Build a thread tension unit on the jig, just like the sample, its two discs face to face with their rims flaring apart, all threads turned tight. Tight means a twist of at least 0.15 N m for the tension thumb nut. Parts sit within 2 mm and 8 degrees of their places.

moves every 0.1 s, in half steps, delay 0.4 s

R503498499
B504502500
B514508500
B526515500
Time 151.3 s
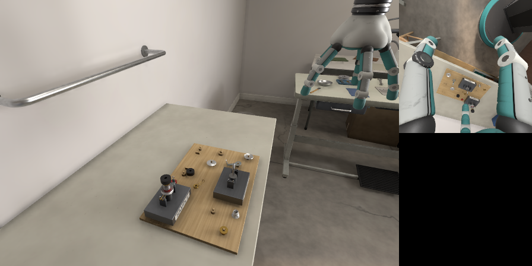C531 R579543365500600500424500435158t500410647i585472647m553573647r447573647l415472647e616429285

B534520500
B534520500
R498500499 B527516500
B515508500
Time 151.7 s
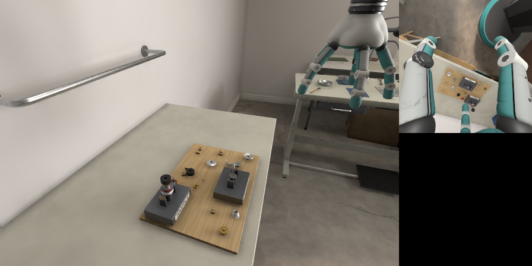C531 R572543368500600500424500435158t500410647i585472647m553573647r447573647l415472647e609429287

hold
hold
hold
hold
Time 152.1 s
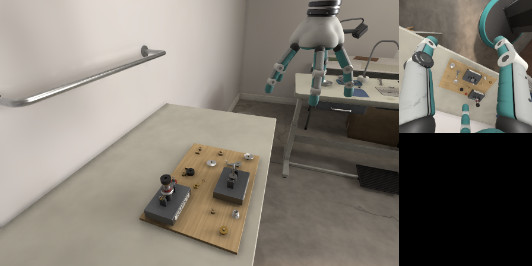C531 R559543372501600500424500435158t500410647i585472647m553573647r447573647l415472647e597429292

hold
hold
hold
hold
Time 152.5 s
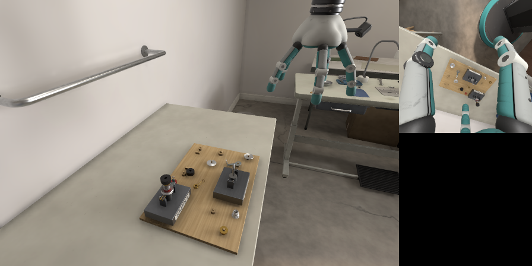C531 R561543372500600500424500435158t500410647i585472647m553573647r447573647l415472647e597429292

Ri502499499l498499499
Ri510497495l490497495
Ri519494489l481494489
Ri518494489l482494489
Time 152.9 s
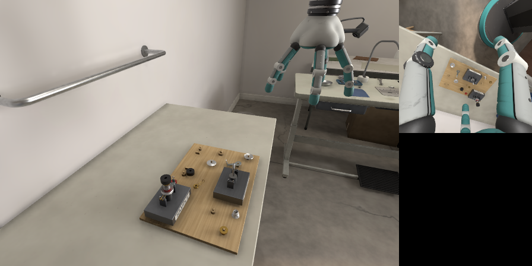C531 R561543372500600500424500435158t500410647i586472647m553573647r447573647l414472647e597429292

Ri516495489l484495489
Ri512496491l488496491
hold
hold
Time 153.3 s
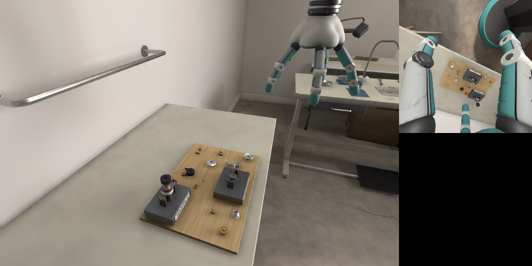C531 R560543372500600500424500435158t500410647i601467638m553573647r447573647l399467638e597429292

hold
R498500503501506498500t500504500m498497500r502497500
R495502508503514499500t500507500m496494500r504494500
R490508515504524498500t500510500m494492500r506492500
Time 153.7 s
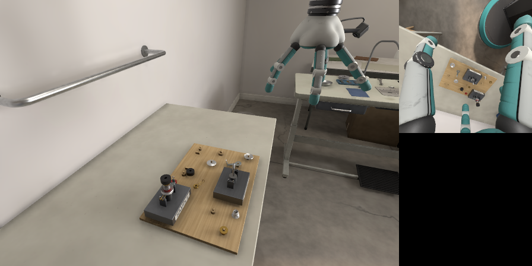C531 R560543372500600500424500435158t500410647i613463629m553573647r447573647l387463629e597429292

R489518521505532496500t500510500m494492500r506492500
R484534530508542495500t500509500m494492500r506492500
R478548536512552496500t500507500m494492500r506492500
R473556540515562495500t500505500m494491500r506491500
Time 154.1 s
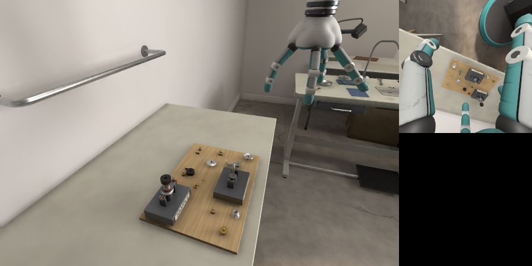C531 R559544374502600501418502443149t500417647i613463629m548567647r452567647l387463629e595430294

R469558545518570495500t500505500m494491500r506491500
R467558548521574497500t500506500m494491500r506491500
R468558551522574499500t500507500m493491500r507491500
R468558551523574501500t500508500m493491500r507491500
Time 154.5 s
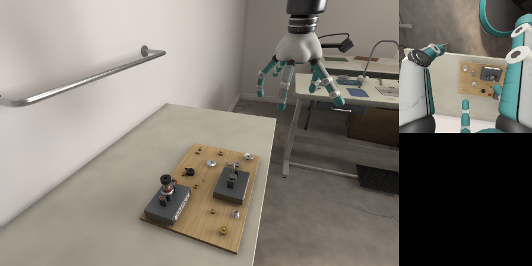C531 R554554382507599507402509480125t500428647i613463629m541557647r459557647l387463629e589434303

R468558551527574503500t500508500m493491500r507491500
R468560546526568504500t500508500m493491500r507491500
R473560540525562506500t500508500m493491497r507491497
R479560534523552505500t500509500m493490493r507490493
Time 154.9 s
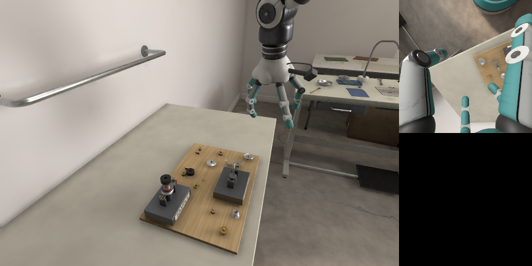C531 R546569395518597517410508544099t500437647i613463629m532544647r468544647l387463629e579444315

R483558527518540505500t500510499m493490489r507490489
R487558520514530504500t500510499m494491489r506491489
R493558515510522504500t500511495m494492492r506492492
R497550508506512502500t500511491m494492496r506492496
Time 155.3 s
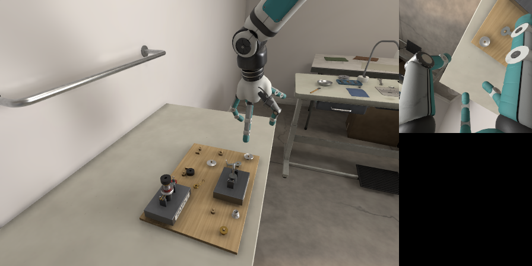C531 R540583404524594525438495578072t500448647i613463629m523532642r477532642l387463629e570457324

R498538503504506500500t500511489m494492499r506492499
R500524500t500510491m497496500r503496500
R503510499t500510495m498497500r502497500
R503502499t500509498
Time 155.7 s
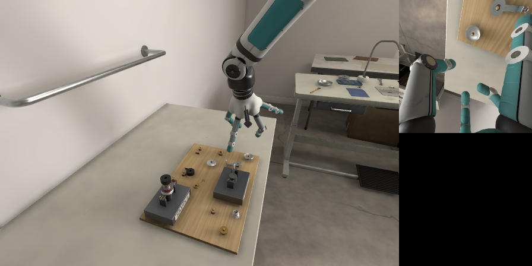C531 R538594407526593527450490586049t500460642i613463629m517523633r483523633l387463629e565467329

Rt500507499
Rt500499500m499499499r501499499
Rt500503500m500499500r500499500
Rt500502500
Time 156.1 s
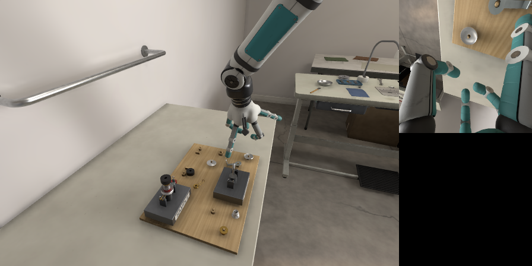C531 R538598407526593527451489586031t500474633i613463629m513518633r487518633l387463629e564469330

hold
hold
R504496498
hold
hold
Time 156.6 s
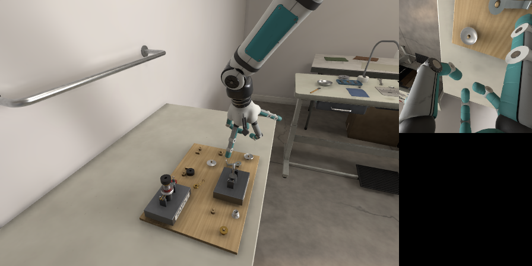C531 R538598407526593527450489586028t500477633i613463629m513517633r487517633l387463629e564469330

hold
R500504500
R499508502
R499514502
R500516500
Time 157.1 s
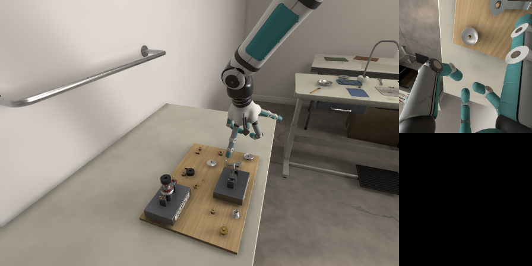C531 R538598407526593527450489586028t500478633i613463629m513517633r487517633l387463629e564469330

R501514498
R503510499
hold
R503502499
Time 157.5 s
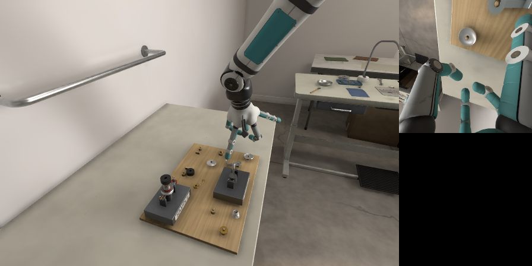C531 R537601408526593527451489586028t500478633i613463629m513517633r487517633l387463629e563471331

R501500498
R499500497
R496498491
R495498485
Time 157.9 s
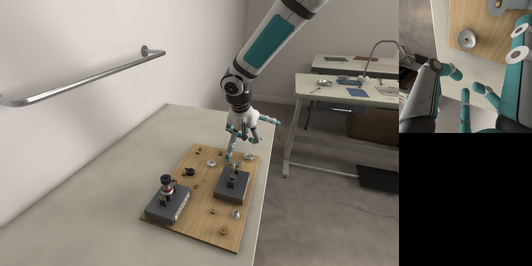C531 R538603408526593527451489586028t500478633i613463629m513517633r487517633l387463629e563472331

R495498482
R497498482
R500498481
R502498482
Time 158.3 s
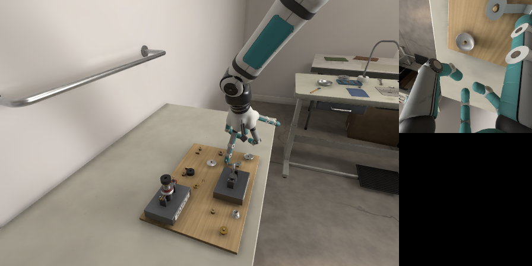C531 R536603406526593527451489586028t500478633i613463629m513517633r487517633l387463629e562472331

R501498487
hold
R500494500r500501500
R501490503
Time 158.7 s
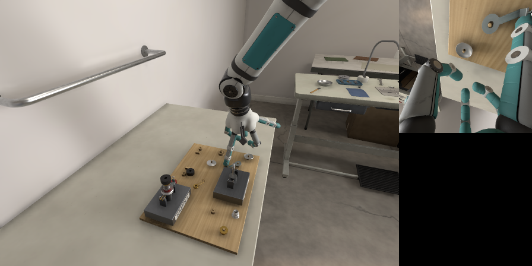C531 R536603402526593527450489586028t500478633i613463629m513517633r487517633l387463629e562470329

R501486503
R502482501
R502472497499500502500
R498466492498500503500
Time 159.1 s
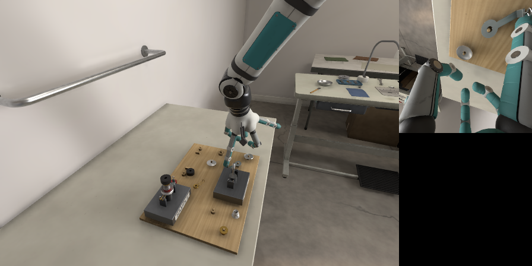C531 R535602402526593527450489586028t500478633i613463629m513517633r487518633l387463629e562469329

R494476480492504509500
R485488467484506514500
R479494454478508519500m500501500
R475498442474510522500
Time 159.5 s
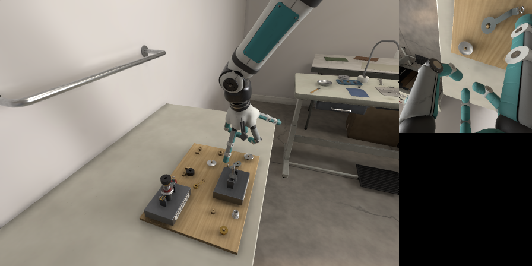C531 R535596400524594526451489586028t500478633i613463629m513517633r487518633l387463629e563466327

R476510440472510522500
R478522448474510522500
R486536463481508514500
R492544476487504509500
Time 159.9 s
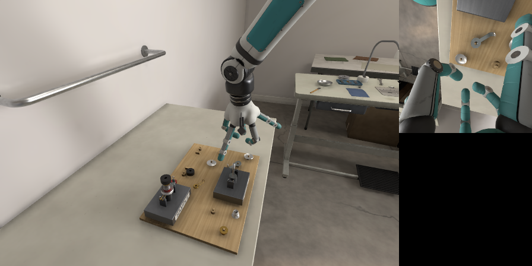C531 R530595391514598511457496590029t500478633i613463629m513518633r487518633l387463629e565462325

R497536486
R500518496498500503500
R504506498499500502500
hold
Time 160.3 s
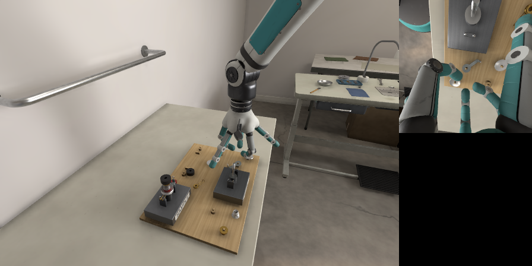C531 R526603382503600496462505592029t500478633i613463629m513518633r487518633l387463629e565465328

hold
R500498500
hold
hold
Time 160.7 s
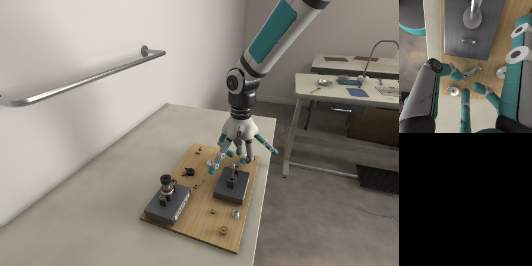C531 R526606381502600495462505592029t500478633i613463629m513518633r487518633l387463629e564467329

R503498499
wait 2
R503504499
R503512499
R501518498
R501520498
R503518499
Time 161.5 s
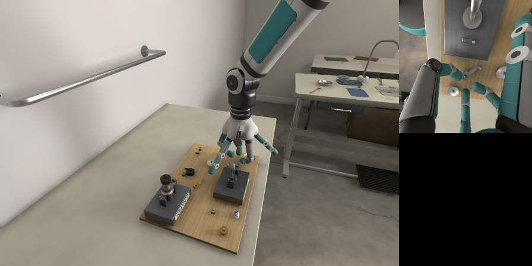C531 R526606381502600495462505592029t500478633i613463629m513518633r487518633l387463629e564467329

R502512501
R503508499
hold
R501500498
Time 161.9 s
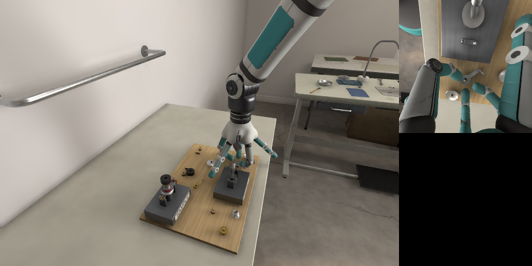C531 R526610381502600495462505592029t500478633i613463629m513518633r487518633l387463629e563470330

hold
hold
R503498499
Rt500502500m499498500r501498500
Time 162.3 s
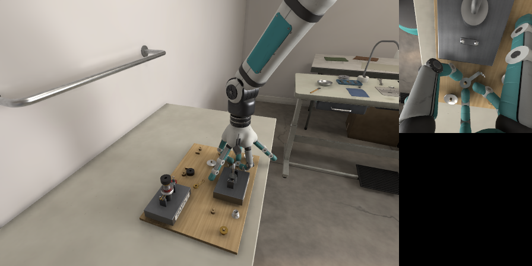C531 R526612381502600495462505592029t500478633i613463629m513518633r487518633l387463629e563471331

Rt500505500m497496500r503496500
Rt500505500m497496500r503496500
Rt500505500m497496500r503496500
Rt500505500m497496500r503496500
Rt500505500m497496500r503496500
Rt500501499m499499499r501499499
Rt500502497i499501501m499498498r502497497l501501501
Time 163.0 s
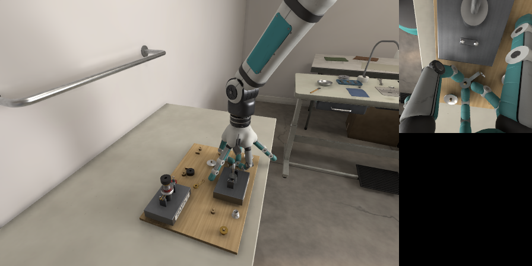C531 R526612381502600495462505592018t500483633i613463629m510514633r490514633l387463629e563471331

Rt500504496i496502504m498498497r502497496l504502504
Ri494502505m498497497l506502505
Rt500506496i494502505m497497498r503496497l506502505
Ri494502505l506502505
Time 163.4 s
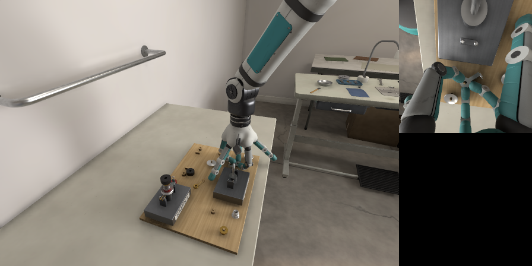C531 R526612381502600495462505592016t500484633i613463629m509513633r490513633l387463629e563471330

Ri494502505r503497498l506502505
Ri494502505m498497499l506502505
R503496499i494502504l506502504
R503492499i497501502l503501502
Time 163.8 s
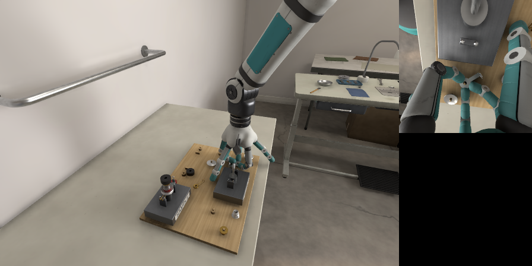C531 R526612381502600495462505592014t500484633i606466635m509512632r491512632l394466635e563471331

R503490499
R501486498t500506495i497501502l503501502
R499472497500506500500
R499452494500516500500
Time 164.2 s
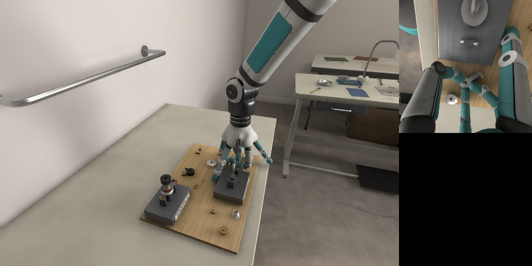C531 R526611381502600495462505592014t500484633i599468640m509512632r491512632l401468640e563471330

R499432487501534498500
R495420478502556497500
R492418471504574498500
R490424468504586498500
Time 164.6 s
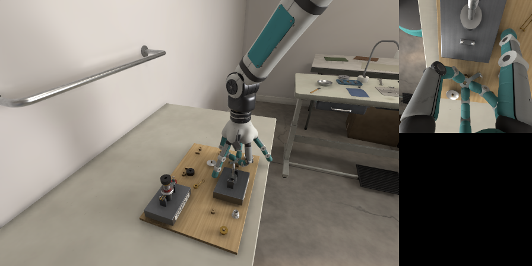C531 R525603380502600495471505596014t500484633i597469642m509512633r491512632l403469642e564466328

R489440465501592498500r502497499
R491456466501596498500
R491474466502596497500
R489488465502594497500
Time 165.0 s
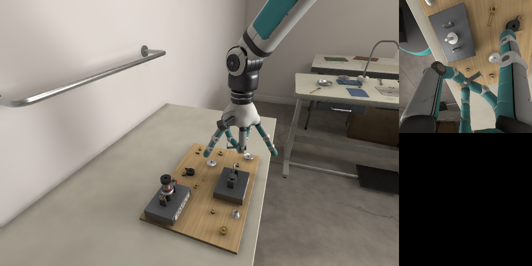C531 R523586374501600497529502596014t500484633i596469642m509512633r491512632l404469642e568454319

R490496463503594499500
R490498463503594499500
R491498466502592501500
R491498469502586501500
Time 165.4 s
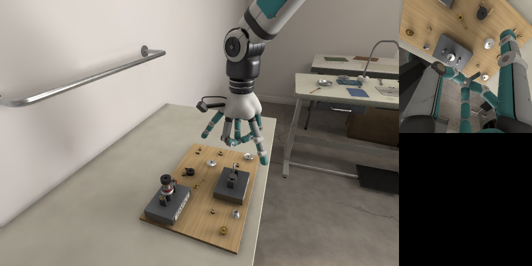C531 R521582367501600498581500559015t500484633i596469642m509512633r490512633l404469642e568448313

R494504475502568501500
R497512482500546500500
R499516490500526500500
R502516497
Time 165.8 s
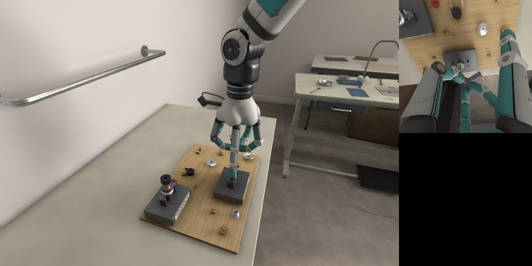C531 R518582359500600500599500487015t500484633i596469642m509512633r490512633l404469642e568446309

R503510499500502500500
hold
hold
hold
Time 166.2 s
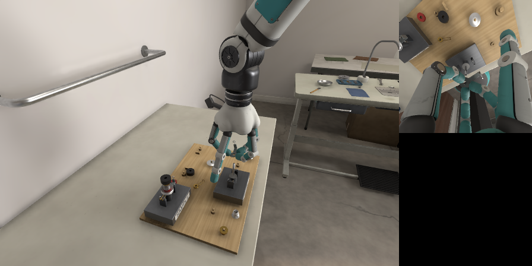C531 R517585357500600500596499470015t500484633i596469642m509512633r490512633l404469642e566447309

hold
R504500500502502504500
R504504500504504509500
R506510499505508515500
R506514499507510519500
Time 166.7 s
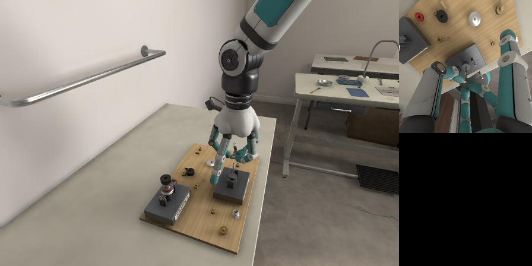C531 R517586357500600500595499470015t500484633i596469642m509512633r490512633l404469642e566447309

R507512500506508516500t500507494m498498498
R504506500504504509500
R503500499501502506500
R503498499
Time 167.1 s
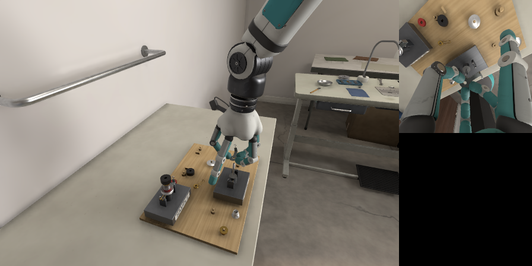C531 R517588357490599504593510465015t500484633i596469642m509512633r490512633l404469642e568446309

hold
hold
hold
R503502499
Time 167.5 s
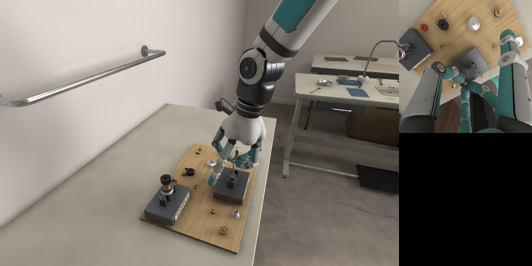C531 R518589357486599506592515463015t500485633i596469642m509512632r490513633l404469642e569446309

R503506499
R502508501500498500500
R502506501
R503504499
R504504498
R503504499
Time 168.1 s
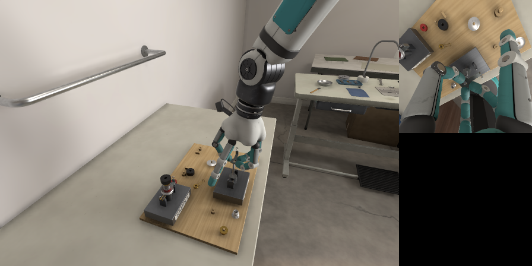C531 R517590357486599506592515464015t500485633i596469642m509512632r490513633l404469642e568446309

R503504499
hold
hold
hold
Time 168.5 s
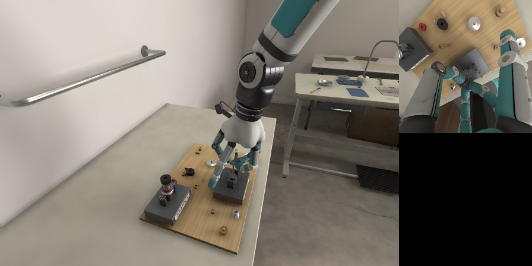C531 R518591357486599505592515464015t500485633i596469642m509512632r490513633l404469642e568447310

R502500501
R502502501m499498500r503496497
R503508499
R503514499
R503518499m498497498
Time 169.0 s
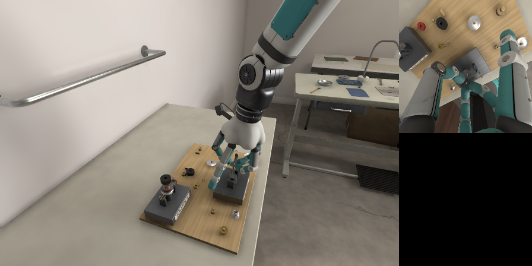C531 R517592357486599505592515464015t500485633i596469642m509512632r490513633l404469642e567447310

R503520499
R503520499
R503516499
R503510499
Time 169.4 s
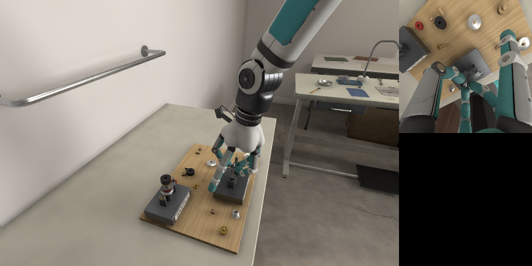C531 R517596357486599505592515464015t500485633i596469642m509513634r491513633l404469642e566449312

R502504501
hold
R503498499
hold
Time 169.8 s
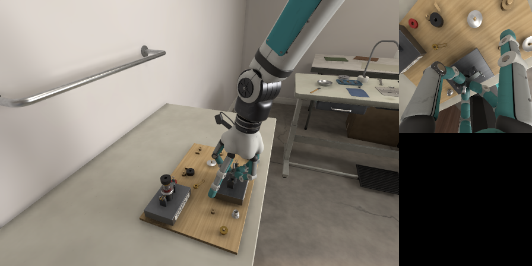C531 R518599357486599505592515464015t500485633i596469642m509513633r491513633l404469642e564452313

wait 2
R503500499
R502502501499500497500
R502504501497500493500
R502506501497500493500
R503506499497500493500
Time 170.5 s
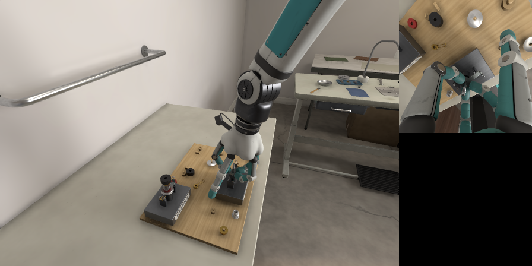C531 R517600357486599506592515464015t500485632i596469642m509513633r491513633l404469642e564452314

R503504499499500494500
Rt500505496
R501500498t500504497i502499499m498498498r502497498l498499499
Ri503499498l497499498
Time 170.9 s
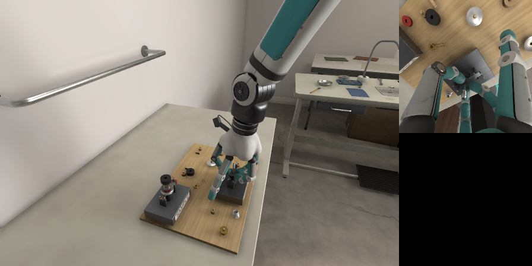C531 R518601357491600503593510464015t500485632i596469642m509512633r491513633l404469642e563454314

Ri504498497l496498497
R503500499i505498496l495498496
Rt500503498i504498497m498498499r502498498l496498497
Rt500501500i502500499m499499500r501499500l498500499
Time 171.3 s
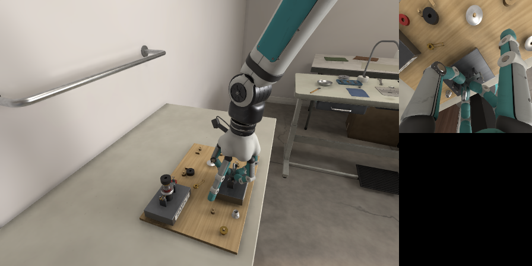C531 R517601357492600504593509464015t500485632i599468641m509513633r491513633l401468641e562454314

Rt500499500i499501501m500501500r500501500l501501501
R503498499m501501500
R503496499t500499500r499501500
R503492499500498500500t500498500m501502500r499502500
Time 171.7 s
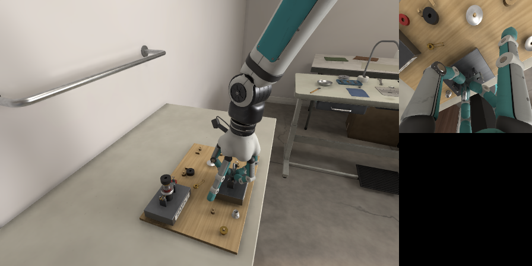C531 R517601357492600503593509464015t500485633i599468641m509512633r491513633l401468641e562454314

R502484501t500496500i505498496m502503500r498503500l495498496
R502468501t500494500i509497493m503505500r496505500l491497493
R500452500499498502500i507497494l493497494
R488442500501486503500i512496490l488496490
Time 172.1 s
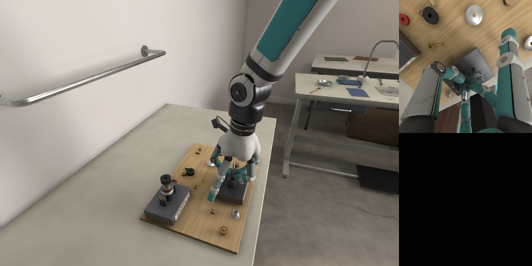C531 R518600357492600503593508465018t500483632i598468641m510514633r490514633l402468641e562454314

R473442505505470503500r499501500
R451458510508446505500
R433478512510426506500i504499497l496499497
R422492512514414509500i503499497l497499497
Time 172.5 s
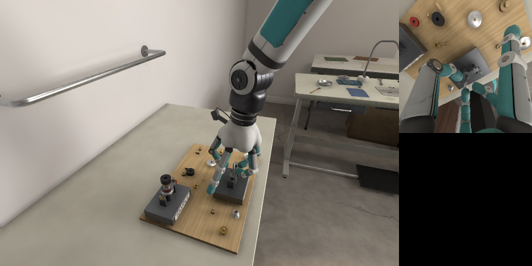C531 R515590357491599504596510472029t500478632i606466636m513518633r487519633l394466636e566448310

R416496513517408511500
R418498514521406508500
R418498514523408508500
R416498513525408509500
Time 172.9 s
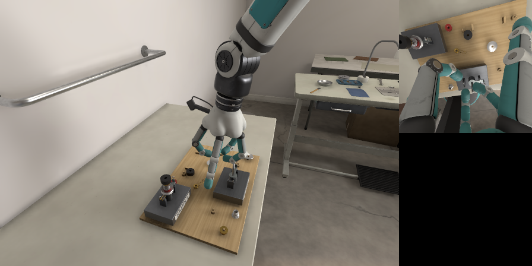C531 R499586360483598505594515531029t500478632i611464630m513518633r486519633l389464631e563449309

R416500513527408510500
R422512512528414508500
R429526512528422508500
R445538508523440508500
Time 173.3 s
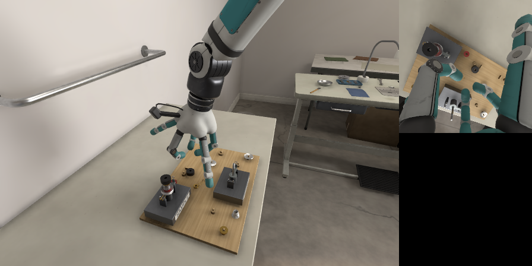C531 R482586363475596507557509582029t500478632i613464629m513518633r486519633l387464629e556456310

R468544506516462505500
R486536503508482503500
R496520502503494502500
R502506501
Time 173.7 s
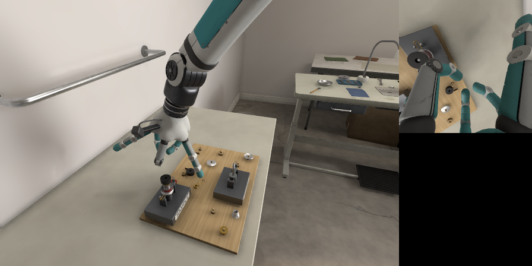C531 R466591365465593508502492600029t500478632i613463629m513518633r486519633l387464629e549466313

hold
hold
R503500499
Rm499499499r501499499
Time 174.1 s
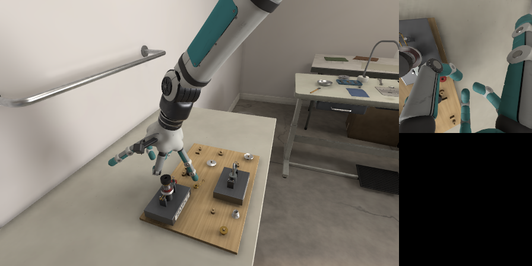C531 R463597366464593508494489599029t500478632i613463629m513518633r486519633l387464629e546470314

R503502499
R503508499t500504497i498501502m497496497r503496497l502501502
R503514499t500502500i500499500m499498500r501499500l500500499
R503516499t500502499i499500500m499499499r501499499l501500500
R503514499t500506497i497501503m497495497r503496497l503501503
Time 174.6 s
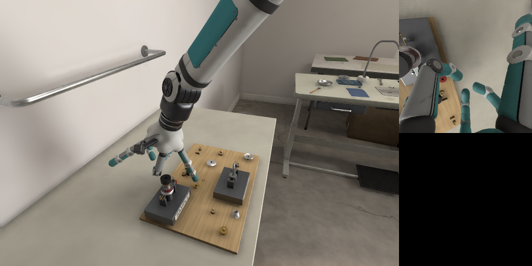C531 R463597366464593509494489599029t500478632i613463629m513518633r487518632l387464629e546471314

R503510499t500500501i501500499m500500501r500499501l499499499
R503506499t500501500i501500500m499499500r501499500l500500501
R503504499t500497503i501500499m502502503r499502503l499499499
R503502502m501501501l499500499
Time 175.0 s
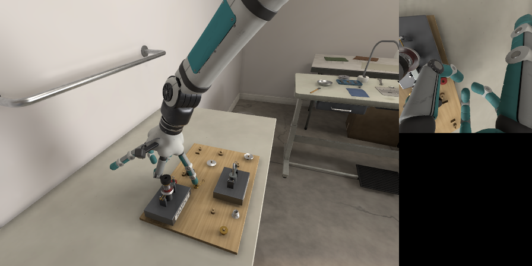C531 R463601365464593508494489599021t500482630i611464630m511515631r489516631l389464630e545473315

R506500506m501501501r499501501l499500499
R509500515
R513498525
R513498532
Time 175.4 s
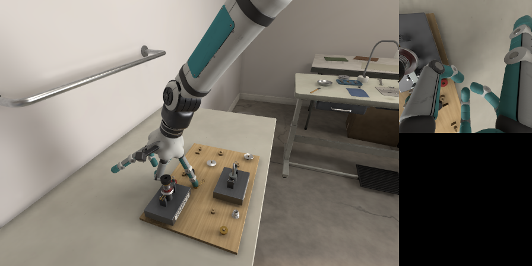C531 R463603366464593508494489599021t500481632i612464630m511515632r489515632l388463629e545474315

R512498534
R509498534
R507498533l501501501
R503498525
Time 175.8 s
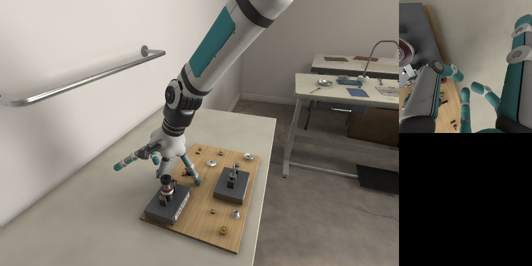C531 R465603370464593508494489599023t500480633i612464629m511515632r489516632l386463628e546475318

R502498515l501501502
R503496507
R502490501
R504472498503492499500l500501500
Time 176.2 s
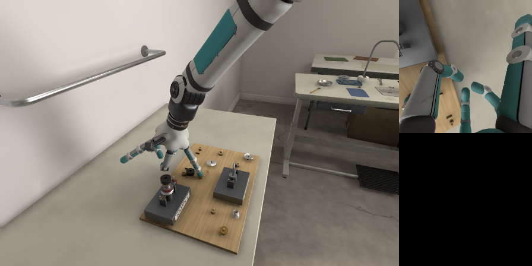C531 R466603377464593508494489599023t500480633i612464629m511515632r488516632l387463628e547478321

R508454498507482497500l499500499
R513438499514462492500l498499498
R519430496521440489500
R523436493524422484500
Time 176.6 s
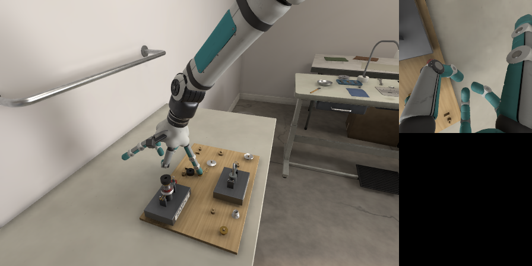C531 R466601378464593508493489599023t500480633i612464629m511515632r488516632l389464631e548476321

R528454494526412481500
R529474495526406481500
R530488493525402483500
R529496492522402483500
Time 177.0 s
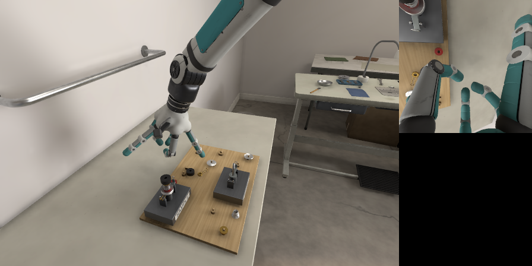C531 R470586377468594508450477584023t500480633i612464629m511515632r488516632l388464630e552467318

R528496494521402485500
R530498493520400484500
R530498493517400485500
R529498492514400485500
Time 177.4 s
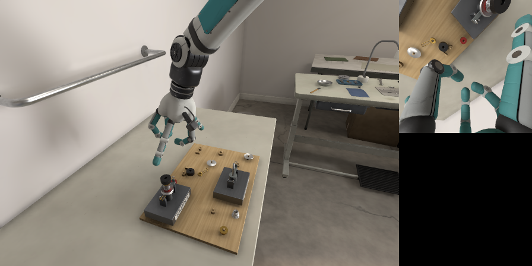C531 R476583376475597506409475532023t500480633i612464629m511515632r488516632l387463629e553464316

R528498494514400485500
R529500492511400486500
R529506492509400486500
R529522495506400487500
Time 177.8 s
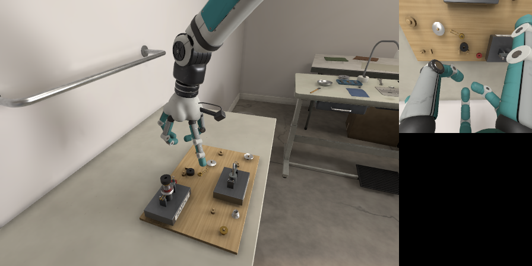C531 R482583375483598504411486456023t500480633i613464629m511515632r488516632l387463629e554462316

R529542495505400489500
R528562494502408489500
R525574494501420491500
R518572495502442494500
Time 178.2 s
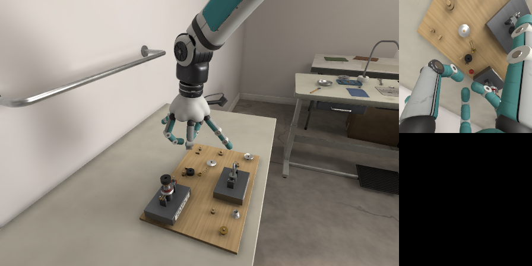C531 R489586373493600501477500403023t500480633i613464629m511515632r488516632l387463629e554463316

R511560498500464496500
R508540498498482499500
R506520499
R503504499502500501500
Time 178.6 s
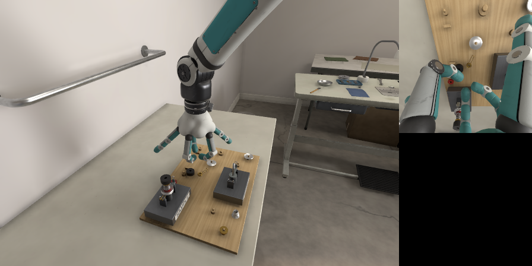C531 R493601372499600500536500407023t500480633i613464629m511515632r488516632l387463629e551471320

hold
hold
hold
hold
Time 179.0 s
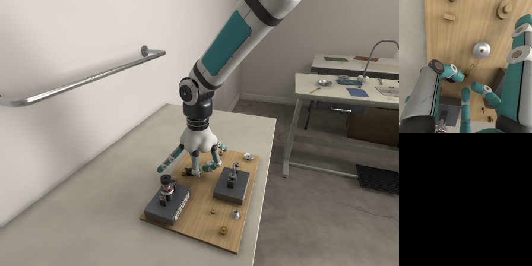C531 R494607372500600500544500410023t500480633i613464629m511515632r488516632l387463629e549475321

R503506499
R503514499
R503518499
R504520500
R504516500
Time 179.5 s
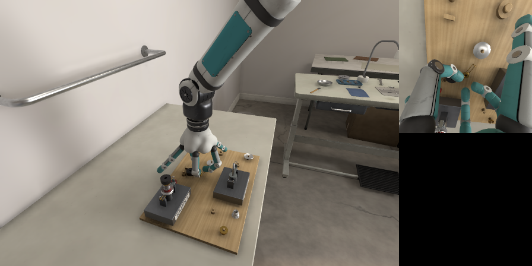C531 R494608372500600500544500410023t500480633i613464629m511515632r488516632l387463629e549475321

R503512499
R503508499
R503504499
R502500501
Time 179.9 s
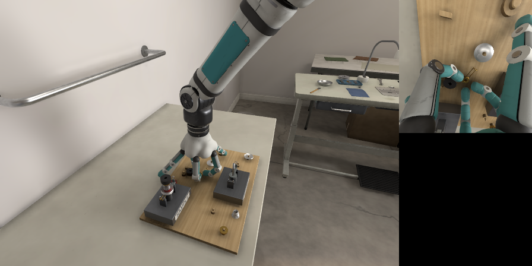C531 R494613372500600500544500410023t500480633i613464629m511515632r488516632l387463629e548478322

hold
hold
Rt500503500m498498500r502498500
Rt500505500m497496500r503496500
hold
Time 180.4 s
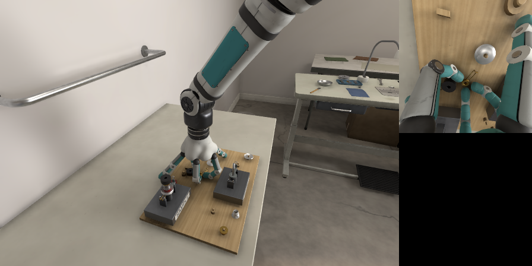C531 R494614372500600500543500410022t500481632i613464629m511515632r489516632l387463629e548479322

Rt500504500m497496500r503496500
Rt500504500m497496500r502496500
Rt500499500m500501500r501498500
Rt500501499i499500501m499499499r500499499l501500500
Rt500503497i496501504m499498497r501498497l503501503
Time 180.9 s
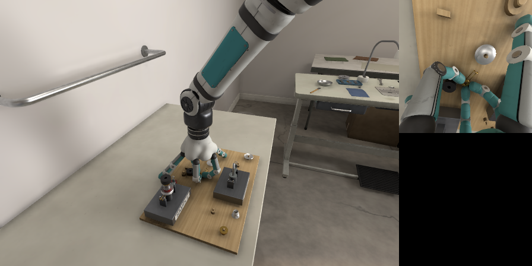C531 R494614372500600500543500410011t500486633i613464629m508511633r492511633l387463629e548479322

R503498499i494502505r501499498l505501504
R503496499l504501503
R503492499i496501503m499498499l503501503
R503490499t500502499i494502505l505502504
R504478498500508500500t500503499i494502505m498498499r502498499l506502504
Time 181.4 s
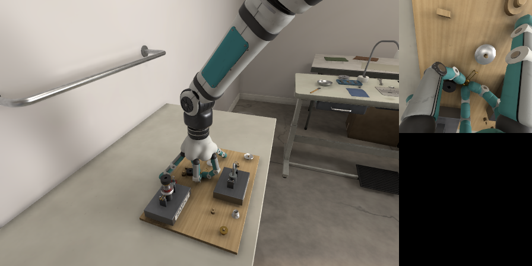C531 R494614372500600500543500410011t500487632i611464631m508511632r492511632l390464632e548479322

R508462495500518500500t500503498i494502504l505502504
R511442493500536500500i496501503m498497498r502497498l506502504
R519426488500560500500t500504498i496501502l506502504
R526416485500580500500i496501503
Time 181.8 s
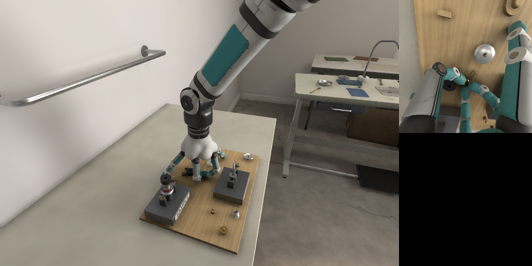C531 R495611372500600500541500409010t500487632i603466637m508511632r492511632l397466637e548477322

R530414483500590500500i497501502m497497498l504501502
R531422481500596500500t500504497i497501502l503501502
R531436481498598499500i500500499l503501502
R532454483498598499500i500500499r503497498l503501502
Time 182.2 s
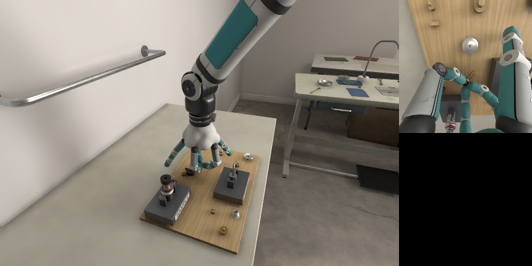C531 R497599370500600500508500400010t500487632i598468641m508511632r492511632l403468641e554465317

R531474484500600500500i499501500l501501500
R530488483500600500500i495502503
R531496481498598499500i494502503r503497497l501500500
R531498481500598500500l503501501
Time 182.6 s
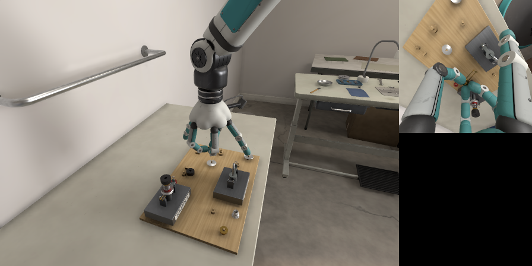C531 R504583366500600500439500421010t500487632i596469642m508511632r492511632l406469643e561453312

R531498481500598500500
R531498481500594500500
R528498482500586500500
R523502486500570500500
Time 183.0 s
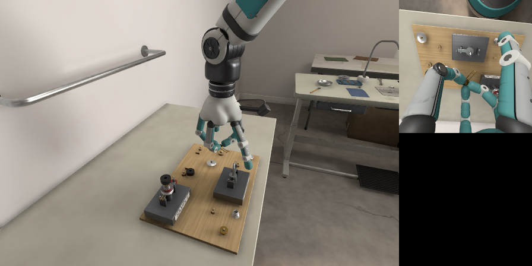C531 R510581362500600500401500485010t500488632i591470644m508511632r492511632l408470644e564448309

R517512492498548499500
R509516496500526500500
R506516499499510502500
R504510498
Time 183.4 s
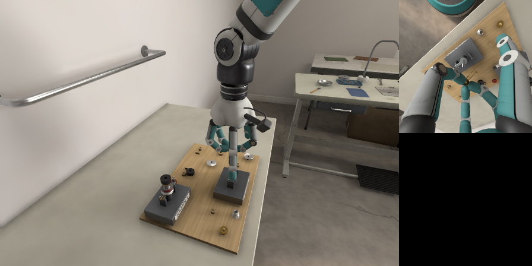C531 R516581357500600500417500556010t500488632i590471645m508511632r492511632l410471645e567446307

R503504499500500500500
hold
hold
hold
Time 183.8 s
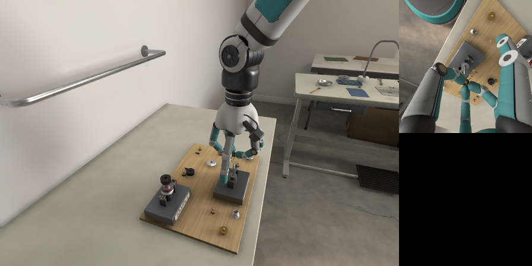C531 R517585357500600499425501566010t500488632i590471645m508511632r492511632l410471645e566447309

hold
R503506499
R503514499
R503516499
R503514499
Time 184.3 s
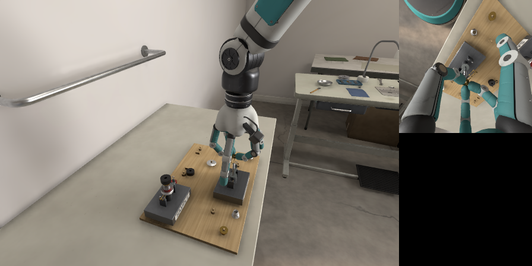C531 R517585357500600500425501566010t500488632i590471645m508511632r492511632l410471645e566447309

R503510499
R503506499
R503504499
R503504499
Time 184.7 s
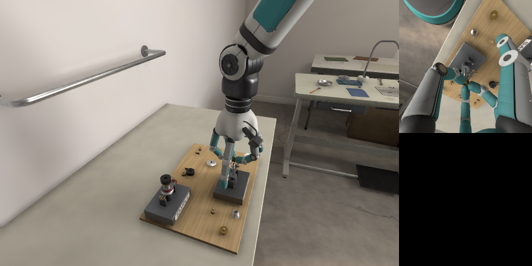C531 R517589357500600500425501566010t500488632i590471645m508511632r492511632l410471645e565449310

R503504499
R502502501
hold
R503500499
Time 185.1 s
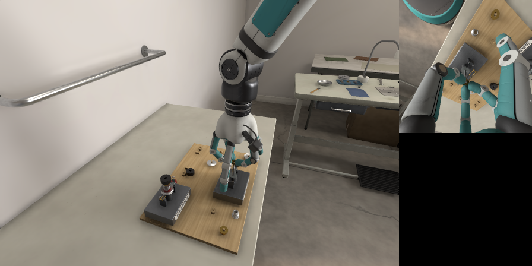C531 R517590357500600500425501566010t500488632i590471645m508511632r492511632l410471645e564450311

hold
hold
R503502499
R504506500
R504512500
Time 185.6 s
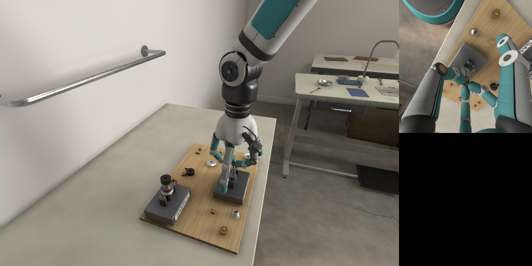C531 R517591357500600500425500566010t500488632i590471645m508511632r492511632l410471645e564450311

R503516499
R503518499
R503518499
R503518499
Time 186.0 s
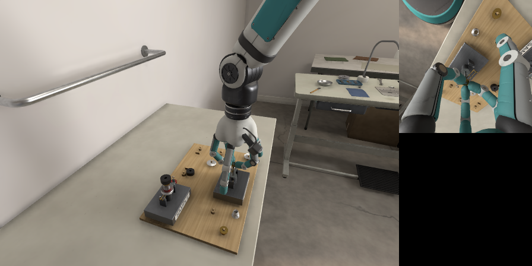C531 R518593357500600500425500566010t500488632i590471645m508511632r492511632l410471645e563451312

R503514499
R503510499
R503506499
R503506499
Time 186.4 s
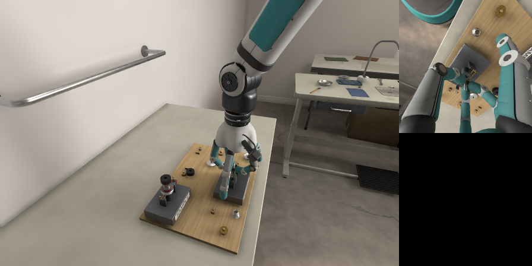C531 R518597357500600500425501566010t500488632i590471645m508511632r492511632l410471645e562454313

R502506501
R502504501
R503502499
hold
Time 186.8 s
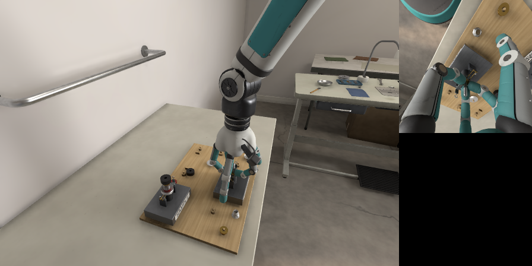C531 R518600357500600500425501566010t500488632i590471645m508511632r492511632l410471645e561455314

hold
hold
R502498501500498500500t500502499m498499499r502499499
Rt500500499m500499500r500499500
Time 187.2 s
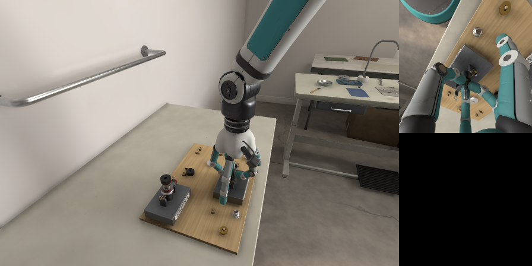C531 R518600357500600500425501566010t500488632i590471645m508511632r492511632l410471645e560455314

Rt500499500m500501500r500501500
R503498499m501501500r499501500
Rt500498500m501502500r499502500
R503496499502498501500t500496500i508497496m502503500r498503500l492497496
R503492499t500493500i513496492m504505500r496505500l485495491
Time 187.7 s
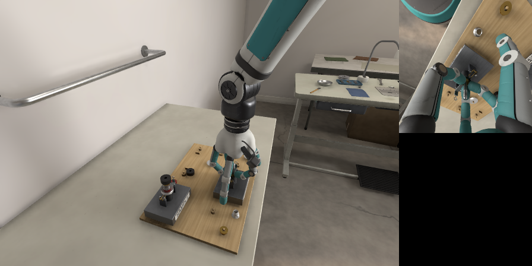C531 R517600357501600500424501565010t500487632i590471645m508511632r492511632l410471645e560456314

R503486499t500491500i513496492m506508500r494508500l484495490
R501472503t500489500i513496491m507509500r493509500l486495490
R499456509i510497493l491497493
R492446521500496500500i508497493l494498495
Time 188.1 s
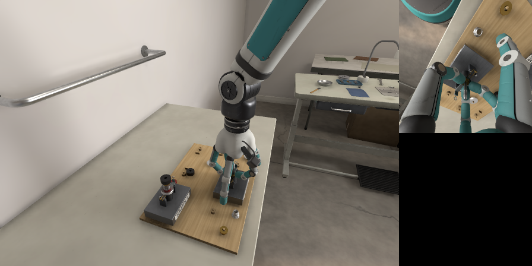C531 R517600357500600500424500565016t500484632i594470643m509513632r491513632l406470643e561455314

R485448535498494499500i505498496
R477466554498492499500l498499498
R470490566500490500500
R467516571500488500500
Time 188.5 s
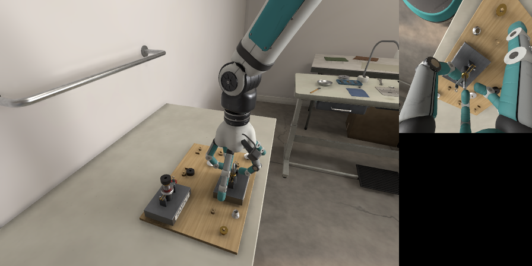C531 R517593358500600501423500564038t500473632i609465633m516522632r484522632l390464632e563451312

R468536570500488500500
R474556559501490503500
R480564547501492503500
R489560529502496501500
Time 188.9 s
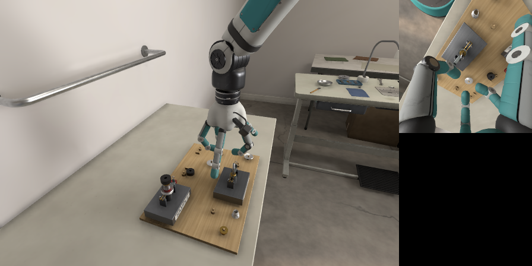C531 R510589373501600500418501557041t500472632i613463629m517523632r483523632l388463630e561458318

R495548516502498501500
R498530506
R502514501
hold
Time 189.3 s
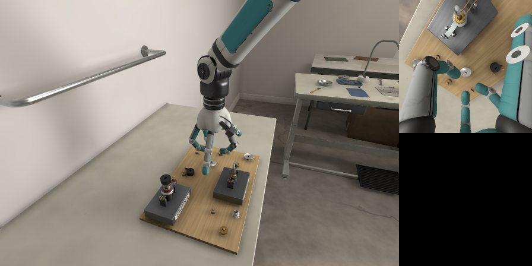C531 R505600383501600499415501553041t500472632i613463629m517523632r483523632l388463629e556473326

hold
R503498499
hold
hold
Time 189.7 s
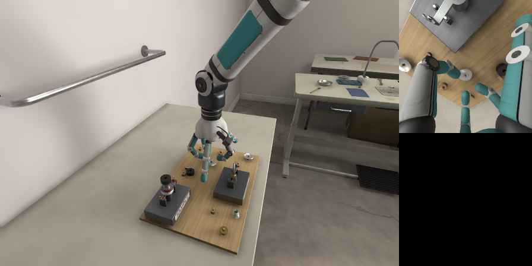C531 R504607384500600500415500552041t500472632i613463629m517523632r483523632l388463629e555476327

R503506499
R503514499
R503518499
R503518499
R503516499
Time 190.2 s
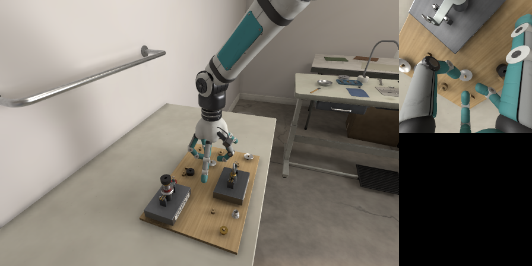C531 R504608384500600500415500552041t500472632i613463629m517523632r483523632l388463629e555476327

R503512499
R503508499
R503504499
hold
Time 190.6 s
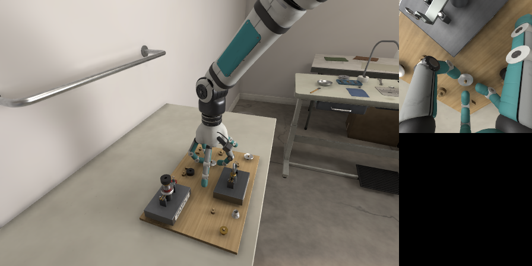C531 R504612384500600500415500552041t500472632i613463629m517523632r483523632l388463629e554479328

hold
Rt500502500m499499500r501499500
Rt500505500m497496500r503496500
hold
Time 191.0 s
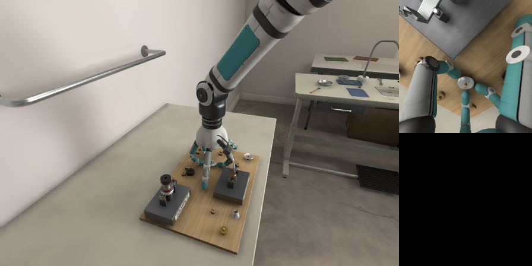C531 R504613384500600500415500552040t500472632i613463629m517523632r483523632l388463629e554480329

Rt500504500m497496500r503496500
Rt500504500m497496500r503496500
Rt500504500m497496500r503496500
Rt500501500m499498500r503496500
Rm499499499r500499499
Rt500502498i497501502m498498498r501498498l503501502
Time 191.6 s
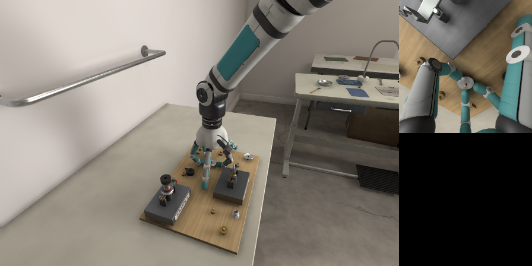C531 R504613384500600500415500552029t500478632i613463629m513518633r487518632l388463629e554480329

Rt500503498i495502505l506502505
Rt500504498i494502505m498497498r502498498l506502505
R503496499i494502505l506502505
R503496499l506502505
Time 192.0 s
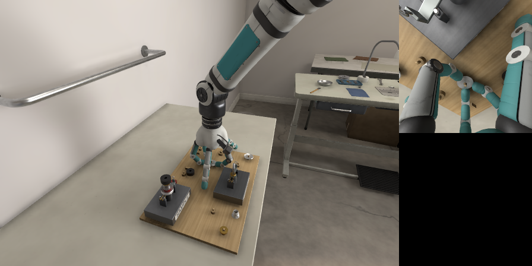C531 R504613384500600500415500552027t500478633i612463629m513517633r488517633l388463630e554480329

R502494501i499501501l506502504
R502488501r501498499l506502504
R505474496l505502503
R507456488i502499498l504501503
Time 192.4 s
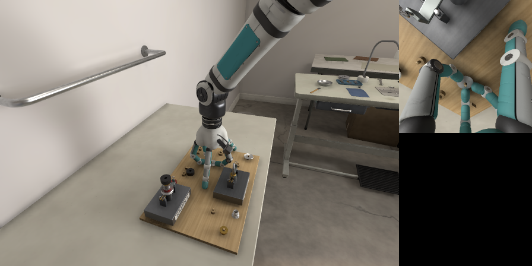C531 R504613384500600500415500552024t500480632i603467638m511516632r488516632l396466636e554480329

R515438472
R523426453
R533420433l500501500
R540420419l499500499
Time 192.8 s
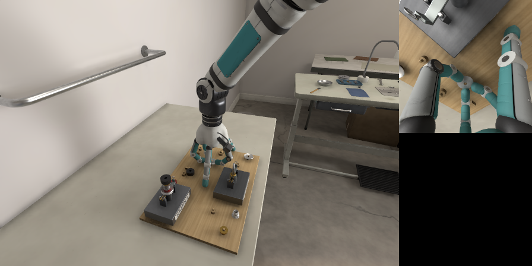C531 R505609384500600500415500552023t500480632i602467639m511516632r489516632l401468640e555475327

R540430419i505498496
R539444427r501498500
R528472449
R516496467
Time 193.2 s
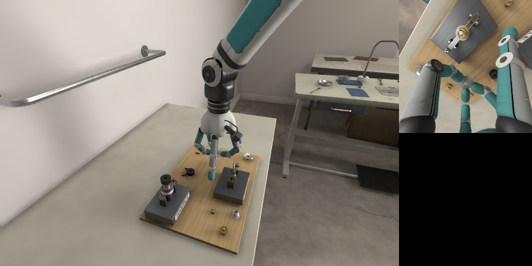C531 R510593372500600500415500552023t500480632i599468640m511516632r489516632l403469641e562456316

R510510485
R505510496t500503499
R503506499i503499498l502501501
Ri502499498m499498500l503501502
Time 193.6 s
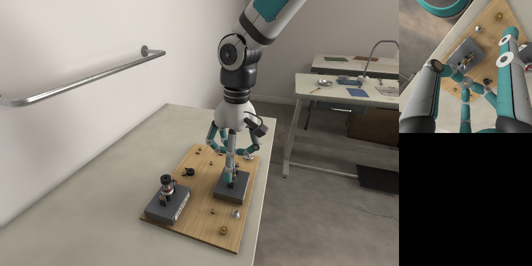C531 R517584358500600500415500552023t500480632i601467639m511515632r489516632l402468640e567447308

R503498499t500503498i502500499m499497499r501497498
Rl502501501
Ri498501501
Ri498500501r501497499
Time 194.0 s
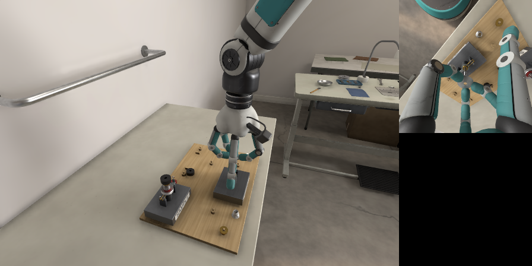C531 R517586357500600500415500552023t500481632i601467639m511515632r489516632l403469641e566447309

hold
Ri497501502l501500500
R503500499
R503510499
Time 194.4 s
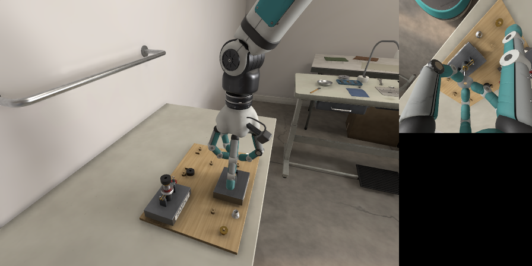C531 R517586357500600500415500552022t500481632i601467639m511515632r489516632l406470642e566447309

R503522499
R502522501
R503516499
R503510499
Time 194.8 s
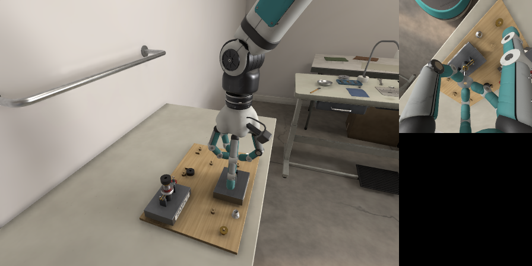C531 R517587357500600500415500552022t500480632i598468641m511515632r489516633l407470642e566448309

R503506499
R503504499
R503504499
R503504499
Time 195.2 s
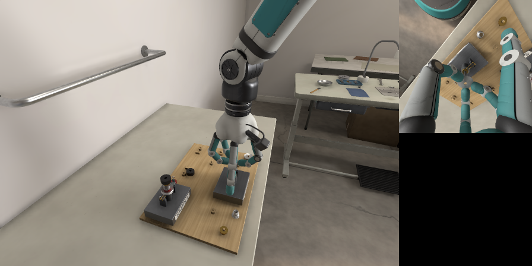C531 R517591357500600500415500552022t500480632i598468641m511515632r489516633l407470642e564450311

R502504501
hold
hold
hold
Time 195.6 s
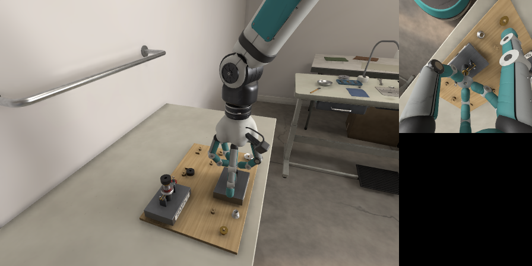C531 R517592357500600500415500552022t500480632i598468641m511515632r489516633l407470642e563451311

R503504499
R503512499
R503512499
R503510499
R503508499
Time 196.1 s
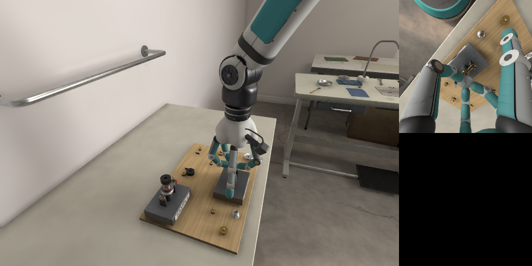C531 R517593357500600500415500552022t500480632i598468641m511515632r489515633l407470642e563451312

R503506499
hold
hold
hold
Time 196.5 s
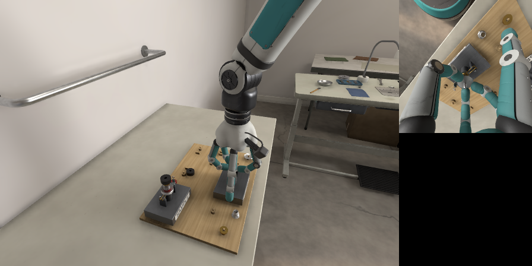C531 R517596357500600500415500552022t500480632i598468641m511515632r489515633l407470642e562453313

R503504499
R503510499
R503514499
R503516499
R503512499
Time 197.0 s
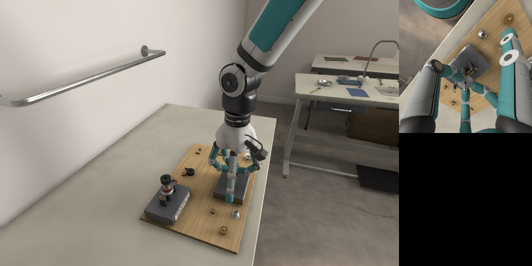C531 R517597357500600500415500552022t500480632i598468641m511515632r489515633l407470642e562453313

R502506501
hold
R503500499
Rm499498499r500497498l499500500
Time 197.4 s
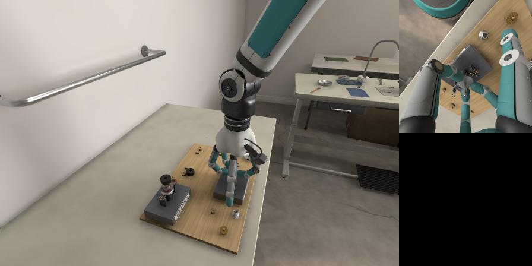C531 R517600357500600500415500552022t500480632i598468641m511515632r489515633l407470642e560455314

Rl498499500
hold
Rt500501500m500499500r500499500l501500500
Rt500499500m501500500r500501500
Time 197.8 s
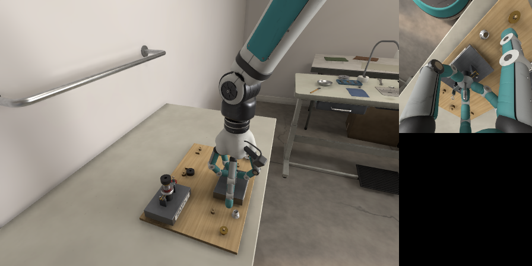C531 R517601357500600500415500552022t500480632i598468641m511515632r489515632l406470642e560456315

R504498500500498500500m501501500
R504496500t500498500r499501500
R503488502t500498500m501502500r499501500
R506482509500498500500t500497500m502503500r498503500
R520482529500494500500t500494500i505498497m505507500r496506500l494498497
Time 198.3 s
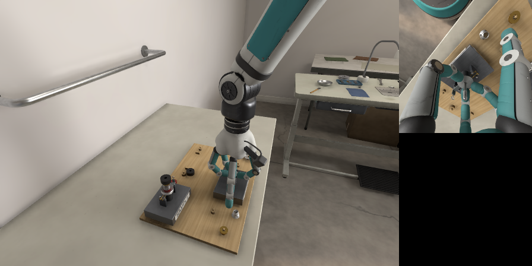C531 R517601357500600500414500552023t500480632i598468641m512515632r489516632l407470642e560456315

R532488551500488500500i510497493m505507499l490497494
R545492575500484500500t500496500i509497493m504506499l489496493
R554496594500480500500m501503499l489497492
R558502598500478500500i504499497m499500500r499501500l491497494
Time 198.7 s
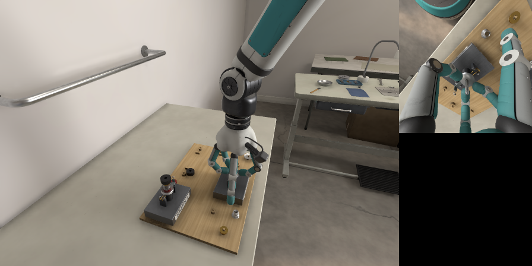C531 R519598360500600500413500549032t500476632i599468640m515520633r487519632l405469642e562454315

R554508591502480501500i504499496l493498495
R542522569502484501500l496498496
R526534545501490498500i505498495l498499498
R513530520501496498500
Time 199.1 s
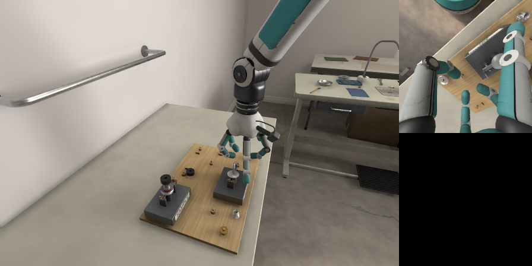C531 R530598379500600499407501536041t500472632i606466635m518525632r484522632l392465633e568458324

R506520506l496499497
R503508499502500501500
Rl498500498
hold
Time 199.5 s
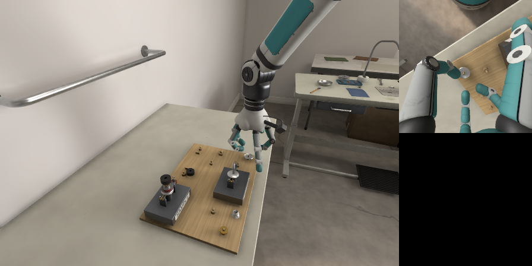C531 R536604390501600499404501528040t500472632i611464630m517523632r484523632l390464632e571465331

hold
hold
R501506498
R503514499
R503518499
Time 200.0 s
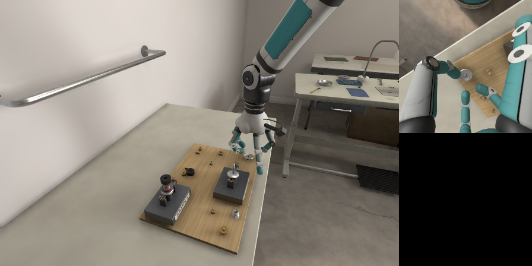C531 R536605390500600500404500528040t500472632i612463629m517523632r484523632l387464629e570466332

R503518499
R502518497
R501514498
R500506500
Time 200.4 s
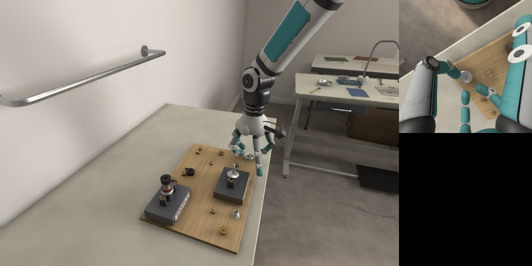C531 R536608390500600500404500528040t500472632i612463629m517523632r484523632l387464629e570468333

R503502499
R503502499
hold
R501498498
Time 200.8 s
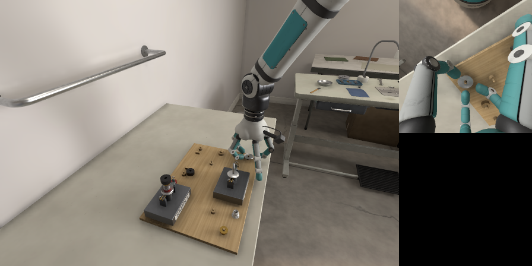C531 R536611390500600500404500528040t500472632i612463629m517523632r484523632l387464629e569470334

hold
Rt500502500r501499500
Rt500505500m498497500r503496500
hold
Rt500504500m498497500r503496500
Rt500504500m498497500r503496500
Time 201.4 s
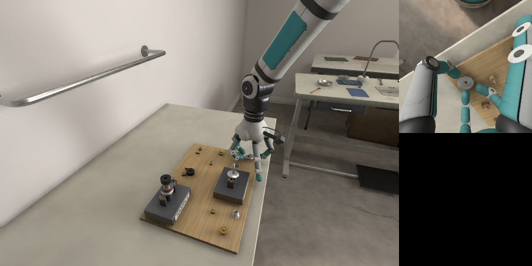C531 R536612390500600500404500528040t500472632i612463629m517523632r484523632l387464629e569470334

Rt500504500m498497500r503496500
Rt500504500m498497500r503496500
Rt500499500m498496501r499500500
Rm498497501r499500500
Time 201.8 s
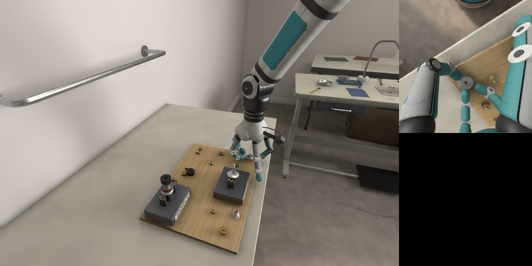C531 R537612390500600500404500528031t500477632i612463629m515521632r487518632l387464629e569470334

Rm497496500
Rt500502499m500500499r502498499l501500501
Rt500505498i497501503m499499498r503497498l504501504
Ri495502505l506502505
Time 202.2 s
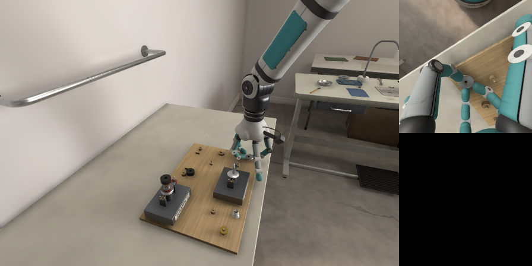C531 R536611390500600500404500528026t500479632i612463629m512517633r487517633l387464629e569470334

R503498499i494502505r502497498l506502505
R501494498t500503498i494502505m499498499r502496498l506502505
R500492500t500503498i494502505m499497498l506502505
R501486498i494502505l506502505
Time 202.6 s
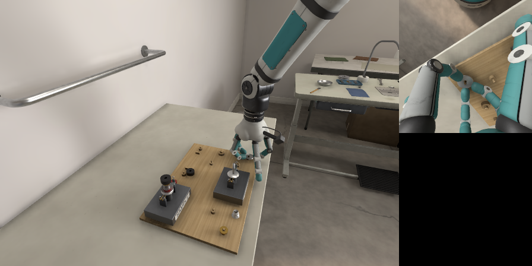C531 R537611390500600500404500528025t500480632i610464631m512517632r488517633l390464632e569470334

R498468492i494502504m499498499l506502504
R491450480i497501502r501497498l503501502
R478432460
R466418438i497501502l503501501
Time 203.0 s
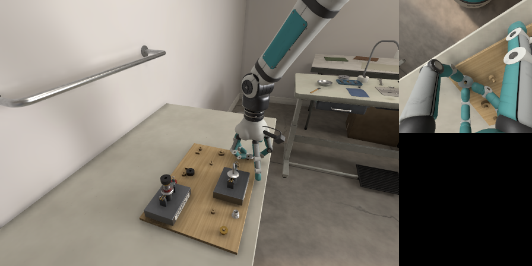C531 R536610390500600500404500528024t500480632i604466637m512517632r488516633l397467638e570469333

R455416417
R450422407t500504498m499497499r502496498l504501502
R449438409t500504497i497501502m499497498r502496497l506502503
R454458419r502495497l506502503
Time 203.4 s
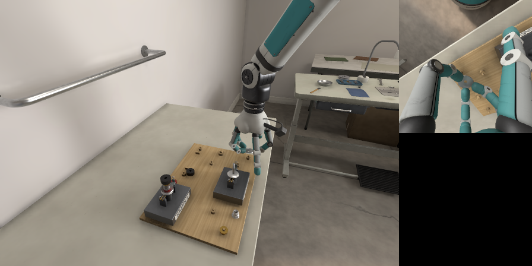C531 R532596382500600500404500528024t500480632i600468640m512517632r488516633l401468640e570457324

R467486439i498501501
R481508462m499497498l503501502
R492516483t500504498i499500501r501496498
R499514494t500503498i499500500m500498499r501497498l500499500
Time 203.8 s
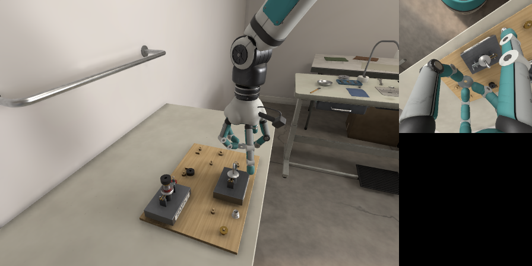C531 R520582362500600501404500528024t500480632i596469642m512516632r488516633l408470643e569446310

Ri500500499l498499499
R503500499i503499498
Ri499500500l497500499
hold
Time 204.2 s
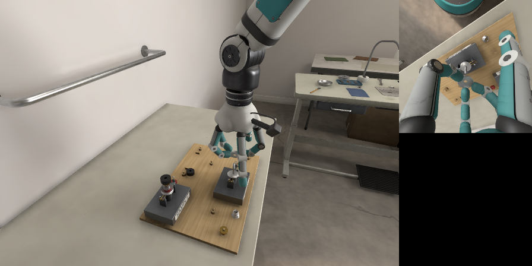C531 R517585357500600500404500528024t500479633i595469643m512516632r488516633l410471645e566447308

Ri498501501l499500499
hold
hold
R504508500
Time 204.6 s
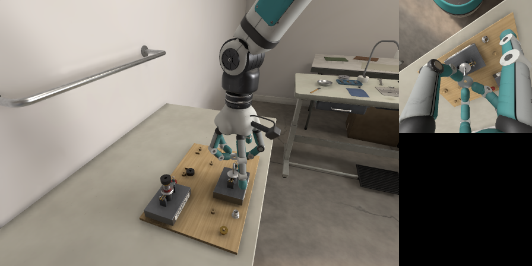C531 R517585357500600500404500528024t500479633i593470643m512516632r488516633l407470643e566447308

R504516500
R502516501
R502512501
R503510499
R503508499
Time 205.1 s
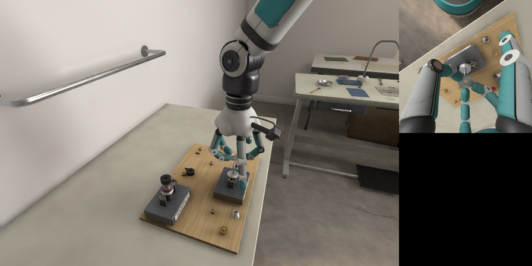C531 R517588357500600500404500528024t500479633i594470643m512516632r488516633l407470643e565448309

R503504499
R503502499
R503504499
hold
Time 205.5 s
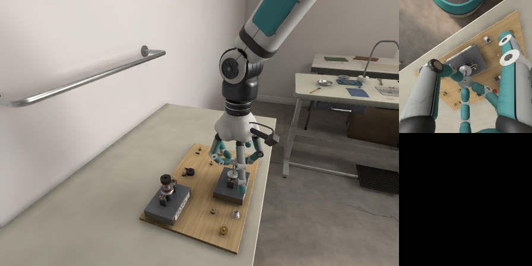C531 R517590357500600500404500528024t500479633i594470643m512516632r488516633l407470643e564450310

R502500501
hold
hold
R503506499t500504497m501499500r500497498
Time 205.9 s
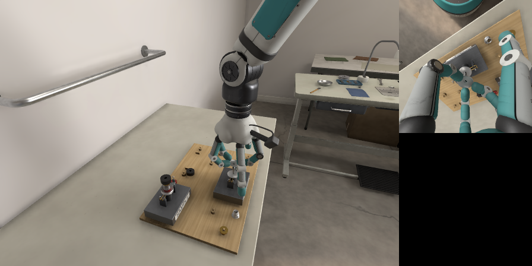C531 R517591357500600500404500528024t500479633i594470643m512516632r488516633l407470643e564450311

R503512499
R503512499
R503510499
R503508499
R503506499
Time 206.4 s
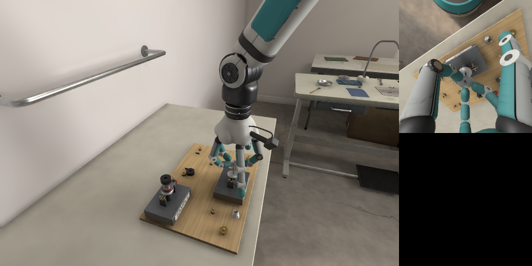C531 R517593357500600500404500528024t500480632i594470643m513516632r487516633l407470643e563451312

Rm499499499r502496498
Ri498500501m498499499l501500501
Rt500504498i497501501m498498499r503495497l502500501
Ri496501502l503501502
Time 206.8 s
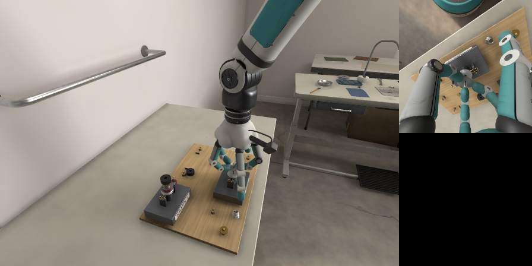C531 R517595357500600500404500528025t500480631i594470643m513516632r487516633l407470643e563452312

hold
Rl502501501
R502500501r504495497
hold
hold
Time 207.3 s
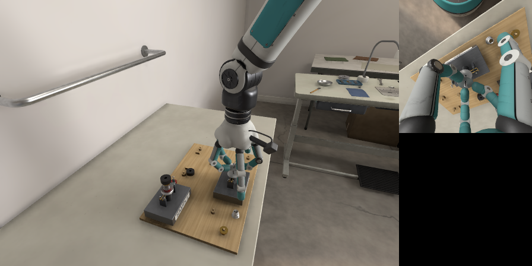C531 R517595357500600500404500528025t500480631i590471645m513516632r487516633l409471645e563452312

R503500499
R504500498i499500500m497499499
hold
R501500498
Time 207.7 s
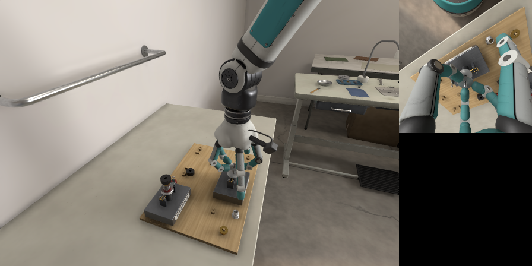C531 R517594357500600500404500528024t500480631i590471645m513516632r487516633l411471645e563452312

R502498501t500502499i501500500m498500499r503496497
R505498503i502499499l498499499
R503498502i503499499l497499499
Rr503497497l497499498
R501500498
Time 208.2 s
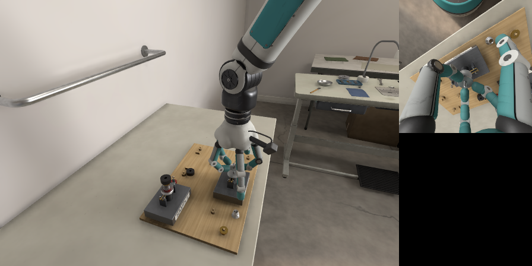C531 R518595357500600500404500528024t500480632i590471645m512516632r487516633l411471645e563452312

Ri501500499l499499499
R503500499
hold
hold
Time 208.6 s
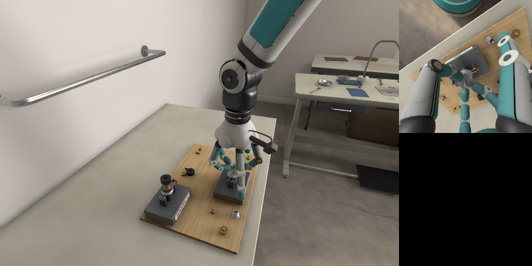C531 R517595357500600500404500528024t500480632i592470644m512517632r487516633l408470643e562452312

hold
R503504499
R503508499
R503514499
R503516499
R503512499
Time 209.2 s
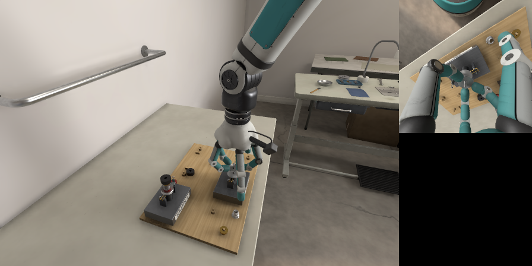C531 R517596357500600500404500528024t500480632i593470643m512517632r487516633l407469643e562453313

R503506499
hold
hold
Rt500502499i501500500r503498498
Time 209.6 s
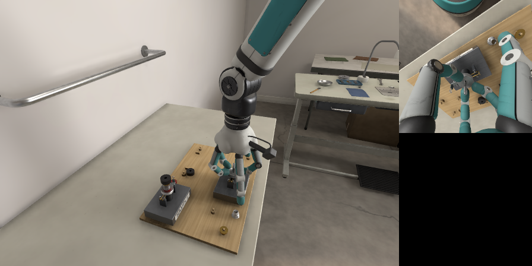C531 R517599357500600500404500528024t500480632i593470643m512517632r487516633l407469643e561454314

Rt500501500i501500500m499500500r501499500
R502498501t500499500i499500500m500501500r499500500
R502496501500498500500i499500500m501501500r499501500
R503492499500500500500t500498500
R502484501500504500500t500497500i505498497m502502500r498503500l495499498
R497468501500516496500t500494500i511497494m504505500r497506500l489497493
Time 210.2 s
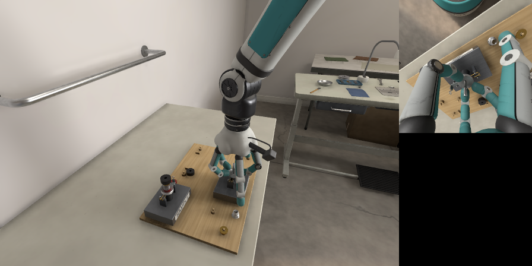C531 R517599357500600500404500528025t500479632i593470643m512517632r487516633l407469643e561455314

R491450504501532491500t500494500i512496493l487496491
R483436508503552488500i511497492r498504500l488496491
R479432511505570484500i510497492l492497494
R476442511509580482500l494498495
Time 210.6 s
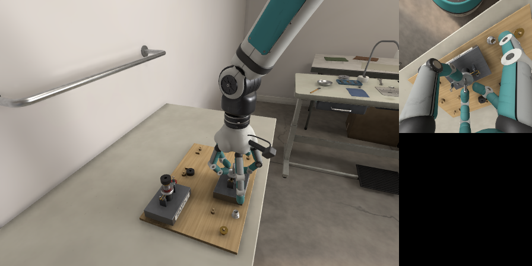C531 R517596357502600500406502533031t500476632i597468641m514519632r485518632l402468641e562453313

R475458510510582480500i505498496l496499497
R475478510513584480500
R474502512517584480500
R474522512522582481500
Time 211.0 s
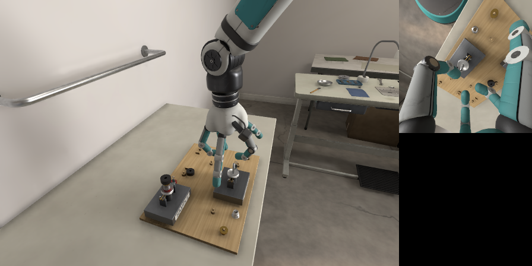C531 R512581359515599500440509579040t500472632i611464631m516522632r483522632l390464631e561451309

R476546511523578482500
R480562509522568483500
R490562505517546487500
R496552502510526495500
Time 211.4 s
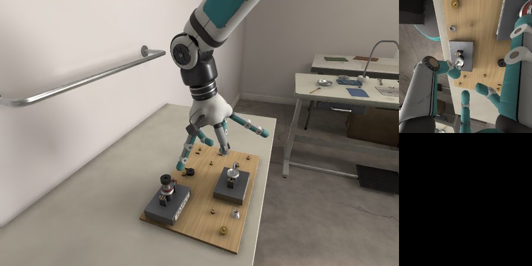C531 R507582362529596499492503600040t500472632i612463629m516522632r483522633l387463629e553460311

R499532502506512499500
R502514501
R501504498i500500499
hold
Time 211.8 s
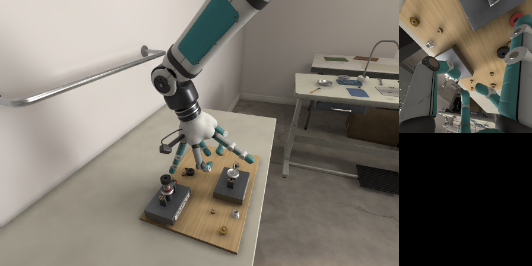C531 R503596363538593499531489595040t500472632i612463630m516522632r483522633l388464630e545474315

Ri501500499
hold
Rt500502500m499499500r501499500
R503504499t500505500m497496500r503496500
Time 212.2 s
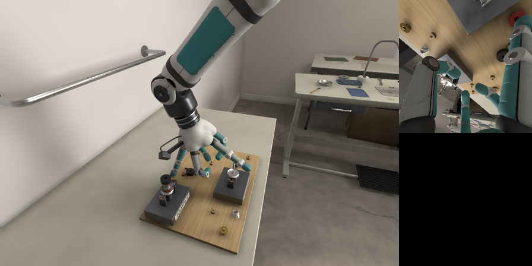C531 R503597363538593499531488594040t500472632i610464631m516522632r483522633l388464630e544476315

R503512499
R503516499t500504500m497496500r503496500
R502516501t500502499i501499499m499498499r502498499
R503514499t500507496i499500501m496495496r504495496l503501502
R504510500t500499500i502499498m500500501r501500500l500500499
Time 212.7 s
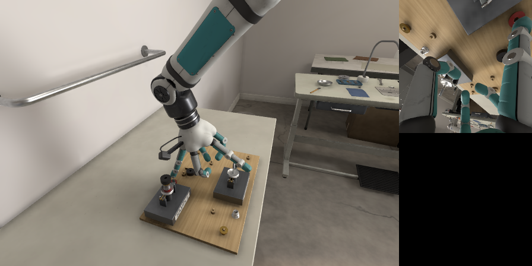C531 R503598363538593499531488594034t500475632i611464631m515520632r485520633l388464630e544477316

R503504499t500502499i500500499m498498499r502497499l501500500
R503502499t500498502i504499496m501502502r499502502l497499498
R503500502t500499502l499499499
R506500506l499500499
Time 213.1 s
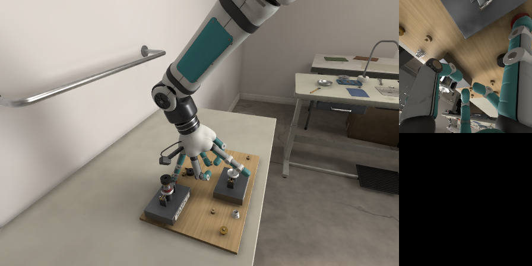C531 R503602363538593499531488594024t500480630i611464631m512516630r488516631l390464631e543479316

R508500514
R512498522
R514498523
R512498522
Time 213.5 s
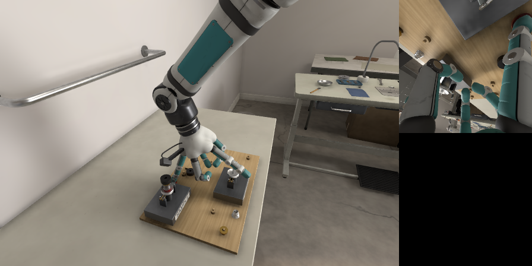C531 R503602364537593499531488594027t500478632i613463629m512517632r488517632l388463630e543479317

R508498514
R506498506
R503490502i501500498
R499482502499496502500
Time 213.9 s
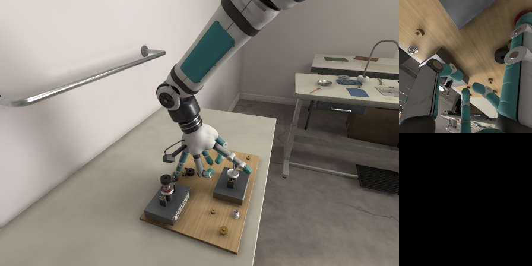C531 R505602369537593499531488594027t500478633i614463628m513518632r488518632l388464629e544480319

R486476500496484507500i501500499
R467478500489468514500i501500499
R442486501484448525500
R423496501482430532500i502499498
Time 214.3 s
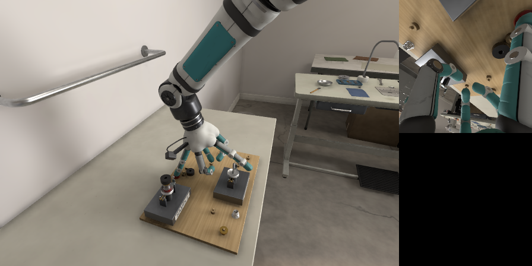C531 R505601370537593499530489595027t500478633i613463629m513518632r488518632l388464629e545480319

R416504502485420535500i503499497
R421514502490424534500
R440528502496442526500i502499498
R464538501498462518500
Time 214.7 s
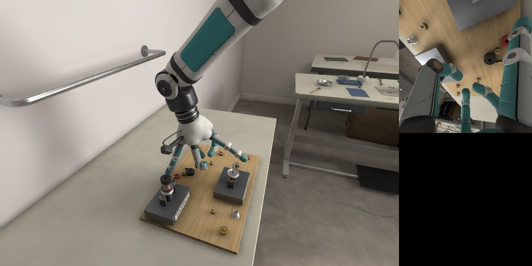C531 R492598370521598500493502600027t500478633i611464631m512518632r488518632l388464629e545478318

R486534500499482509500
R497520501500496504500i500500499
hold
hold
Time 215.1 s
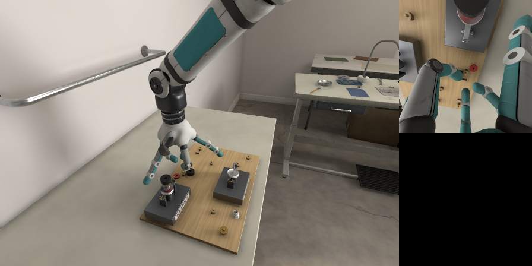C531 R478604370502600500449501586027t500478633i613463629m513518632r488518632l388464629e543483318

Ri501500500
R503498499i500500501
Ri500500501
hold
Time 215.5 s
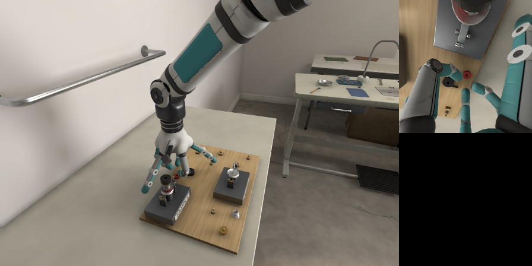C531 R477607370500600500448500585027t500478633i612463629m513518632r488518632l388464629e542484319

hold
R501506498
R498514499i501500499
R498518499
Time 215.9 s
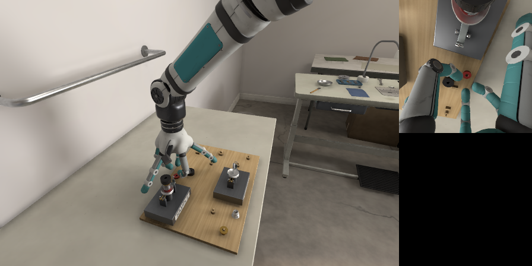C531 R477607370500600500448500585027t500478633i612463629m513518632r488518632l388464629e542484319

R498518499
R501516498i502499498
R503512499
R503508499
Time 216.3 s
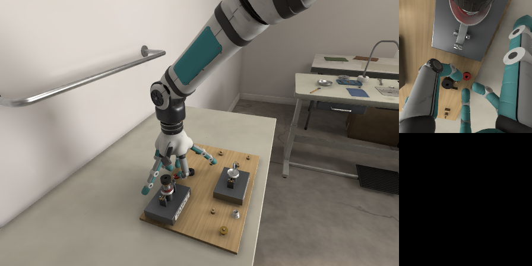C531 R476610370500600500448500585027t500478633i611464631m513518632r488518632l388464629e541487319

Ri501500499
hold
R503498499
hold
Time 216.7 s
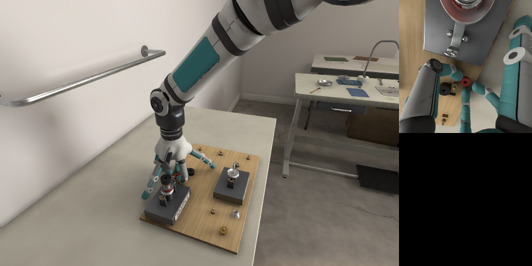C531 R476613370500600500448500585027t500478633i613463629m513518632r488518632l388464629e541489320

hold
Rt500502500m499499500r500499500
Rt500505500m498496500r502496500
Rt500505500
Rt500505500m497496500r503496500
Rt500505500m497496500r503496500
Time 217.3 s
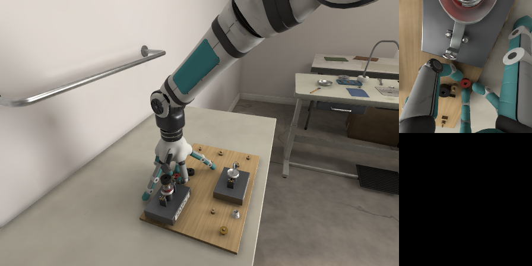C531 R476614370500600500448500585027t500478633i611464631m512518632r488518632l388464629e541490320

Rt500505500m497496500r503496500
Rt500501499m500500499r500500499
Rt500502498i500500499m499498498r501498498l501500501
Rt500503496i498501502m498498497r502498497l502501503
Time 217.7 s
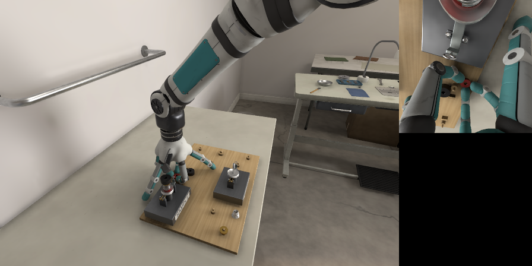C531 R476614370500600500448500585016t500485633i611464631m510513633r490513633l388464629e541490320

R502496501i496501503m498497498r502497498l504501504
R503492499t500503498i497501503l506502505
R503490499i497501502l506502505
R503486499i495501504r502497498l506502505
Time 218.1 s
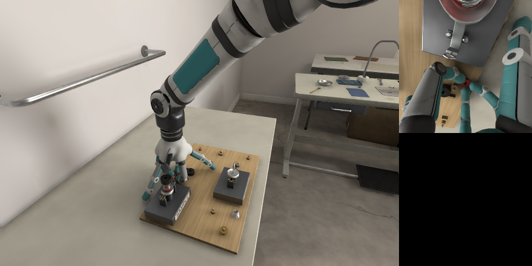C531 R476614370500600500448500585015t500486632i609465633m509513632r490513632l388464630e541490320

R503472499t500504498i494502504m498497498r503497498l506502505
R503454499i494502504l506502504
R506434499t500504497i495502503r503497497l506502504
R511420498i494502504l506502504
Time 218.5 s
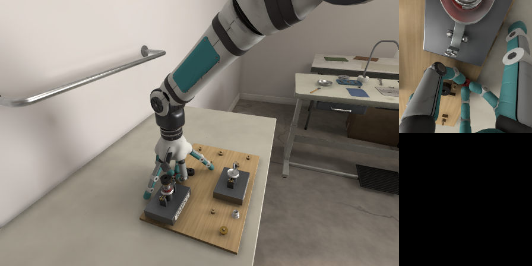C531 R476612370500600500448500585014t500486632i605466636m509512632r491512632l394466635e541488319

R526416493500498500500i493502504l507502504
R546418487
R570428478498498499500
R591442472498496499500i497501501l504501502
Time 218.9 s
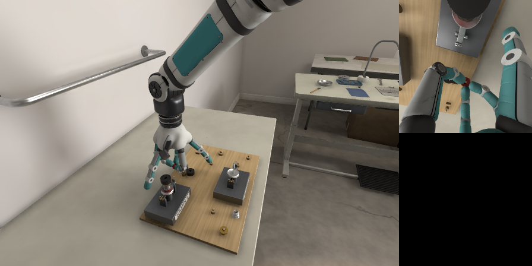C531 R477599370500600500448500585014t500486632i598468641m509512632r491513632l402468640e544478317

R603464468
R606482467500496500500i497501501l503501501
R597492469
R586498472499498497500
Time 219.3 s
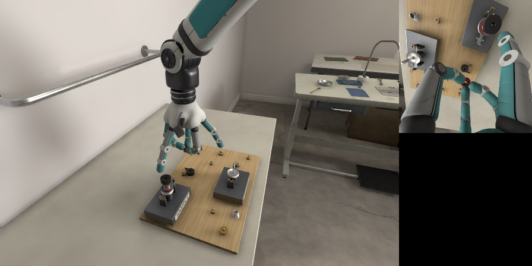C531 R491583365500600500446500584014t500486632i592470644m509512632r491513632l407470644e554459312

R563508478499498497500
R540514490
R519516496
R508514498
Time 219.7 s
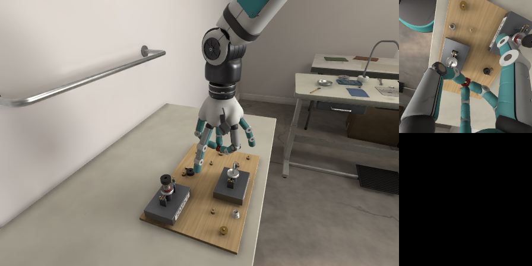C531 R514581358500600500444500583014t500486632i589471645m509512632r491513632l410471645e565447308

R504508498
hold
hold
hold
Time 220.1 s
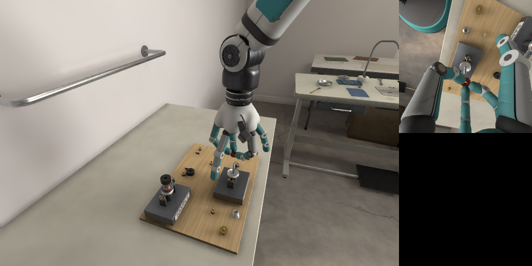C531 R517585357500600500443500582014t500486632i589471645m509512632r491513632l410471645e567447308

hold
R503506499
R503516499
R503518499
R503514499
R503510499
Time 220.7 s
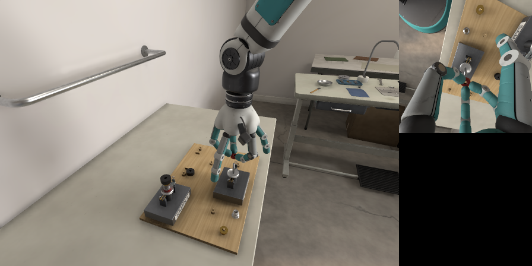C531 R517585357500600500443500582014t500486632i589471645m509512632r491513632l410471645e566447309

R503506499
R503504499
R503504499
R502502501
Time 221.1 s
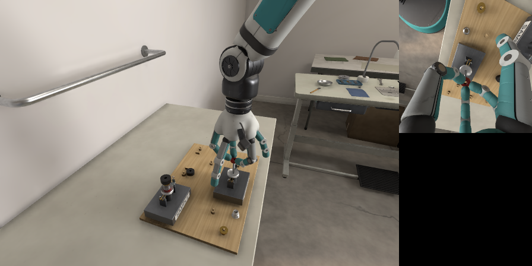C531 R518589357501600500443500582014t500486632i589471645m509512632r491513632l410471645e565449310

R502502501
hold
hold
hold
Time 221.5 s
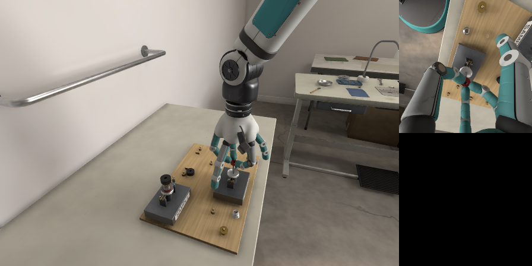C531 R518591357501600500443500582014t500486632i589471645m509512632r491513632l410471645e564450310

R503504499
R503510499
R503518499
R503524499
R503524499
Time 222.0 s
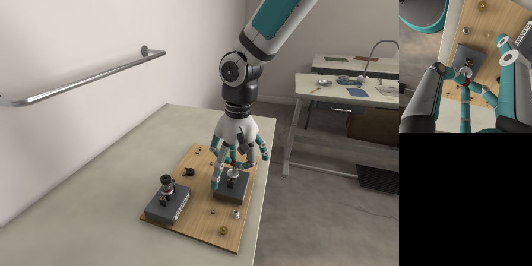C531 R518591357500600500443500582014t500486632i589471645m509512632r491513632l410471645e564450311

R503520499
R503514499
R503506499
hold
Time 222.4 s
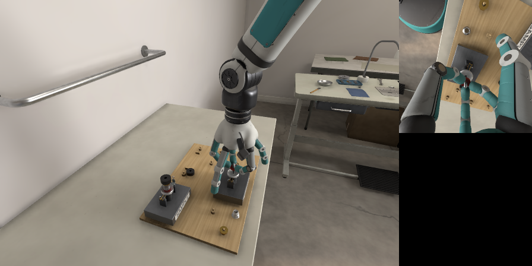C531 R518596357501600500443500582014t500486632i589471645m509512632r491513632l410471645e562453313

hold
R503498499500498500500t500503499m498498498r503497498
Rt500501499m499499499r501499499
Rt500499500m500501500r500501500
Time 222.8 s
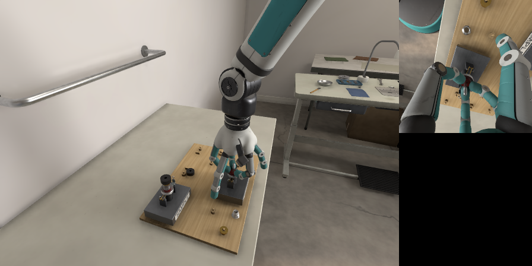C531 R518599357500600500443500582014t500486632i589471645m509512632r491513632l410471645e561454314

R502496501m501501500r499501500
R502492501t500498500
R504486500t500495500i510497495m503503500r497503500l490497495
R508470498500502500500t500493500i513496492m504505500r497505500l487496492
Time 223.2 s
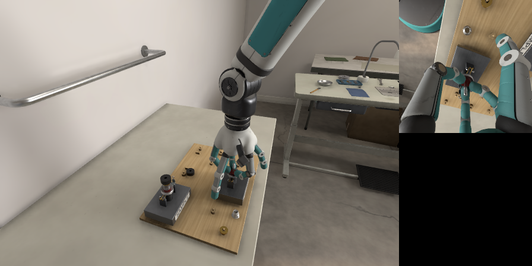C531 R518599357501600500443500582014t500486633i589471645m509512632r491512632l410471645e561454313

R512452496502504497500i513496492m503504500l487496492
R526444488506512490500i512496491l488496491
R542444482511522483500i509497494r499501500l491497493
R558460475517530477500i507498495l493498494
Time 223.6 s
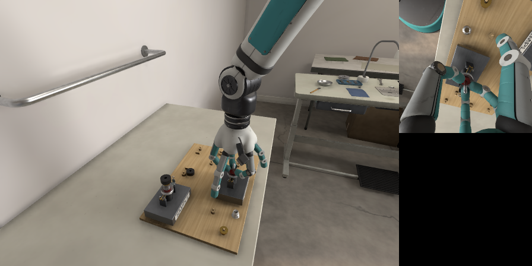C531 R518595357501600500443500582022t500481632i597469641m511515632r489515632l403469641e563452312

R569480470522536473500i505498496l495498496
R568506472522536476500l497499498
R560528476520530480500i503499497l498499499
R544544483515520484500i502500498
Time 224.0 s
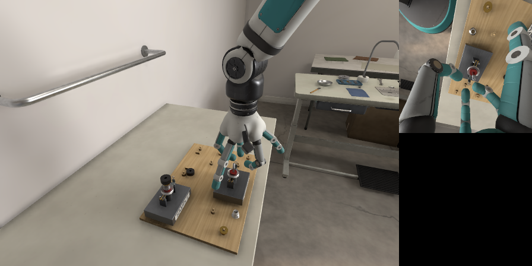C531 R527584353513599507457499590028t500478632i610464632m513518632r487518632l391465632e567444304

R528546489511512490500i501500499
R516532494505506496500i502500498
R507516497
Rl499500499
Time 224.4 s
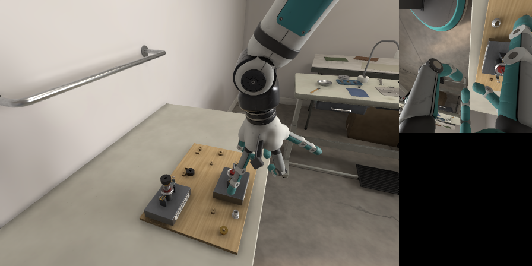C531 R540589348530594517477490597028t500478632i612464630m513518632r487518632l387463629e564445303

R503500499500500500500i503499497
hold
hold
R500506500i502499498
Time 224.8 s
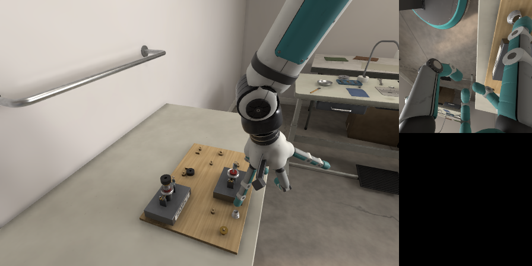C531 R542594347533593518479488597028t500478632i611464631m513518632r487518632l388464630e561448304

R500512500
R503516499i501499499
R503518499l498499498
R503514499
R502510501
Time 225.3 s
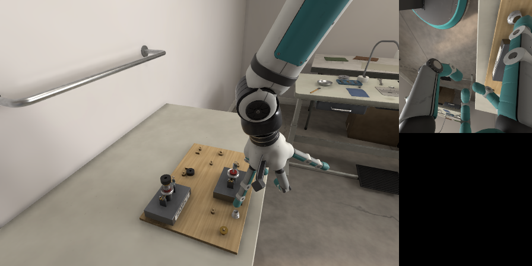C531 R541595347533593518479488597028t500478632i612464630m513518632r487518632l389464631e560449305

R502504501
R503502499i501500499
R502500497
R499500494i501500499
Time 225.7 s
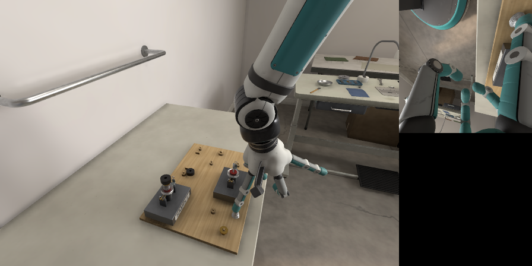C531 R541599347533593518479489597028t500478632i613463629m513518632r487518632l387463629e558451306

R493500489
R491500485i501500499
R494500487
R498498492
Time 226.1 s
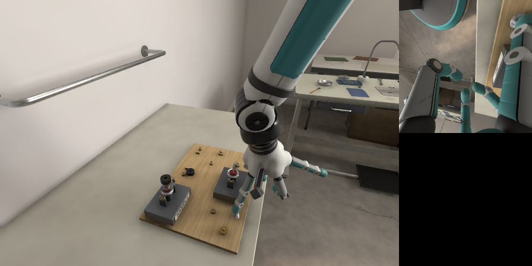C531 R541600347533593518479489597028t500478632i613464629m513518632r487518632l387463629e558451306

R499490497i500499499
R498484496498498499500i502498497
R488480493492486502500i502499498
R476478485485470505500i504499496
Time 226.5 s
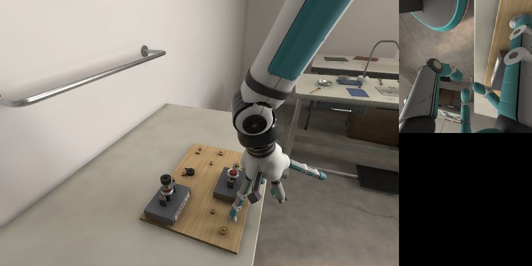C531 R539600344532593518479489597028t500478632i613464630m513518632r487518632l387463629e557451305

R461484475479454511500i503499497
R450494471474444515500
R447502469473440516500
R445508470478438517500
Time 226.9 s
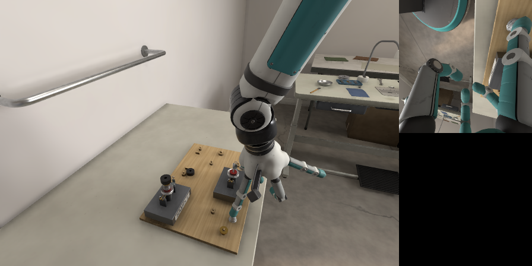C531 R536596342529594516468494595028t500478632i612464630m513518632r487518632l387463629e559448302

R447512471481438519500
R455522474484446518500
R465538480488458516500
R480542487492472509500
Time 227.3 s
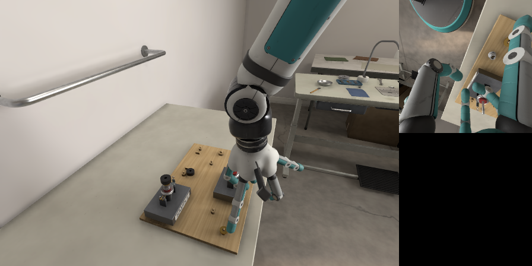C531 R523596335513599508430504571028t500478632i612464630m513518632r487518632l387463629e559447301

R493528493497486505500
R499512497
R503504499
hold
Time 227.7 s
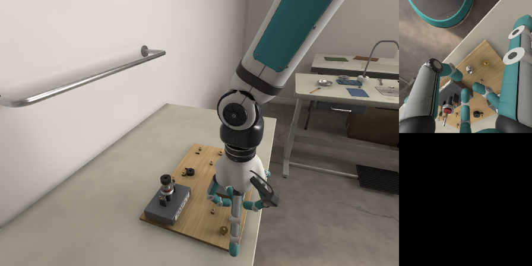C531 R514604331502600500410501544028t500478632i612464630m513518632r487518632l387463629e555452303

hold
hold
hold
R504506500
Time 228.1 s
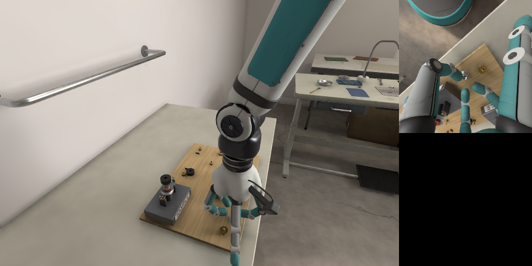C531 R514606330500600500410500543028t500478632i612464630m513518632r487518632l387463629e554453303

R503514502
R503518502
R503518502
R503516499
R503512499
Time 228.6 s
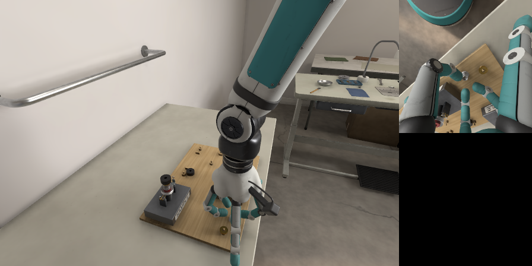C531 R514608331500600500410500543028t500478632i612464630m513518632r487518632l387463629e553454304

R503508499
R502504501
hold
hold
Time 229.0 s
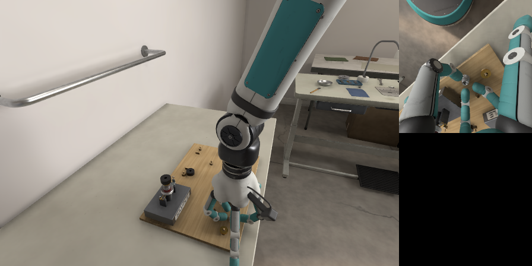C531 R514612331501600500410500543028t500478632i612464630m513518632r487518632l387463629e551457306

R503498499
hold
Rt500502500i501500499m499499500r501499500
Rt500505500m497496500r503496500
hold
Rt500505500m497496500r503496500
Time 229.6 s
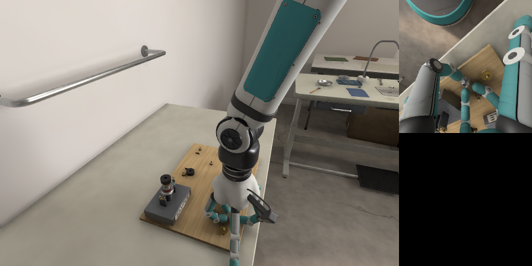C531 R514612331500600500410500543028t500478632i612464630m513517632r487518632l387463629e551458306

Rt500504500m497496500r503496500
Rt500505500m497496500r503496500
Rt500505500m497496500r503496500
Rt500503500m497496500r503496500
Rt500501498m499499498r501499498l501500501
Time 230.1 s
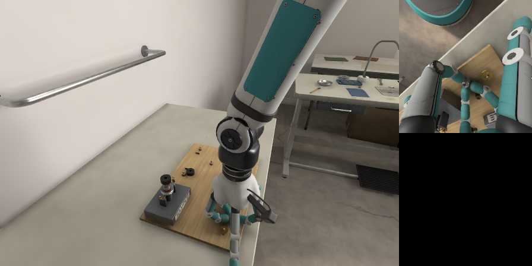C531 R514612331500600500410500543016t500485632i611464631m510513632r490513633l387463629e551458306

Rt500504496i499500500m498497496r502497496l503501503
Rt500505495i496501504m497497495r503497495l507502506
R503496499i494502505m497497497r502497497l508503507
R503492499i494502504
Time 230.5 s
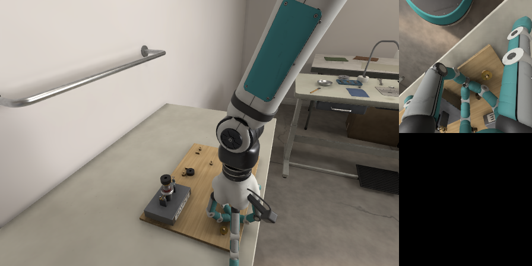C531 R514612331500600500410500543011t500486634i611464631m508511634r492511634l387463629e551458306

R502490501i495502504l506502505
R502484504i494502504l506502505
R505464515i494502504
R507442530i496501502
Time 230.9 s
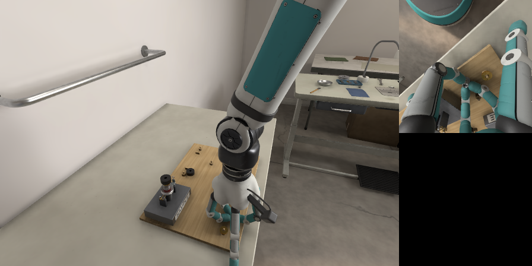C531 R514612331500600500410500543012t500487632i605466636m508511632r492512632l394465635e551457306

R509422553i496501502
R513412572t500504497i496501502
R514410582i495502503
R512420578
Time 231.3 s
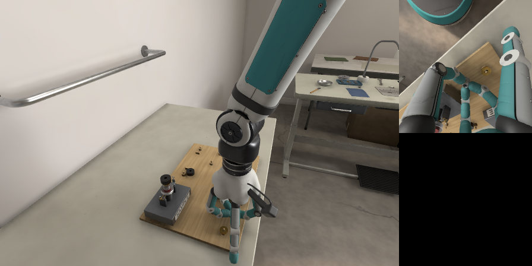C531 R514606333500600500410500543012t500487632i598468641m508511632r492512632l400467640e555453305

R509446560
R508474540
R506498520
R503510507
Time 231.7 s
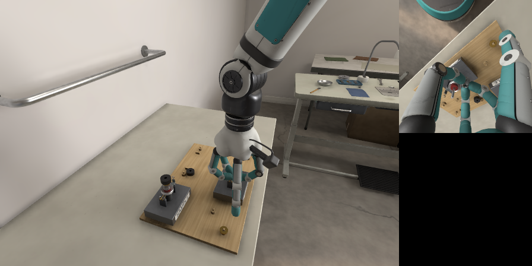C531 R517587349500600500410500543012t500487632i593470643m508511632r492512632l400468640e566446306

R502508501
R503502499
hold
hold
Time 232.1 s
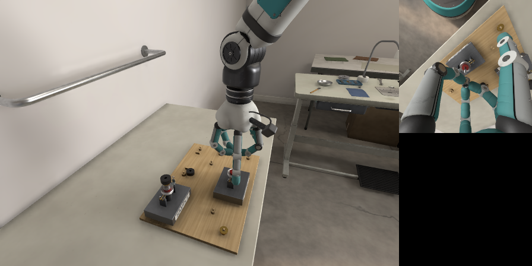C531 R518584357500600500410500543012t500487632i592470644m508511632r492512632l400468640e567446308

hold
R503502499
R504506498
R504512498
R502516497
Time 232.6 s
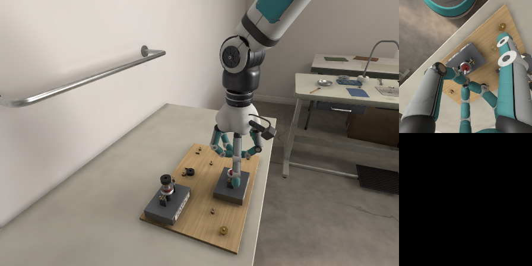C531 R518584357500600500410500543012t500487632i592470644m508511632r492512632l400468640e567446308

R501518498
R503518499
R504520500
R503520499
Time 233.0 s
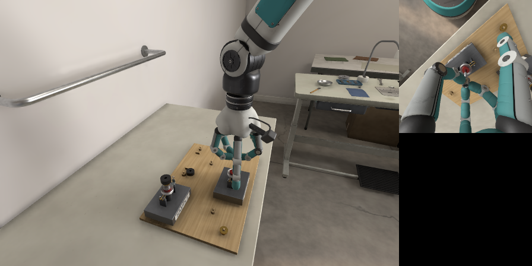C531 R518587356500600500410500543012t500487632i592470644m508511632r492512632l400468640e566448309

R502518501
R503518499
R503516499
R503512499
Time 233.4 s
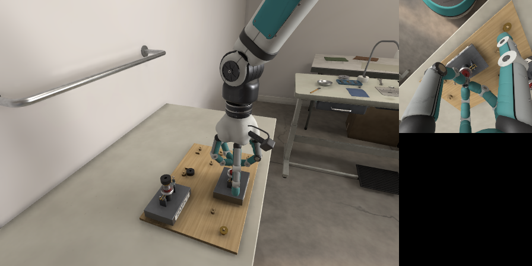C531 R518592356500600500410500543012t500487632i592470644m508511632r492512632l400468640e564450311

R503508499i499500500m498496497
R503506499
hold
Ri498500500
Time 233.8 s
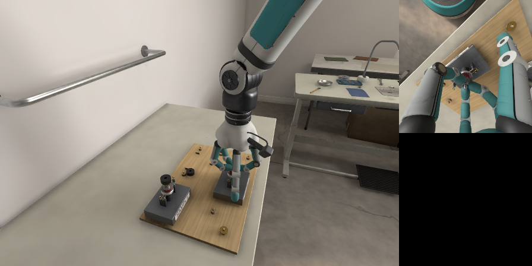C531 R518596356500600500410500543012t500487632i592470644m508511632r492512632l400468640e562452312

hold
hold
Rt500502499i501500500m499498499r501498499
Rt500499500m500499500r500499500
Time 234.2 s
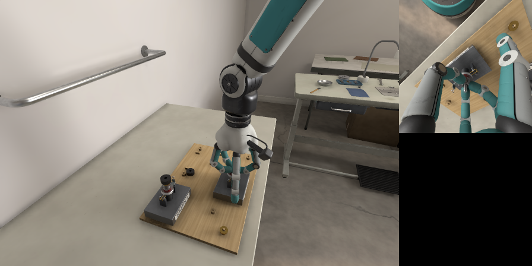C531 R518597356500600500410500543012t500487632i589471645m508511632r492512632l400468640e562453313

Rm500501500r500501500
Rt500499500m501501500r499501500
R503496499500498500500t500499500m501502500r499502500
Rt500498500
R502492501t500495500i504499498m503504500r497504500l498499498
R503484499t500493500i513496493m504505500r497505500l493498495
R500466493500502500500t500495500i513496492m503504500r497504500l490497492
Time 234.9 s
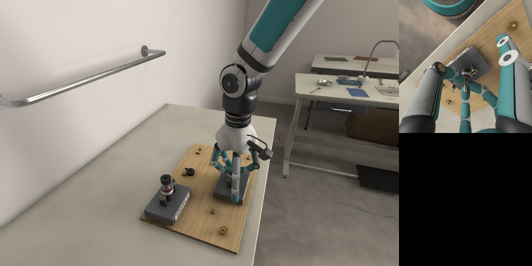C531 R518597356500600500409500542014t500486632i590471645m509512633r491512633l400468640e562453313

R497454482500506500500i513496491l491497493
R491456459500512500500i511497492l493498494
R483470433499518502500i509497492
R476496411499524502500i506498495l498499498
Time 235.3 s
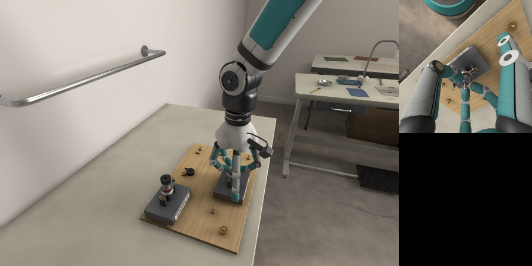C531 R518594356501600500409501542024t500480633i598468641m512516633r488516633l397466637e563451311

R473524400500526500500
R474550403500526500500l499500499
R479564418500522500500l499500499
R486564444499516502500
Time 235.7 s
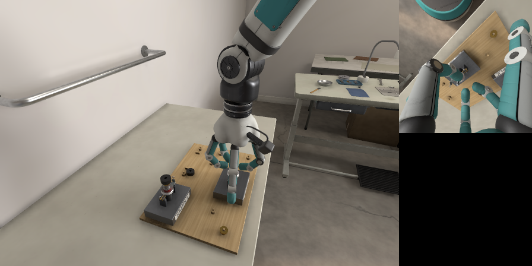C531 R514586345500600500415500552027t500478632i610464632m513517633r487518633l389464631e564445302

R494554468499510502500l498499498
R500534486
R500516496
R503506499l499500499
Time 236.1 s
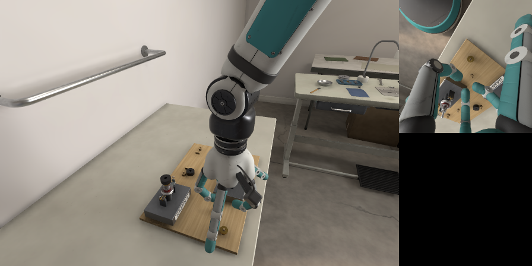C531 R508600324501600501426500567027t500478632i613464629m513517633r487518633l389464631e554450298

hold
hold
hold
hold
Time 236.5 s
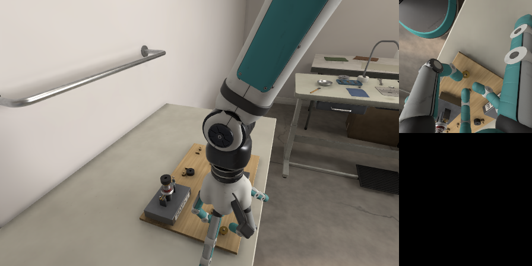C531 R508605322500600500427500569027t500478632i613464630m513517633r487518633l387463629e551453298

R503506499r500499500
R503514499
R502518501
R502518501
R503516499
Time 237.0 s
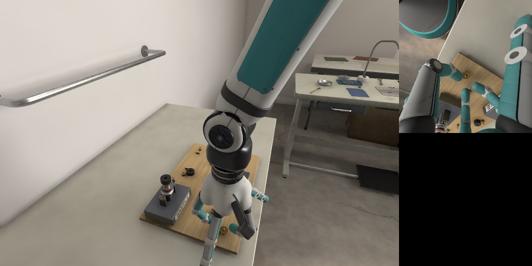C531 R508606322500600500427500569027t500478632i613464630m513517633r487518633l387463629e550454299

R501512498
R501508498
R503504499
hold
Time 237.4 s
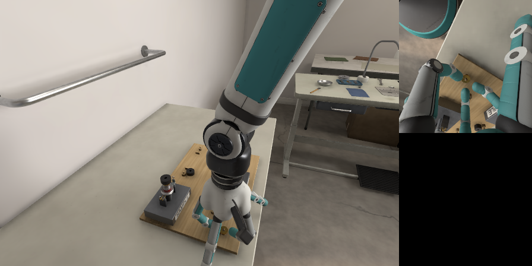C531 R508610322500600500427500569027t500478632i613464630m513517633r487517633l387463629e548457300

hold
R502498501
hold
hold
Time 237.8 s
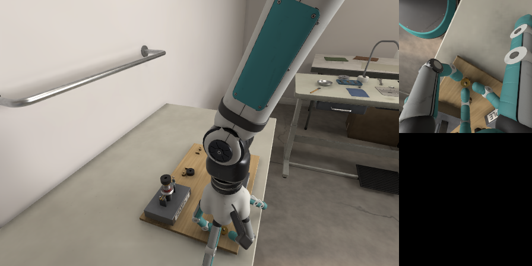C531 R508612322500600500427500569027t500478632i613464630m513517633r487517633l387463629e547458300

hold
Rt500503500m498497500r502497500
Rt500505500m497496500r503496500
Rt500505500m497496500r503496500
Rt500505500m497496500r503496500
Rt500505500m497496500r503496500
Rt500505500m497496500r503496500
Rt500501499m499499499r501499499l501500501
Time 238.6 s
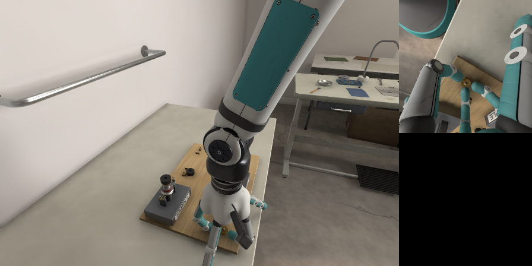C531 R508612322500600500427500569019t500483633i613464630m510514633r490514633l387463629e547458300

Rt500503497i498500502m498497497r502498497l503501503
R503500499i496501504m498497496l505502505
R503496499t500504497i494502505m497496497r503496497l506502505
R503492499l505501504
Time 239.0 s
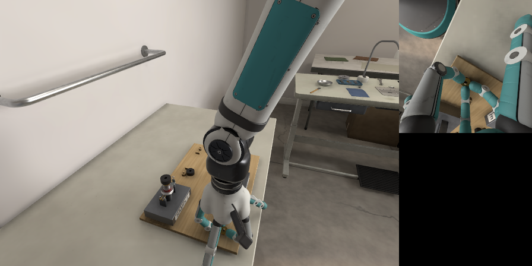C531 R508612322500600500427500569014t500485634i613464630m509512634r491512634l387463629e548457300

R503490499t500505497i496501503l504501503
R502480504i498501502l506502505
R505464510i499501501r503496497l506502505
R511444528i499500501l506502504
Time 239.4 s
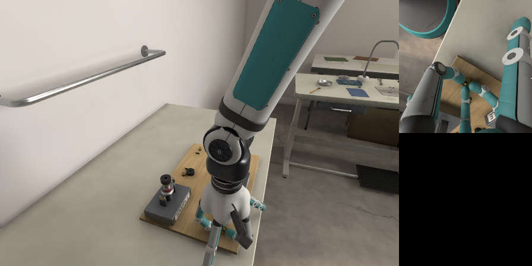C531 R508611322500600500427500569013t500485633i606465635m509512633r492511633l393465634e548457300

R517426551l502501502
R524418574
R528418594i499500500r502495497l503501502
R530428599t500505496l503501502
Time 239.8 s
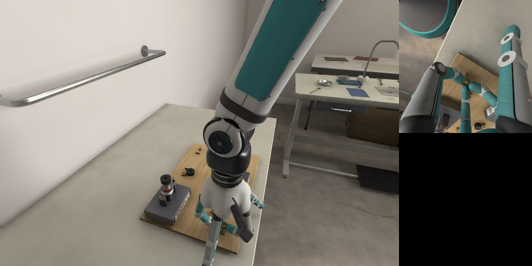C531 R508605324500600500427500569013t500486633i602467639m509512633r492512633l398467639e553452300

R528444594
R522468573
R517494548
R512510526
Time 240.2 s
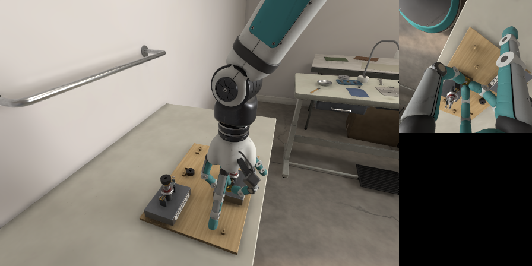C531 R513588342500600500427500569013t500486633i598468641m509511633r492512633l401468641e564445303

R505514510
R503510502
hold
hold
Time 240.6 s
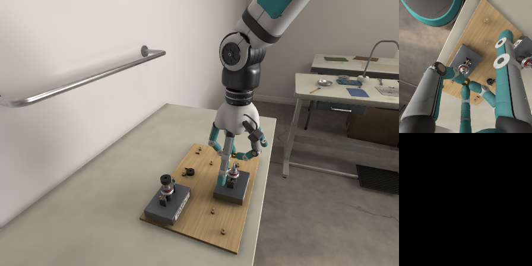C531 R517583356500600500427500569013t500486633i595469643m509512633r492512633l402468641e567446308

hold
hold
hold
R503508499
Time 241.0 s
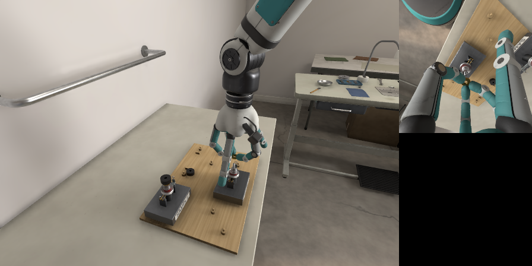C531 R518585357500600500427500569013t500486633i595469643m509512633r492512633l402468641e566447308

R503516499
R503516499
R503512499
R503510499
R502508501
R502504501m496496497r501494497l501500500
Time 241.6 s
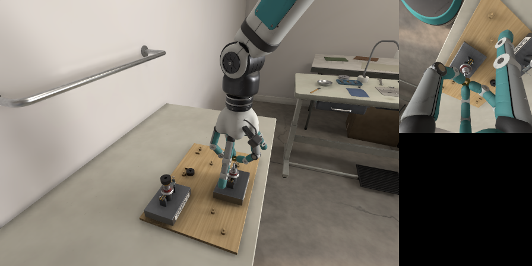C531 R518588357500600500427500569013t500486633i595469643m509512633r492512633l402468641e565448310

R503502499
R503502499l501500501
R503504499l503501502
Rl503501501
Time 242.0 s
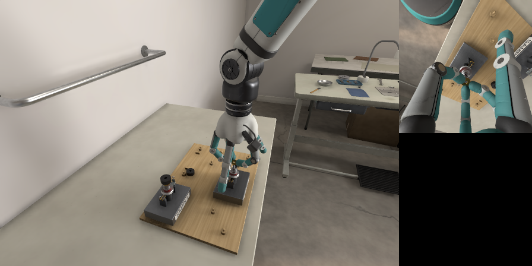C531 R518590357500600500427500569013t500486633i595469643m509512633r492512633l403468642e564449310

Rr503496496l499500499
Rl500500499
Rl503501501
hold
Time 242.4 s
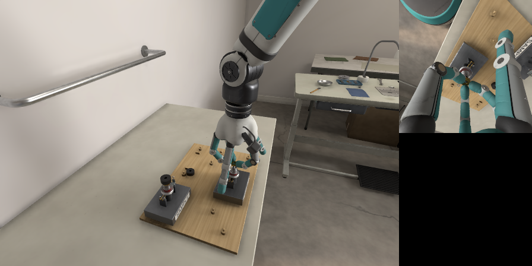C531 R518591357500600500427500569012t500486633i595469643m509511633r491510633l405469643e564450311

R503500499l505501502
R503504499
R503508499
R503508499
R503506499
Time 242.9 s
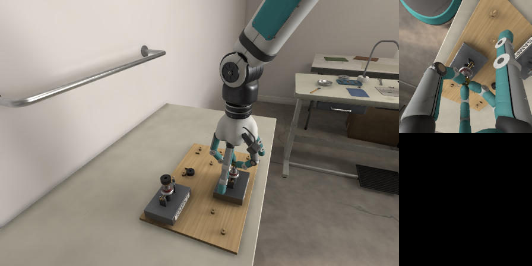C531 R518591357500600500427500569012t500486633i595469643m509511633r491510633l409470644e564450311

R503504499
hold
hold
hold
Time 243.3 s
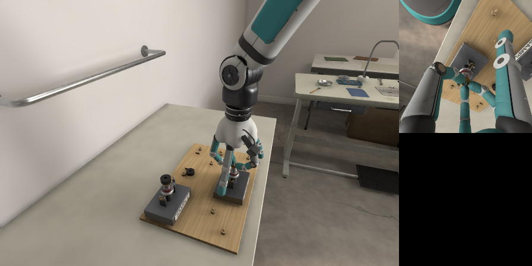C531 R518593357500600500427500569012t500486633i595469643m509511633r491510633l411471645e563451312

hold
Rm496496496r504497497
hold
hold
hold
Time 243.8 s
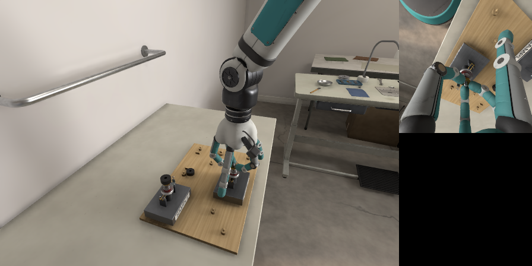C531 R518594357500600500427500569012t500486632i595469643m509511633r491510633l411471645e563451312

hold
Rt500503498i503499498m498498498r502498498
Rt500501500i501500500m500499500r500499500
R502498501500498500500t500499500m500501500r500501500
Rm501501500r499501500
Rt500498500
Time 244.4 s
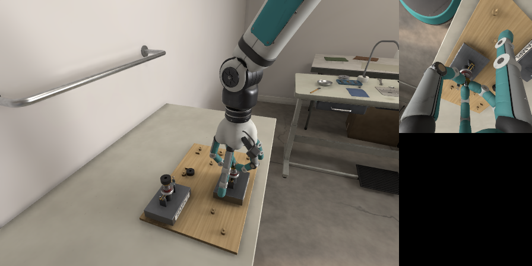C531 R518594357500600500427500569012t500486632i595469643m509511633r491511633l411471645e563451312

R503496499t500496500i506498496m502503500r498504500l491497495
R500490500499498502500t500493500i510497493m504506500r496506500l487496493
R494482501499492502500t500491500i508498494m505507500r495508500l483495490
R477470509501476506500t500494500i510497492l486496490
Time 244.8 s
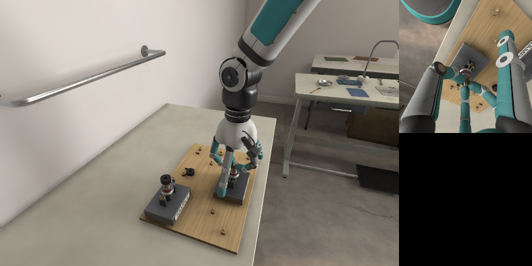C531 R518594357500600500427500568015t500484633i596469643m509512633r490512633l411471645e563451312

R454462516504456509500i509497492l490497492
R431470523504434512500l493498494
R415484529508420514500i504499496
R410494531511414516500
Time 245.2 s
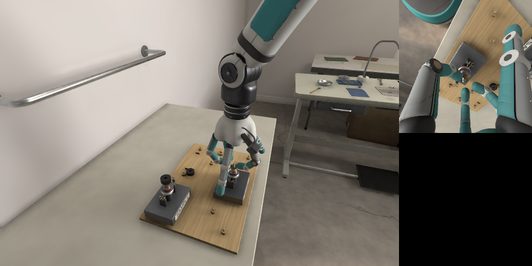C531 R513589358497600501418497557032t500476633i607465635m514519633r486519633l393465634e564450311

R410498531514412519500
R410498531517414518500i503499498
R407498531521414516500
R406500533524412518500i503499497
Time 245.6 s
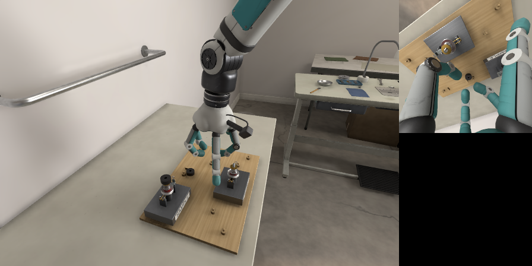C531 R494586365486599502401486499033t500475632i610465632m514520633r485520633l388464630e559454312

R406506533527414517500
R413514530528420515500
R437528522523440512500
R461538513515462510500
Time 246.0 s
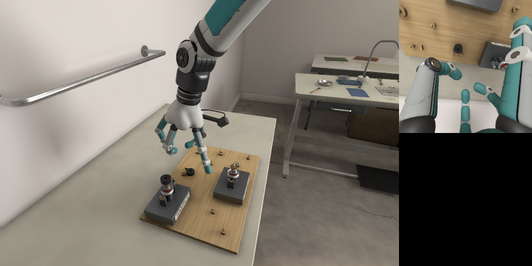C531 R475586371474596503421480442033t500475632i612464630m514520633r485520633l388464629e553464315

R484532506508482505500
R498518503
R502506501
hold
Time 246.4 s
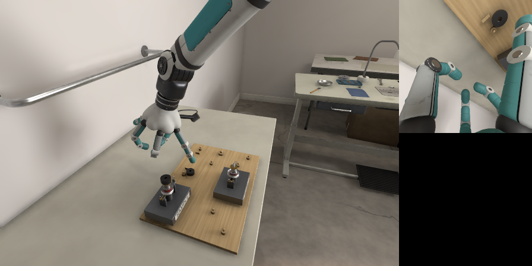C531 R459592376464593504457487410033t500475632i613464629m514520633r485520633l388464629e547476319

R503498499
hold
R503500499
R503506499
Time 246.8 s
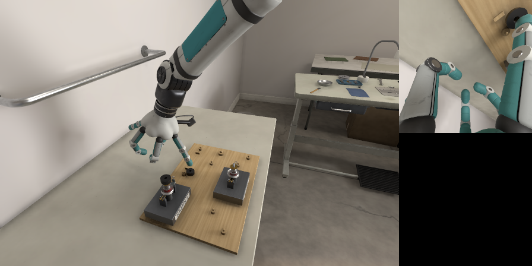C531 R458595376463593505459488409033t500475632i613464629m514520633r485520633l388464629e546478319

R503512499
R503516499
R503516499
R503514499
R503510499
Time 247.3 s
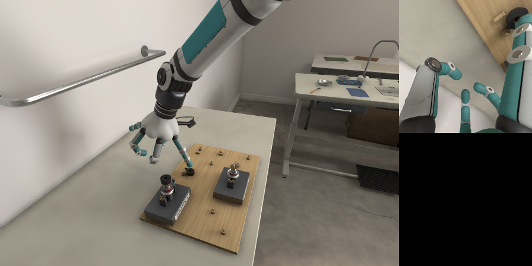C531 R458597376463593505459488409033t500475632i613464629m514520633r485520633l388464629e545479320

R503504499
R504500500
R506500499
R508500498
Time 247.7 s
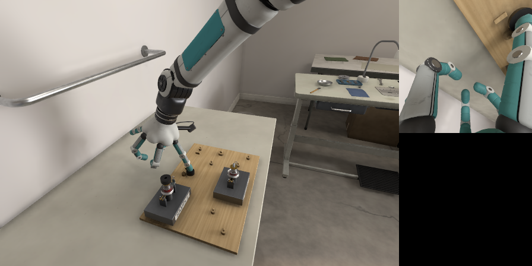C531 R458600376463593505459488409033t500475632i613464629m514520633r485520633l388464629e545482320

R514498500
R517498499
R514498500
R510498499
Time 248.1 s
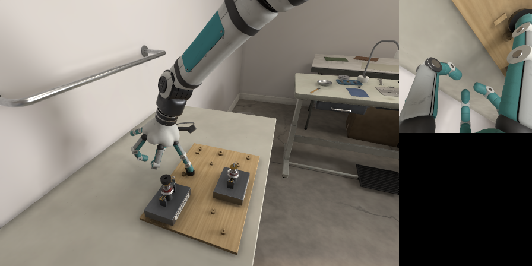C531 R459600376464593505459489409033t500475632i613463629m514520633r485520633l388464629e545481320

R506490499
R508482498500498500500
R520476498502494494500
R538478496501488487500
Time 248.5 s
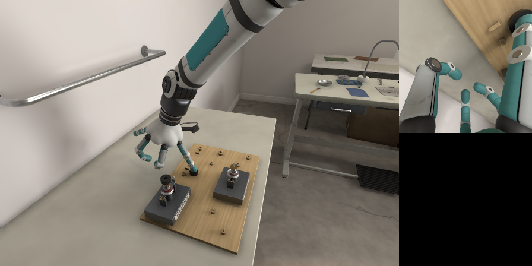C531 R462600376464593505459489409033t500475632i613464629m514520633r485520633l388464629e546480320

R562484492503482476500
R580494489503476469500
R587506489501472465500
R586518491499472464500
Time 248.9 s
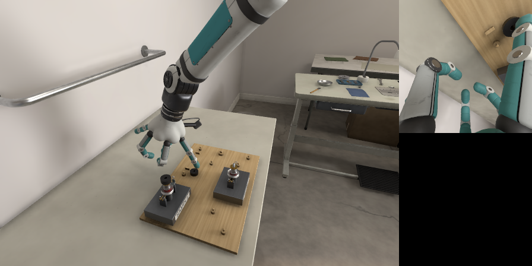C531 R466597375468595504463491407033t500475632i613464629m514520633r485520633l388464629e548476320

R565534494498480473500
R541544495499488483500
R521536497499494490500
R508518498
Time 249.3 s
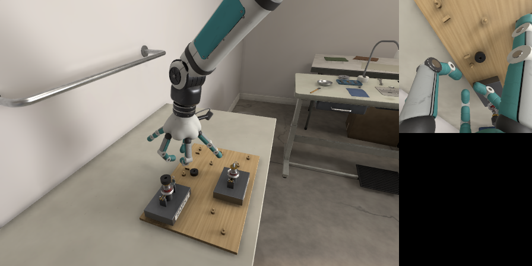C531 R486599373494600501483500401033t500475632i613464629m514520633r485520633l388464629e549472319

R506506499
R503500499
hold
hold
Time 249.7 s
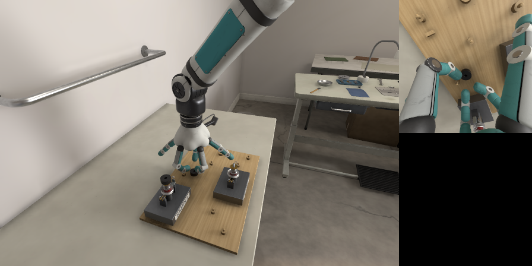C531 R490606372501600500487500401033t500475632i613464629m514520633r485520633l388464629e548477321

hold
R502504501
R502512501
R503518499
R503520499
R503518499
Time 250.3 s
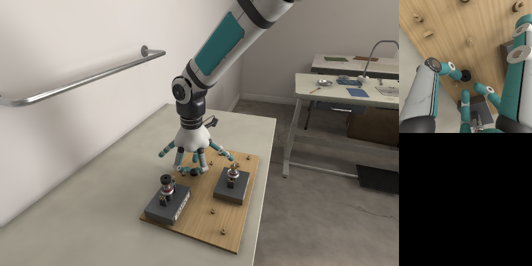C531 R490606372501600500487500401033t500475632i613464629m514520633r485520633l388464629e548477321

R503512499
R503508499
hold
R503500499
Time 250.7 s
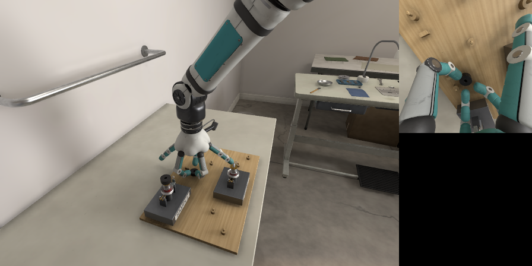C531 R490611373501600500487500401033t500475632i613464629m514520633r485520633l388464629e547480322

hold
hold
Rt500502500m498498499r502498499
Rt500505500m497495499r503496499
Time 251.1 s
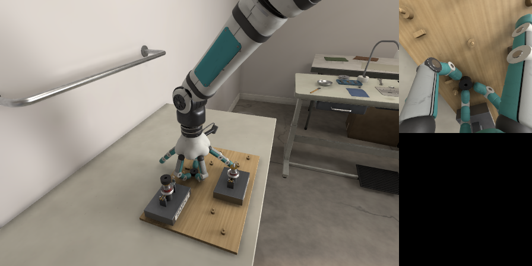C531 R490613373501600500487500401033t500475632i613464629m514520633r485520633l388464629e546481322

hold
Rt500504500m497496500r503496500
Rt500504500m497496500r503496500
Rt500499500m500501500r503496500
Rt500502498i499500501m499498498r501499498l501500500
Rt500504496i495501504m497496496r502497496l505502504
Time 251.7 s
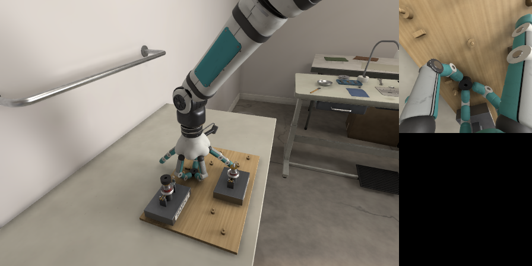C531 R490613372501600500487500401024t500480632i613464629m512516632r488517632l388464629e546481322

Ri494502505m497496497r501498497l506502505
R503494499i494502505l506502505
R503492499t500504498i494502505r502498499l506502505
R502490501i494502505l506502504
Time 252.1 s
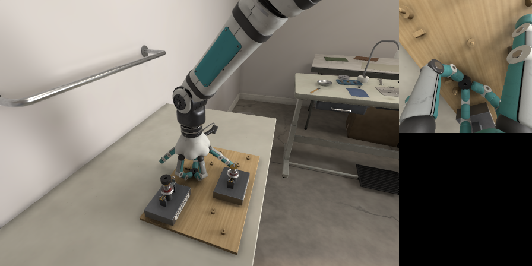C531 R490613372501600500487500401022t500480632i612464630m511515632r489515632l389464631e546481322

R503488499500498500500i494502504l506502504
R506472499t500504498i494502504r502497498l506502504
R511454493500494500500i494502504m498496498l506502504
R527434484500482500500i493502504l506502504
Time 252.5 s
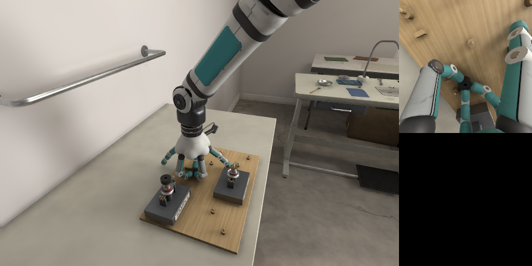C531 R490612373500600500487500401021t500481632i604466637m511515632r489515632l397467637e547481322

R547420475500468500500t500505497i493502504l506502504
R567414464500454500500m498496497r503496497l506502503
R583418455498444499500i495502502m497495497l506502503
R585430452498442499500t500506496m497495496
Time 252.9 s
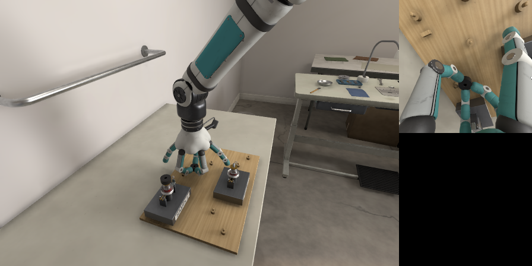C531 R493602371500600500494500400021t500481632i597469641m511514632r489515632l404469641e550472319

R577448456498446499500
R557476470498460499500
R536500480498476499500
R518510490498488499500
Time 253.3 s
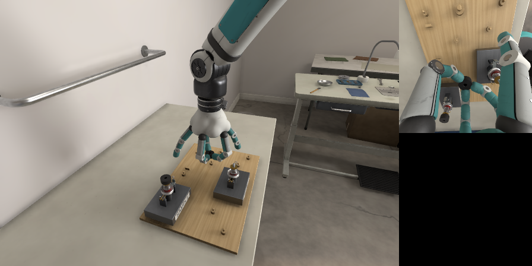C531 R509585362500600501533501406021t500481632i590471645m511514632r489515632l410471645e562451311

R508512498
hold
R503500499
hold
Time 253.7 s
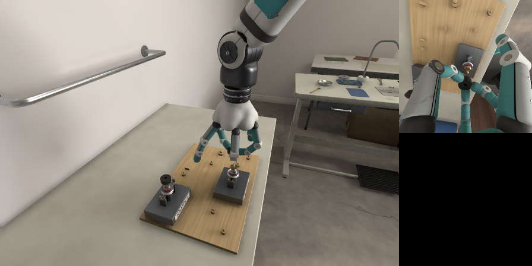C531 R517583357500600500552500415021t500481632i589471645m511514632r489515632l411471645e567446308

hold
hold
R503508499
R504516498
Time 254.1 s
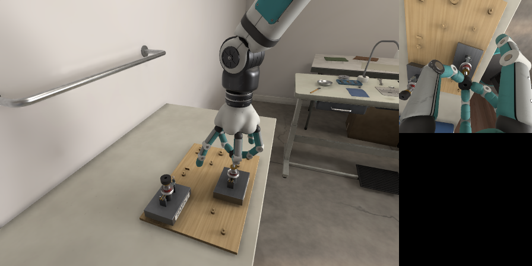C531 R517584357500600500552500415021t500481632i589471645m511514632r489515632l411471645e566447308

R503516499
R503512499
R503510499
R503508499
R503506499
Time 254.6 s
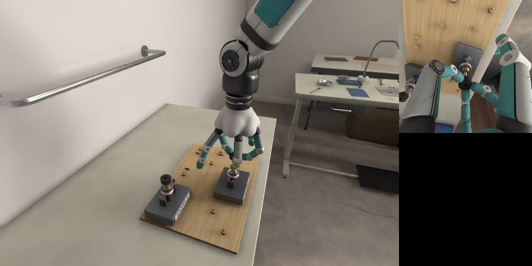C531 R518587357501600500552499415021t500481632i589471645m511514632r489515632l411471645e565448309

hold
R503502499
R502502501
Rm498495497
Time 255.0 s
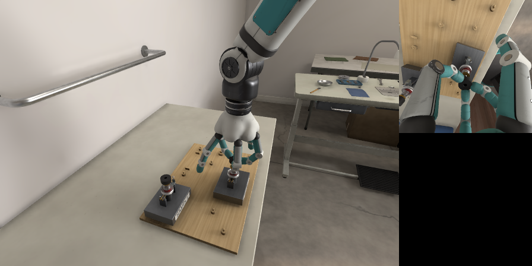C531 R518590357501600500552499415021t500481632i589471645m511514632r489515632l411471645e564449310

hold
R503498499
hold
hold
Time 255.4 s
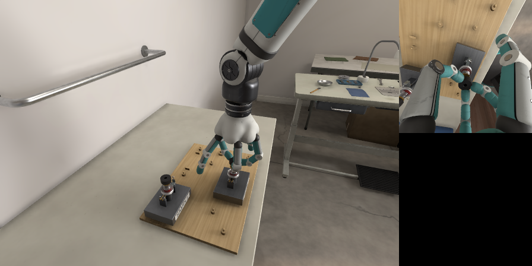C531 R518590357501600500552499415021t500481632i589471645m511514632r489515632l411471645e564450311

R503500499
R503502499
R503504499
R503504499500504500500
R503500499500532500500
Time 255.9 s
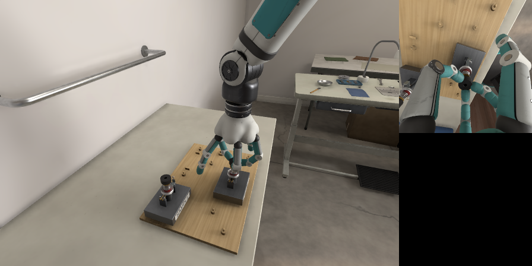C531 R518591357500600500552500415021t500481632i589471645m511514632r489515632l411471645e564450311

R503500499500562500500
R503500499500584500500
R503500499500598500500
R503500499500604500500
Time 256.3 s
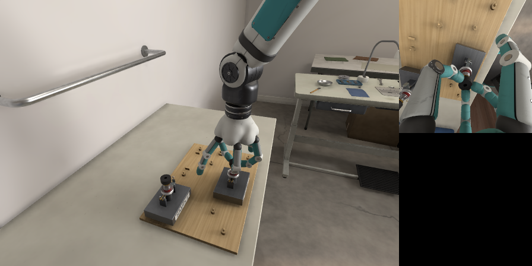C531 R518591357500600500537500407021t500481632i589471645m511514632r490515632l411471645e564450311

R503500499500604500500
R503500499500604500500
R503500499500604500500
R503500499500602500500
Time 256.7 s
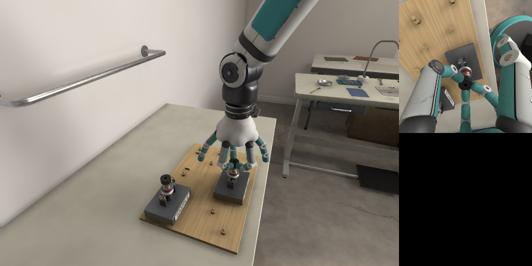C531 R517591357500600500473500404021t500481632i589471645m511514632r490515632l411471645e564450311

R503500499500602500500
R503500499500604500500
R503500499500604500500
R503500499500604500500r502495497
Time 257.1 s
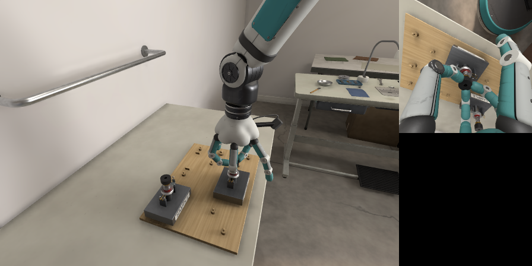C531 R517592357500600500408500460021t500481632i589471645m511514632r490515632l411471645e564450311

R504500498500604500500
R504500498500604500500
R504500498500604500500
R504500498500604500500
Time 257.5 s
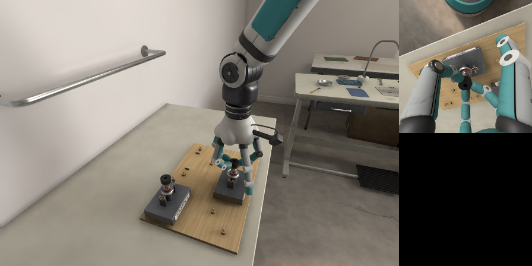C531 R517592357500600500408500538020t500481632i589471645m511514632r489515632l411471645e564450311

R504500498500604500500
R503500499500604500500
R503500499500604500500
R504500498500604500500
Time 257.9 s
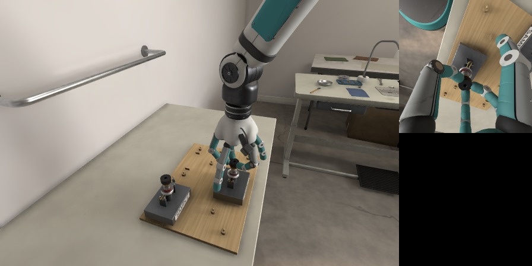C531 R518592357500600500463500593021t500482632i589471645m511514632r489515632l411471645e564450311

R504500498500602500500
R503500499502602501500
R501500498502604501500
R501500498500604500500
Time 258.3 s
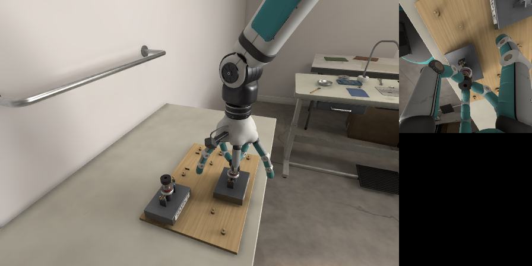C531 R518592357500600500541500591021t500482632i589471645m511514632r489515632l411471645e564450311

R503500499500604500500
R503500499500604500500
R503500499500604500500
R503500499500594500500
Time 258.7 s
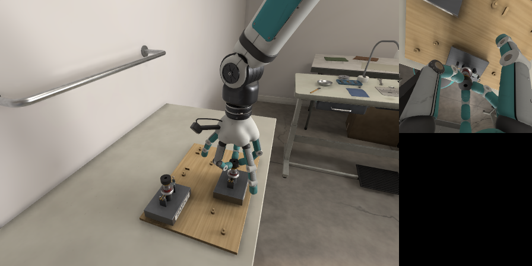C531 R518592357500600500590500544021t500482632i589471645m512514632r490515632l411471645e564450311

R503500499500578500500
R503500499500552500500
R503500499500522500500
hold
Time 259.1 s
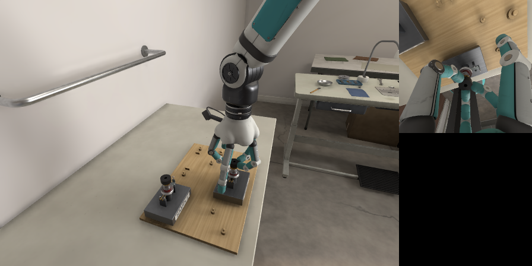C531 R518592357500600500592500462021t500481632i589471645m512514632r490515632l411471645e564450311

hold
Rt500504498m497497498r501496498
R503500499500496500500t500501499m499499499r500499499
R503500499500492500500t500499500m501500500r500501500
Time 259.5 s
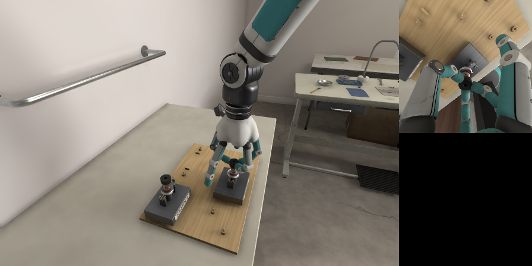C531 R518592357500600500585500447021t500481632i589471645m512514632r490515632l411471645e564450311

R503500499500486500500m501500500r500501500
R503500499500462500500t500499500m501501500r499501500
R502500501500436500500t500499500m501501500r499501500
R502498501500416500500t500497500i502499499m502503500r498502500l498499499
R503498499500402500500
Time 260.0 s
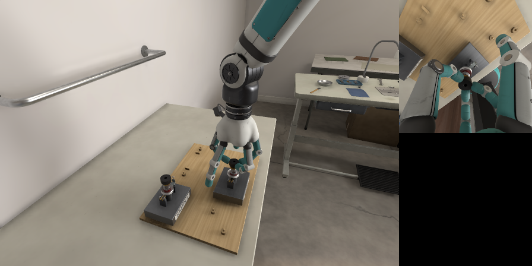C531 R518592357500600500587500452023t500480632i589471645m512515632r489516632l411471645e564450311

R503498499499398502500t500499500i505498497l495498497
R503498499499398502500i511496494l487496493
R502498501500398500500t500500501i513496492m500501500r499501500l487496492
R502498501500398500500i515495490r499501501l487496491
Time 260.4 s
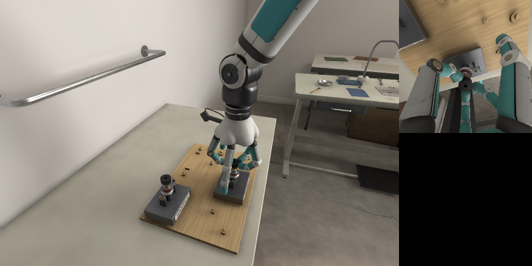C531 R518592357501600500598499521029t500477632i591470644m514518632r487518632l410471645e563451311

R503498499499396502500i512496491l490497492
R503498499499396502500i508497493l491497493
R503498499500398500500i505499496l494498495
R503498499500398500500
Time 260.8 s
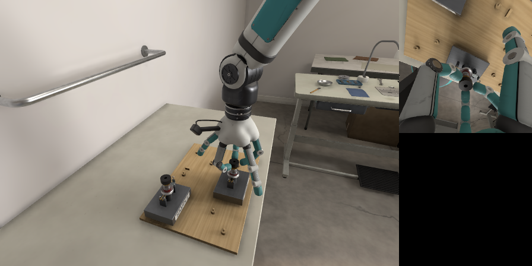C531 R518592357501600500554500584030t500477633i606465635m514518632r486519632l395466636e563451311

R503498499500398500500
R502498501500398500500
R502498501500398500500
R503498499500396500500
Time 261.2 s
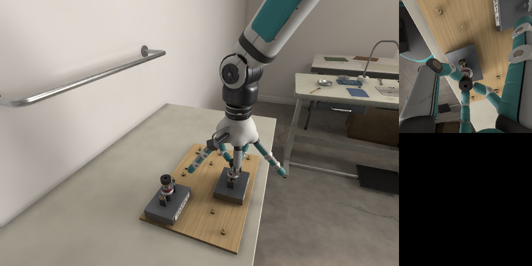C531 R518592357500600500478500598030t500477633i613463629m514519632r486519633l388464630e564450311

R503498499500396500500
R503498499500398500500
R503498499500398500500
R503498499500398500500
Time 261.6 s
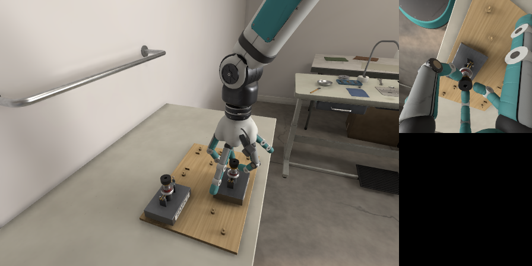C531 R518592357500600500415500553030t500477633i613464629m514519632r486519633l388464630e564450311

R503498499500398500500
R503498499500398500500
R503498499500396500500
R503498499500396500500
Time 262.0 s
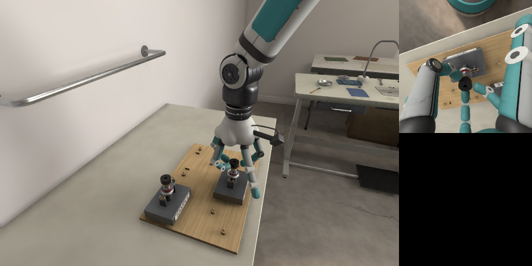C531 R518592357500600500401500486030t500477633i613464629m514519632r486519633l388464630e564450311

R503498499500398500500
R502498501500398500500
R502498501500398500500
R503498499500398500500
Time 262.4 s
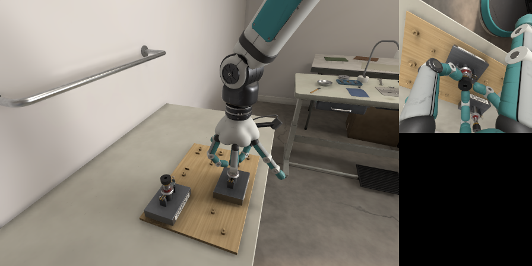C531 R518592357500600500449500414030t500477633i613464629m514519632r486519633l388464630e564450311

R503498499500406500500
R503498499500422500500
R503498499500448500500
R503498499500478500500
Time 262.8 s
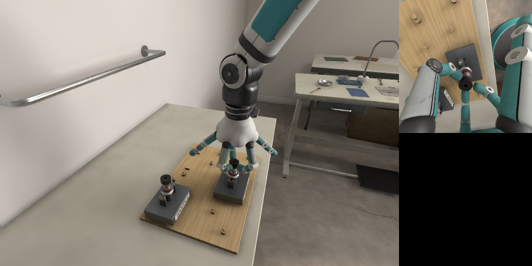C531 R518592357500600500515500401030t500477633i613464629m514519632r486519633l388464630e564450311

hold
hold
Rt500503500m499499501r501498500
R503500499499502502500t500505500m497497501r503496500
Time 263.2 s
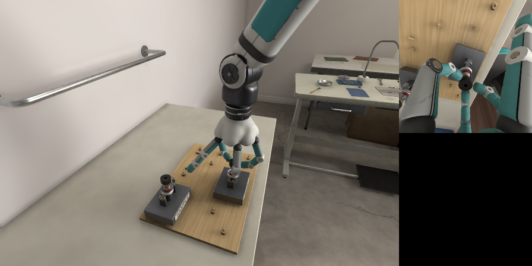C531 R518592357500600500553500415030t500477633i613464629m514519632r486519633l388464630e564450311

R503500499499504502500t500505500m497496500
R504498500500506500500m497496500r503496500
R503498499500508500500t500499500m497495500r503496500
R503498499500514500500t500502498m499498499r501498499
R503498499500538500500t500506496i497501502m498497497r502497497l503501503
R502500501500564500500t500509494i494502505m496496495r503496495l506502505
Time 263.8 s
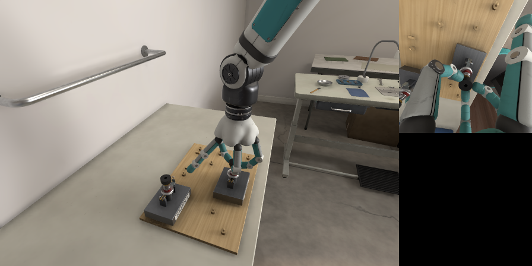C531 R517592357500600500551500414023t500481633i613464629m512516633r488516633l388464630e564450311

R502498501500584500500i494502505r503495495l506502505
R503498499500596500500i494502505m496495496r503494496l506502505
R503498499500602500500t500507496i494502505l506502505
R503496499500602500500i494502505l506502505
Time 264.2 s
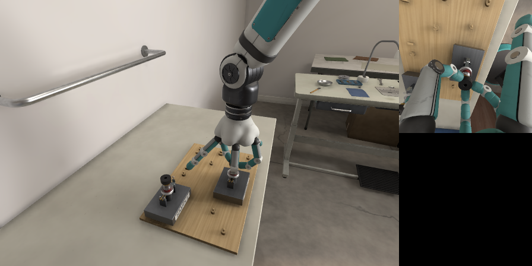C531 R517592357500600500531500405021t500481633i611464631m511515633r489515633l389464631e564451311

R503498499500602500500i494502504l506502504
R503498499500602500500i493502504
R503498499500602500500
R503498499500604500500i494502504l504501502
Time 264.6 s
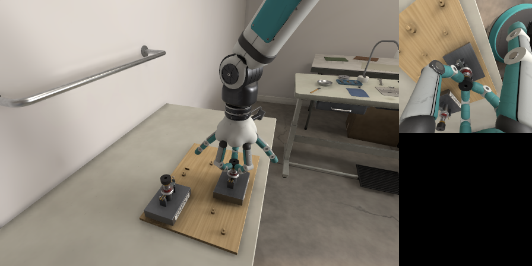C531 R517592357500600500459500409021t500482633i604467637m511515633r489515632l396466637e564451311

R504498498500604500500i493502503l505502503
R504498498500602500500i495501503l506502503
R503498499500602500500
R503498499500602500500i498501501m497494496l504501502
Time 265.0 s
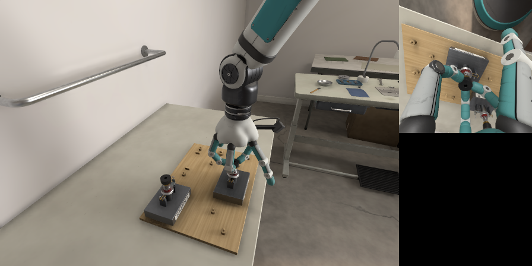C531 R517592357500600500406500465020t500482633i596469641m511515633r489515632l402468640e564451311

R503498499500602500500i499501500l504501502
R503498499500602500500
R503498499500602500500i499500500r504494496
R503498499502602501500
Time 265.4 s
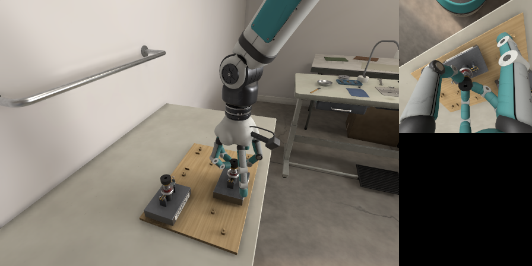C531 R518592357500600500409500542020t500482633i591470645m511515633r489515633l408470644e564451311

R501498498502604501500
R501498498500604500500
R503498499500602500500
R503498499500602500500
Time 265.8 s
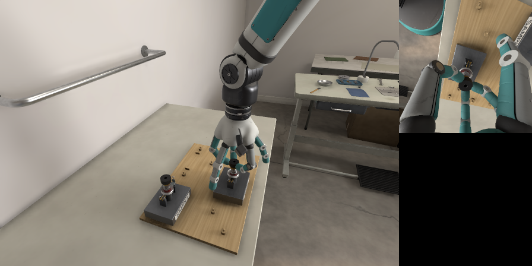C531 R518592357500600500465500594020t500482633i589471645m511515633r489515633l411471645e564451311

R501498498500602500500
R503498499500602500500
R503498499500602500500
R503498499502602501500
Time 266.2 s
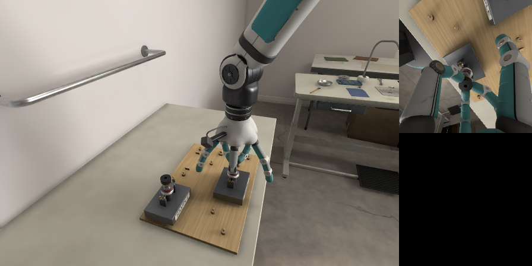C531 R518592357500600500551500586020t500482633i589471645m511515633r489515633l411471645e564451311

R503498499502602501500
R503498499500602500500
R502498501500594500500
R503498499500580500500
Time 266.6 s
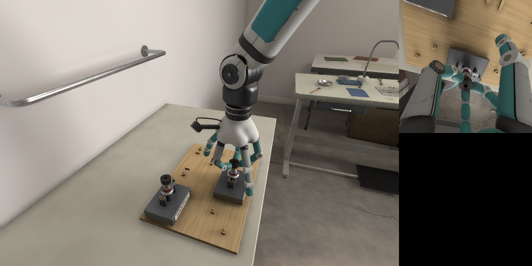C531 R518592357500600500597500524020t500482633i589471645m511515633r489515633l411471645e564451311

R503498499500552500500
R503498499500522500500
hold
hold
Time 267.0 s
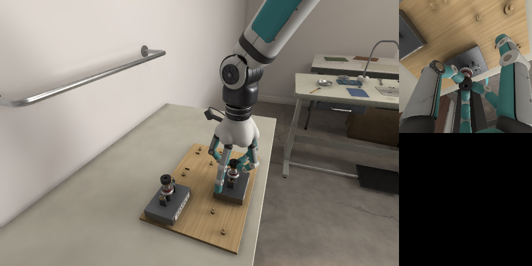C531 R518592357500600500592500462020t500482633i589471645m511515633r490515633l411471645e564451311

R503498499500498500500t500505497m497496497r502496497
R503498499500496500500t500501499m499499499r501499499
R503498499500494500500t500499500m500501500r500501500
R503498499500488500500
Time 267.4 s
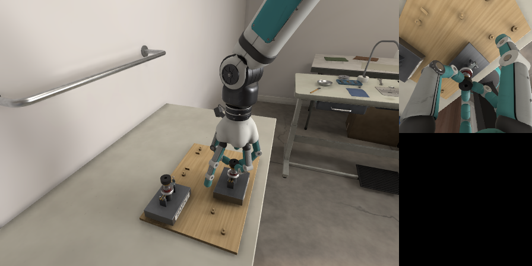C531 R518592357500600500585500447020t500482633i589471645m511515633r490515633l411471645e564451311

R503498499500464500500t500499500m501501500r499501500
R503498499500436500500
R502498501500416500500t500497500m503502500r498503500
R502498501500402500500t500496499m503503499r498503500
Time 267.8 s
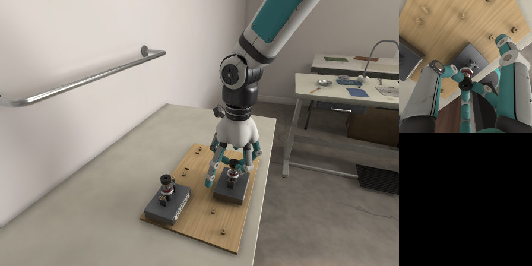C531 R518592357500600500587500452023t500480633i589471645m512516633r489516633l411471645e564451311

R503498499499398502500
R503498499499398502500t500499500i511497494m500501500l489497494
R504498500500398500500i516495491l485495491
R503498499500396500500l482494488
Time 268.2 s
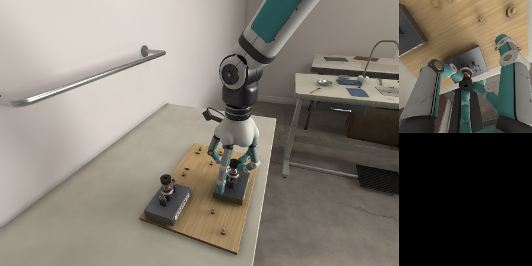C531 R517592357501600500600499500027t500478633i589471645m513517633r488517633l411471645e563451311

R503498499500396500500i512496491l488496491
R502498501500398500500i509497492l491497492
R502498501500398500500i507497494l494498495
R503500499500398500500i505498496
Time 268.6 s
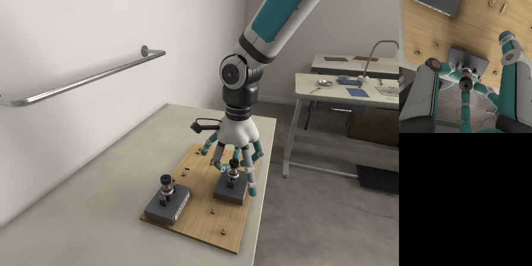C531 R518592357500600500570500572031t500476633i600468639m514519633r487519633l400468639e564450311

R503498499500398500500
R503498499500396500500
R503498499498396499500
R503498499498398499500
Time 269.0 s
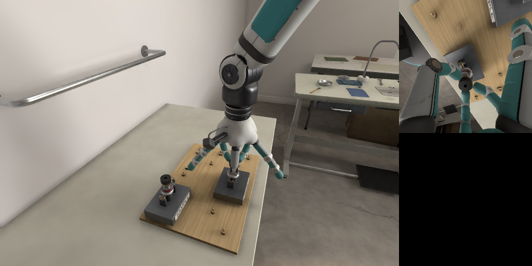C531 R518592357500600500498500600031t500476633i611464630m514519633r487519633l388464630e563451311

R502498501499398502500
R503498499499398502500
R503498499500398500500
R503498499500398500500
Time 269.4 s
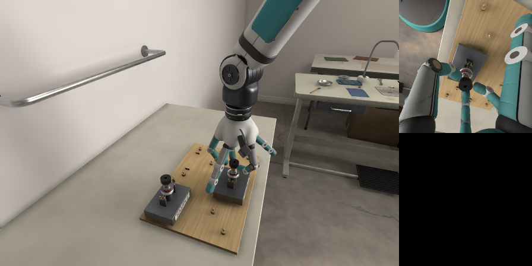C531 R518592357501600500427500568031t500476633i613463629m514519633r487519633l387463629e563451311

R503498499500398500500
R503498499500396500500
R503498499500396500500
R502498501500398500500
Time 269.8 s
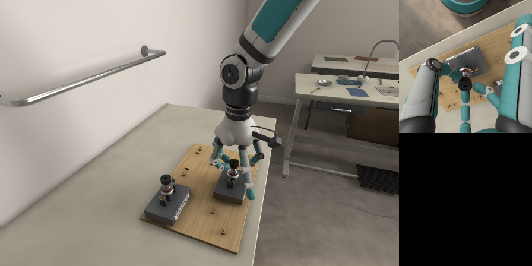C531 R518592357500600500400500496031t500476633i613463629m514519633r487519633l388463629e564451311

R502498501500398500500
R503498499499398502500
R503498499499398502500
R503498499500398500500
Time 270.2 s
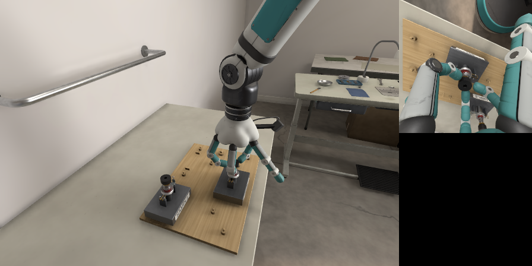C531 R518592357501600500433500426031t500476633i613463629m514519633r487519633l388463629e563451311

R503498499500406500500
R503498499500420500500
R504498500502448501500
R503498499501480503500
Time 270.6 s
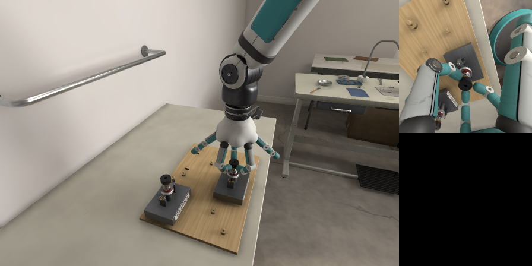C531 R517592357500600500505500400031t500476633i613463629m514519633r487519633l388463629e563451311

R503498499499496502500
hold
Rt500501500r500499500
R502498501500502500500t500504500m497497500r502496500
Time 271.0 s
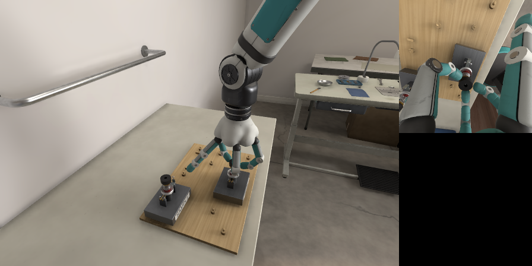C531 R518592357500600500553500415031t500476633i613463629m514519633r487519633l388463629e564450311

Rt500506500m497496500r503495500
R503500499500502500500m497496500r503496500
R503498499500504500500t500505499m497495499r504496499
R503498499500508500500t500502498m499499498r501498498
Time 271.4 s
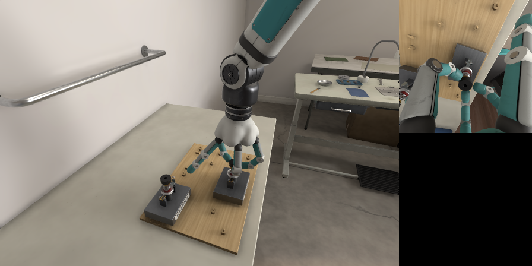C531 R517592357500600500553500415027t500479633i613463629m513518633r487517633l388463629e564450311

R503500499500510500500t500504496i498501502m498497497r502497497l503501502
R503500499500526500500t500507494i495502505m496495495r503495495l506502505
R503498499500554500500i493503506r504494496l506502505
R503496499500578500500i493502506l506502505
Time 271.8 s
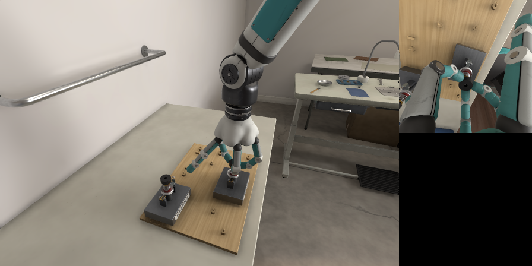C531 R517592357500600500549500413022t500481633i613463629m511515633r489515633l388463630e564451311

R503496499500592500500i494502505m496496497l506502505
R503498499500600500500i494502505r503495496l506502504
R503498499500602500500l506502504
R503496499500602500500l506502504
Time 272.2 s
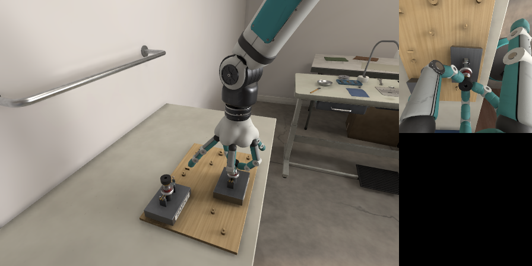C531 R517592357500600500514500401021t500482632i606466635m511515632r490515632l394466635e563451311

R503498499500602500500l507502504
R503498499500602500500i499500501l507502504
R503496499500604500500l506502503
R503498499501604498500l505502503
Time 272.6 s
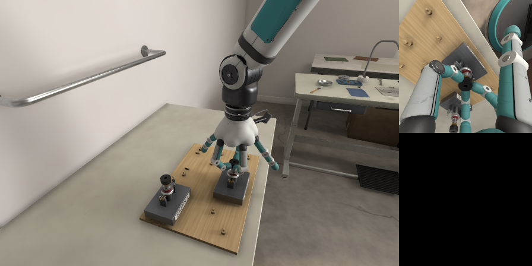C531 R517592357500600500433500426021t500482632i601467640m511515632r489515632l402468640e563451311

R503498499501602498500
R503496499502602501500
R503498499502602501500
R503498499500602500500
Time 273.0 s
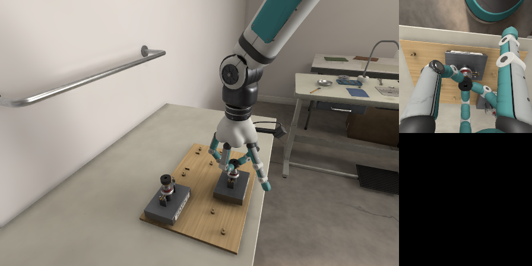C531 R518593357501600500400501496021t500482632i598468641m511515632r489515632l409470644e563451311

R503498499500602500500
R503498499500602500500
R503496499500602500500
R503498499502604501500
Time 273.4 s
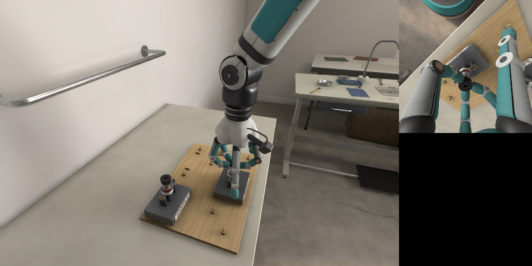C531 R518593357501600500426500568021t500482632i598468641m511515632r489515632l410471645e563451311

R503498499502604501500
R503496499499602502500
R503498499499602502500
R503498499500602500500
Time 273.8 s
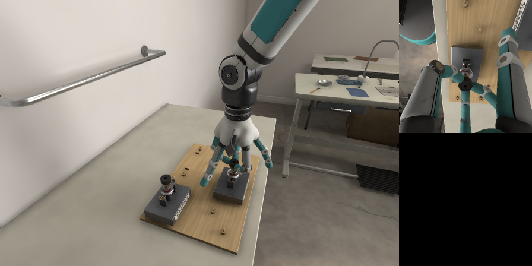C531 R518593357501600500487500599021t500482632i598468641m511515632r489515632l410471645e563451311

R503498499500602500500
R503498499500602500500
R503498499500602500500
R503498499500602500500
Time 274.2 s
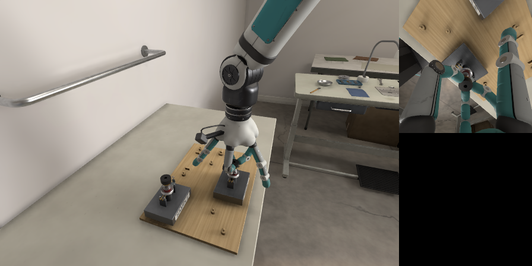C531 R518593357500600500561500579021t500482632i598468641m511515632r489515632l410471645e563451311

R503498499500604500500
R503498499501598498500
R503498499501584498500
R503498499502564501500
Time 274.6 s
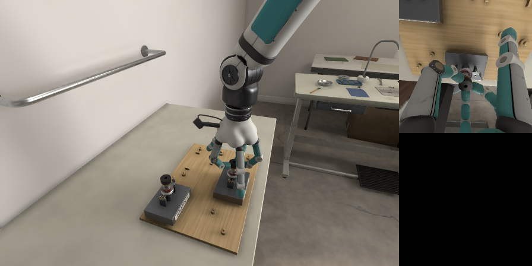C531 R518593357500600499599500513020t500482632i598468641m511515632r489515632l410471645e563451311

R503496499502534501500t500506496m497495496r502494496
R503496499500510500500
hold
hold
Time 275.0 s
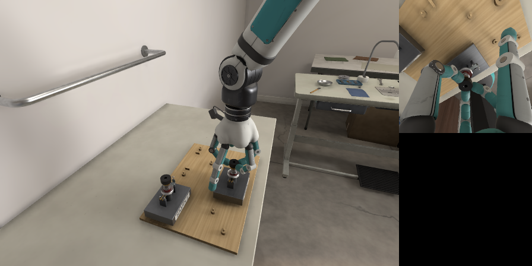C531 R518593357500600500587500451020t500482632i598468641m511515632r489515632l410471645e563451311

Rt500504498m498497498r502496498
R503498499500496500500t500501500i501500500m499499500r501499500
R503498499500494500500t500499500m500501500r500501500
R503498499500488500500m501501500
R503498499500464500500t500499499r499501499
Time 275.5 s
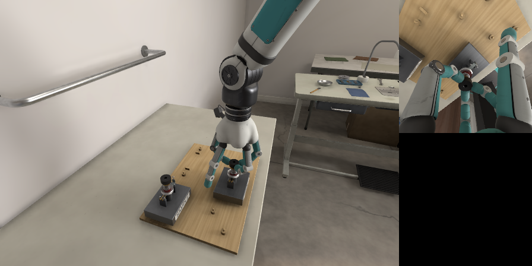C531 R518593357501600500585500447021t500482632i598468641m511515632r489514632l410471645e563451311

R503498499499436502500t500499499i499500501m501501499
R503498499499416502500t500497499m502502499r498503499
R502498501500404500500i499500501m502502499r498502500
R502498501500398500500t500498500i503499498r499502500l495498497
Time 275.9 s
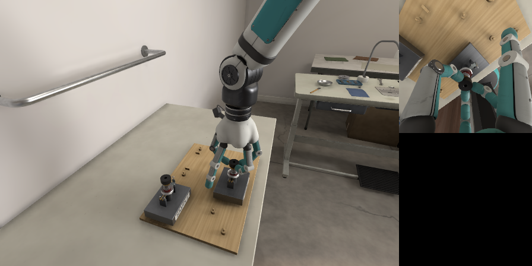C531 R518593357501600500589499455023t500480633i598468641m511516633r488515633l410471645e563451311

R503498499500396500500i507498495m501501501r499501501l487496492
R503498499500396500500i511497491r500501501l487496492
R503498499499398502500i507498494l487496491
R503498499499398502500l489496492
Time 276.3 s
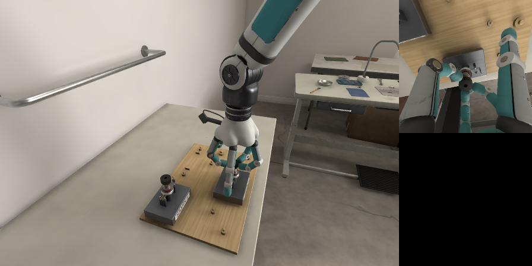C531 R517592357500600500596500530029t500477632i598468641m513518632r486518632l410471645e563451311

R503498499500398500500i504498496l491497493
R503498499500398500500i505498496l494498495
R502500501500396500500
R502500501500396500500l498499498
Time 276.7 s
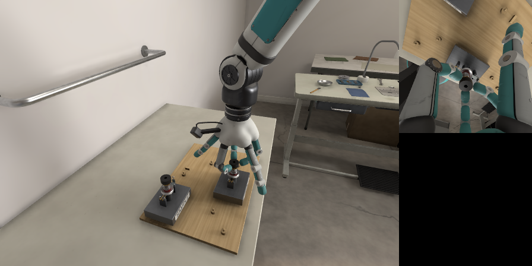C531 R518592357500600500554500584030t500477632i604466637m514519633r486519633l396466636e564451311

R503498499500398500500i504499496
R503496499500398500500i504499496
R503498499500398500500
R503498499500398500500i505498495
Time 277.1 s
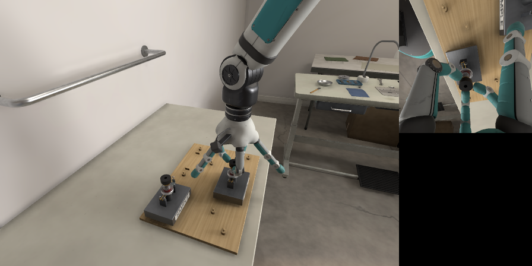C531 R517593357500600500468500595031t500477632i608465634m514519633r486519633l388464630e563451311

R503498499500398500500
R502498501500396500500
R503498499500396500500i502499498
R503498499500398500500i502500498
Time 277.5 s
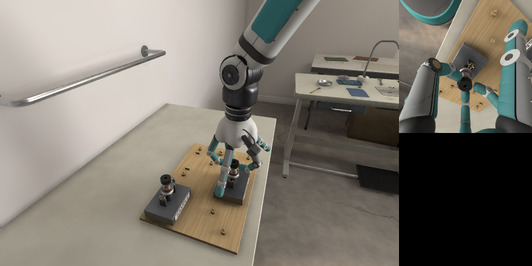C531 R518593357500600500410500545031t500477632i608465634m514519633r486519633l387463629e563451311

R503498499500398500500
R503498499500398500500
R503498499500398500500i502499498
R503498499500398500500
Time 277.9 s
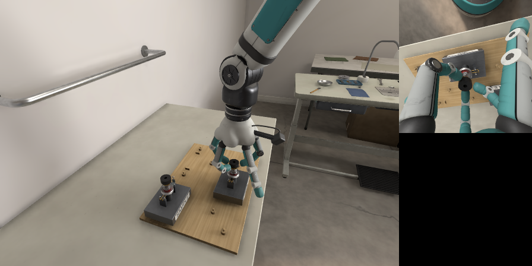C531 R518592357500600500403500477031t500477632i609464633m514519633r486519633l387463629e563451311

R502498501500396500500
R502498501500396500500
R503498499500398500500
R503498499500408500500
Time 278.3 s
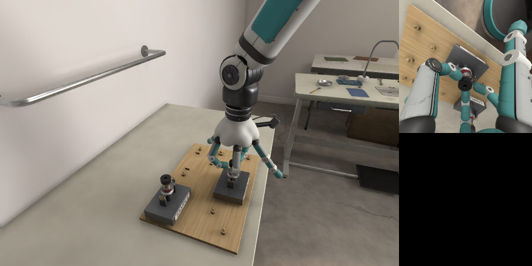C531 R518592357500600500448500414031t500477632i607465635m514519633r486519633l387463629e563451311

R503498499500422500500
R503498499500448500500
R504498500500478500500
hold
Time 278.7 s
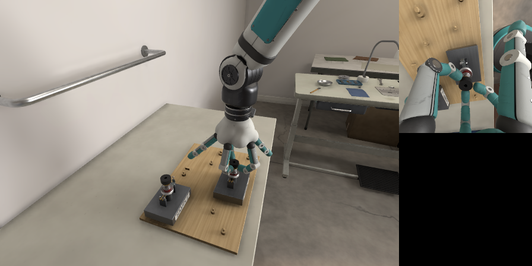C531 R517592357500600500524500403031t500477632i607465635m514519633r486519633l387463629e563451311

hold
Ri506498494
Rt500503501m498497500r502497500
R503500499499502502500t500504501m497496500r503496500
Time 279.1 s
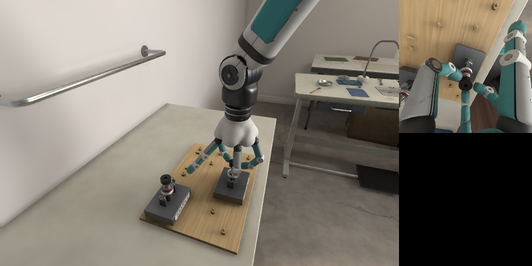C531 R518592357501600500553500415031t500477632i607465635m514519633r486519633l387463629e563451311

R503500499499504502500t500505500m497496500r503496500
R503498499500506500500t500505500m497496500r503496500
R503498499500508500500t500500499m497496500r500500499
R503498499500514500500t500502498i504499496m499499498r501498498
R503498499500538500500t500505496i502500498m498497496r503496496l503501502
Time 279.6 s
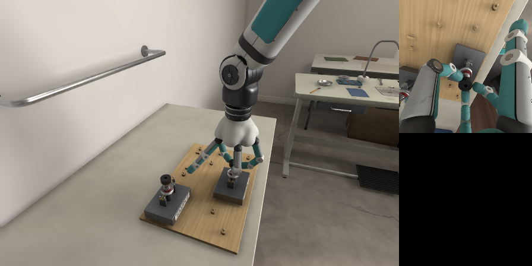C531 R518593357500600500552500414023t500480633i608465633m512516633r489516633l387463629e563451311

R500498500500564500500t500508495i499501501m496496495r504494496l506502505
R502498501500584500500i496501503l506502505
R503496499500596500500i496501503l506502505
R503496499500600500500i496501503r503494496l506502505
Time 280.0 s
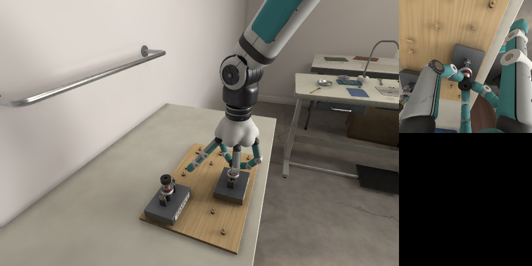C531 R518593357500600500543500410022t500480633i608465633m511515633r489515633l387463629e563451311

R503498499500602500500l506502505
R503498499502604501500l506502504
R503496499500602500500l506502504
R503496499500602500500i500500499l506502504
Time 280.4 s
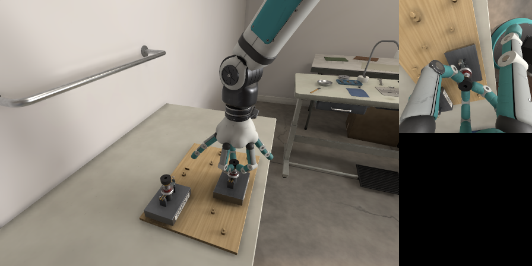C531 R518593357500600500469500405021t500482632i600467640m511515632r490515632l395466636e563451311

R503498499500602500500l506502503
R503496499500602500500
R503496499500604500500
R503496499500604500500l504501502
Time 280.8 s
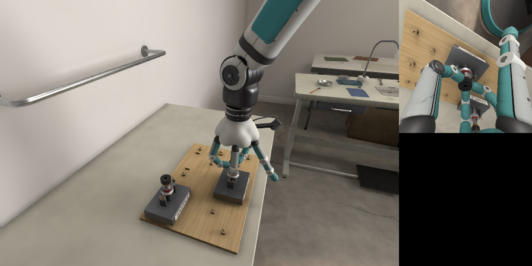C531 R518593357500600500415500447020t500482632i599468640m511515632r489515632l402468641e563451311

R503496499500602500500
R503496499500602500500
R503496499500602500500
R503496499500602500500
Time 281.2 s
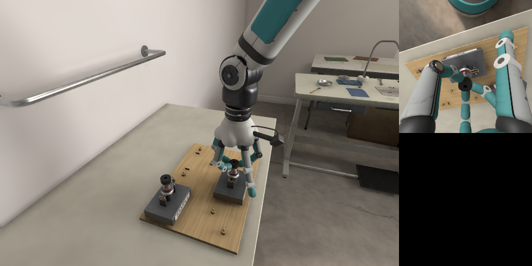C531 R517593357500600500406500533020t500482632i595469643m511515632r489515632l408470643e563451311

R503496499502602501500
R503496499502602501500
R503496499500602500500
R503496499500604500500
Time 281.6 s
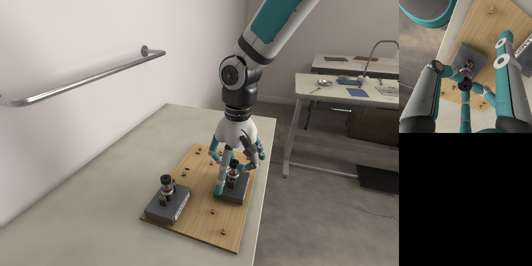C531 R517593357501600500457501590020t500482632i595469643m511515632r489515633l410470645e563451311

R503496499500604500500
R503496499502602501500
R503496499502602501500
R503496499500602500500
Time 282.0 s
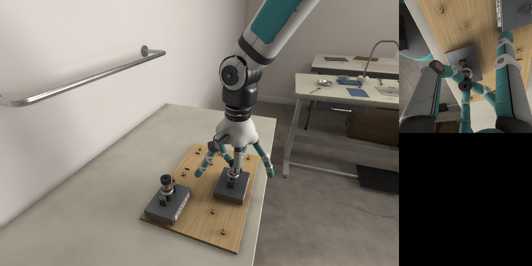C531 R518593357501600500534500594020t500482632i595469643m511515632r490515633l410470645e563451311

R503496499500602500500
R503496499502602501500
R503496499502602501500
R503496499500594500500
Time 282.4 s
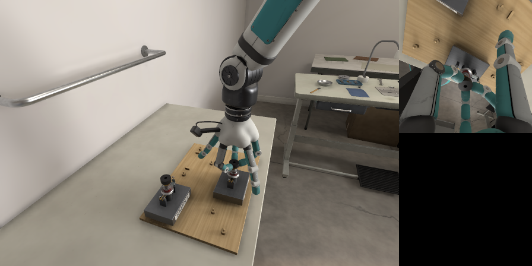C531 R518593357500600500586500551020t500482632i595469643m511515632r490515633l410470645e563451311

R503496499500580500500
R503496499500552500500
R503496499500522500500
Rr502493496l501501500
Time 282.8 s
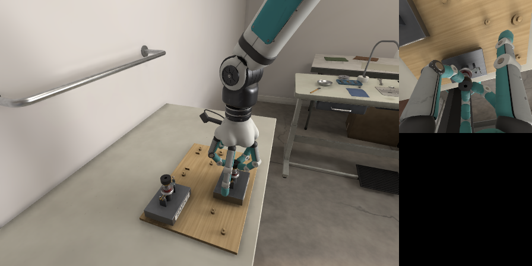C531 R518593357500600500597500476020t500482632i595469643m511515632r490515633l410470645e563451311

hold
hold
hold
hold
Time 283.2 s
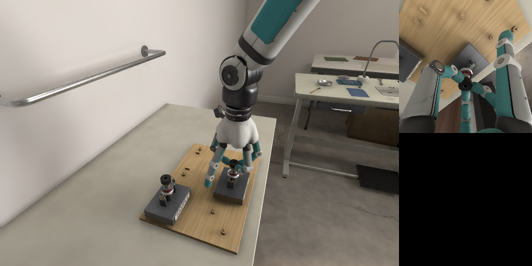C531 R518593357500600500584500446020t500482632i595469643m511515632r489515633l411471645e563451311

R503494499
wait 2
R503494499500498500500t500504497i503499498m498496498r502495497
R503494499500496500500t500501499i501500499m499499499r501499499
R503496499500494500500t500499500i501500500m500501500r500501500
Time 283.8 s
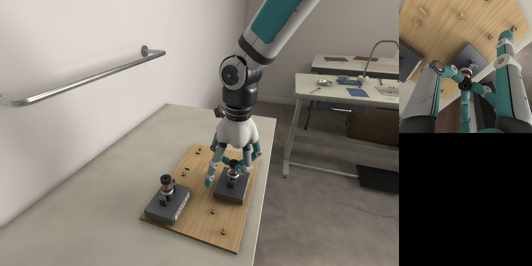C531 R518593357501600500585499447021t500482633i595469643m511515632r489515633l412471645e563451311

R503496499502488501500
R503496499500464500500i502499499m501501499r499501499
R503498499500438500500t500499499
R503500499499420502500t500497499i503499498m503503499r498503499l496499498
R503498499499406502500t500496499r498503500
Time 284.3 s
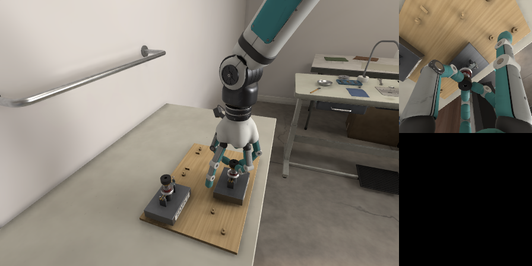C531 R518593357501600500587499450023t500480633i594470644m511516633r488516633l412471645e563451311

R503498499500400500500t500497500i506498496m502502500l492497496
R503498499500400500500t500499501m501501501l486495492
R503498499500400500500i510497493l485495490
R502498501500400500500t500501500i507498495l487496490
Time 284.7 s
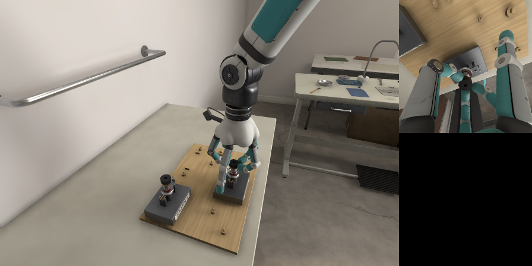C531 R518592357500600500600500499027t500478632i596469643m513518632r487517632l410471644e564451311

R502498501500400500500i510497492l491497493
R503498499500402500500
R503498499500402500500i506498494l497499497
R503498499500400500500
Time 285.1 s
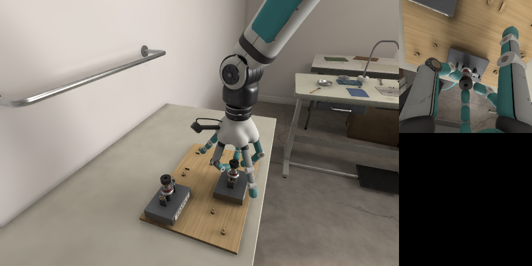C531 R518592357500600500572500569031t500476633i603467638m514519632r486519633l395466636e563451311

R503498499498400499500i503499497l499500499
R503498499498400499500i502499498l498499498
R502498501499400502500l498499498
R503498499499400502500i504499496l496499496
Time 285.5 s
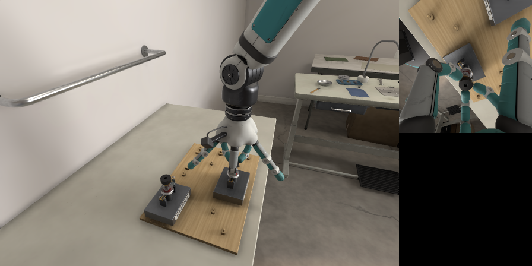C531 R518592357500600501504499600031t500477633i610465632m514519633r486519633l389464631e564450311

R503498499500400500500
R503498499500400500500
R503498499500400500500i502499498
R503498499500402500500
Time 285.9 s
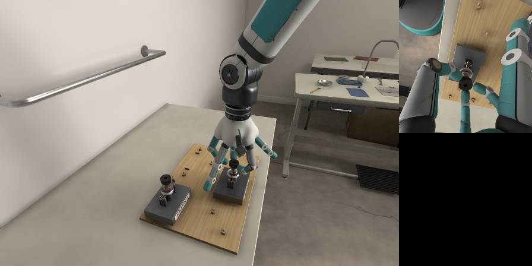C531 R518592357500600500433500574031t500477633i609465633m514519633r486519633l390464632e564451311

R503498499500402500500
R502498501500400500500i504499496
R502498501500400500500
R503498499500402500500
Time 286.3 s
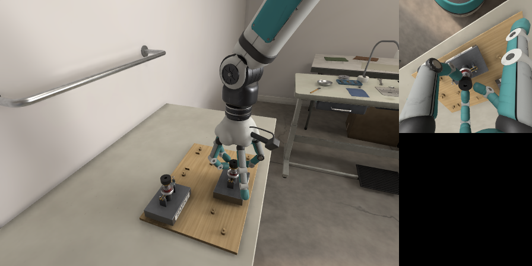C531 R518592357500600500400500497031t500477633i609465633m514519633r486519633l389464631e564451311

R503498499500414500500i502499498
R503498499499430502500
R503498499499460502500
Ri504499496
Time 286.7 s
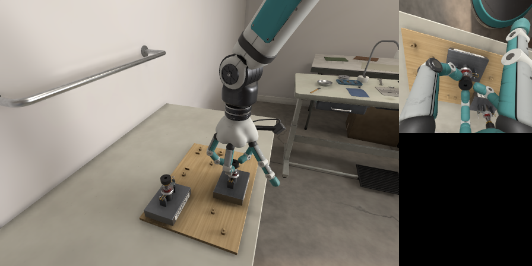C531 R518592357501600500430500429031t500477633i609465632m514519633r486519633l389464631e563451311

hold
hold
Ri502499498
hold
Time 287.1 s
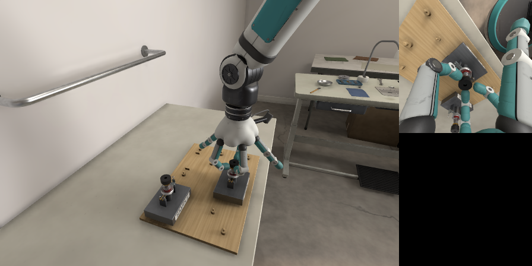C531 R518592357500600500457500410031t500477633i609465633m514519633r486519633l389464631e564451311

R503500499
Ri504499496
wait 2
Rt500503500i503499497m498497500r502497500l498499498
R503500502500502500500t500505500m497496500r503496500
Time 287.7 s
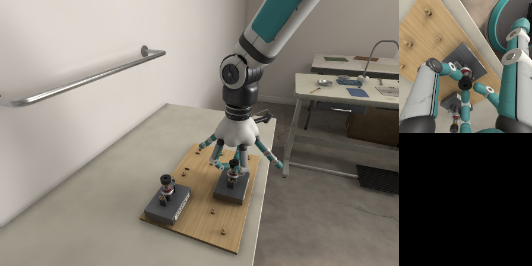C531 R518592357500600500456500410031t500477633i609464633m514519633r486519633l389464631e564451311

Rt500505500m497496500r503496500
R503498499500504500500t500505500m497496500r503496500
R503496499500508500500t500500499m500499500r501500500
R503498499500514500500t500506495i502499498m496495495r504495495l500500499
R503500499500536500500t500513489i499500501m492490490r508489490l503501502
R503498499502560501500t500517486i496501503m490487487r510486487l505502504
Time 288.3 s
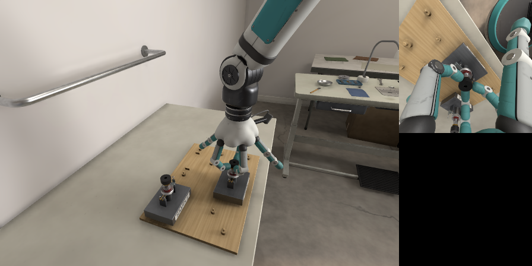C531 R518593357500600500455500411023t500481633i610465632m512516633r488516633l389464631e563451311

R503498499502580501500i494502505l505502504
R503498499500594500500t500516488i494502505m490487489r509486489l504501503
R503498499500600500500i494502505
R503500499500600500500
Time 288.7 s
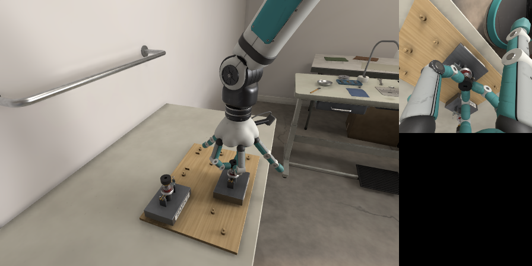C531 R518593357500600500432500427020t500483631i608465634m511514631r490515632l395466636e563451311

R502502501500600500500r508486489l499500500
R502502501500602500500
R503502499500602500500
R503502499500600500500l501500500
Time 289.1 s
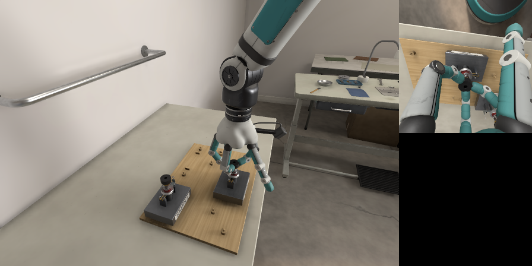C531 R518593357500600500402500483019t500483631i602467639m511514631r490515632l401468640e563451311

R503502499500600500500l503500502
R504502500500600500500l504501502
R504502500500600500500
R504502500500600500500m490488490l501501500
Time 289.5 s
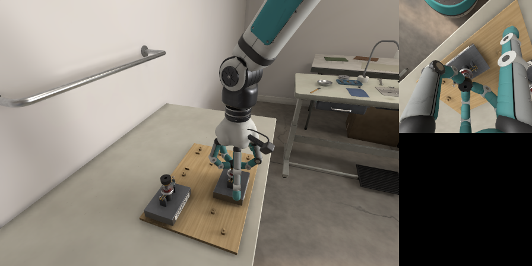C531 R518593357501600500423500564019t500483631i600467640m511514631r490515631l401468640e563451312

R503502499502602501500l503501501
R503502499502602501500l504501502
R504502500500598500500r507485489l505501502
R504502500500594500500l504501502
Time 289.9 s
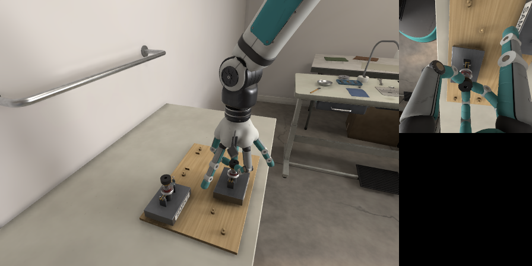C531 R518593357501600500490500599019t500483631i600467640m511514631r490515631l405469642e563451312

R503502499500590500500
R503502499499580502500
R504502500500568500500
R504502500500556500500m487490489r504484489
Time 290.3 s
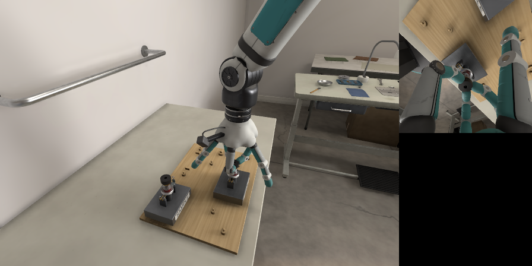C531 R518593357501600500553500584019t500483631i600467640m512513631r491515631l409470644e563451312

R502502501500544500500
R503500502500532500500
R503502502500520500500
R503502502500510500500m486491489r502483489
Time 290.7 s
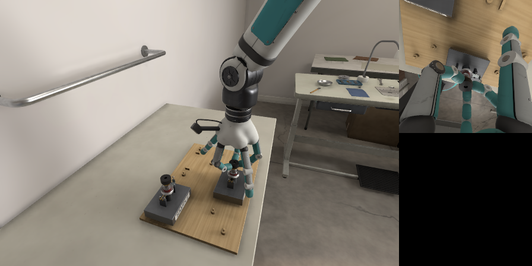C531 R518593357500600500592500538019t500483631i600467640m513512631r493516631l411471645e563451312

hold
R505500496m488493492r503482489
hold
Rt500510493m493495495r503488493
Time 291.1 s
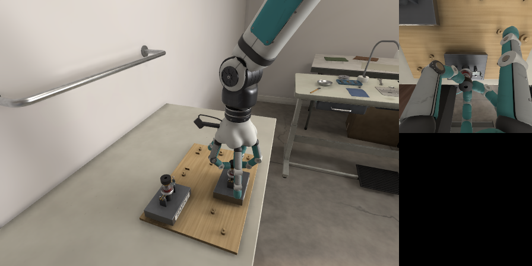C531 R517593357500600500597500523019t500483631i600467640m512512631r492517631l411471645e563451312

Rt500502499m499499499r501498499
Rt500499500m500500499r500499500
R505500496r499500500
R504496498500498500500t500500499m499501499r499500500
R504490498t500500499
R504478498t500497499m501504499r497503499
R504454498t500492500i506498496m504509500r493506500l489497494
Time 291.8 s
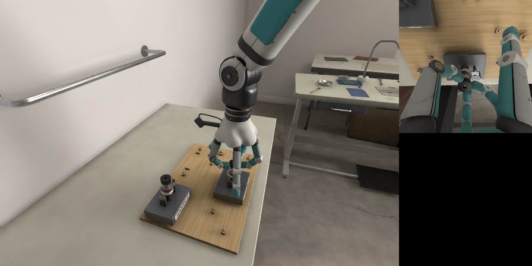C531 R518593357500600500598500522022t500481632i600467640m513512631r492518632l411471645e563451312

R503434499t500488500i509497493m506512501r491508500l485495491
R502424501t500488504m507512505r491509505l482494488
R502422501t500490507i507498494m506510509r492509509l488496491
R503426499500502500500t500495506r495505507l491497493
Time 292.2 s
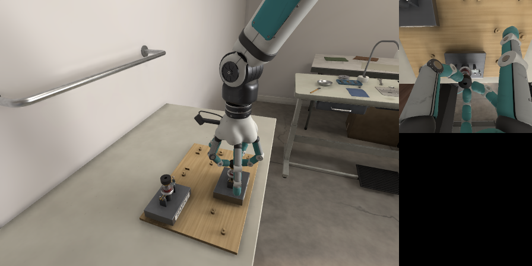C531 R518586357500600500597500523033t500475632i603467638m515518631r487521632l405469642e565448310

R503440499i504499496
R503462499t500499502l497499497
R502480501t500499501i504499496
Rt500500499l499500499
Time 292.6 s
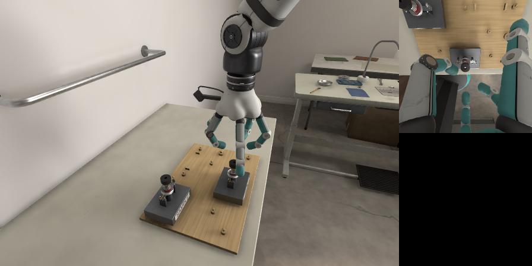C531 R518571357500600500597500522058t500463638i609465633m522530639r478531639l391464632e572441303

Ri504499496
Rt500499500
R503498499i504498496
hold
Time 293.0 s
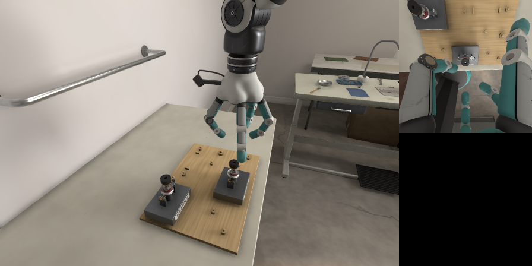C531 R518566357500600500598500522059t500463640i610465632m522530640r478530640l388463630e574439301

hold
hold
hold
Ri501500499
hold
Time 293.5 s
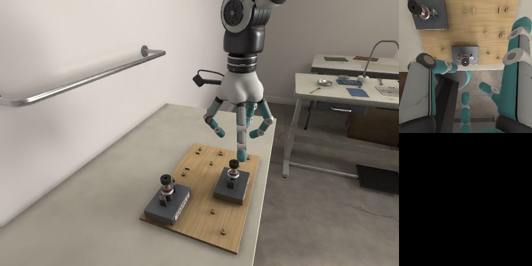C531 R518566357500600500598500522059t500462639i612463630m522530640r478530640l387463629e574439301

hold
hold
hold
hold
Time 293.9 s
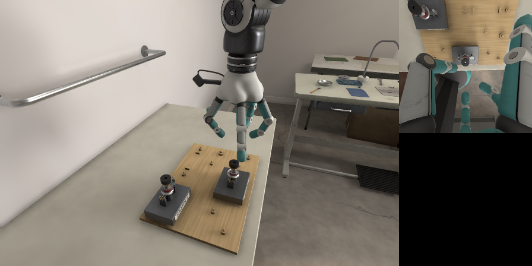C531 R518566357500600500598500522060t500462640i612464630m522530640r478530640l387463629e574439301

hold
hold
hold
hold
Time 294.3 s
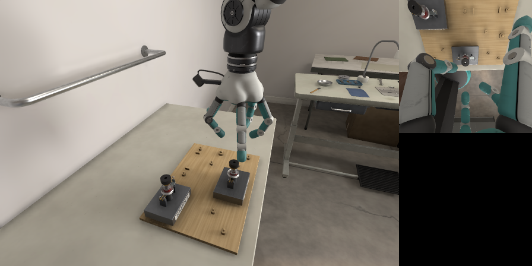C531 R518566357500600500598500522060t500462640i611464631m522530640r478530640l387463629e574439301

done
